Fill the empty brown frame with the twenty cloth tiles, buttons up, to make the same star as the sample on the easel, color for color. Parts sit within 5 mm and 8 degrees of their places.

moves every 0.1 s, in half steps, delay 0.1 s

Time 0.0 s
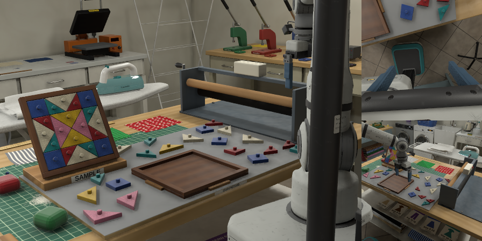C515 R587566601500600501587500549110e575479513

hold
B504500502
B514500508
B526500515
B535501523
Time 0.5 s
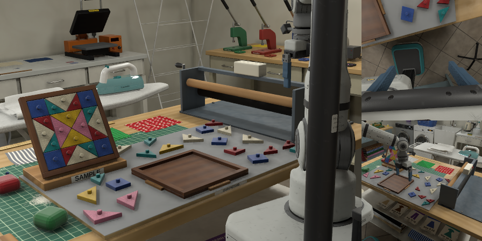C515 R585566604500600501587500550110e574479515

B538501528
B536501529
B527501524
B514501517
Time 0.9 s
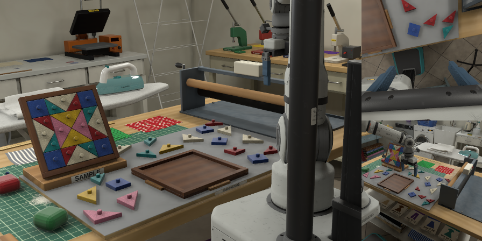C515 R572566617500600500584500554110e566479527

hold
hold
hold
hold
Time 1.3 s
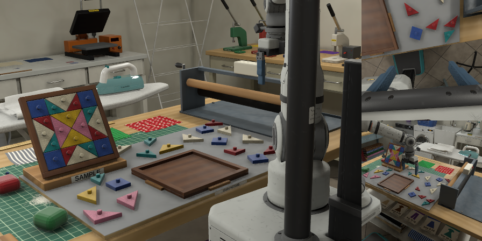C515 R569566619500600501583500555110e564479530

hold
hold
hold
hold
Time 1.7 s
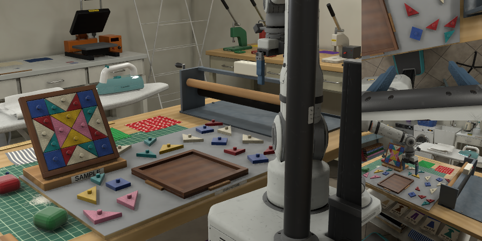C515 R569566619500600501583500555110e564479530

R498508502500502500460 B500500500
R495522503500506502460
R487552508500514502460
R482578513500520500460
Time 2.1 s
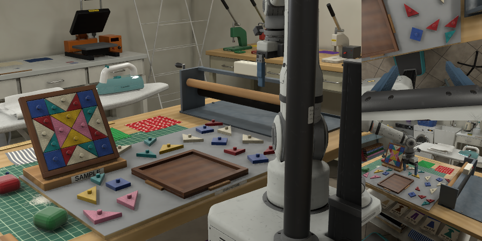C515 R568569619499600500585500553094e564479531

R475600518500526500460
R470610522500530500460
R469614519500530500460
R471614520500530500464
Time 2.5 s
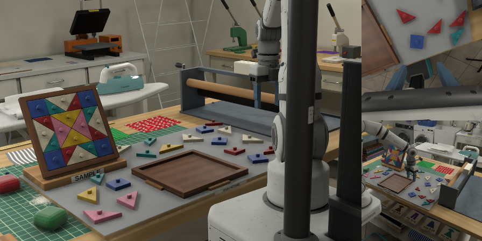C515 R562593623500600500594500534053e563481547

R475616518500532500500
R479616515500532500500
R484602510502528500500
R489582506502524500500
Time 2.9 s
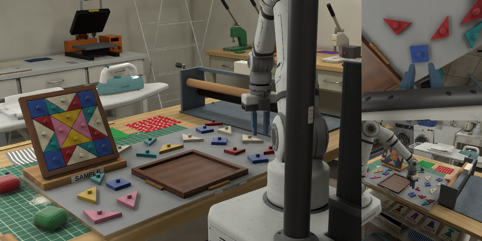C515 R558613626500600499599500515026e561486560

R495552503502516500500
R500528502
R500510500500502500500
R500502498500502500500
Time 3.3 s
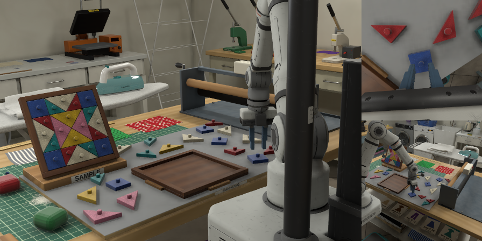C515 R557623627500600500600500506026e560490570

hold
hold
R500512498
R498524498
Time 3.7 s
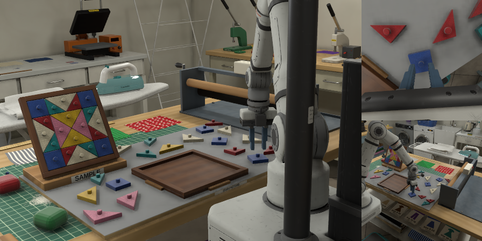C515 R557624627500600500600500505026e560490571

R498528498
R498522500
R500514500
R500508500500500500474
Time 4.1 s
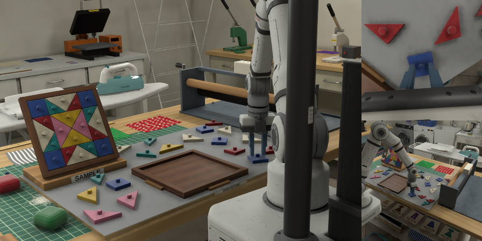C515 R557628627500600500600500505026e560492574

hold
R500502498
R500500500
hold
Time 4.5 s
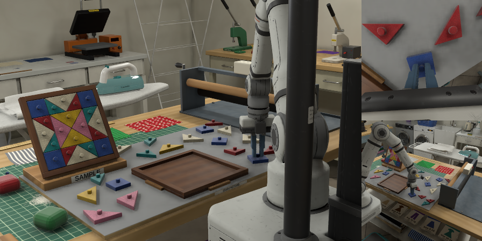C515 R557629627500600500600500505012e560493575

hold
R500498500
R500484500
R498468498
R493450491500496500500
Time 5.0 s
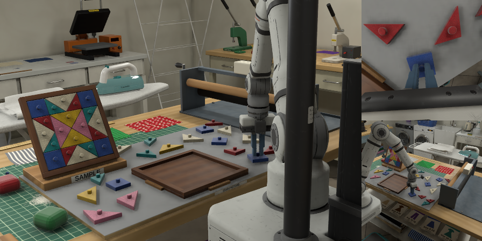C515 R557627627500600500600500505011e560492574

R483444481500490500500
R458450459500478500500
R435466435500466500500
R416482416500458500500
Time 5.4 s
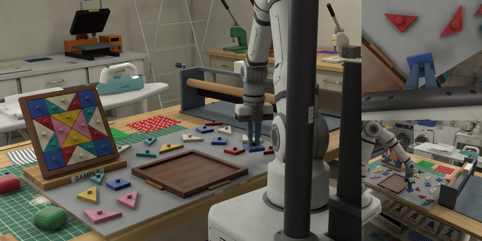C515 R549616619500600501598500519011e558486560

R409494409500454500500
R416502416498458502500
R432508431498464502500
R456518455498476502500
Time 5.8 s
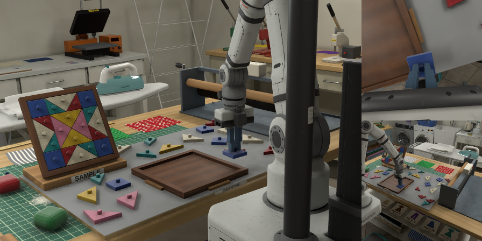C515 R534616604500600501590500544011e554483552

R476528474500486502500
R491532491
R498528498
R500518500
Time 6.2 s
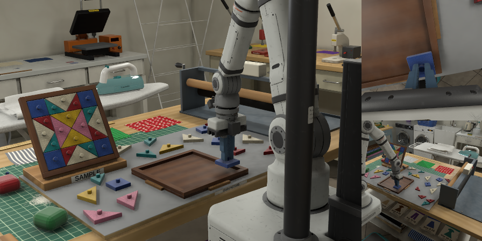C515 R529621600499600500586500551011e550484553

hold
hold
hold
R498502502
R497506504
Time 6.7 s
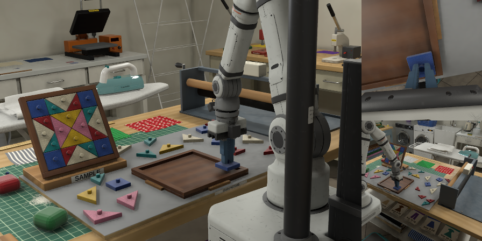C515 R529623600499600500586500551011e549485555

R500512502
R504518501
R506518499
R504514501
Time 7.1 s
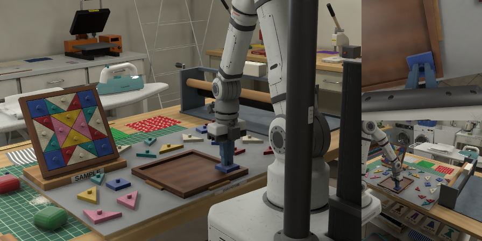C515 R530626600499600500586500551011e548486558

hold
hold
hold
R500502500500500500515
hold
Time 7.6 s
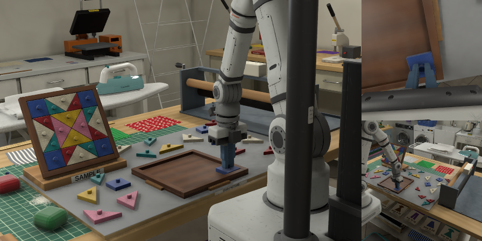C515 R530627600499600500586500551011e548486559

hold
hold
hold
hold
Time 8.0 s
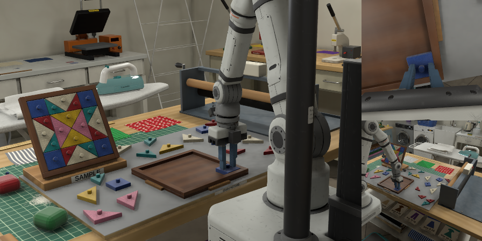C515 R530627600499600500586500551026e548486559

R500490500
R500476500
R501464504
R500460514
R500466538
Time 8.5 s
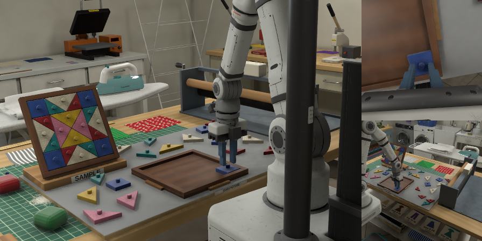C515 R530623600499600501586500551026e549485555

R499474571
R498486601500502498500
R498494619
R499500625500502500500
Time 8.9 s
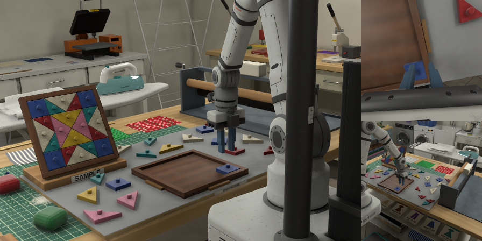C515 R530617616500600500586500551026e549487562

R500500628500502500500
R500500630
R498500629502502500500
R498500629502504500500
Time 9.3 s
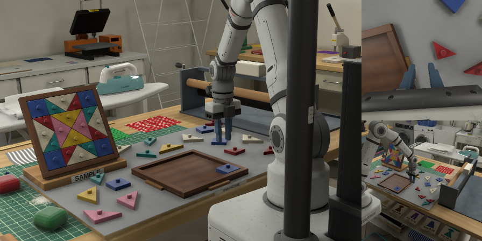C515 R530617642500600500587500550026e548496578

R498500627
R498504619
R498514601
R500520575502502500500
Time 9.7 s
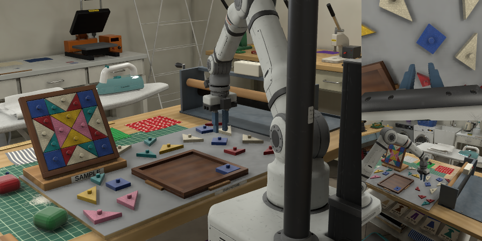C515 R530618664500600500588500548026e547505590

R499524544
R499520520
hold
hold
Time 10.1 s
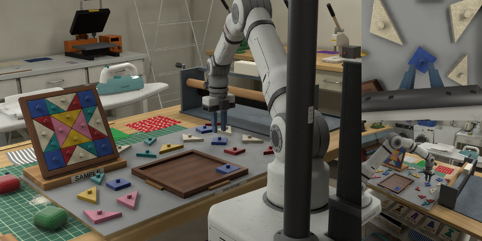C515 R530622675500600500588500548026e546513598

R500500498500500500500
hold
R500502500
R502512498
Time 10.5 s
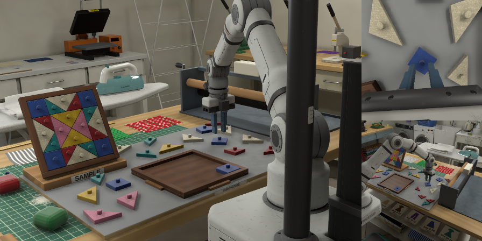C515 R530623675500600500588500548026e546514598

R502526498
R502530498
R502524500
R500514498
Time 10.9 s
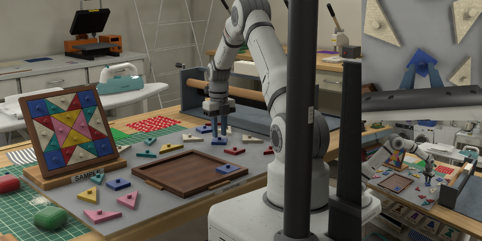C515 R531627675500600500588500548026e546516599

R500508498500500500474
R500504500
hold
hold
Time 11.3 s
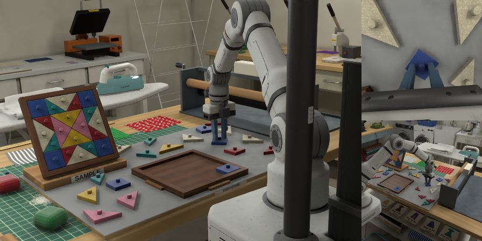C515 R531629675500600500588500548020e546516600

hold
hold
R500496500
R500484500
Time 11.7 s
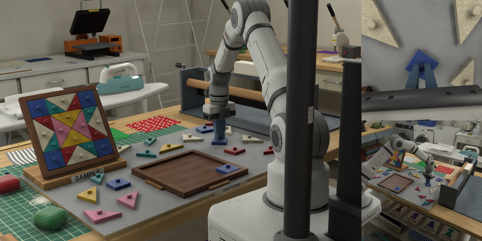C515 R531629675500600500588500548011e546516600

R498468498
R496450489500504500500
R488442476500510500500
R471450451500522500500
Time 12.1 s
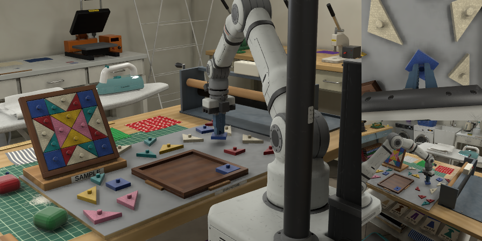C515 R530620673500600501589500545011e546511596

R453464424500534500500
R438482401500546500500
R434492391500550500500
R433498386498552500500
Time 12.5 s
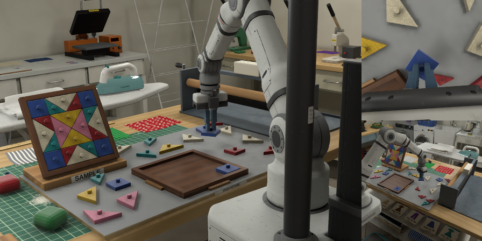C515 R518616655500600501598500518011e542501583

R432500388498552502500
R441502400498546502500
R452506418500538502500
R470516449500524500500
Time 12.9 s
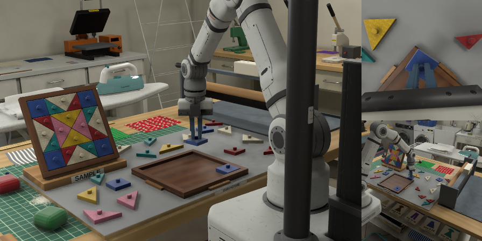C515 R507616637500600501599500489011e538496574

R484526473498514500500
R495532491
R498528498
R500516500
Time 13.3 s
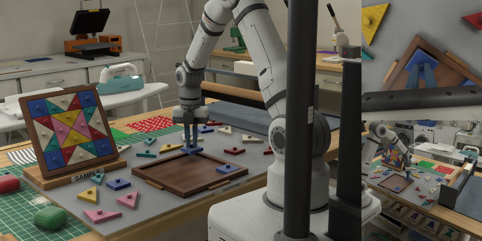C515 R504622631500600500598500480011e535497574

hold
R500502500
hold
hold
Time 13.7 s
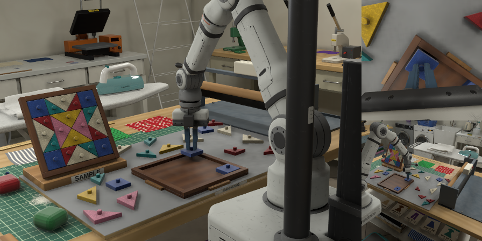C515 R504623631500600500598500480011e535497574

R500502500
R500506500
R499514504
R501520506
R501518506
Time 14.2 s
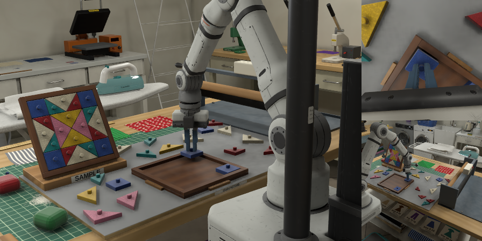C515 R504624632500600500598500480011e534498575

R502512502
R500506500
R500502500
hold
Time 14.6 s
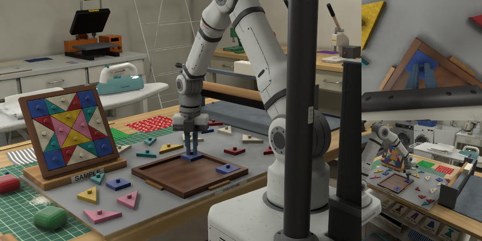C515 R504627632500600500598500480011e533499577

hold
R500502500500500500515
hold
hold
R500498500
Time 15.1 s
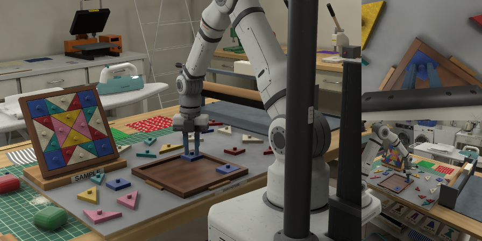C515 R504627632500600500598500480026e533500577

R500490500
R500476500
R501464504502498500500
R504458515
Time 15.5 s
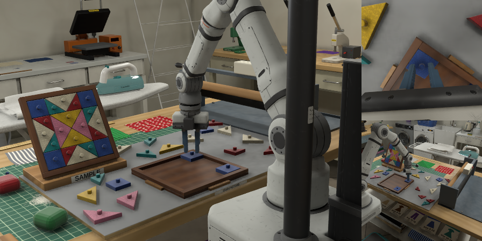C515 R504623633500600500598500480026e535498575

R508462542502494500500
R514472577502488500500
R520486608502484498500
R523494627504480499500
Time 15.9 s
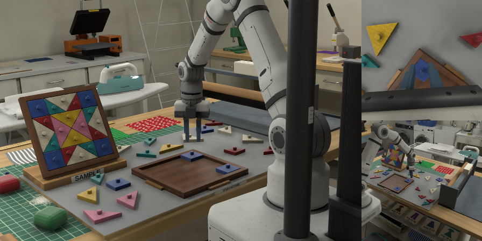C515 R507617646500600502599500487026e537500579

R523500635506478499500
R525500638506478501500
R525500639506480501500
R525500639506480501500
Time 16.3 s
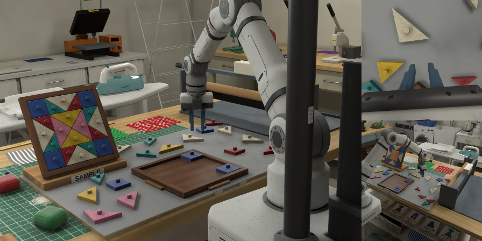C515 R511617670499600504600501500026e538509590

R525500639508478499500
R525502639508478499500
R522506629508480501500
R519514610506484501500
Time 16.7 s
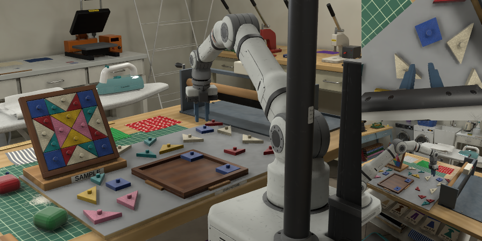C515 R517618701498600509599500517026e540532609

R514520581504488501500
R507526548504492501500
R503522521
hold
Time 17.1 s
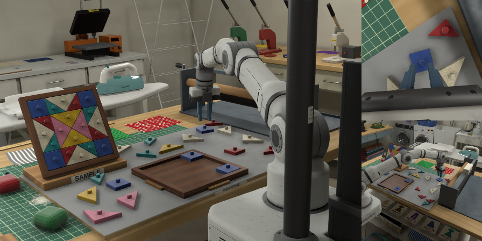C515 R519622712497599510597500523026e541547616

R500500502
R500498502500500500500
hold
R500500500
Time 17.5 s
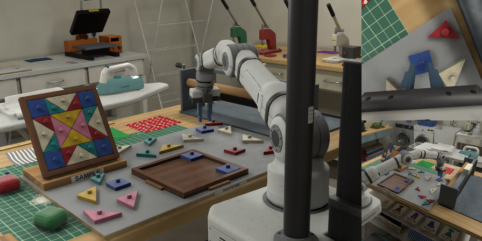C515 R520622713497599511597500523026e541549617

R500504498
R500514498
R500526498
R500530498
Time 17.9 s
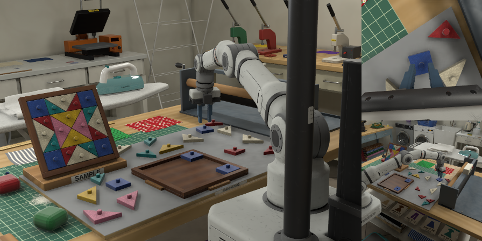C515 R520624712497599511597500523026e541549617

R500526498
R500516500
R500508500500500500474
R500502500
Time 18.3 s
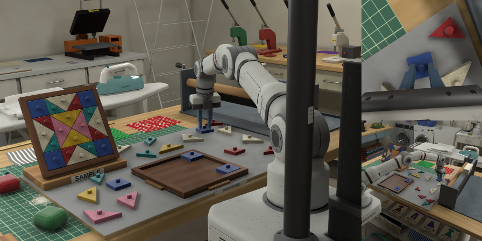C515 R520629712497599511597500523026e541551617

hold
hold
hold
hold
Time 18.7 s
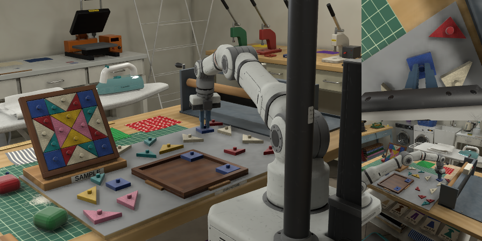C515 R520629712497599511597500523011e541551617

R500496500
R500484500
R498468498
R496450489
R490442476500498500500
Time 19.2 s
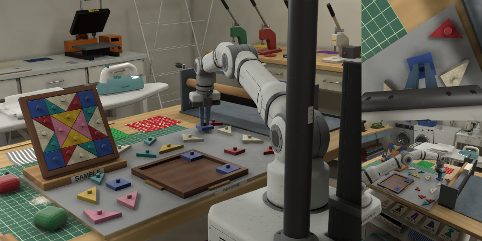C515 R519623712497599511597500523011e541547616

R478448448500496500500
R466464418500494500500
R456482394500492500500
R451492383498492500500
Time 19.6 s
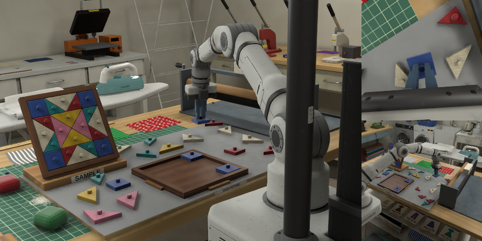C515 R514616700497599511597500526011e539533610

R450498379498492500500
R448500379498492500500
R448498379498490500500
R448500379498490500500
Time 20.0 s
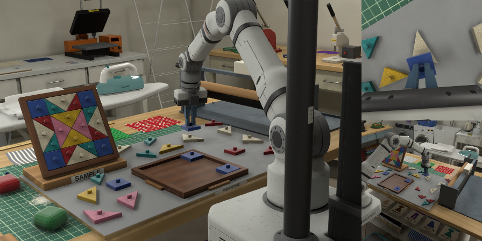C515 R502616673497599511595500532011e534511592

R448500379498492500500
R448498379500492500500
R448498379500492500500
R450498379498492500500
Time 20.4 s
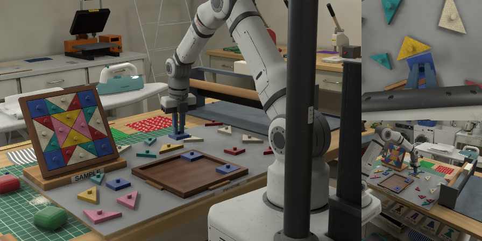C515 R491615649496599511593500538011e531501578

R448500381498492500500
R448500381498490502500
R448500379500490502500
R451498383500492500500
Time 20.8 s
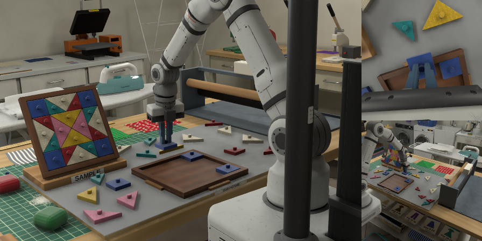C515 R481616628495599510590500543011e528497569

R455500396498492500500
R463506415498494500500
R476518446
R488526472
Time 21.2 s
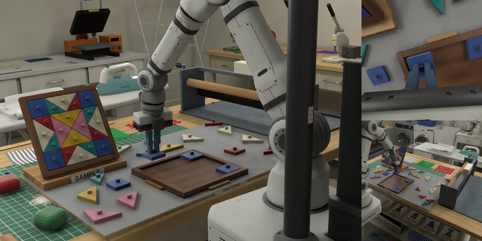C515 R473616608495599510588500547011e525493558

R495530491
R498528498
R500518500500498500500
hold
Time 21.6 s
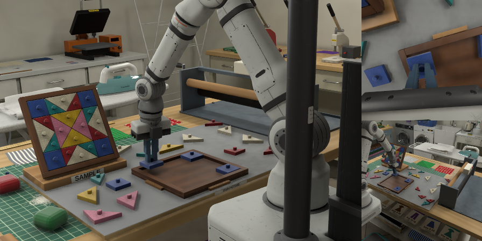C515 R472622606495599509588500547011e522495559

hold
hold
R500502500
R498506500500502500500
R496514499
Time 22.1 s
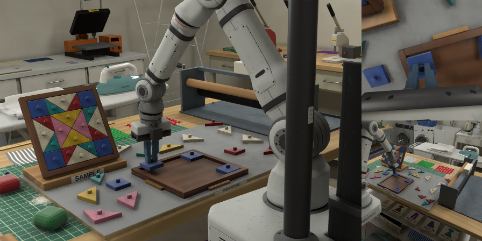C515 R472623606495599510588500548011e522495559

R494520499
R496520501
R498512502
R500506500
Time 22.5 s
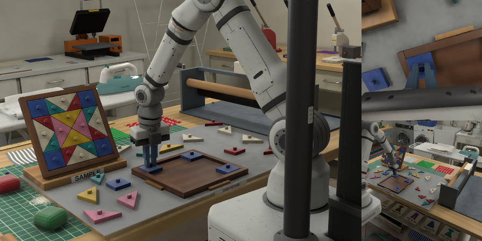C515 R471626607495599509588500547011e519497561

hold
hold
hold
R500500500500500500515
hold
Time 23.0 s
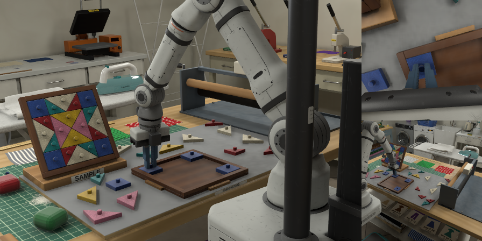C515 R471627606495599510588500547012e519497561

hold
hold
R500492500
R500478500
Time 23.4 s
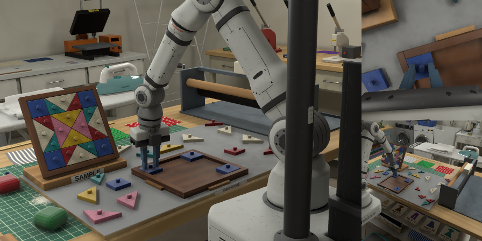C515 R471627606495599510588500547026e519497561

R495464495
R486460484498500500500
R461464462494498497500
R431474435491496495500
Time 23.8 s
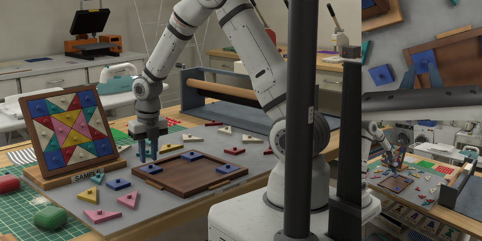C515 R469620604495599509588500547026e521495558

R410490417491496495500
R410508415491496495500
R430520432490498496500
R456524459494498497500
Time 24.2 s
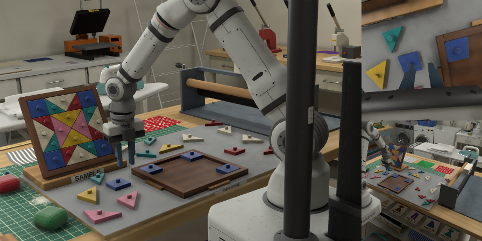C515 R451620588499600502587500550026e511498552

R481520481
R495512493
R498502498498500502500
R500500500
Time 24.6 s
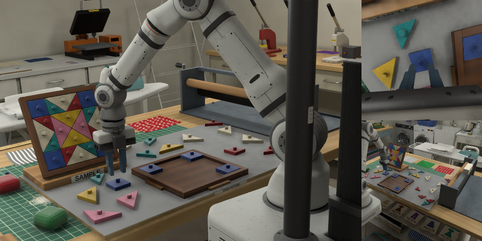C515 R448622585500600501587500550026e508500552

hold
R500502500
R500514500
R502528502
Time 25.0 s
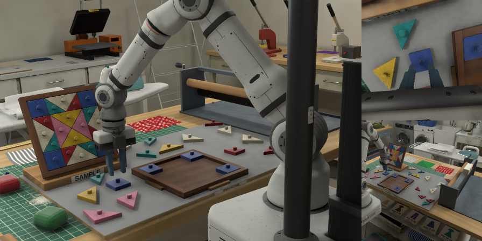C515 R448623585499600500587500550026e508500552

R502532502
R500524500
R500514498
R500508498500500500474
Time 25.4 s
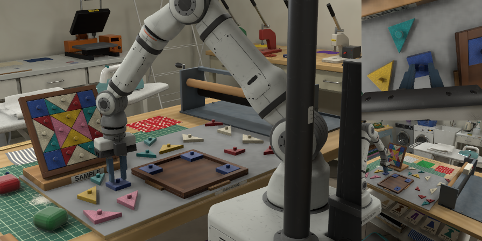C515 R448628585500600500587500550026e506503554

R500504500
hold
hold
hold
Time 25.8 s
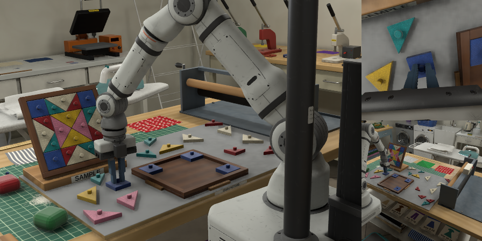C515 R448629585500600500587500550012e505503554

hold
R500496500
R500484500
R502468500
R510450498
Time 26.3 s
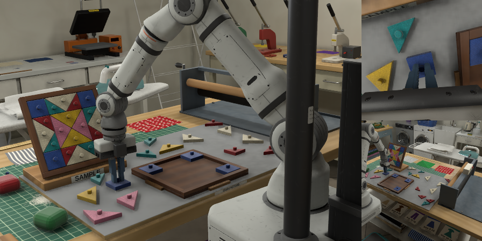C515 R448627585499600500587500550011e506502553

R525442494
R556450489
R588466483
R613482477
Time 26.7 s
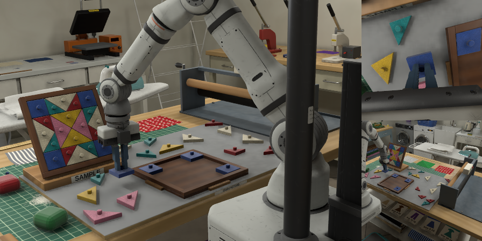C515 R453618584499600500587501550011e513496550

R625492475
R630498472
R628500473500502498500
R613502477
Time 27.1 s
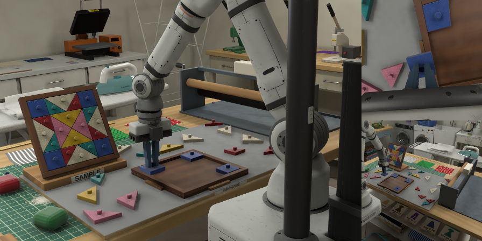C515 R480616578499600500587501550011e533485544

R592506482
R558516489
R531526493
R510530498
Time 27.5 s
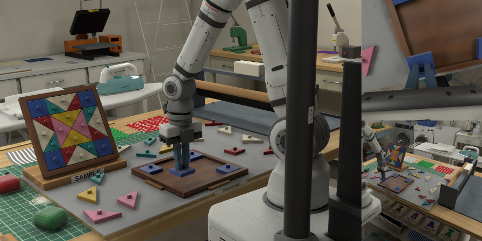C515 R497618575499600500587500549011e539483542

R502528500
R500518500
hold
hold
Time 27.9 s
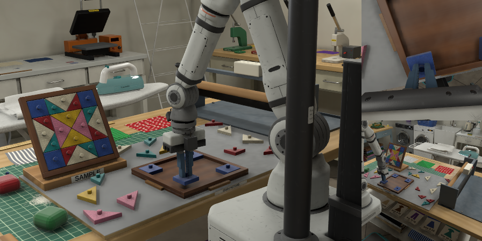C515 R497623575500600500587500549011e536485544

hold
R500502500
R500506498500498500500
R501514496
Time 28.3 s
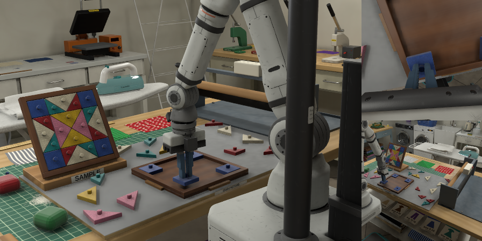C515 R497623575500600500587500549011e536485544

R499520494
R499518496
R498512498
R500506498
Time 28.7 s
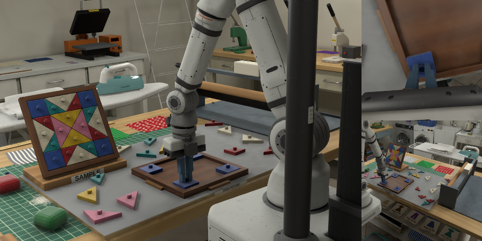C515 R497626574500600500587500550011e533486546

hold
hold
hold
R500500500500500500515
hold
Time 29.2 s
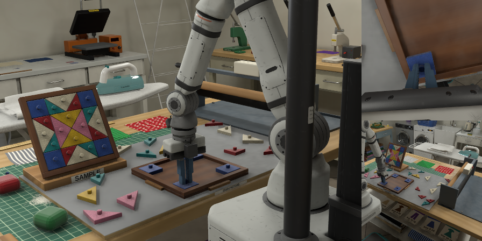C515 R497627573500600500587500550011e532486546

hold
hold
hold
hold
R500492500
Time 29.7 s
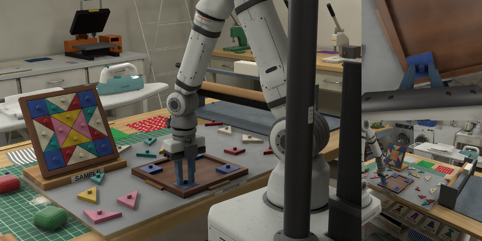C515 R497627574500600500587500550026e532486546

R500478500
R503464505
R508458513
R521464536
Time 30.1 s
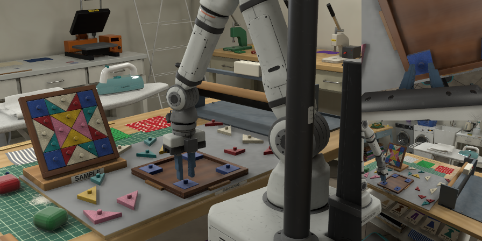C515 R498621575500600501587500550026e538484543

R537474564500502500500
R553486591
R562494607500502500500
R565498615500502500500
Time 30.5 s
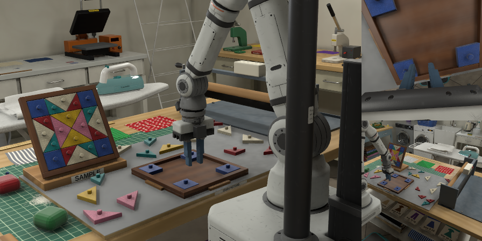C515 R506617588499600500587501549026e542483545

R567500618
R569502618500502498500
R569502618
R566500620502502498500
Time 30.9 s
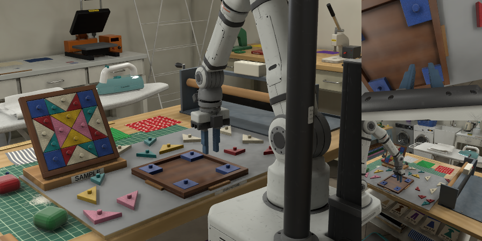C515 R521617614499600499588501548026e546487560

R566500620502502498500
R569500618502502498500
R568502620502502500500
R568502620502502500500
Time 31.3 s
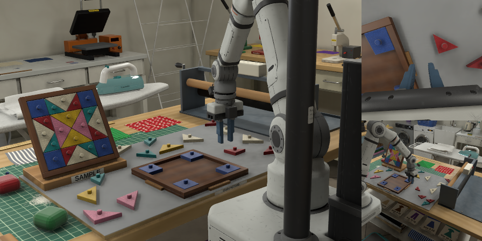C515 R535617637499600500589501547026e551493573

R566502620500502498500
R567500618500502498500
R567500618
R564506609502502500500
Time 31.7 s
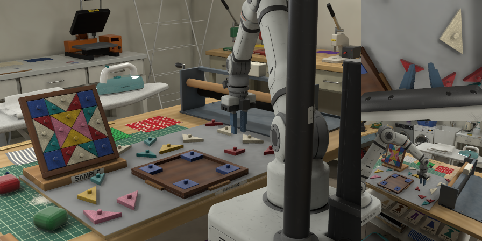C515 R549617661499600500589501545026e556502587

R554514595
R538522569502502498500
R522524540
R509520518
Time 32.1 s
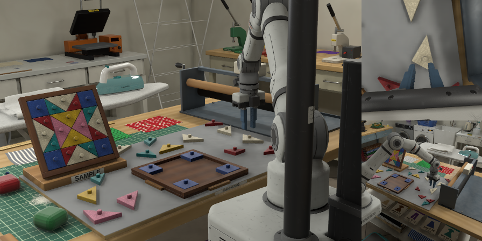C515 R558621675500600500590500544026e560511597

R503510507
hold
hold
hold
R498514500
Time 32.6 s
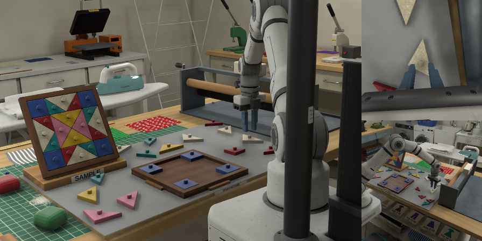C515 R558622676500600501590500544026e560512598

R498526500
R500532498
R500524500
R500516500
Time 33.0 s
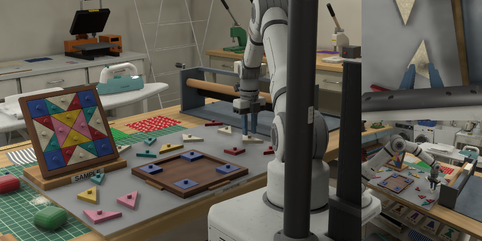C515 R558626676500600501590500544026e560514600

R500508500
hold
hold
R500500500500500500474
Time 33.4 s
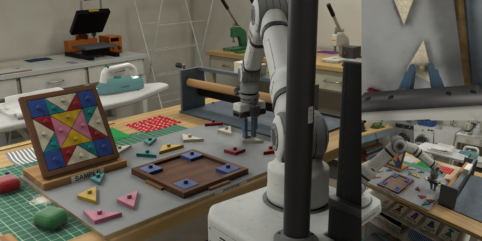C515 R558629676500600501590500544026e560515601

hold
hold
R500498500
hold
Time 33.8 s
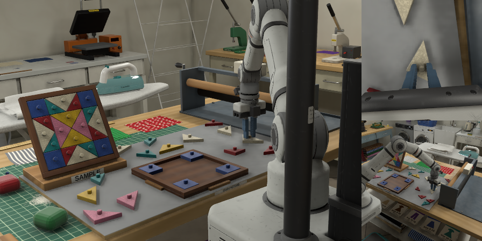C515 R558629676500600501590500544012e560515601

hold
R500496500
R500484500
R500468498
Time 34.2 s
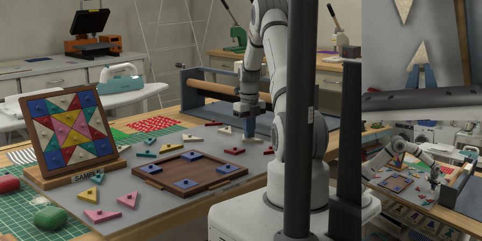C515 R558628676500600501590500544011e560515601

R495452491
R487444480
R471450455
R456464430500498500500
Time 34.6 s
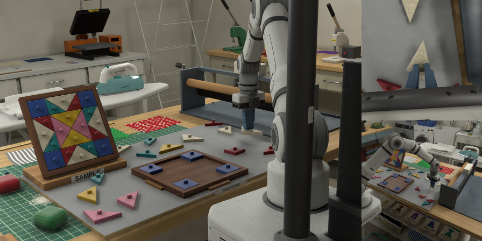C515 R556619674500600501590500544011e559510596

R443482412
R436492403498496500500
R433500398
R433500396
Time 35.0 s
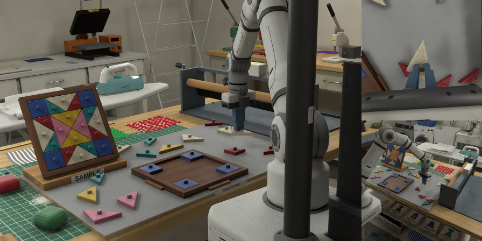C515 R542616654500600501589499546011e553498582

R435500397500498502500
R435498397500496502500
R435498399
R434500401498498500500
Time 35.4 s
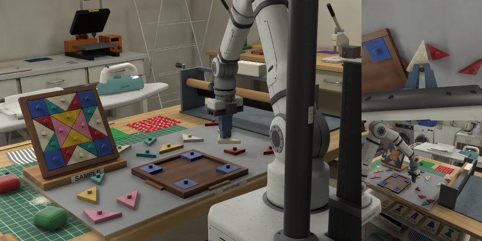C515 R529615633500600501588500548011e548491569

R443502412498498500500
R453506428
R471516455500498502500
R484526475
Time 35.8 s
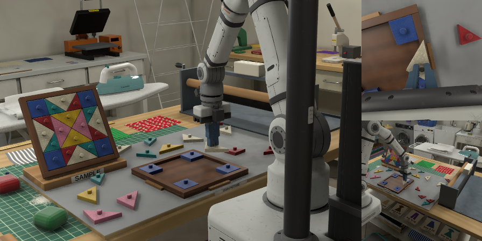C515 R519617618500600501587499549011e545488562

R495532491
R498528498
R500518500
hold
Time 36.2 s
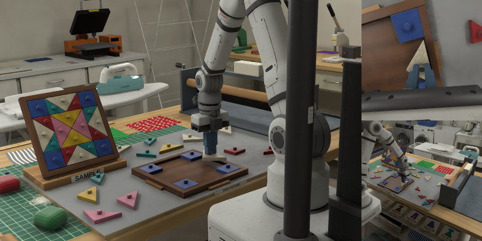C515 R518622617500600501587500549011e543490565

hold
hold
R500502500
R500508502
R502516502
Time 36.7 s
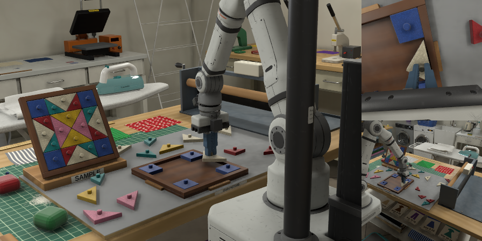C515 R518623617499600501587500549011e543490565

R502520502
R502518502
R502512500
R502506500
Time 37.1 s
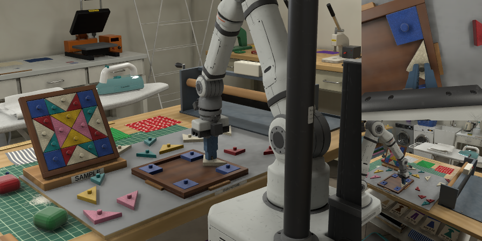C515 R518626618500600501587500549011e542492568

hold
hold
R500502500500502500515
hold
R500502500500500500500
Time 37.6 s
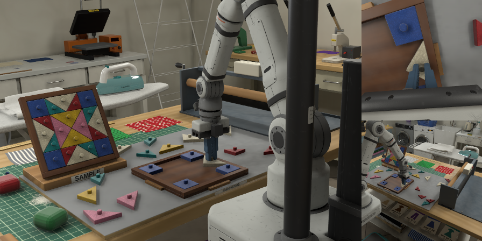C515 R519627618500600501587500548015e541492569

hold
hold
hold
R500490500
R500476500
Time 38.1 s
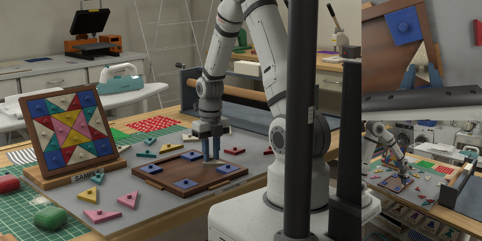C515 R519627618500600501587500549026e542492568

R501464504
R504458515
R510464540500498500500
R517474571
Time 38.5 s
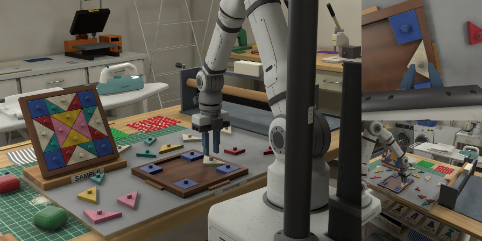C515 R519621619499600501587500549026e543490565

R523486601
R526494619
R529498628
R530500630500498500500
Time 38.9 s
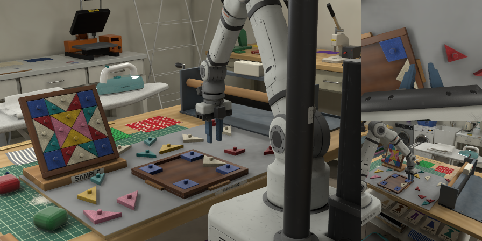C515 R524617640499600500587500550026e546496577

R530500630
R530500630
R528500630
R530500630502498498500
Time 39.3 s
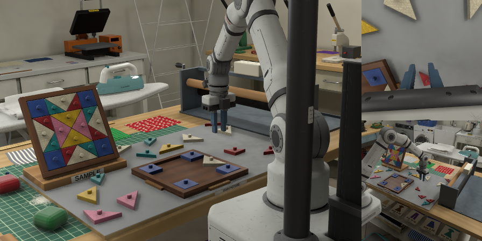C515 R530617663499600500586501550026e547505589

R528500630
R528500630502498500500
R528506620
R524514605
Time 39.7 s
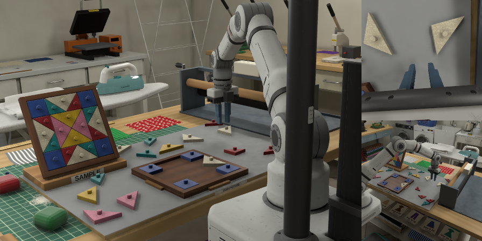C515 R536617689500600500586500551026e549521605

R517520575
R507524544
R503520519
R501510506
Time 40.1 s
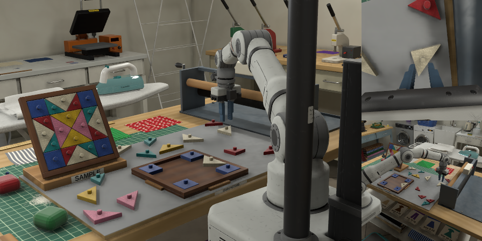C515 R540621706500600500586500552026e551541616

hold
hold
hold
R500500500
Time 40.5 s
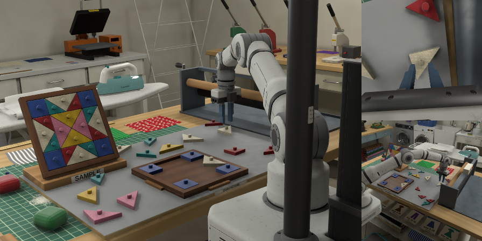C515 R540622706500600501586500551026e551541616

R500502500
R500514500
R500528500
R500532500
R500524500
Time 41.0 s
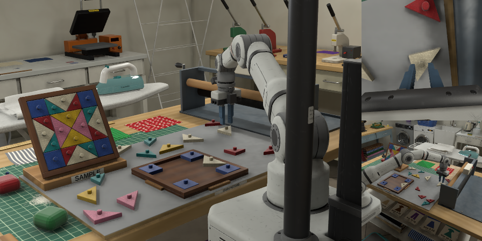C515 R540625706500600501586500551026e551543616

R500514500
R500508498500500500474
hold
R500500500
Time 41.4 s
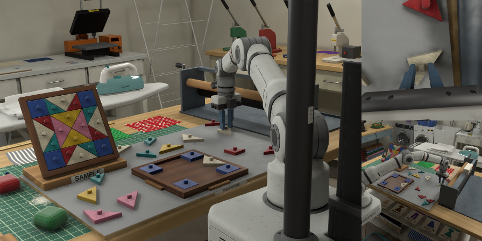C515 R540629706500600501586500551026e551544617

hold
hold
hold
R500498500
R500484498
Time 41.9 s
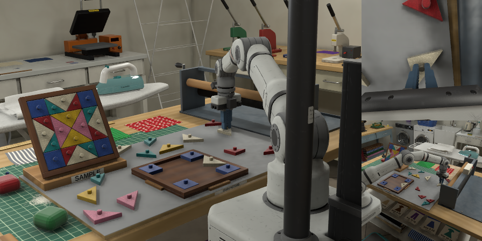C515 R540629706500600501586500551011e551544617

R501468496
R500448488500502500500
R496442475500504500500
R487448441500512500500
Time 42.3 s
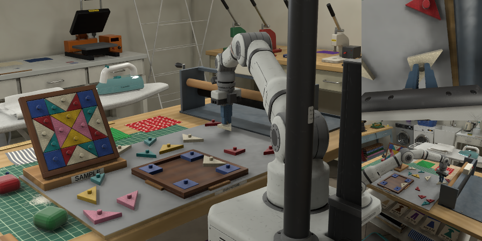C515 R540620704500600501586500550011e551537614

R482464408500518500500
R476480381500522500500
R474492368498524500500
R473500362498526500500
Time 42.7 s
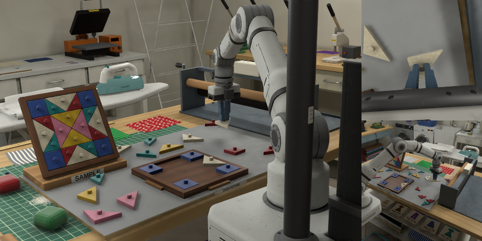C515 R536616686500600502592500540011e550520604

R473500360498526500500
R475500361498526500500
R473500362498526500500
R473500362498526500500
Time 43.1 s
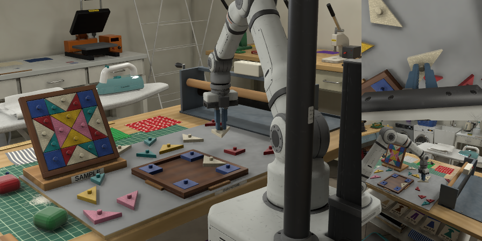C515 R529616655500600501598500520011e547500583

R473500362498526500500
R475500362498526502500
R473500362498526502500
R473498362498526500500
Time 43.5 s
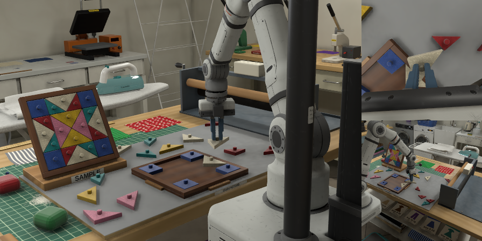C515 R524616631500600501600500504011e546492570

R473498362498526500500
R473498364498526500500
R474500368498526502500
R476502383498522502500
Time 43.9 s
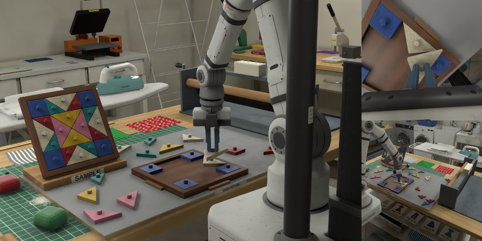C515 R518616603500600501599500486011e547485554

R481506404498518500500
R487516437498512500500
R493526467
R496532489500502502500
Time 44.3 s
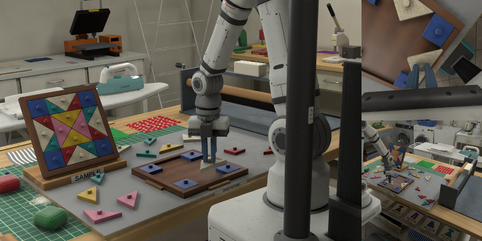C515 R515619586500600500597500475011e547482545

R498528498500502500500
R500518500
R500506500
hold
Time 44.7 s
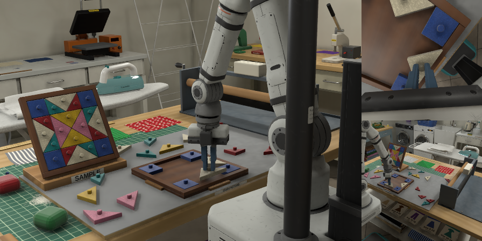C515 R515623585500600500597500474011e544484548

hold
hold
R500504502
R500508502
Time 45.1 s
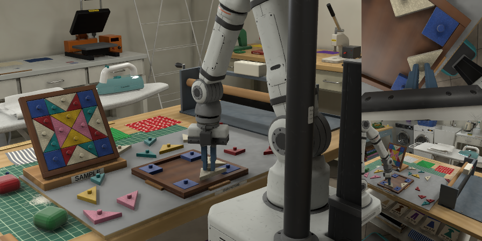C515 R515622585500600500597500474011e544484548

R502516500
R502520498
R503520496
R500514498
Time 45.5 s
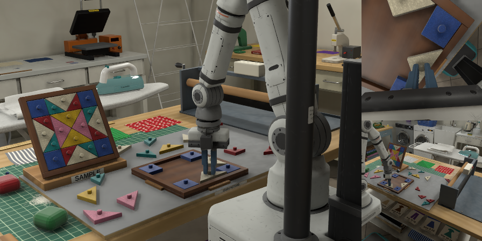C515 R515626585500600500597500474011e542485550

hold
hold
R500500500
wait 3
R500500500500500500515
hold
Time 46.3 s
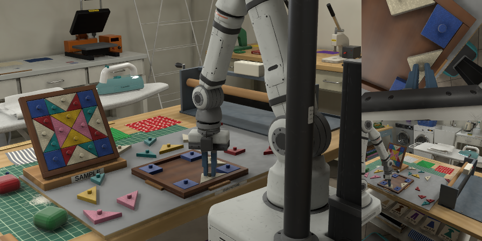C515 R515627585500600500597500474011e541485551

hold
hold
hold
hold
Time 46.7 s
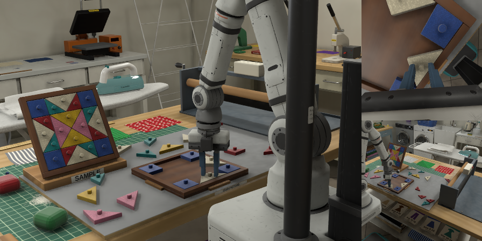C515 R515627585500600500597500474026e541485551

hold
R500488500
R500474500
R499462508
R499460520
R494468550
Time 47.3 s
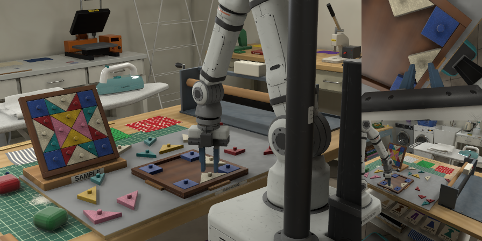C515 R515622585500600501597500474026e544484548

R490478579500498500500
R485488607
R485496621500498500500
R484500627
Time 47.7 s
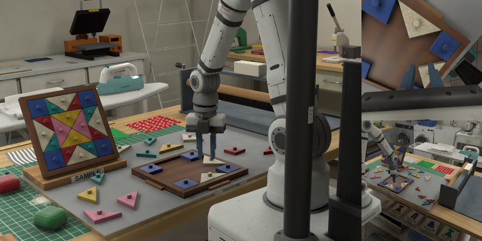C515 R513617603500600500597501475026e543486556

R484500629502498500500
R484500629
R484500627502498500500
R484500629500498500500
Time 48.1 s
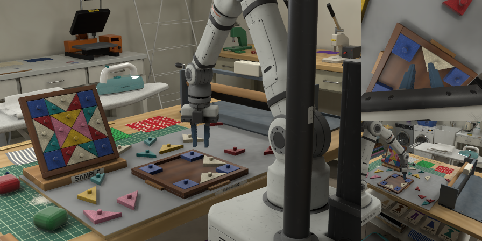C515 R511617626499600500597501476026e540492567

R484500629500498500500
R484500629502498500500
R484500627502496500500
R482500627
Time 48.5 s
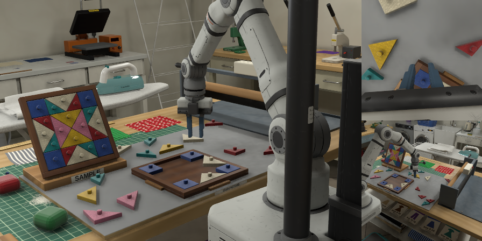C515 R507617655500600500597500477026e536506587

R484502627
R484508615502498500500
R487514595
R492522564
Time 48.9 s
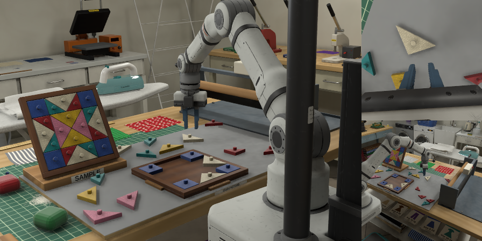C515 R505618677500600500598500479026e534518598

R496524536
R498518514
hold
hold
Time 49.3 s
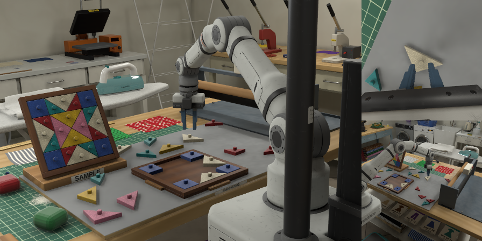C515 R504622686500600500598500479026e533528604

hold
hold
R500514500
R500528500
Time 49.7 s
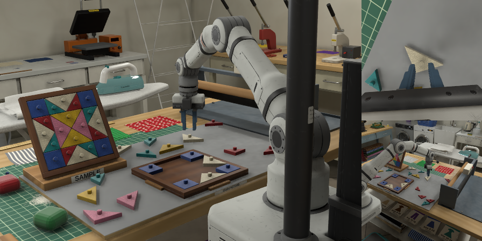C515 R504623686499600501598501479026e533528604

R500532500
R500524500
R500514498
R500508498500500500474
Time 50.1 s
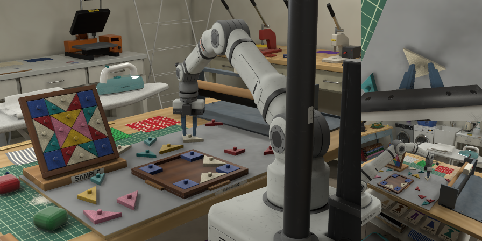C515 R504628686500600501598501479026e532530606

hold
R500502500
R500500500
hold
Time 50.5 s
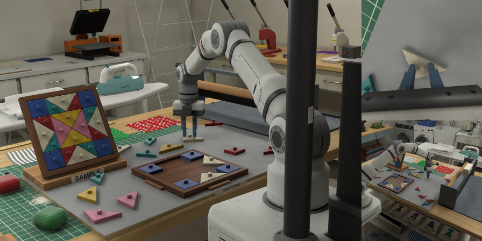C515 R504629686500600501598501479019e532531606

hold
hold
hold
R500496500
R500484500
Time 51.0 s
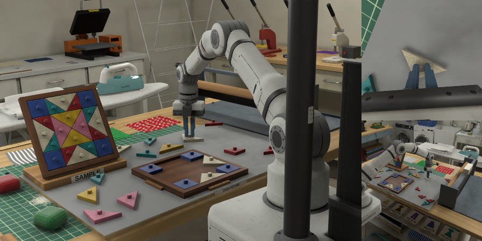C515 R504629686500600500598501479011e532531606

R500468498
R498450488500494500500
R494442473500484500500
R485450441500462500500
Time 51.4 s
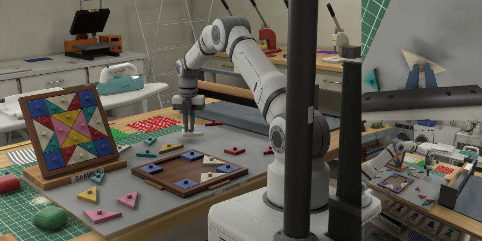C515 R503620684499600501599501484011e533525602

R478464409500442500500
R472482382500426498500
R468492369500418498500
R466500365498414500500
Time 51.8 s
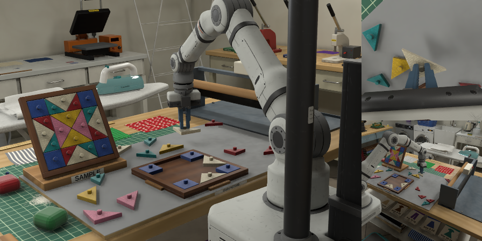C515 R498616662500600502595500531011e531510589

R466498365498414500500
R466498365498414500500
R468500368498416500500
R472502382498426500500
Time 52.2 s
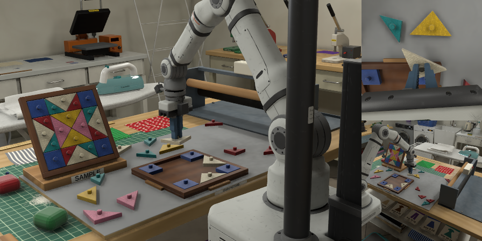C515 R491616639500600501566499575011e530501577

R476506405498440500500
R483516439500460500500
R491526468500480500500
R498530490500492502500
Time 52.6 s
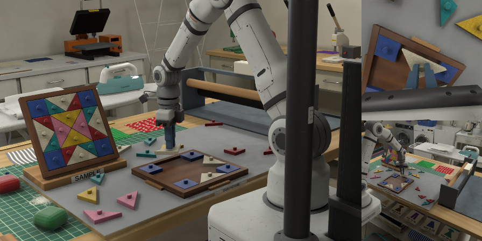C515 R487619621500600501534499594011e528496567

R500528498
R500518500500500500500
hold
hold
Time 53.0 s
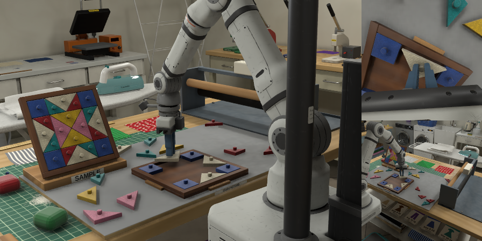C515 R486623621500600501533499594011e527497569

hold
R500502500500502500500
R498506500
R496514501
R496520501
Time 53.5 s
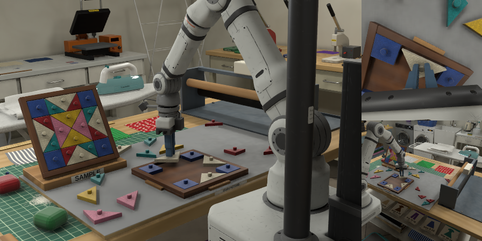C515 R486623621500600501534499594011e526498569

R498520502
R500514502
hold
hold
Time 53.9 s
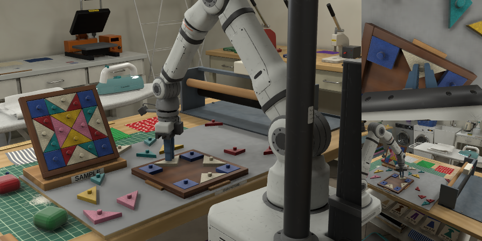C515 R486627621500600500534500594011e525500571

R500502500500500500515
hold
hold
hold
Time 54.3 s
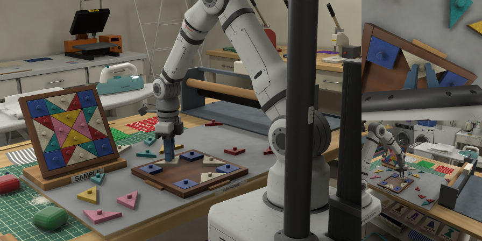C515 R486627621500600500534500594020e525500571

R500496500
R500482500
R498468500
R493458505500496500500
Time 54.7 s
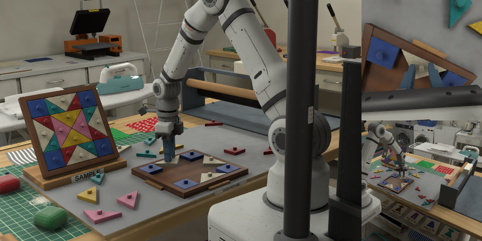C515 R486626621500600500534500594026e525499571

R483460516500488502500
R460468536500472502500
R439478555501458504500
R418490570501448506500
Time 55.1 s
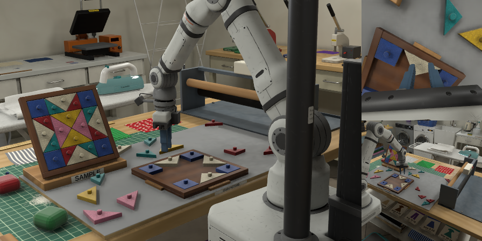C515 R482618625499600500525500597026e526498569

R411498579501442506500
R406500583499438506500
R406502583499438506500
R406502583499438508500
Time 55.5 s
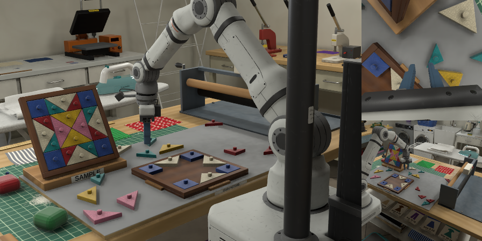C515 R463617642495600499481500598026e515513582

R409502579499440508500
R418508570499446506500
R434518559499458506500
R458524538499472504500
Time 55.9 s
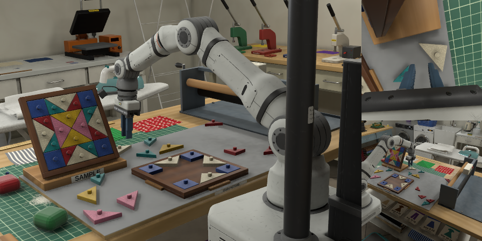C515 R447618656493600495447500585026e507529590

R479524521500486502500
R491516507
hold
hold
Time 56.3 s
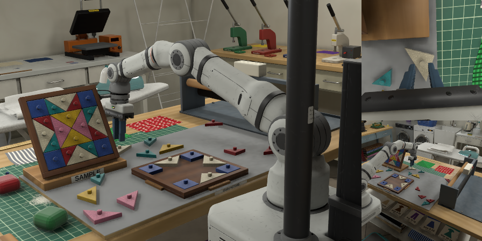C515 R441622661492599493437500577026e503542595

hold
hold
R500512500
R500526498
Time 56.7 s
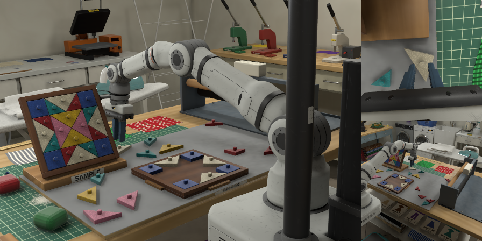C515 R441622661492599494437500577026e503542595

R500532498
R500524500
R502516500
R502510500500500500474
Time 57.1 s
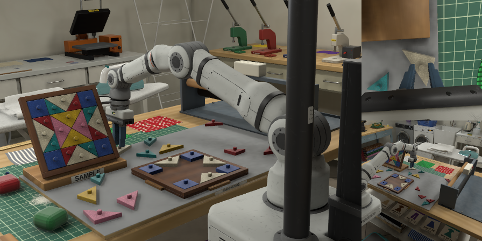C515 R441628661492599494437500577026e502544595

hold
hold
hold
hold
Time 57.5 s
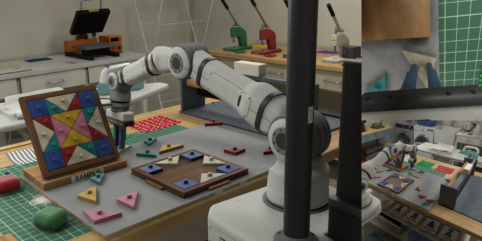C515 R441629661492599494437500577012e502544595

hold
R500496500
R500484500
R502468498
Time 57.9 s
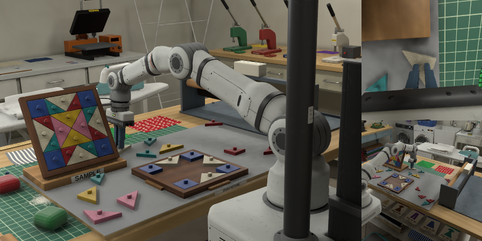C515 R441628661492599494437500577011e503544595

R509450493500506500500
R524442488500514500500
R551448473500534500500
R579464458500552500500
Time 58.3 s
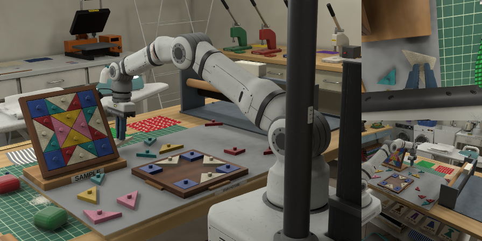C515 R444619660491599494442499581011e505537593

R599480438500570500500
R603490425500580500500
R599498412498586500500
R592500405498588500500
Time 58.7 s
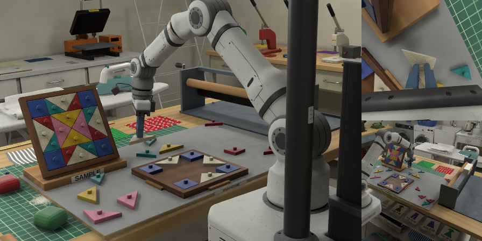C515 R465615645488599501496499600010e520509580

R579502397498588498500
R568500389498588498500
R555500383498588498500
R543500377498588500500
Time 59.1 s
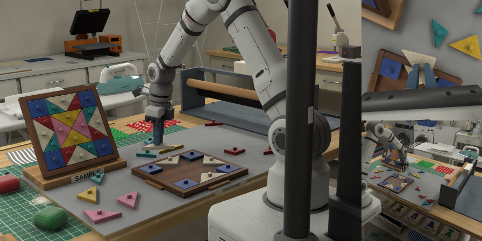C515 R479615623491599507554499584010e528495565

R530500371498588500500
R518500371498586500500
R508502384498574500500
R500506407498558500500
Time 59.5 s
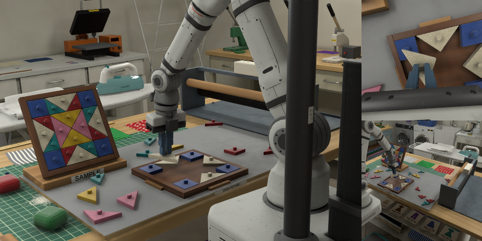C515 R483615598495599511591500541010e532487550

R499516439498536500500
R499526467498520500500
R498532488
R498528498500502500500
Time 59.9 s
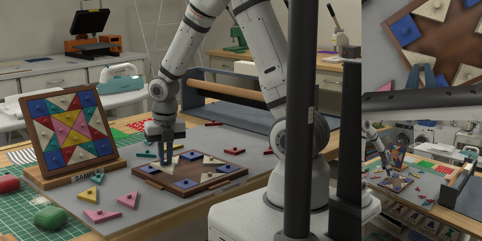C515 R483620589497599510597500524010e530488548

R500518500
hold
R500500500
hold
hold
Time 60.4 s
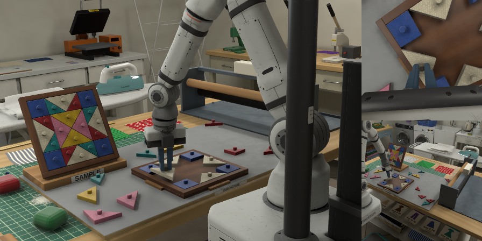C515 R483622589497599510597500524010e528489549

R500504500
R500508500500502500500
R498516498
R496520497
R496518497
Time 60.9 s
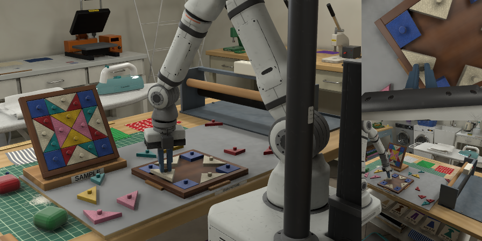C515 R483625589497599510597500523010e526490551

R498512500
R500506500
hold
hold
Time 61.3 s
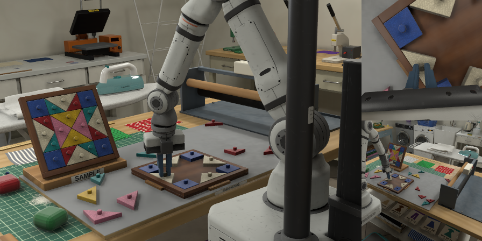C515 R482627589497599510597501523010e525491551

hold
R500500498500498500515
hold
hold
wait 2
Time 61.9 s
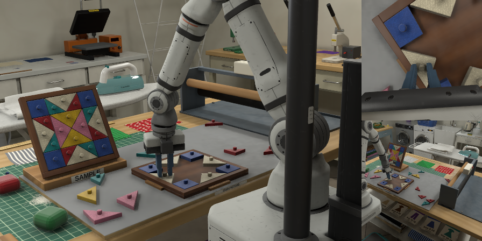C515 R482627588497599510597501524026e525491551

hold
R500496500
R500484502
R498470502500502500500
R490462502500500500500
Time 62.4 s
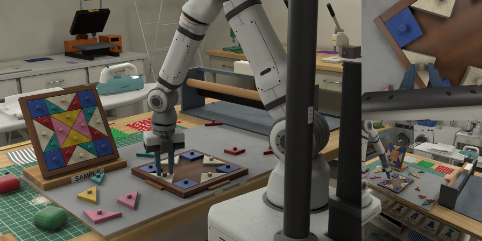C515 R482625589497599510597500524025e526490551

R475462504498494500500
R444470509496486499500
R411480512494480497500
R384492516494474497500
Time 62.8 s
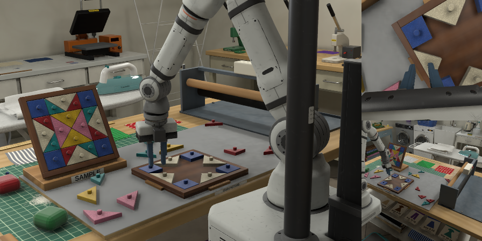C515 R472617590497600508595500531025e525490550

R372498518492470497500
R369500520492468497500
R372502518492470497500
R386510515494474497500
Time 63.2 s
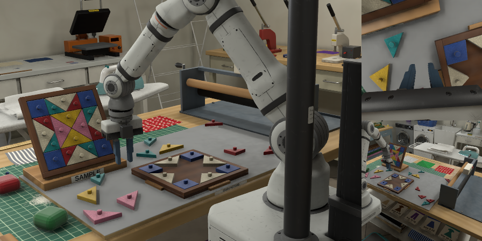C515 R449617594499600503588500548025e513498554

R407516514496478499500
R440522509498484500500
R469524505
R490516502
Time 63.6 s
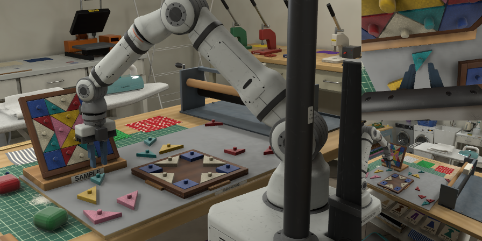C515 R433621597500600500580500560025e500509558

R498506502500500502500
hold
hold
hold
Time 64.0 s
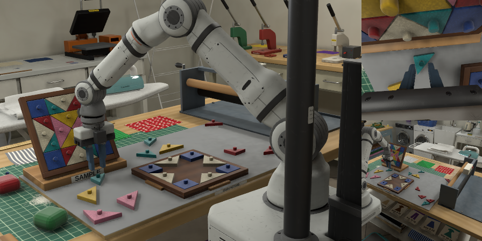C515 R432622597499600500580500560025e499511559

R500514500
R500526498
R500532498
R500524500
R502514500
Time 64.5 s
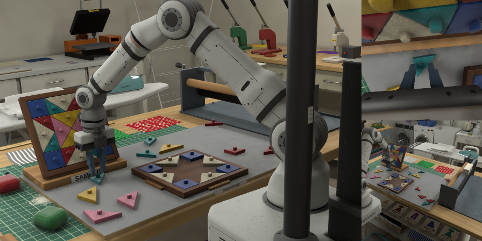C515 R432627597500600500580500560025e497512559

R500508500500500500474
hold
hold
hold
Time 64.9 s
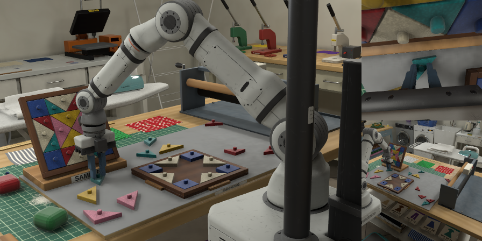C515 R432629597500600500580500560012e497514560

hold
hold
R500498500
R502484500
R502468498
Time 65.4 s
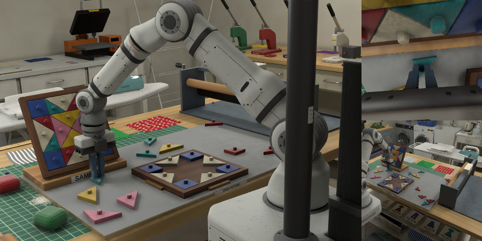C515 R432628597500600500580500560011e497513560

R511450494500494500500
R524442488500484500500
R555450474500462500500
R586464465500442500500
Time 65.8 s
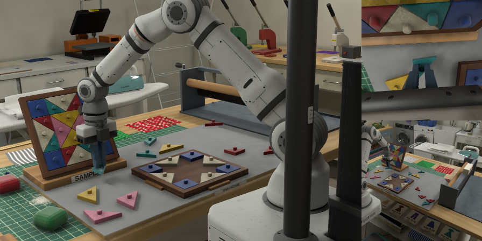C515 R437618594499600500572500569011e504505556

R610482467500422500500
R618492482500412498500
R614500506500408498500
R607500529500406498500
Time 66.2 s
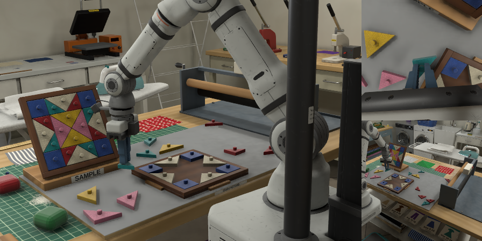C515 R459615590499600501522500598011e518494552

R598500558500406498500
R589500579500408498500
R572502586500420500500
R554508579500436500500
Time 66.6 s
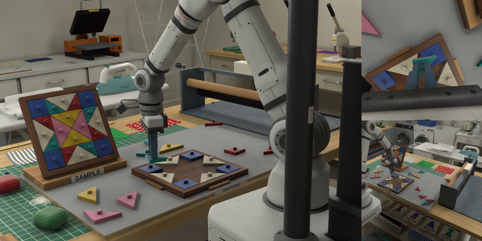C515 R478616603499600500461500592011e527492557

R532518558500458498500
R515526533502478498500
R504530513502492500500
R502528502
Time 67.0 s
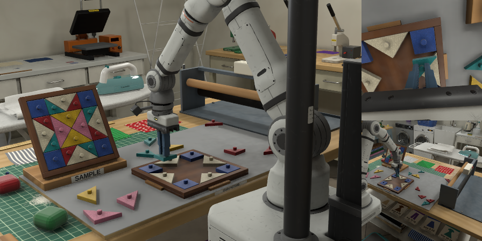C515 R482619611500600500444500583011e527494562

R500518500500500500500
hold
hold
hold
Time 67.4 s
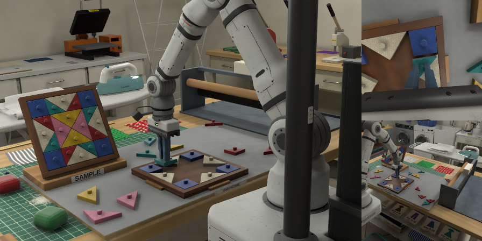C515 R482623611500600500444500583011e525496564

hold
R500502500
R498508500
R496516501
R493520503
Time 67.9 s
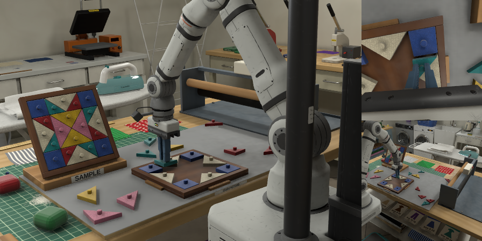C515 R482624611500600500444500583011e525496564

R496518501
R498514502
hold
hold
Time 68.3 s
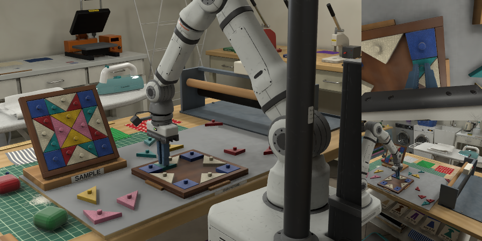C515 R481627612500600500444500583011e523498566

R500502500500498500515
hold
hold
hold
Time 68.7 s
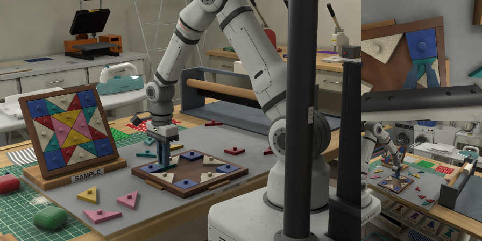C515 R481627612500600500443500582021e523498566

hold
hold
R500496500
R500484500500502500500
R500468502
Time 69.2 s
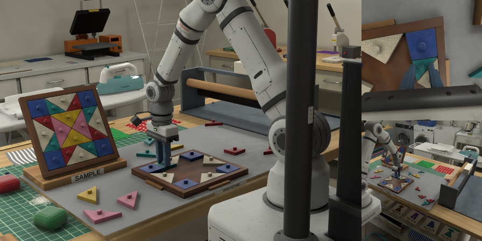C515 R481627612500600500443500582026e523498566

R496460510
R490460523
R477470555500498500500
R463480583
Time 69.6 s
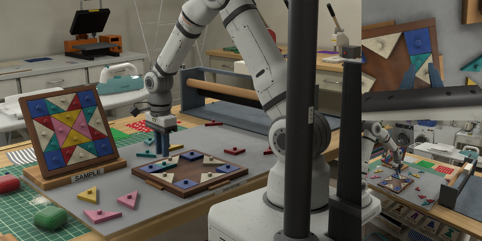C515 R480619615500600500444500583026e525496564

R453492608500496500500
R449498618
R455508608
R462518587500498500500
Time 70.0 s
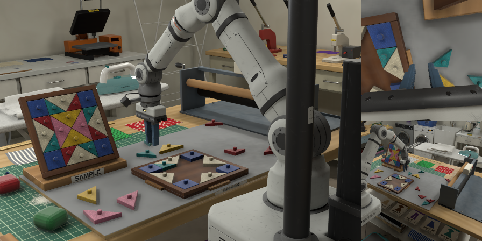C515 R471617637500600500442500581026e520504575

R475524557
R485524530
R494514511
R500506502
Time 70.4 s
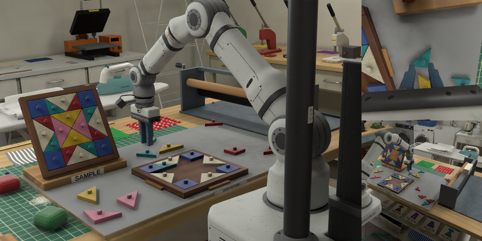C515 R467622647500600500441500581026e515515584

hold
hold
hold
R498514500
R498526500
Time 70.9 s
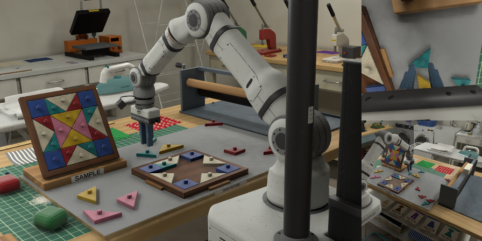C515 R467622647500600500441500581026e515515584

R500532500
R500524500
R502516498
R500508500502500500474
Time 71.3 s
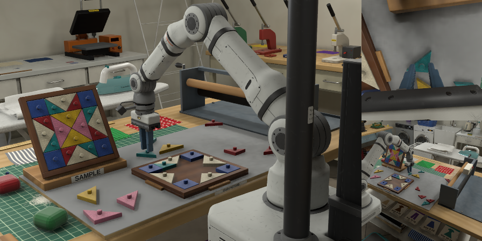C515 R467628647500600500441500581026e514517585

hold
R500500500500500500500
hold
hold
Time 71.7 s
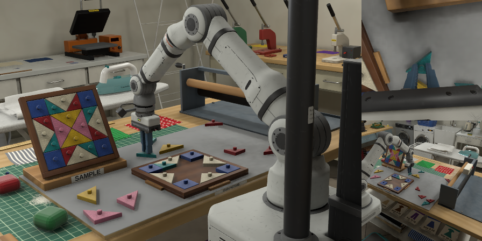C515 R466629647500600500441500581012e514518586

hold
R500498500
R500484498
R500468498
R504450488500506500500
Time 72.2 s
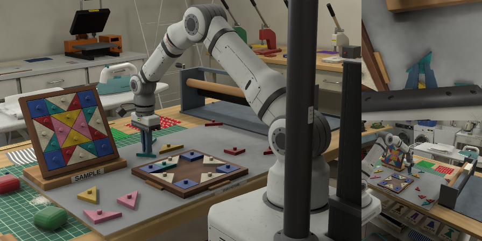C515 R466627647500600500441500581011e514516585

R512444476500516500500
R525450443500534500500
R538464415500552500500
R548480388500568500500
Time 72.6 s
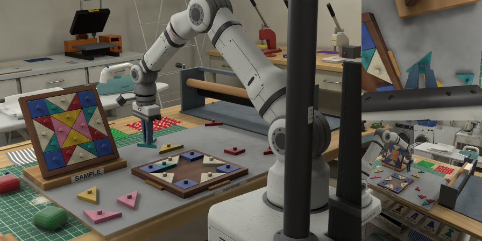C515 R469618642500600501451499587011e518509579

R554492377498576500500
R555498371498580500500
R555500371498580500500
R555500371498580500500
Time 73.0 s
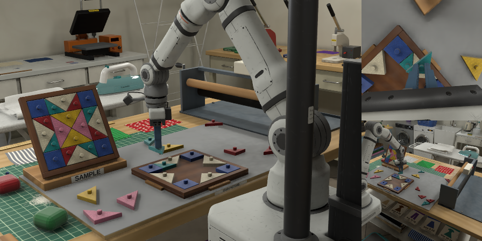C515 R480616615499600501506499600011e527493561

R556500375498580500500
R549502390498570500500
R538506409498556500500
R523516441498538500500
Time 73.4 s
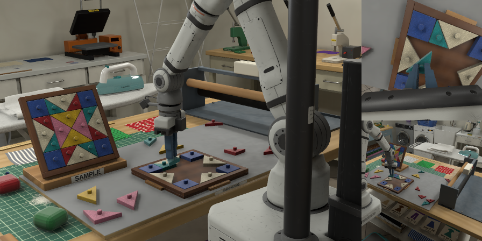C515 R489616593499600501550500586011e534487551

R513526470498520500500
R505530491500508500500
R503530496
R500518498
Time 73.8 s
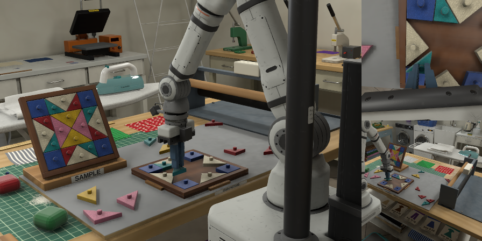C515 R492620585499600500565500576011e534486548

hold
hold
hold
R498504500
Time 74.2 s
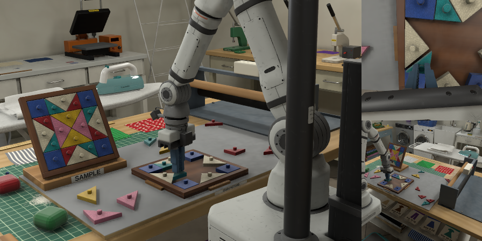C515 R492622585499600501565500576011e532487550

R498508498
R497516495
R499520496
R499518496
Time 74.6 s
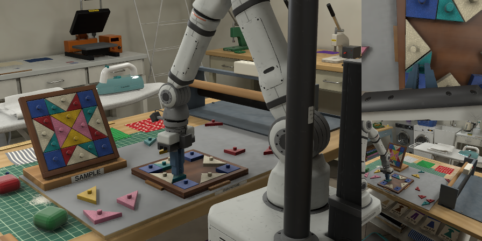C515 R492625584499600501565500576011e531488550

R498512498
R500506498
hold
hold
R500500500
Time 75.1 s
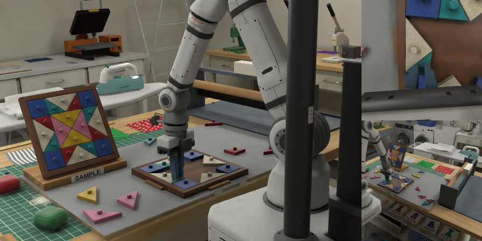C515 R491627584499600501565500576011e529489552

hold
hold
hold
R500500500500500500515
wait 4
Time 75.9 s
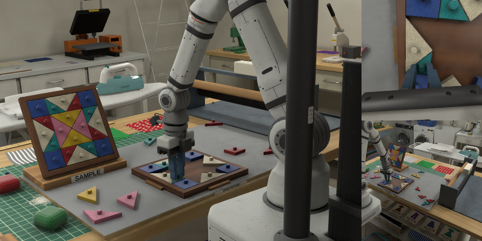C515 R491627584499600501565500576026e529489552

hold
R500494500
R500480500
R499468504
R498460512
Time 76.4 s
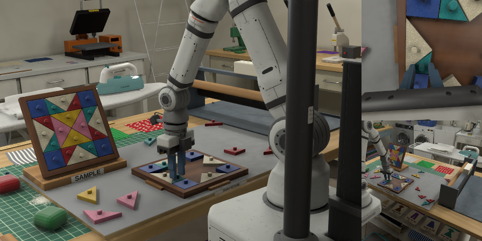C515 R491625584499600501565500576026e530488551

R491464531500502500500
R482472562500504500500
R476484591500504500500
R471492611500506500500
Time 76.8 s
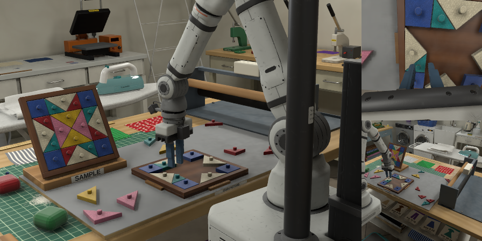C515 R489618593499600501567500575026e532488553

R467498620500506500500
R467500622500506498500
R466500624500506498500
R467500622500506500500
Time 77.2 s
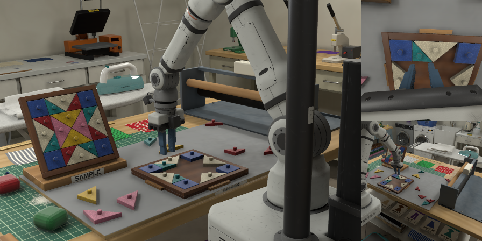C515 R483617617500600500570500572026e526496566

R469500623502506502500
R468500625502506500500
R466500624502506500500
R466500624502506500500
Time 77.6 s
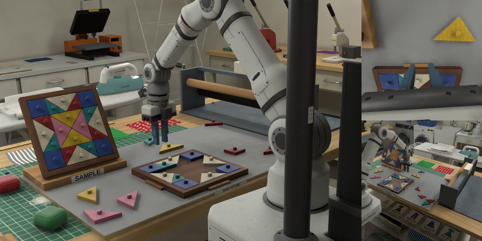C515 R478617639500600500572500569026e523505577

R467500622502506500500
R467500622502506500500
R468506616500506500500
R474512603500506500500
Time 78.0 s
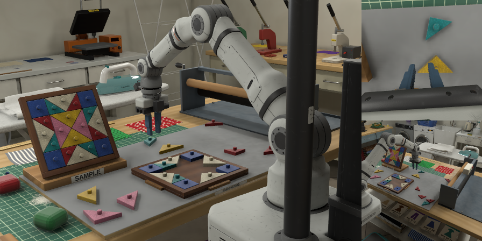C515 R471617664500600500575500566026e518521592

R480520578
R487524547
R492522523502502502500
R497512508
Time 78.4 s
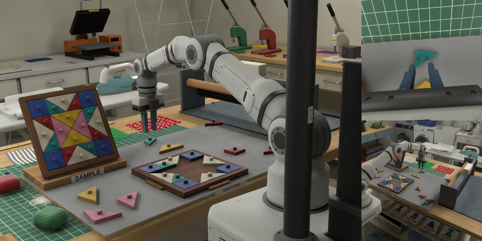C515 R468621680500600499577500564026e514541602

hold
hold
hold
hold
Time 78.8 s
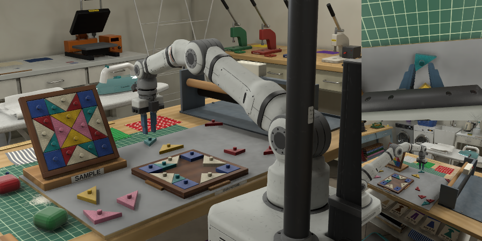C515 R467622681500600500577500563026e514543603

R500514500
R500528500
R500532500
R500524500
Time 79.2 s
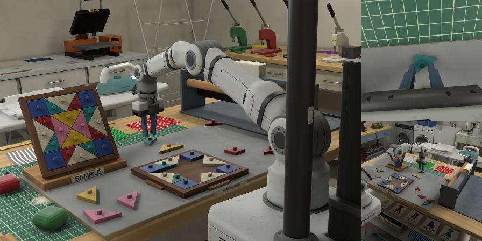C515 R467627681500600500577500563026e513545604

R500514500
R500508500502500500474
hold
hold
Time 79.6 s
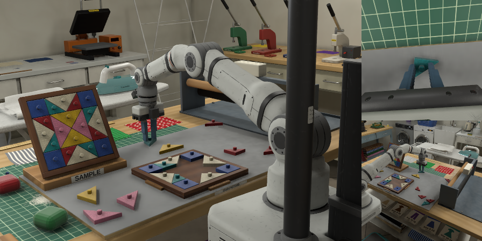C515 R467629681500600501577500563026e513545604

hold
hold
hold
R500498498
R500484498
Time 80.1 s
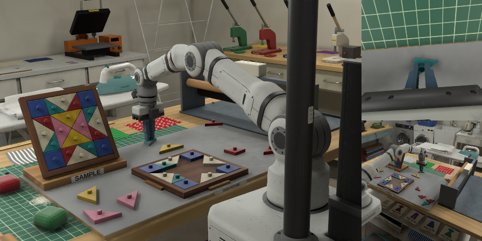C515 R467629681499600501577500563011e513545604

R502468498
R507450493
R515444480498498500500
R531448454498494500500
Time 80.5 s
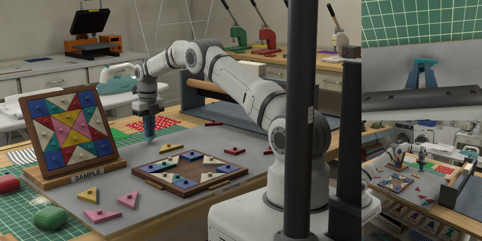C515 R468622680499600501577500564011e515538601

R549464431500492498500
R563480411500492500500
R570492402500490500500
R573498398498490500500
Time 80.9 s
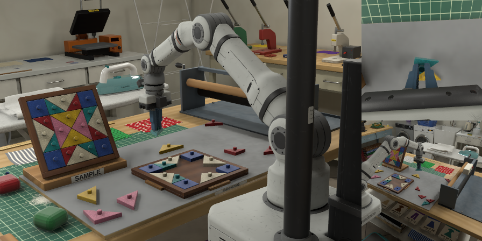C515 R476616668500600501574500567011e520522594

R575500396498490498500
R575498396498490498500
R575500396498488500500
R573498398498488500500
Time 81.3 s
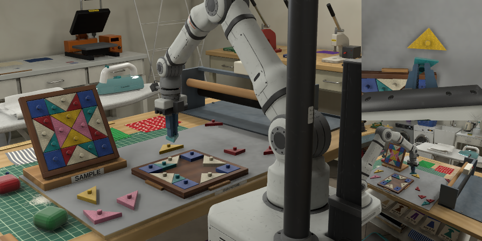C515 R492616645500600501569499573011e531501577

R572500400498490500500
R562502413500492498500
R552506427500492498500
R531516454
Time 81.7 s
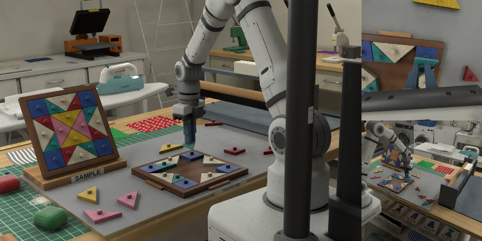C515 R505616626500600501563499577011e539492566

R518526476498498500500
R507530493
R503528496
R500518498
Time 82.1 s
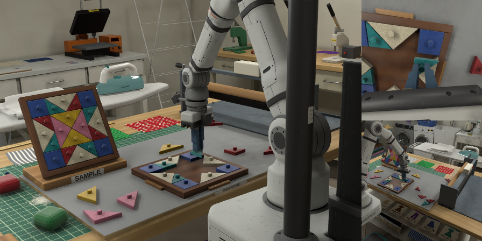C515 R509620621500600500562500578011e539492567

hold
hold
hold
R500502502500498500500
R499508504
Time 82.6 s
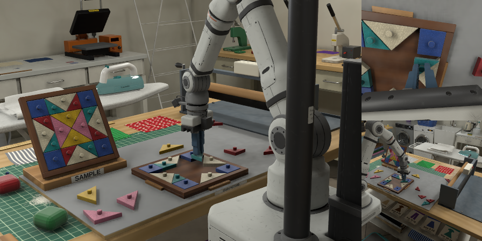C515 R509623621500600500562500578011e538493568

R501514504
R501520506
R503518505
R501514504
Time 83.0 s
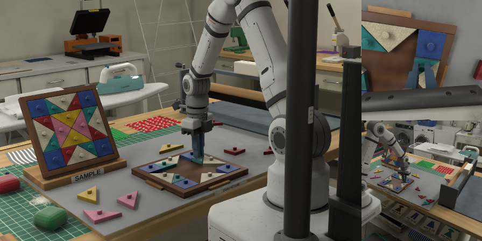C515 R509626622500600500561500579011e537494570

hold
hold
R500502500500500500515
hold
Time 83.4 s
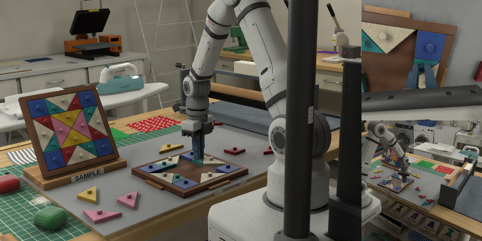C515 R509627622500600500561500579011e536495571

hold
hold
hold
hold
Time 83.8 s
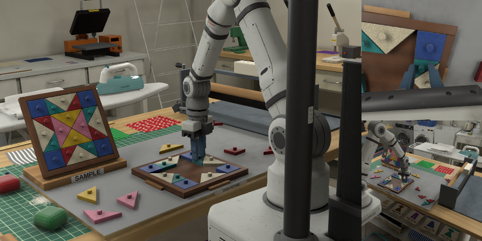C515 R509627622500600500561500579026e536495571

R500496500
R500484500
R502470500
R509460505
R522458516
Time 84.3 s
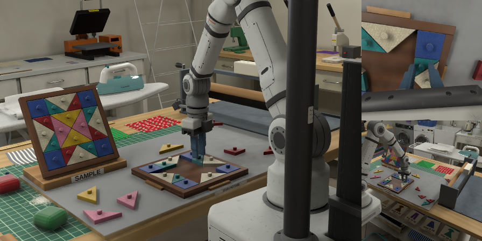C515 R509623622500600501561500579026e538493569

R547468536
R574480556500502500500
R596492572
R605498577500504500500
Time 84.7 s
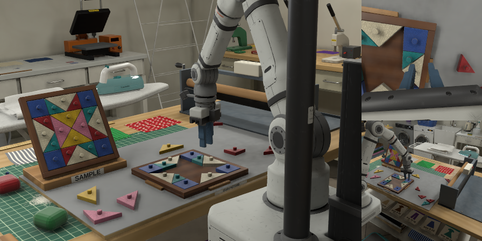C515 R518618629500600501562500579026e543492569

R596508572
R580516559
R551524538
R527524520
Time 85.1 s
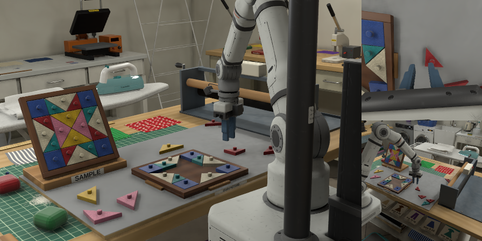C515 R537619642499600500563500578026e551495577

R509516507
hold
R500502500
hold
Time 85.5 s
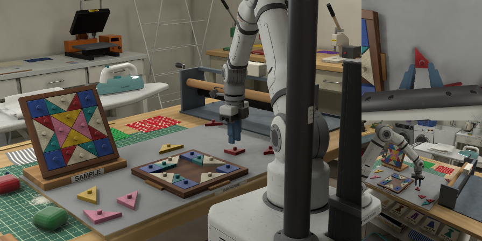C515 R541622645500600500563500578026e552497580

hold
R500514500
R502526500
R502532500
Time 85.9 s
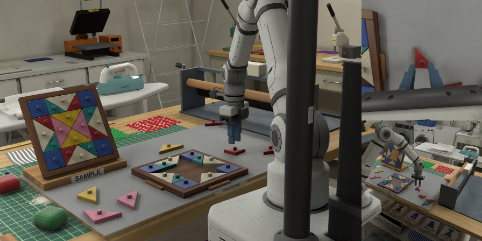C515 R541623645500600501563500578026e552497581

R500524500
R500516498
R500508498500500500474
hold
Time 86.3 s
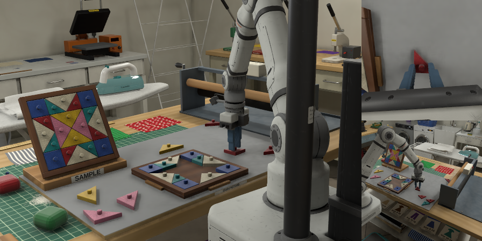C515 R541629645500600501563500578026e551500584

R500500500
hold
hold
hold
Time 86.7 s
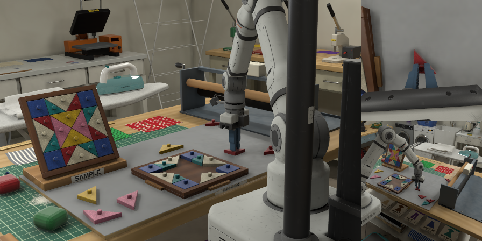C515 R541629645500600500563500578011e551500584

R500498500
R500484500
R498468498
R495450491500506500500
R489444480500516500500
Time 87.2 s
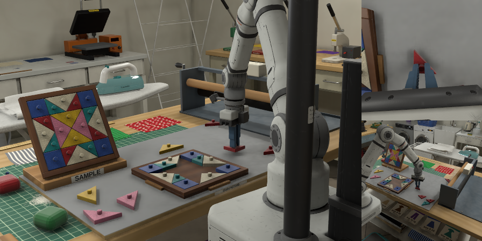C515 R540623645500600501564500577011e552497581

R475450454500534500500
R459464427500554500500
R448482407498570500500
R443494398498576500500
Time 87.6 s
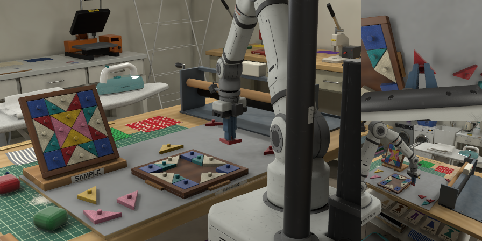C515 R533616632500600501586499551011e550490569

R439500395500580500500
R440500393500582500500
R440498391500582502500
R440500393498582502500
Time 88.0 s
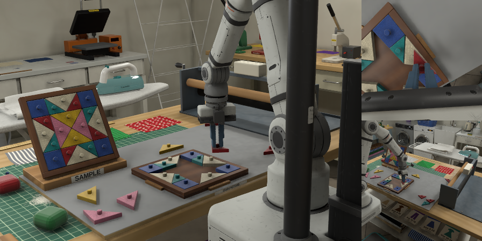C515 R521616611501600501600499498011e547486556

R438500393498582502500
R439500395500580502500
R448502407500570502500
R459506425500558502500
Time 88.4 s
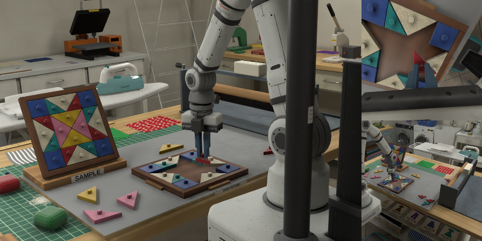C515 R508616590500600501584501447011e545483546

R473518451498538500500
R484526475498520500500
R493530491
R498528498500502502500
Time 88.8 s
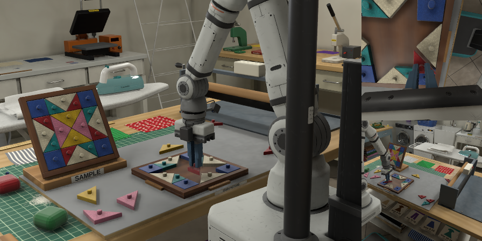C515 R504620584500600500573500432011e541484546

R500518498
hold
hold
hold
R500502502
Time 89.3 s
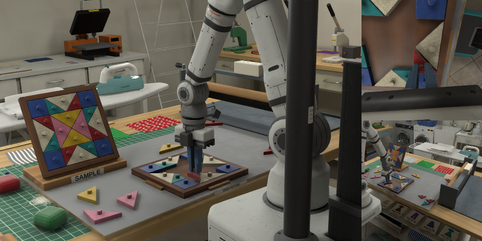C515 R504622583500600500573500432011e539485548

R500508500
R500516498
R501520494
R501518494
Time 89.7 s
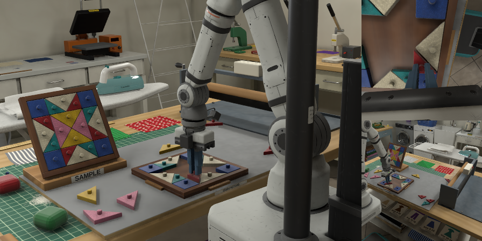C515 R504625583500600500573500432011e537486549

R501512496
R500506498
hold
hold
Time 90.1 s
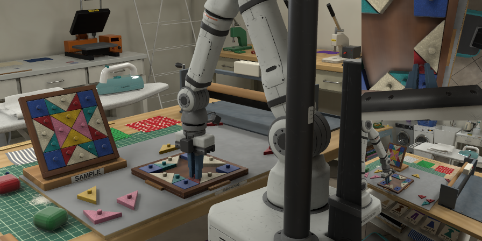C515 R505627582500600501573501432011e536486550

R500500500500500500515
hold
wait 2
R500500500
hold
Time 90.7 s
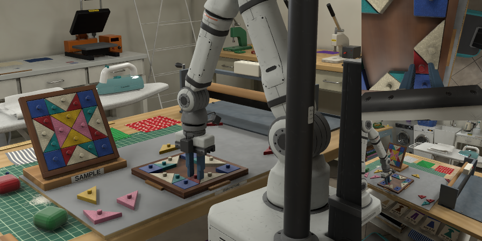C515 R505627582500600501573501432026e536486550

R500492500
R500478500
R505464505
R512458512
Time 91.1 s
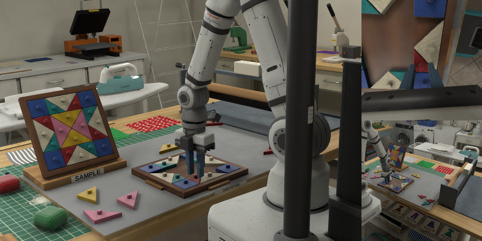C515 R505623583500600501573501432026e539485548

R532464529500498500500
R559474552500494500500
R582486573500492500500
R598494588500490498500
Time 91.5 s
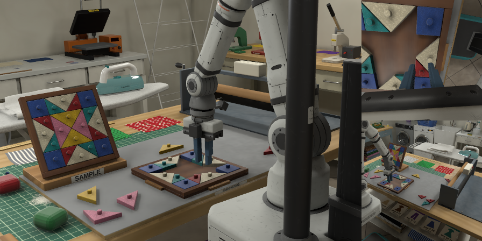C515 R515617592499600500575501434026e547483547

R605500595500490498500
R606500598500490498500
R608500598500490498500
R608500598500488498500
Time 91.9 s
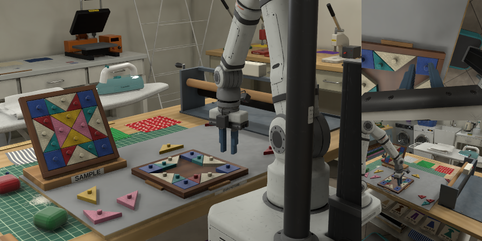C515 R534617608499600500579501439026e551484554

R608502598500488498500
R606502598502490498500
R606502598502490498500
R606500598502490498500
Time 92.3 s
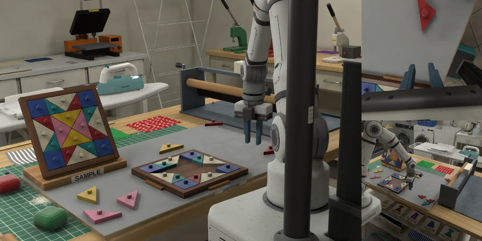C515 R556617627499600500584501445026e559488565

R608500598500488498500
R608500598500488498500
R599506590500490498500
R585514578500492498500
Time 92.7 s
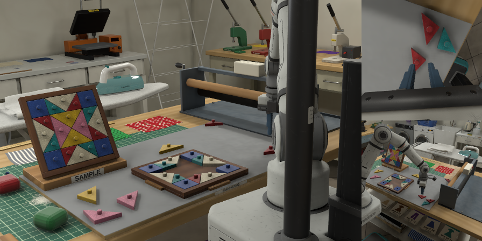C515 R580617648500600500588500452026e570496580

R562522558502494498500
R537526536
R516522517
hold
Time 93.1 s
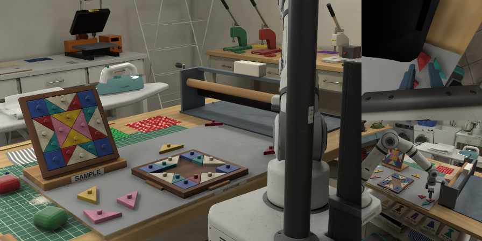C515 R589622656500600500589500455026e575502587

hold
hold
R500514500
R500528500
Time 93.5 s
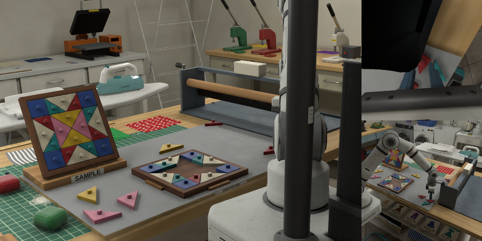C515 R589623657500600501589500455026e575503588

R500534500
R502526500
R500514500
R500508500500500500474
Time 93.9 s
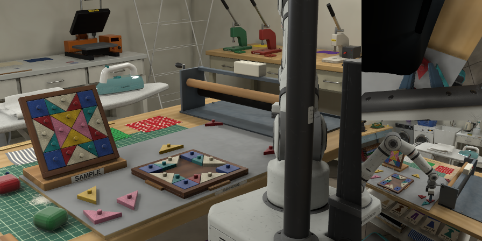C515 R589628657500600501589500455026e575505590

R500504500
hold
hold
hold
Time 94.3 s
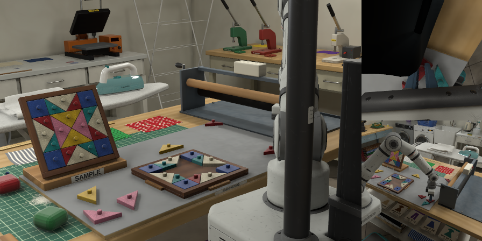C515 R589629657500600501589500455012e575505591

hold
R500496500
R500484500
R498468500
R490450496
R477442490498498500500
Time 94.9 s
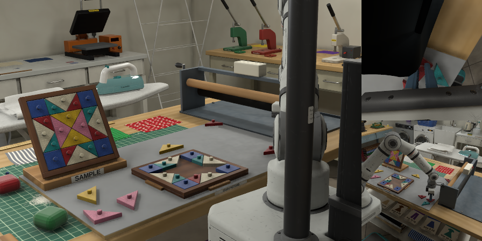C515 R589626657500600501589500455011e575504589

R448450480498494500500
R422466470500492500500
R399482460500490500500
R389492456500490502500
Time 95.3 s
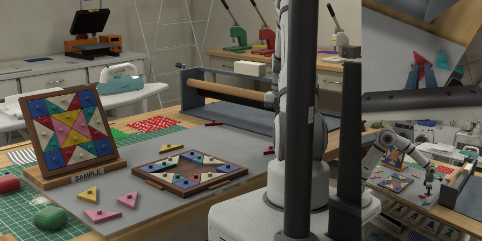C515 R580616653501600501591500458011e570498582

R384500454500488502500
R382502453500488502500
R382500453500488500500
R383500456498488500500
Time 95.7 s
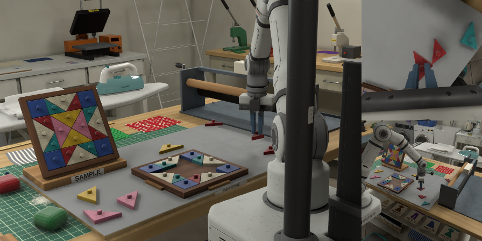C515 R553616643500600501594500466011e557493575

R383500456498488502500
R383498456500490502500
R383498456500490502500
R381500455500488502500
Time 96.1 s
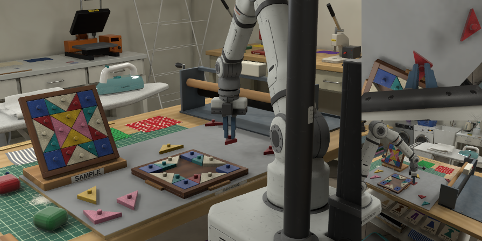C515 R530616635501600501596500473011e547492570

R381500457500488502500
R385500458500490500500
R399502460500490500500
R418508469500492502500
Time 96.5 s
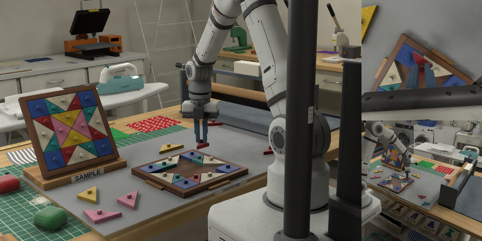C515 R509615627501600501598500480011e540492567

R446516482500494502500
R471524491
R490530496
R498530498
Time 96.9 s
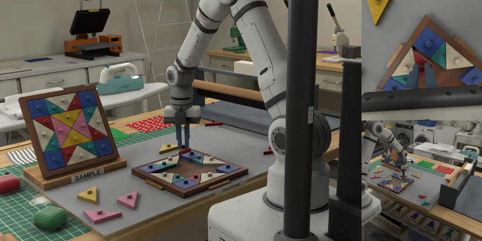C515 R497619623500600501599500484011e533494568

hold
R500506500
hold
hold
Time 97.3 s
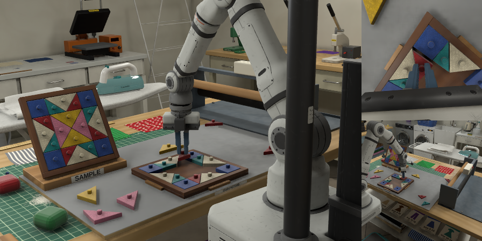C515 R496622623500600501599500484011e532496569

R500504500
R500508500500502500500
R500514502
R499518506
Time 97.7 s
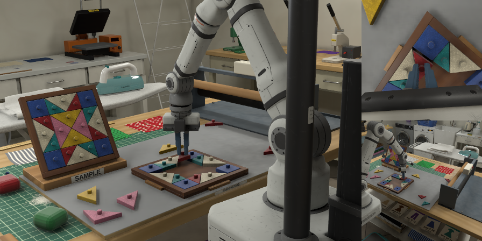C515 R496624623500600500599500483011e531496570

R499518506
R499514504
hold
R500502500
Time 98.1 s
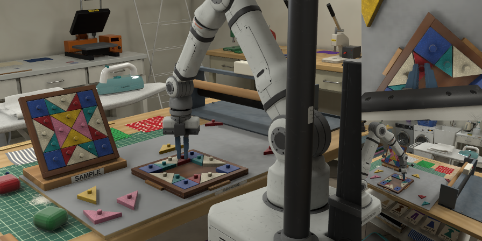C515 R496627624500600501599500483011e530498572

hold
hold
R500500500500500500515
hold
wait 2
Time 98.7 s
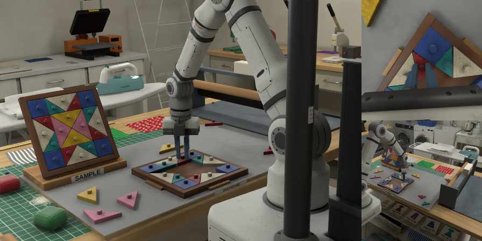C515 R496627624500600501599500483019e530498572

R500498500
R500484500
R500470502
R503456509
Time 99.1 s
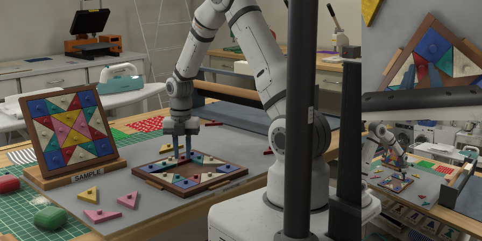C515 R496626624500600501599500483026e530498572

R507454521502500500500
R516462553506500499500
R524478583508498499500
R532492606510498498500
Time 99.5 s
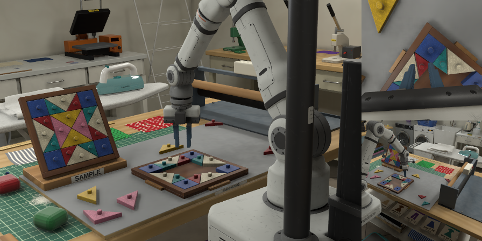C515 R497617629500600503599500483026e533495570

R534498619512498498500
R536498623514498498500
R535500625514498498500
R537500625514498498500
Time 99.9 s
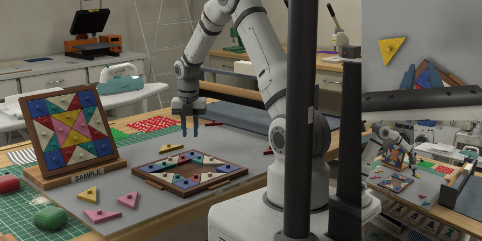C515 R504616651501599510599500485026e535500579

R535500625516498499500
R535498625516498499500
R535500625516500499500
R537500625515500496500
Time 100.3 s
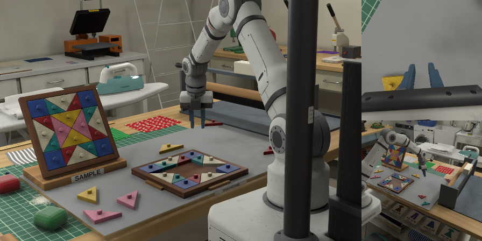C515 R512616676502598520599501486026e537509591

R537500623515498496500
R534500623514498498500
R535500625516498499500
R535500625516498499500
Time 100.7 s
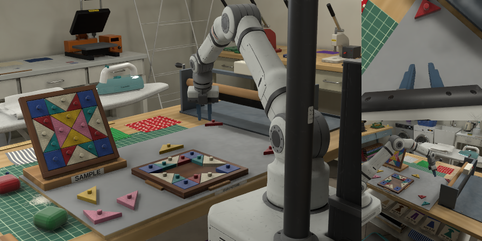C515 R520616701504596528599500487026e540521602

R534502623516498499500
R530508608514498500500
R525518589510498500500
R515524557508498499500
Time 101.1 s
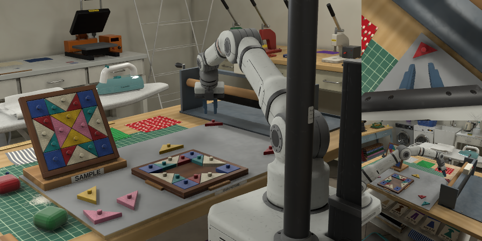C515 R528617727504592538599500488026e543545616

R507524531
R500514512
hold
hold
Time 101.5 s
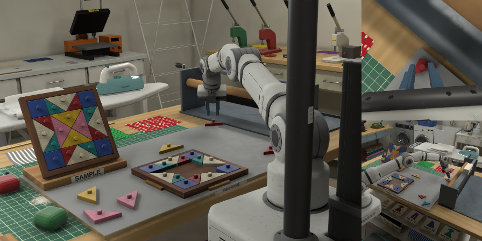C515 R529621733505591541599500489026e544553618

hold
hold
hold
R502514500
R502528500
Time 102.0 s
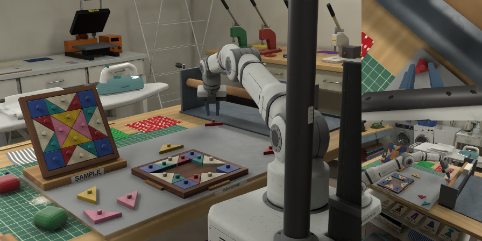C515 R529622733504591541599500489026e544553618

R502534500
R502524500
R500512498
R500508498500500500474
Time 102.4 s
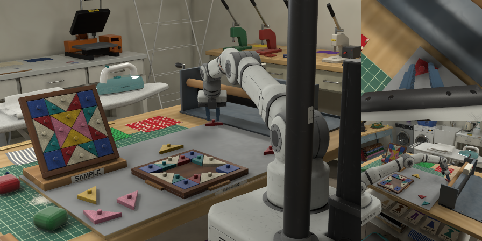C515 R530627733505591541599500489026e544555619

hold
hold
hold
hold
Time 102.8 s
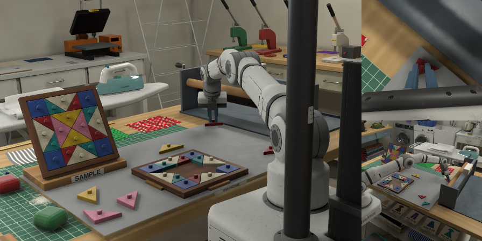C515 R530628733505591541599500489011e544555619

hold
R500496500
R500484500
R500468498
R498450490
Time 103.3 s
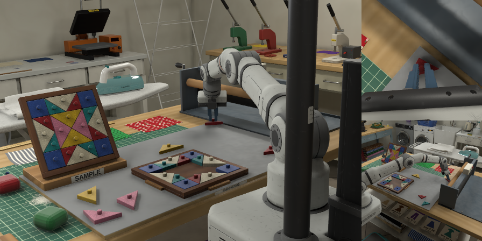C515 R530626733505591541599500489011e544555619

R492442474500502500500
R479448442
R468464408500504500500
R460480380500506500500
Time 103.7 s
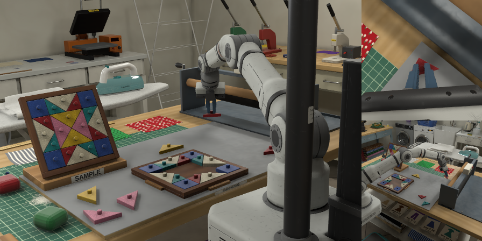C515 R527616725505591541599500488011e543542615

R458492368498506500500
R454500363498506500500
R455502361498506500500
R453502361498506500500
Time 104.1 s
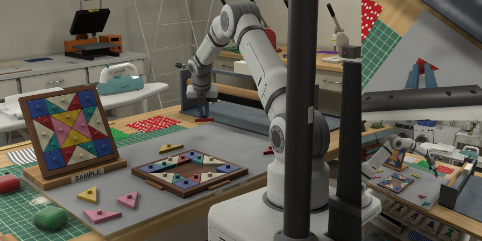C515 R516615696506591541599501483011e538514595

R455502361498506500500
R453502363498506500500
R453500363498506500500
R452500365498506500500
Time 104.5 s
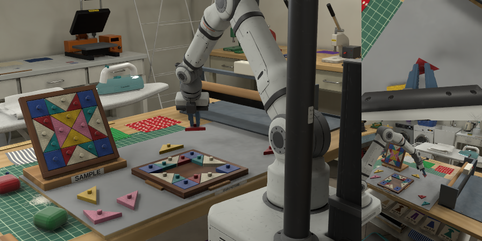C515 R506615668508591541598501480011e534502580

R454500365498506500500
R454502363498506500500
R453500363498506500500
R453500363498508500500
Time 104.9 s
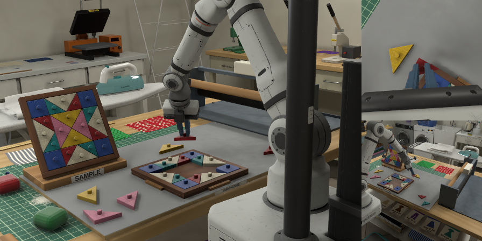C515 R498615644509591540597501476011e531496569

R452500365
R452502365498506500500
R454502367498506500500
R458504382500506500500
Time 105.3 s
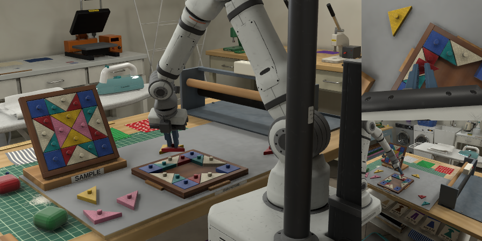C515 R487615614511591539596501472011e527490552

R466508406
R477516440498504500500
R487526468
R494532489
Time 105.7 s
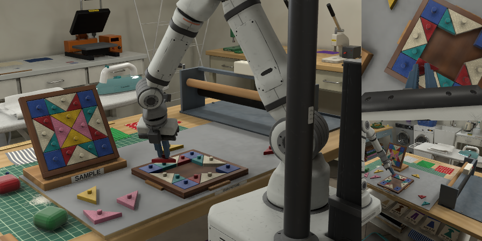C515 R482617600512591539595501469011e524490547

R498530498
R500518500
hold
hold
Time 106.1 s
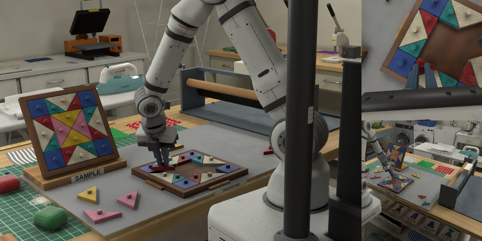C515 R481622599512592538595500469011e520492549

hold
R498502500
R496508499
R494516499
R494520499
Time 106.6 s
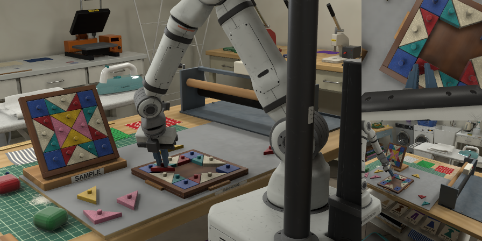C515 R481623599512592538595500469011e520492549

R494518499
R496512497
hold
hold
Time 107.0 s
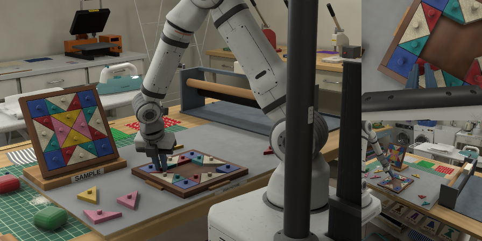C515 R480626599512592538595500469011e517494550

R500500500
hold
hold
R500500500500500500515
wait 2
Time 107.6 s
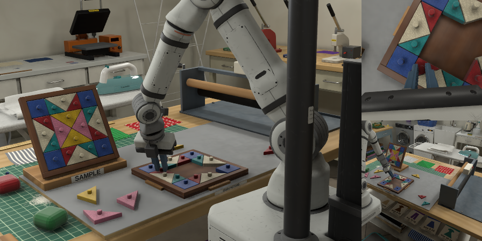C515 R480626599512592538595500469018e516494550

hold
R500490500
R500476500
R506466503
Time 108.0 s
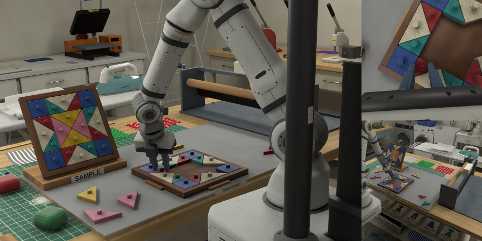C515 R480625599512592538595500469026e517494550

R515464506
R536470518496498501500
R564478532491498503500
R590488546488498502500
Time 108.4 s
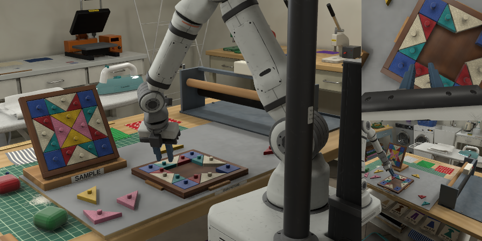C515 R484618601511592537595501470026e523490548

R607494555487496504500
R614500558485496504500
R616500559485496504500
R614500558486496502500
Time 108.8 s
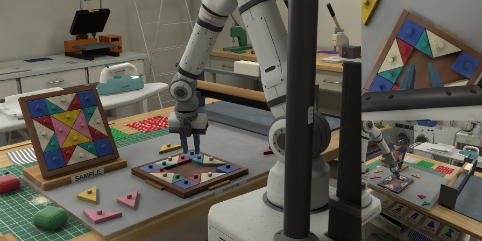C515 R506618612507596528596501472026e536487552

R614500558486496502500
R614500558486496502500
R616500561485496504500
R614500560485496504500
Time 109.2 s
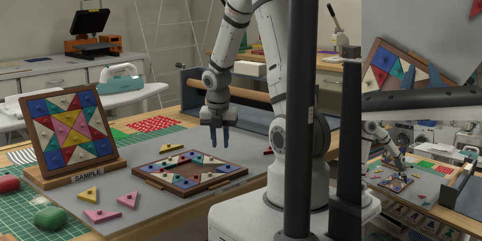C515 R529618623504598519597500475026e547486558

R616498561486496502500
R614498560486494502500
R614500560486494502500
R607504555486496502500
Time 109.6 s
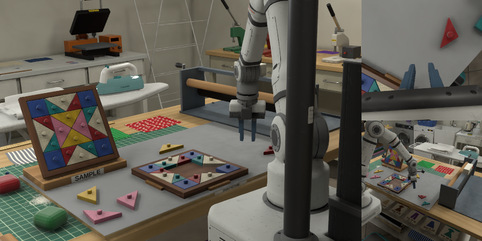C515 R553617635501600509598501478026e557489567

R592512547488498500500
R567520535492498499500
R539526520496498499500
R517520509
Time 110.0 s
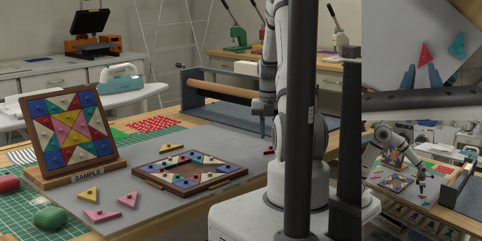C515 R570621644500600501598500480026e566495579

R504510503
hold
hold
R500514500
R500528500
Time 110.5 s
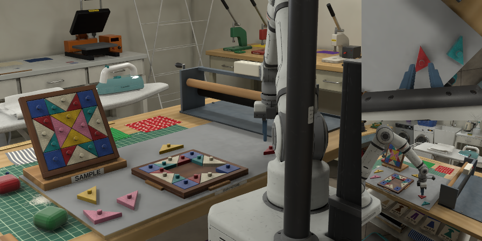C515 R571622644500600501598500480026e566496580

R500532500
R500526500
R500516500
R500508500500500500474
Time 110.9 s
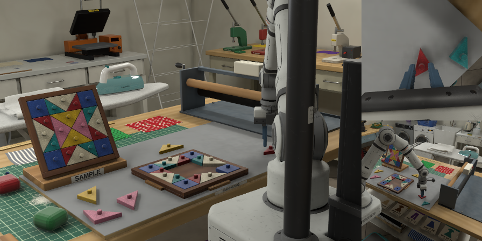C515 R571628644500600501598500480026e566499584

hold
R500500500
hold
R500498500
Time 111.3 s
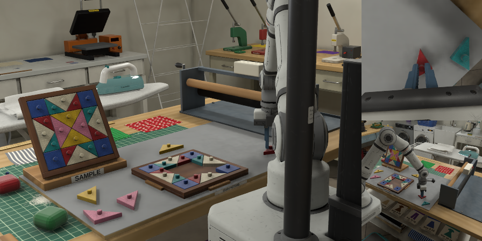C515 R571629644500600501598500480011e567499584

R500486500
R498468498
R493450493500506500500
R480442485500514500500
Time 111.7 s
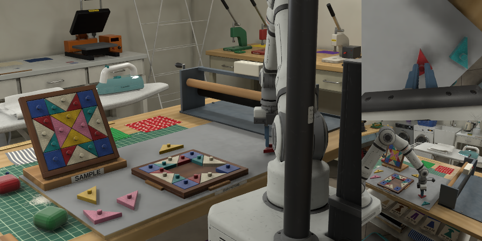C515 R571626644500600501598500480011e566498582

R455452467500530500500
R429466448500544500500
R409482431498558500500
R401492424500566502500
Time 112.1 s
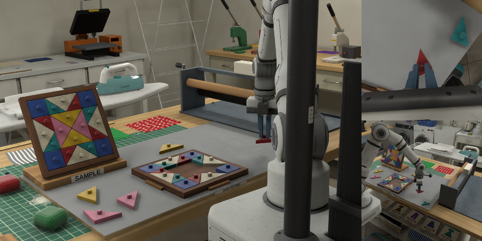C515 R563617638501600501592500462011e562491572

R395500421500570502500
R395500421500570502500
R395500421498568502500
R397500423500568502500
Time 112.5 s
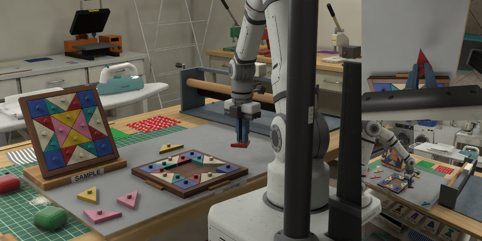C515 R539616621501600501560500420011e553486560

R409502431500560502500
R426506444500550502500
R451516464498532502500
R473526482498518500500
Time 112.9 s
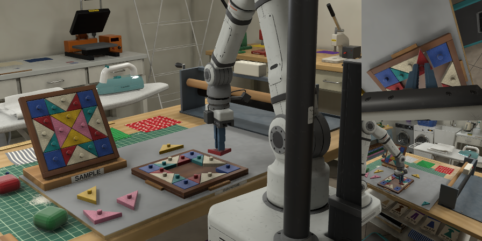C515 R523616610500600501529501404011e548485556

R491532495
R498530498
R500518500
R500506500
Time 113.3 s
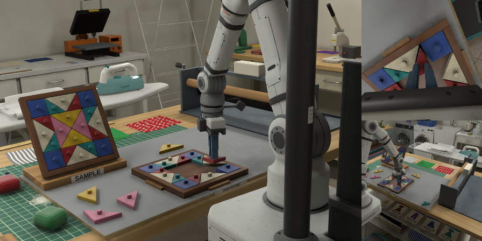C515 R520622607500600500521500402011e544487559

hold
hold
R502504500
R502508500500502500500
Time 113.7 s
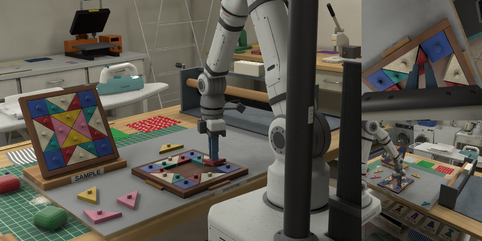C515 R520622607500600500521500402011e544487560

R506516501
R506520501
R506518501
R504512503
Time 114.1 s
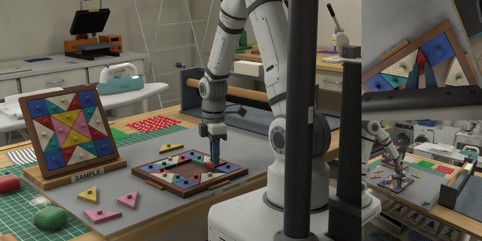C515 R521626608500600500520500402011e543489563

R504506501
R502502500
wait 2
R500500500500498500500
R500500498500498500515
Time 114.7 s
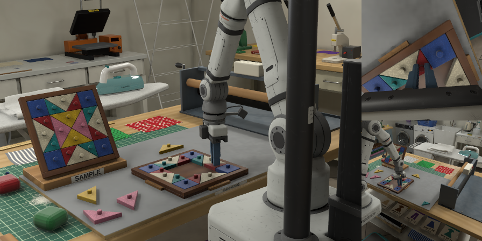C515 R521627608500600500521500402011e543489563

hold
hold
hold
hold
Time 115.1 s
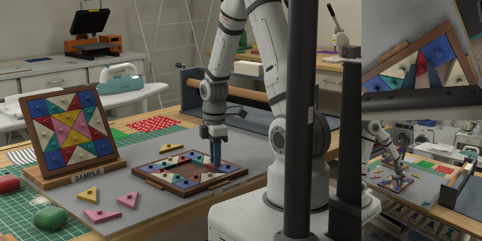C515 R521627607500600500521500402026e543489563

hold
R500496500
R500484502
R502470502
R509462505502498500500
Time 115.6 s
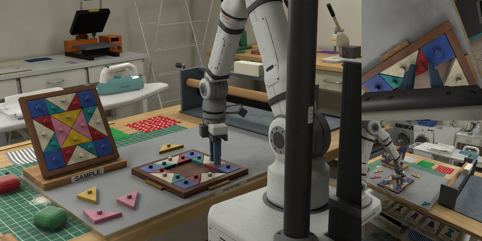C515 R521625608500600500521500402026e543489562

R524460512502490500500
R552470528500474500500
R580480543498458500500
R605492555500446500500
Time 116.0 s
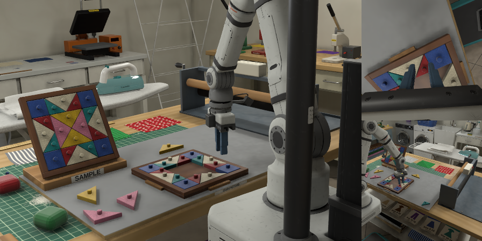C515 R528618611500600501533501405026e548486558

R618496561500440500500
R624500564500438500500
R623500566500438498500
R624502564500436498500
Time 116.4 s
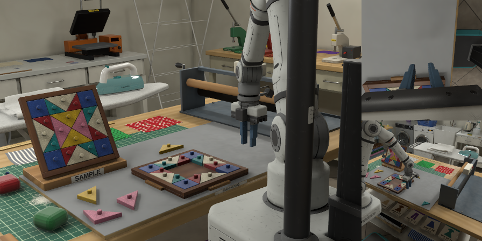C515 R555617625499600500571501430026e560487564

R624500564500436498500
R624502564500436498500
R622502563502438498500
R607510555502446498500
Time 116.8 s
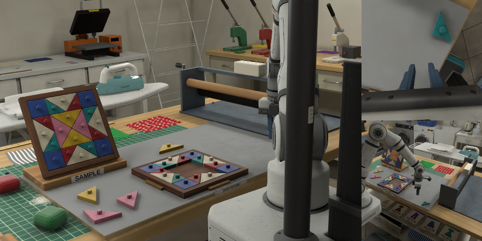C515 R577617635500600500593500462026e567490571

R588516546500456498500
R556524531500470498500
R530524517500484498500
R511518506
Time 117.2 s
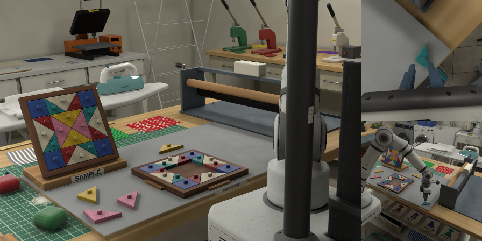C515 R593621643500600500599500489026e576497579

hold
R500502500500500500500
hold
hold
R500514500
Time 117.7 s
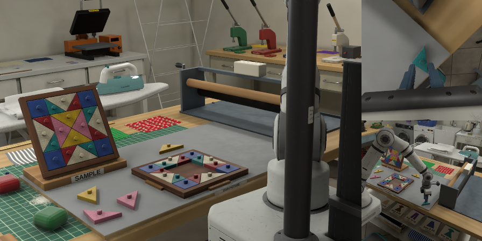C515 R593622644500600500599500490026e577497580

R498528500
R498532500
R500524500
R500514498
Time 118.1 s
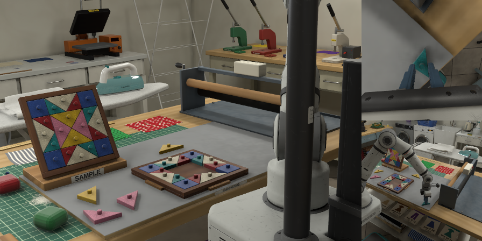C515 R593627644500600500599500490026e577499583

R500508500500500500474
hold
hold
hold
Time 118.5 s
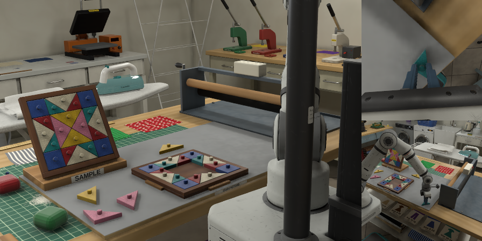C515 R593629644500600500599500490013e578500584

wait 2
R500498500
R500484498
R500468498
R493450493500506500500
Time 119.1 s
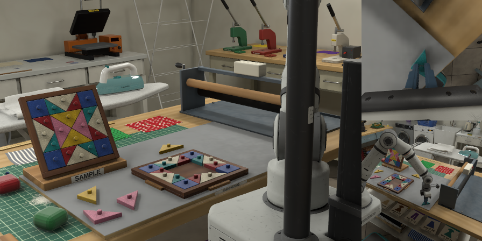C515 R593628644500600500599500490011e577500583

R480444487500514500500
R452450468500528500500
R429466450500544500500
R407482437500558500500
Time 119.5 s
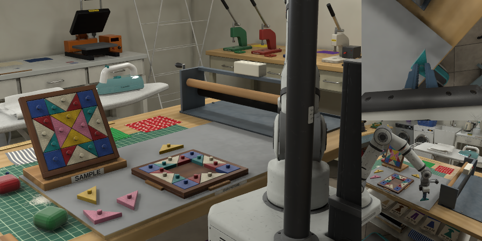C515 R589618641500600501598500480012e574494575

R397494431500566500500
R392498428500568502500
R392500427500568502500
R392500427500568502500
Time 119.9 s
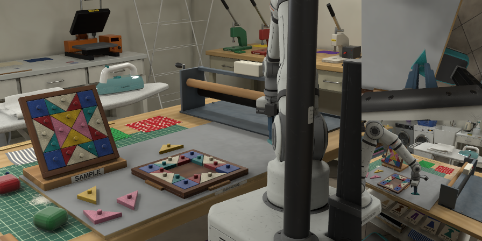C515 R566616626501600501577500436011e563486562

R392500427500570502500
R392500427500570502500
R392500427500570502500
R392500428498568502500
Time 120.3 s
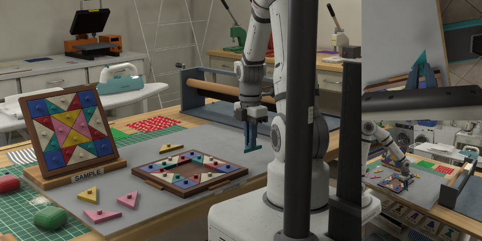C515 R544616611501600501538501408011e555484553

R393500431498566502500
R406502439500560502500
R423506448500550502500
R451516466500532502500
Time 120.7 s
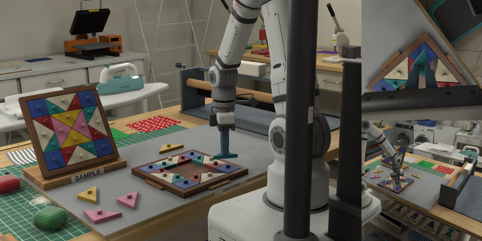C515 R524616598501600501496501400011e549483548

R472526484500516502500
R488532496
R496528499500502500500
R500518500
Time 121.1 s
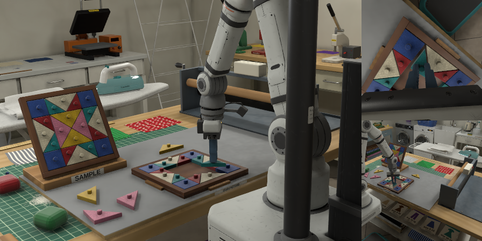C515 R518621595500600500485500401011e545484552

hold
hold
hold
R500502498500502500500
R502508498
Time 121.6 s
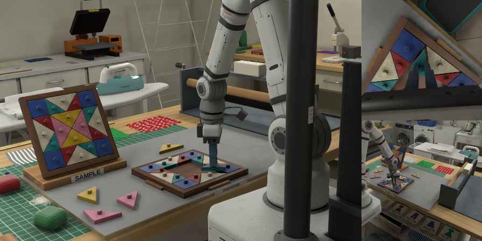C515 R518623595500600501484501401011e545485553

R505516497
R507520497
R505518497
R504512499
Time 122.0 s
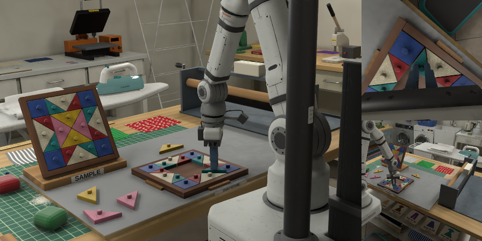C515 R519626594500600500484500401011e543486555

R502506498
hold
hold
R500502500500500500515
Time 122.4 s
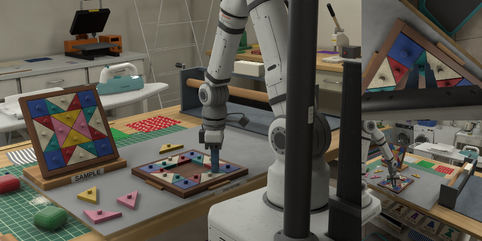C515 R520627594500600501483501401011e543486556

hold
hold
hold
R500496500
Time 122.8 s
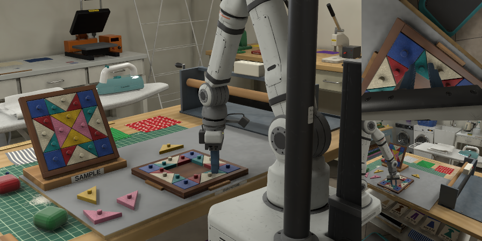C515 R520627594500600501483501401026e543486556

R500484500
R498470500
R493460495500496500500
R482458487500492500500
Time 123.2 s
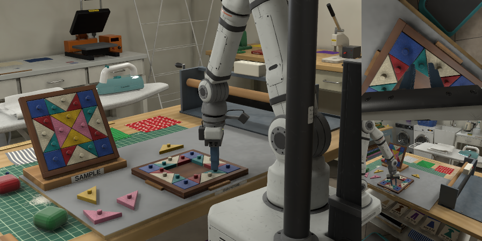C515 R519622594500600501484501401026e545484552

R456468473500484500500
R430480457500476500500
R410490443498468500500
R400496438498464500500
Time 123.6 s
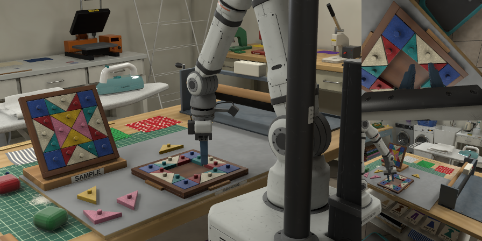C515 R509617588500600501496501400026e545483546

R397500435500462500500
R395502435500462500500
R395500435500462502500
R395502435498462502500
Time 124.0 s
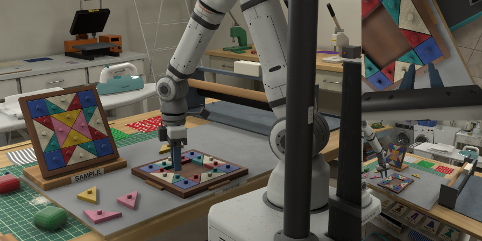C515 R486617574500600501526501403026e534485542

R395500433498462502500
R397502435498462502500
R408508443498466502500
R424518454500472502500
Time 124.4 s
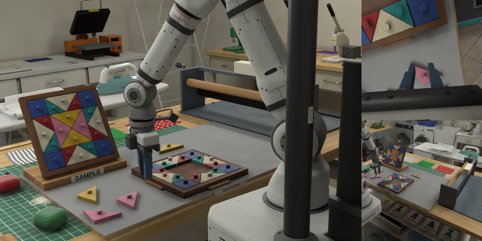C515 R468617563500600501547501412026e525488539

R452524470500482500500
R474524484
R491516495
R496508499500498502500
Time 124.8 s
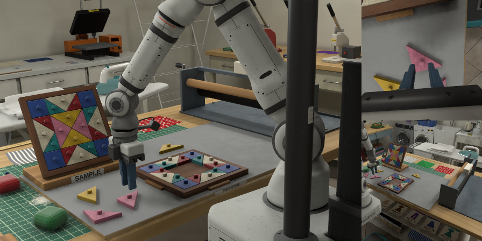C515 R458622557500600501556500417026e516492538

R500502500
hold
hold
R500514500
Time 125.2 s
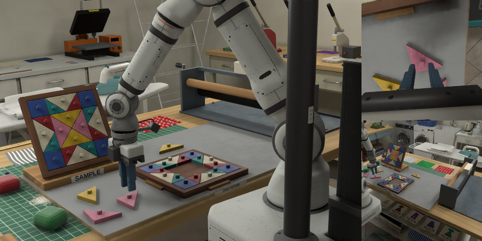C515 R458622557500600501557501418026e515492538

R500528500
R500532500
R500524500
R502514500
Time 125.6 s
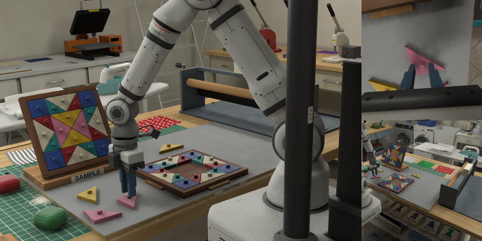C515 R458628557500600501557501418026e512494539

R500508500
hold
hold
R500500500498500500474
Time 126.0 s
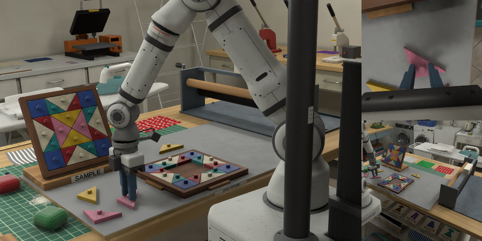C515 R458629557500600501557501418026e511495540

hold
hold
hold
hold
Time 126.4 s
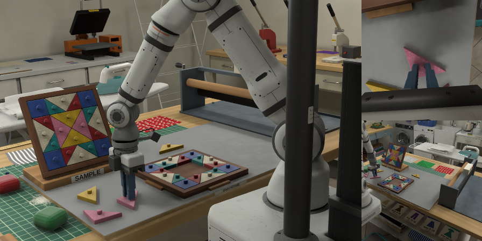C515 R458629557500600500557500418012e511495540

hold
R500496500
R500484500
R502468500
R507450507500498500500
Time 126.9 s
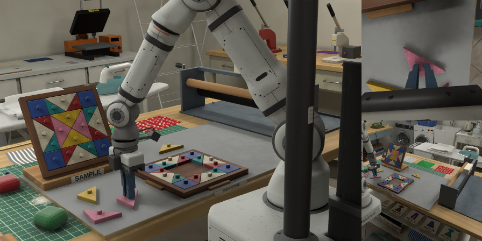C515 R458628557500600500557500418011e512495540

R518442517500494500500
R537450538500484500500
R556466559500476500500
R571482578500470500500
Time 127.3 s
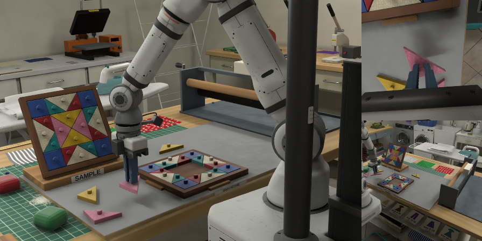C515 R462618561499600500561500421011e521490539

R580494585502468498500
R583500588502466498500
R583500590502464498500
R583500590500464500500
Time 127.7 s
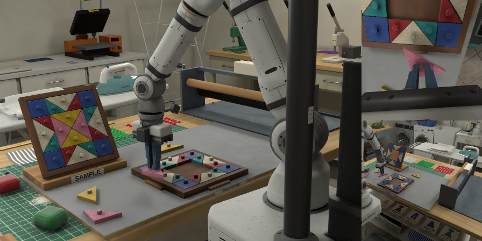C515 R479616579499600500578500438011e532486546

R583500590500464500500
R583500590500466498500
R581500590502466498500
R573504578502470498500
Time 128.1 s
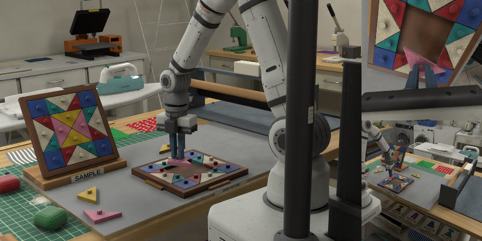C515 R496615597499600500591500459011e538486553

R559508564502474498500
R536518542500484498500
R519526523500492500500
R507530507
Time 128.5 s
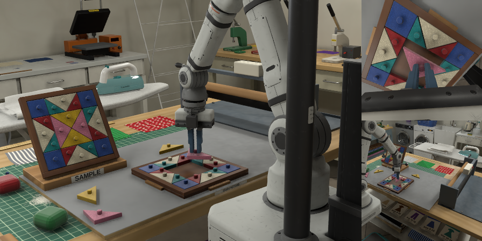C515 R507618608500600500596500473011e540488559

R504528501502498500500
R500518500
hold
hold
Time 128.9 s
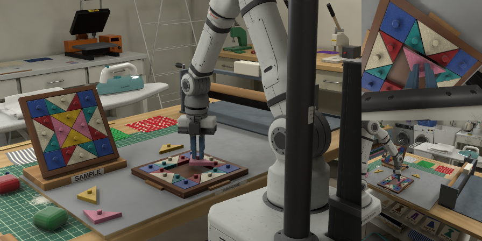C515 R508623609500600501597500474011e538489561

hold
R500502500
R500506500
R502514500
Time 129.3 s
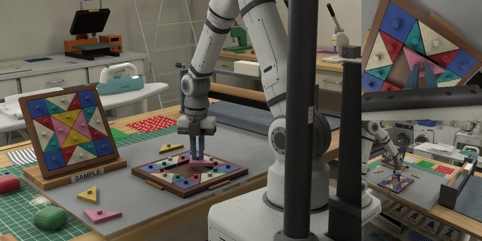C515 R508623609500600501597501474011e538490562

R502520502
R502520502
R502514500
hold
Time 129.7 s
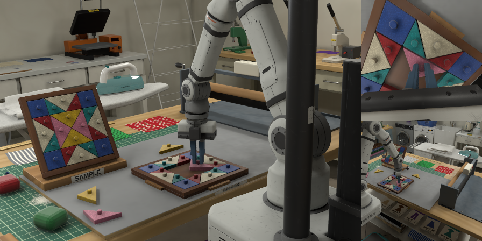C515 R508627609500600501597501474011e536491564

hold
R500500500
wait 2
R500500500500500500515
hold
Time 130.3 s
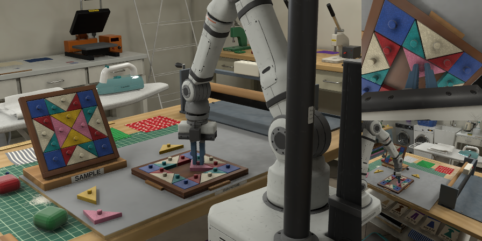C515 R508627609500600501597500474011e536491564

hold
hold
R500492500
R500478500
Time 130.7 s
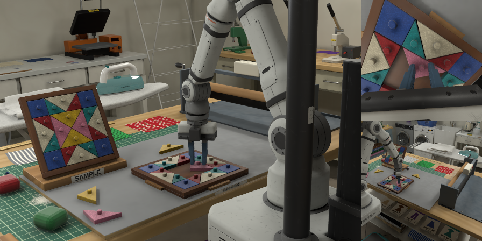C515 R508627609500600501597500474026e536491564

R497464504
R494458511
R485464532500498500500
R473476558
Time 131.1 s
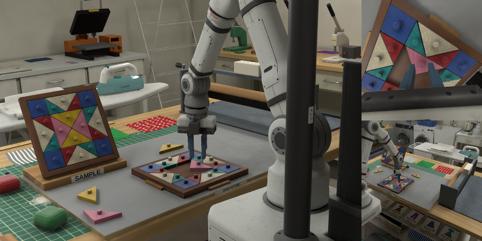C515 R507620611500600501597501474026e539489561

R461488583498496500500
R454494598500494500500
R451498606500494500500
R451500608
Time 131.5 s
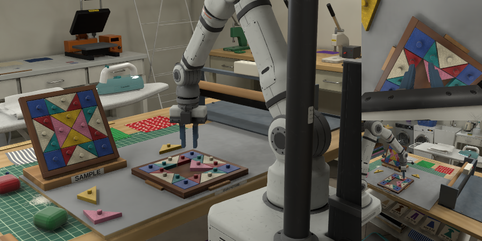C515 R501617625500600500597500477026e535493568

R449500607500496500500
R449500607502494500500
R454504598502494500500
R460514585
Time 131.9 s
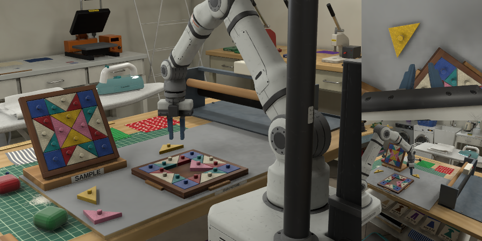C515 R491617647500600500598500480026e529504581

R472522562502498500500
R484524536
R494520515
hold
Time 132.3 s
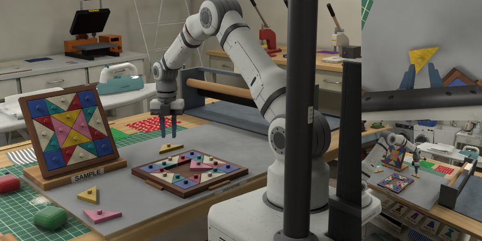C515 R485621660500600500598500482026e524515590

hold
hold
hold
hold
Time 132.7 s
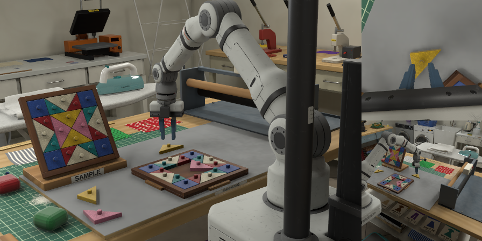C515 R485622661500600501598500482026e524516591

R500514500
R500526500
R500532500
R500524500
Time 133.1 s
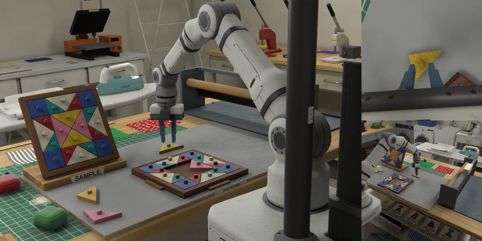C515 R485626661500600501598500482026e523517591

R500514500
R500508500500500500474
hold
hold
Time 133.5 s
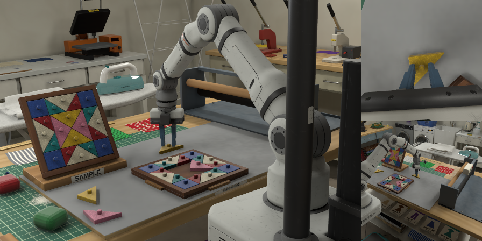C515 R485629661500600501598500482017e523519593

hold
hold
hold
R500498500
R500484500
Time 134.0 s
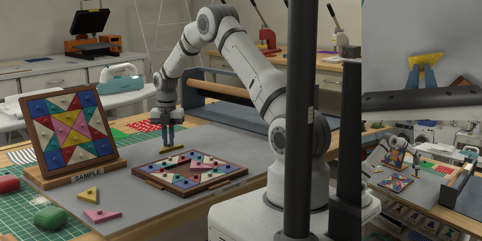C515 R485629661500600501598500482011e523519593

R500468498
R504450488
R510442473
R521448441
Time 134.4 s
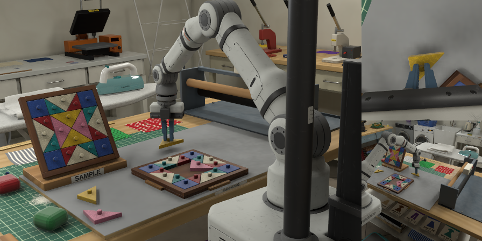C515 R485620659500600501598500482011e525513589

R530464410500498500500
R541482383
R544492371498498500500
R547498366498498500500
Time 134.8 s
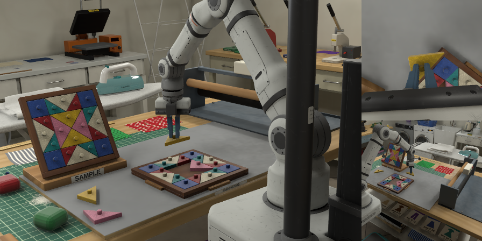C515 R491616641500600501599500483011e529502578

R547500366498498500500
R545500365498498500500
R545500367498498500500
R541502383498498500500
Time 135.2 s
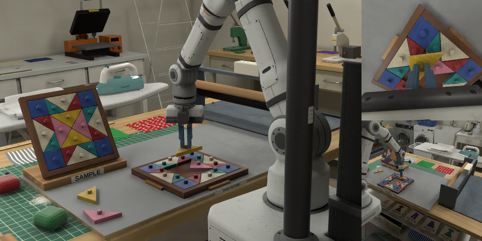C515 R500616614500600501599501485011e536491562

R533506406
R519516440
R511526469
R504530488
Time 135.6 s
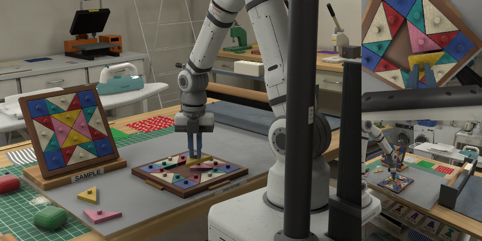C515 R506619596500600500599500485011e540486552

R501528496500498500500
R500518498
hold
hold
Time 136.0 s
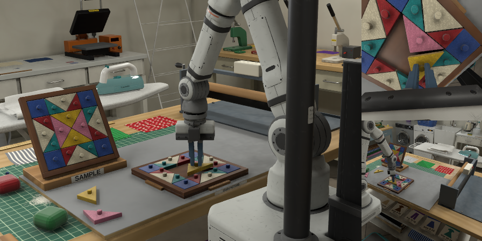C515 R506623596500600500599500486011e538487554

hold
R500502502500504500500
R500508502500508500500
R502516502
R504520501
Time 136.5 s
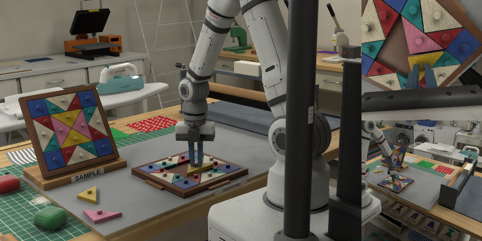C515 R506624596500600500599500483011e538487555

R506518499
R504512499
R502506500
hold
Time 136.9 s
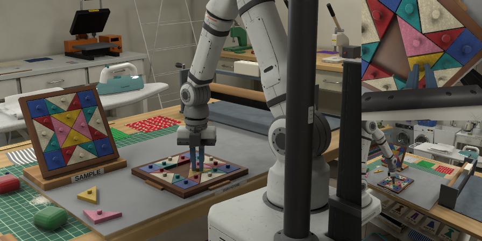C515 R507627596500600500598500483011e536488557

hold
R500500500
hold
hold
hold
R500500500500500500515
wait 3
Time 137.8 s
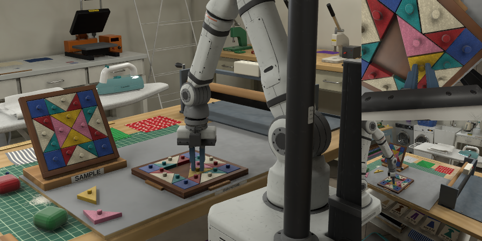C515 R507627596500600500598500483019e537488557

hold
hold
R500494500
R500480500
R496466497
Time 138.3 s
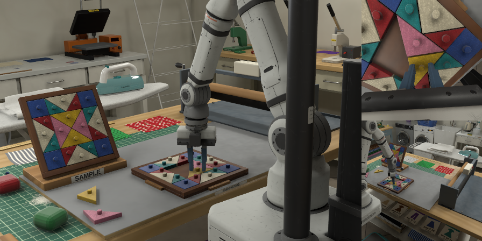C515 R507626596500600500598500483026e537488556

R489460494
R468464487500498500500
R435474476500496500500
R405484463500494500500
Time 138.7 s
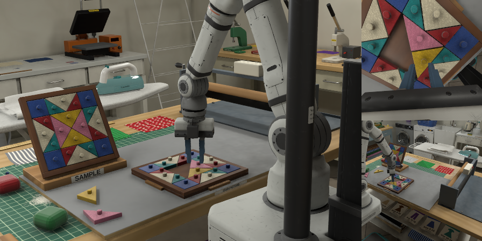C515 R504619595500600501599501483026e539486552

R381494455500492500500
R372498452500490500500
R368500449500492500500
R368500449498492500500
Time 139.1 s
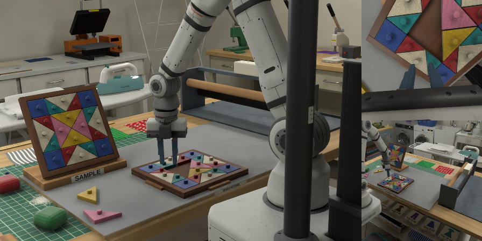C515 R479617586500600501599500489026e526489548

R368502449498492502500
R368502449500490502500
R368502449500492502500
R374504452500492502500
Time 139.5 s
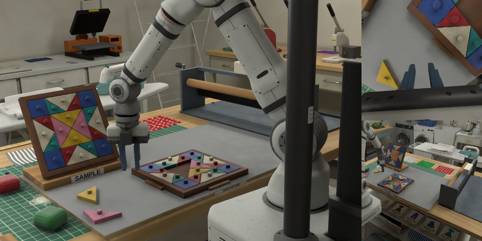C515 R452617576500600501600500495026e512496546

R391512459498494502500
R418520469500494502500
R450524480
R475522490500498500500
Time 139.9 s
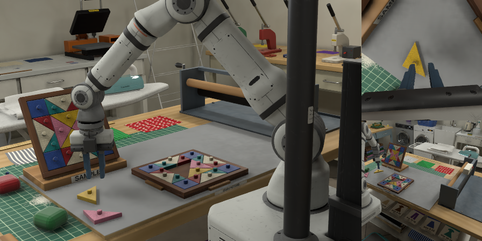C515 R434619569500600500600500498026e502502544

R490512498
R498504502
R502500500500500502500
R502500500
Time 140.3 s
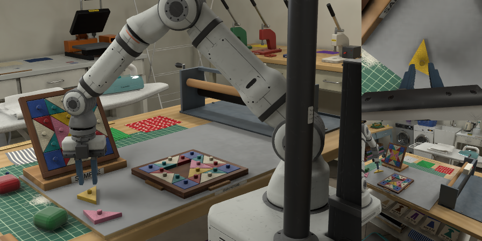C515 R430622568500600500600500499026e499505544

R500500500
hold
R500512500
R500526498
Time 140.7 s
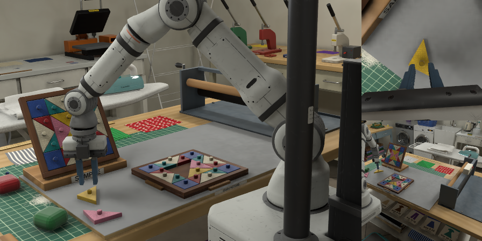C515 R430622568499600500600501499026e499505544

R500532498
R498524500
R500516500
R500510500500500500474
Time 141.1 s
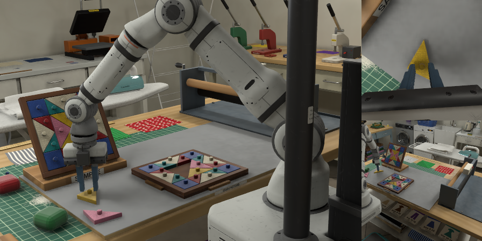C515 R430627568500600500600500499026e497507545

hold
hold
hold
hold
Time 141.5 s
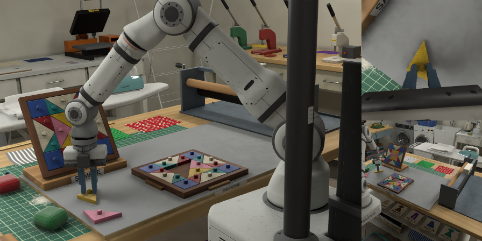C515 R430629568500600500600500499014e496508545

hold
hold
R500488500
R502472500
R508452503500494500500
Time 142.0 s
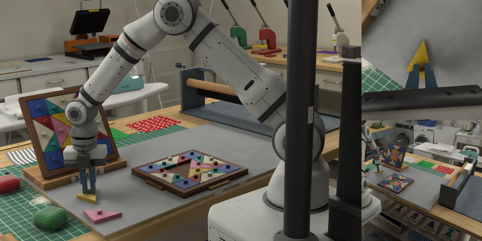C515 R430627568500600500600500499011e497507545

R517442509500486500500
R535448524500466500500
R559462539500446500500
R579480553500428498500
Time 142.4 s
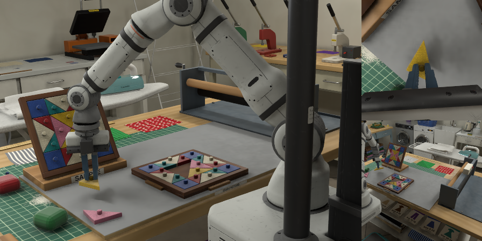C515 R433618570499600501599501510012e503502544

R588490560500418498500
R591498563500412498500
R593500563500412500500
R593500563500410500500
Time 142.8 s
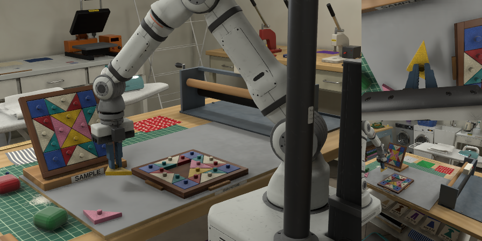C515 R450616581499600500580500560011e513496548

R593500563500410498500
R593500563500410498500
R593500563502412498500
R593498563502412500500
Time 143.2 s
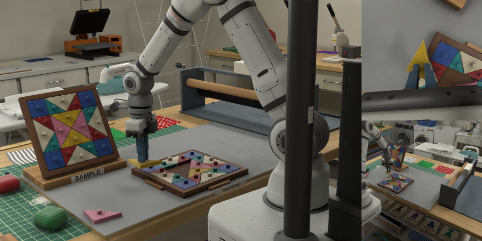C515 R469616593500600500530500595011e523492553

R593498563500412500500
R584502558500420498500
R570506547502432498500
R546514531502454498500
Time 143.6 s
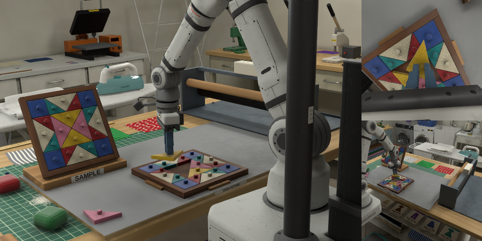C515 R490616607499600500466500594011e533490558

R526524518500474500500
R511530508
R502530502500496500500
R500520498
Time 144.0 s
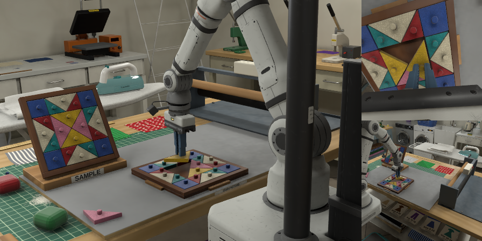C515 R495621610500600500451500587011e532492562

hold
hold
hold
R500502500
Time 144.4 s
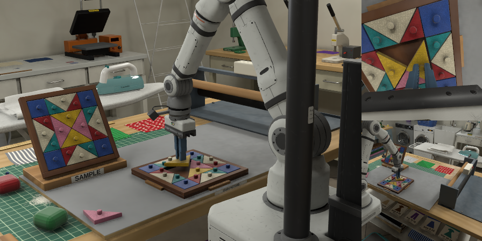C515 R495623610500600500450500587011e532492563

R500508500
R500516502
R499520506
R499518506
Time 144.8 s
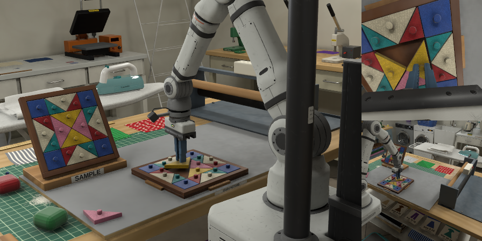C515 R495625610500600500450500587011e531493564

R499512504
R500506500
hold
hold
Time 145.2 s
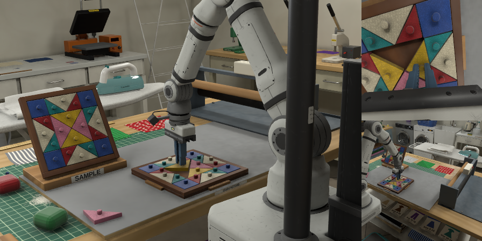C515 R494627611499600500450499587011e530494566

R500502500500500500515
hold
hold
hold
hold
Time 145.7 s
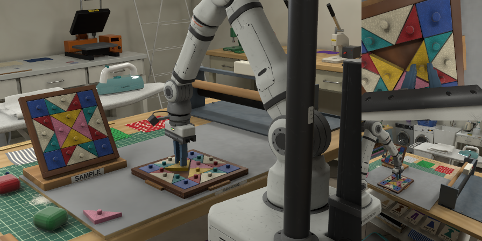C515 R494627611499600500450499587025e529494566

hold
R500490500
R500476500
R497462495500502500500
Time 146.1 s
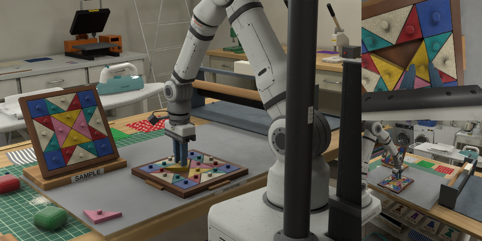C515 R494626611499600500450499587026e530494565

R492458487500508500500
R477464464500518500500
R459476437500534500500
R443486412500546500500
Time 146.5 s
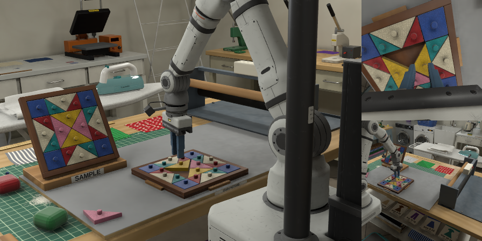C515 R490618604499600501461499592026e532490557

R431494398500556500500
R426498391498560500500
R424500389498562500500
R424500389498562500500
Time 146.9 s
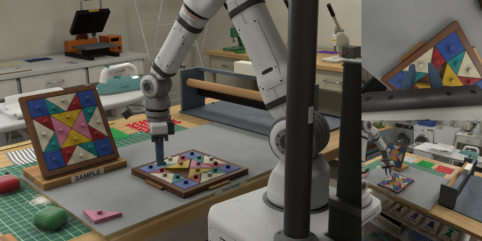C515 R475617583500600501501499600026e526489548

R424500387500562502500
R424500387500562502500
R424500387498562502500
R422500389498560500500
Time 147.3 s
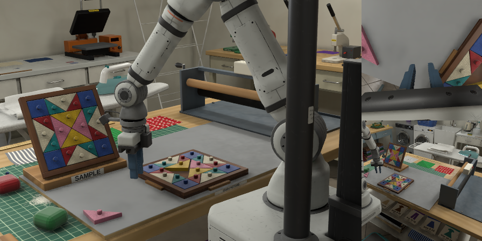C515 R462617564500600501538499593026e521490541

R422502389498560500500
R427506396500558502500
R439512410500550502500
R455520436498536502500
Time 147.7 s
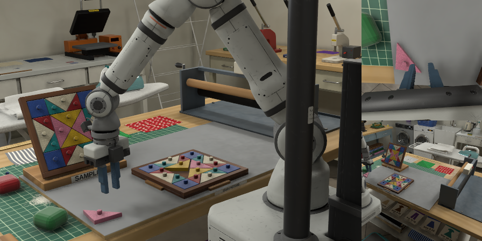C515 R447618542500600501571499570026e513493532

R471526463498520502500
R486522484498510502500
hold
hold
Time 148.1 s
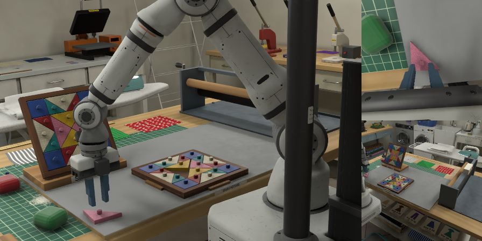C515 R442622535500600500580500560026e507496528

R500500500500500500500
hold
R500500500
R500502500
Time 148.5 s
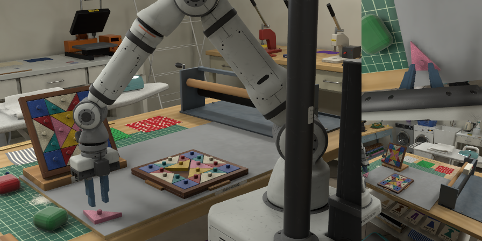C515 R442622535500600500580500559026e506497528

R500514500
R500526500
R500530500
R500524500
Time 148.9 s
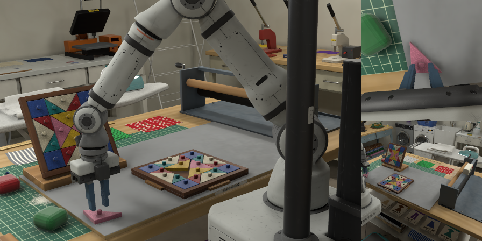C515 R442626535500600500580500559026e504498529

R500514500
R500508500500500500474
hold
hold
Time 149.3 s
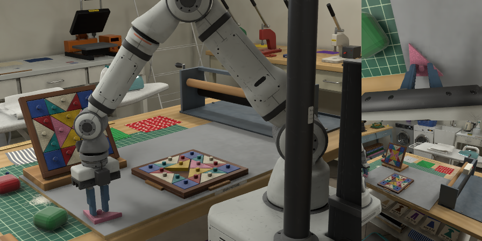C515 R442629535500600500580500559019e503499529

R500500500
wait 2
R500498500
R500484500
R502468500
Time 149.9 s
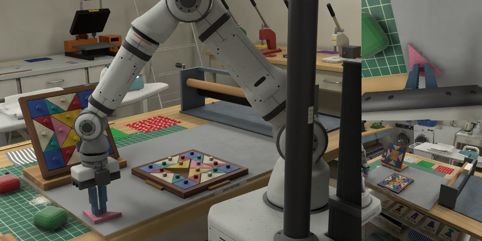C515 R442629535500600500580500559011e503499529

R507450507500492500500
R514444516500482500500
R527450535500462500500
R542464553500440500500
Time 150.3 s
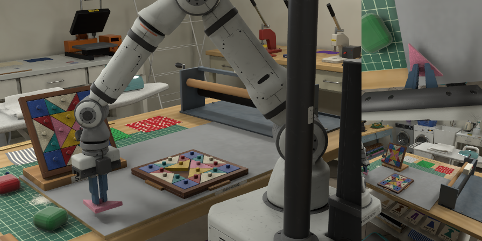C515 R443619537499600500575501566012e511494530

R556482567500422498500
R563494577500414498500
R565500579502410500500
R564500581502408500500
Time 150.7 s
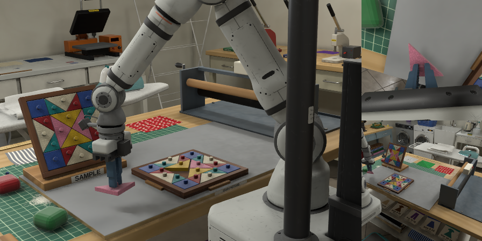C515 R455616551500600500531500595011e519490535

R564500581502408500500
R564500581500408498500
R564500581500408498500
R565498579502408500500
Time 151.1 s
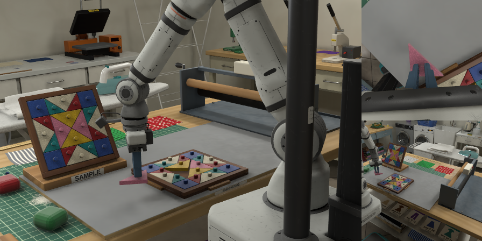C515 R468616567499600500468500595011e526488541

R565500579502408500500
R564500581502408500500
R564500581500408498500
R565500579500410498500
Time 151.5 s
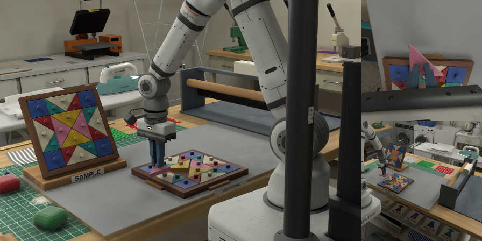C515 R479616581499600500423499563011e530487546

R556502569502420500500
R546506558502434500500
R529516537502458500500
R515526521500476498500
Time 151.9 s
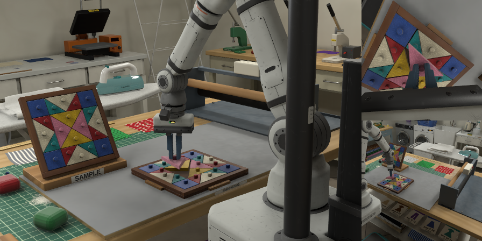C515 R492616596499600500400499509011e535487553

R505532507
R502528500
R500516498
hold
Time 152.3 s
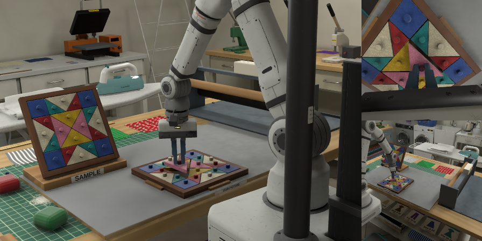C515 R493622597500600500400500503011e532489556

hold
R500504500
R500508498
R500516498
R500520500
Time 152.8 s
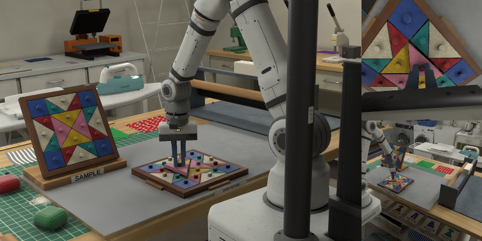C515 R493623597500600500400500503011e531490557

R500518500
R500512500
R500506500
hold
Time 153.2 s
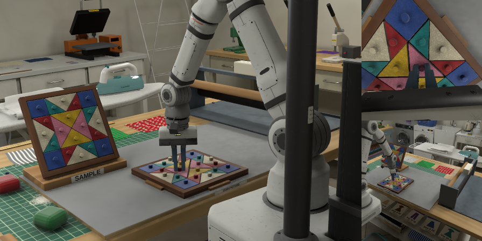C515 R493627597500600500400500503011e529491558

hold
R500500500
hold
R500500500500500500500
hold
R500500500500500500515
hold
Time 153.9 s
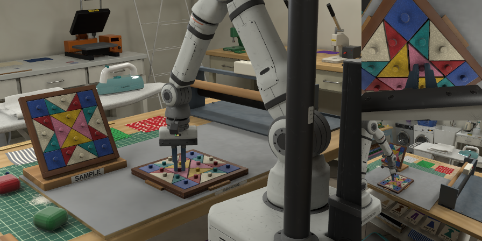C515 R493627597500600500400500503011e529491558

hold
hold
R500496500
R500486500
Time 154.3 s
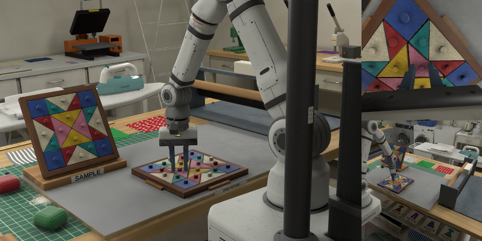C515 R493627597500600500400500503026e529491558

R502466502500500500540
R503434509500500500540
R507408519500500500540
R511390532500500500540
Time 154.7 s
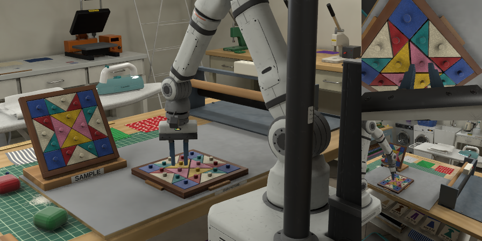C515 R493620598500600500400500503028e533489555

R515388545500500500540
R515388557500500500540
R518390564500500500540
R520392568500500498540
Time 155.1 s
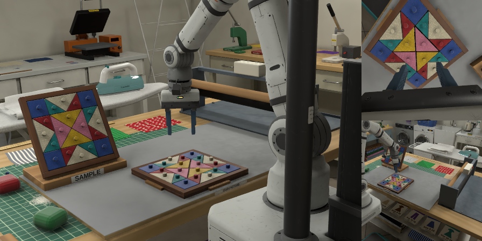C515 R496598606499600501400499502064e543484548

R518398564500500498537
R516412555
R512430540
R506458523
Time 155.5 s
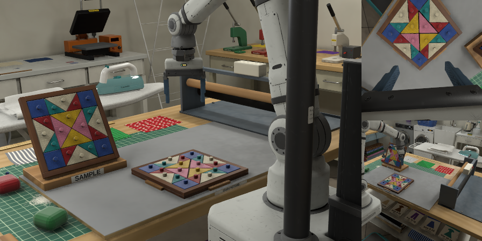C515 R500577619500600501400500503100e548483547

R502480510500500500500
R501494504
hold
hold
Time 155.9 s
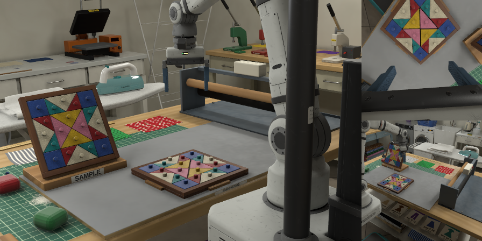C515 R501571622500600500400500503110e548483547

hold
hold
hold
hold
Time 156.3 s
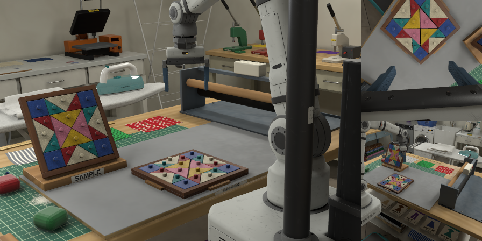C515 R501571622500600501400500503110e548483547

hold
hold
hold
hold
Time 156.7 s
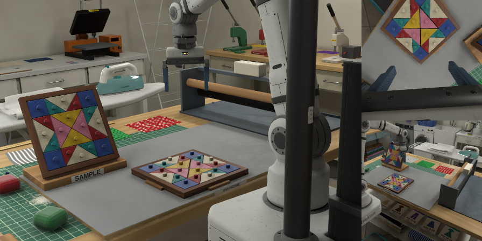C515 R501571622500600501400500503110e548483547

done
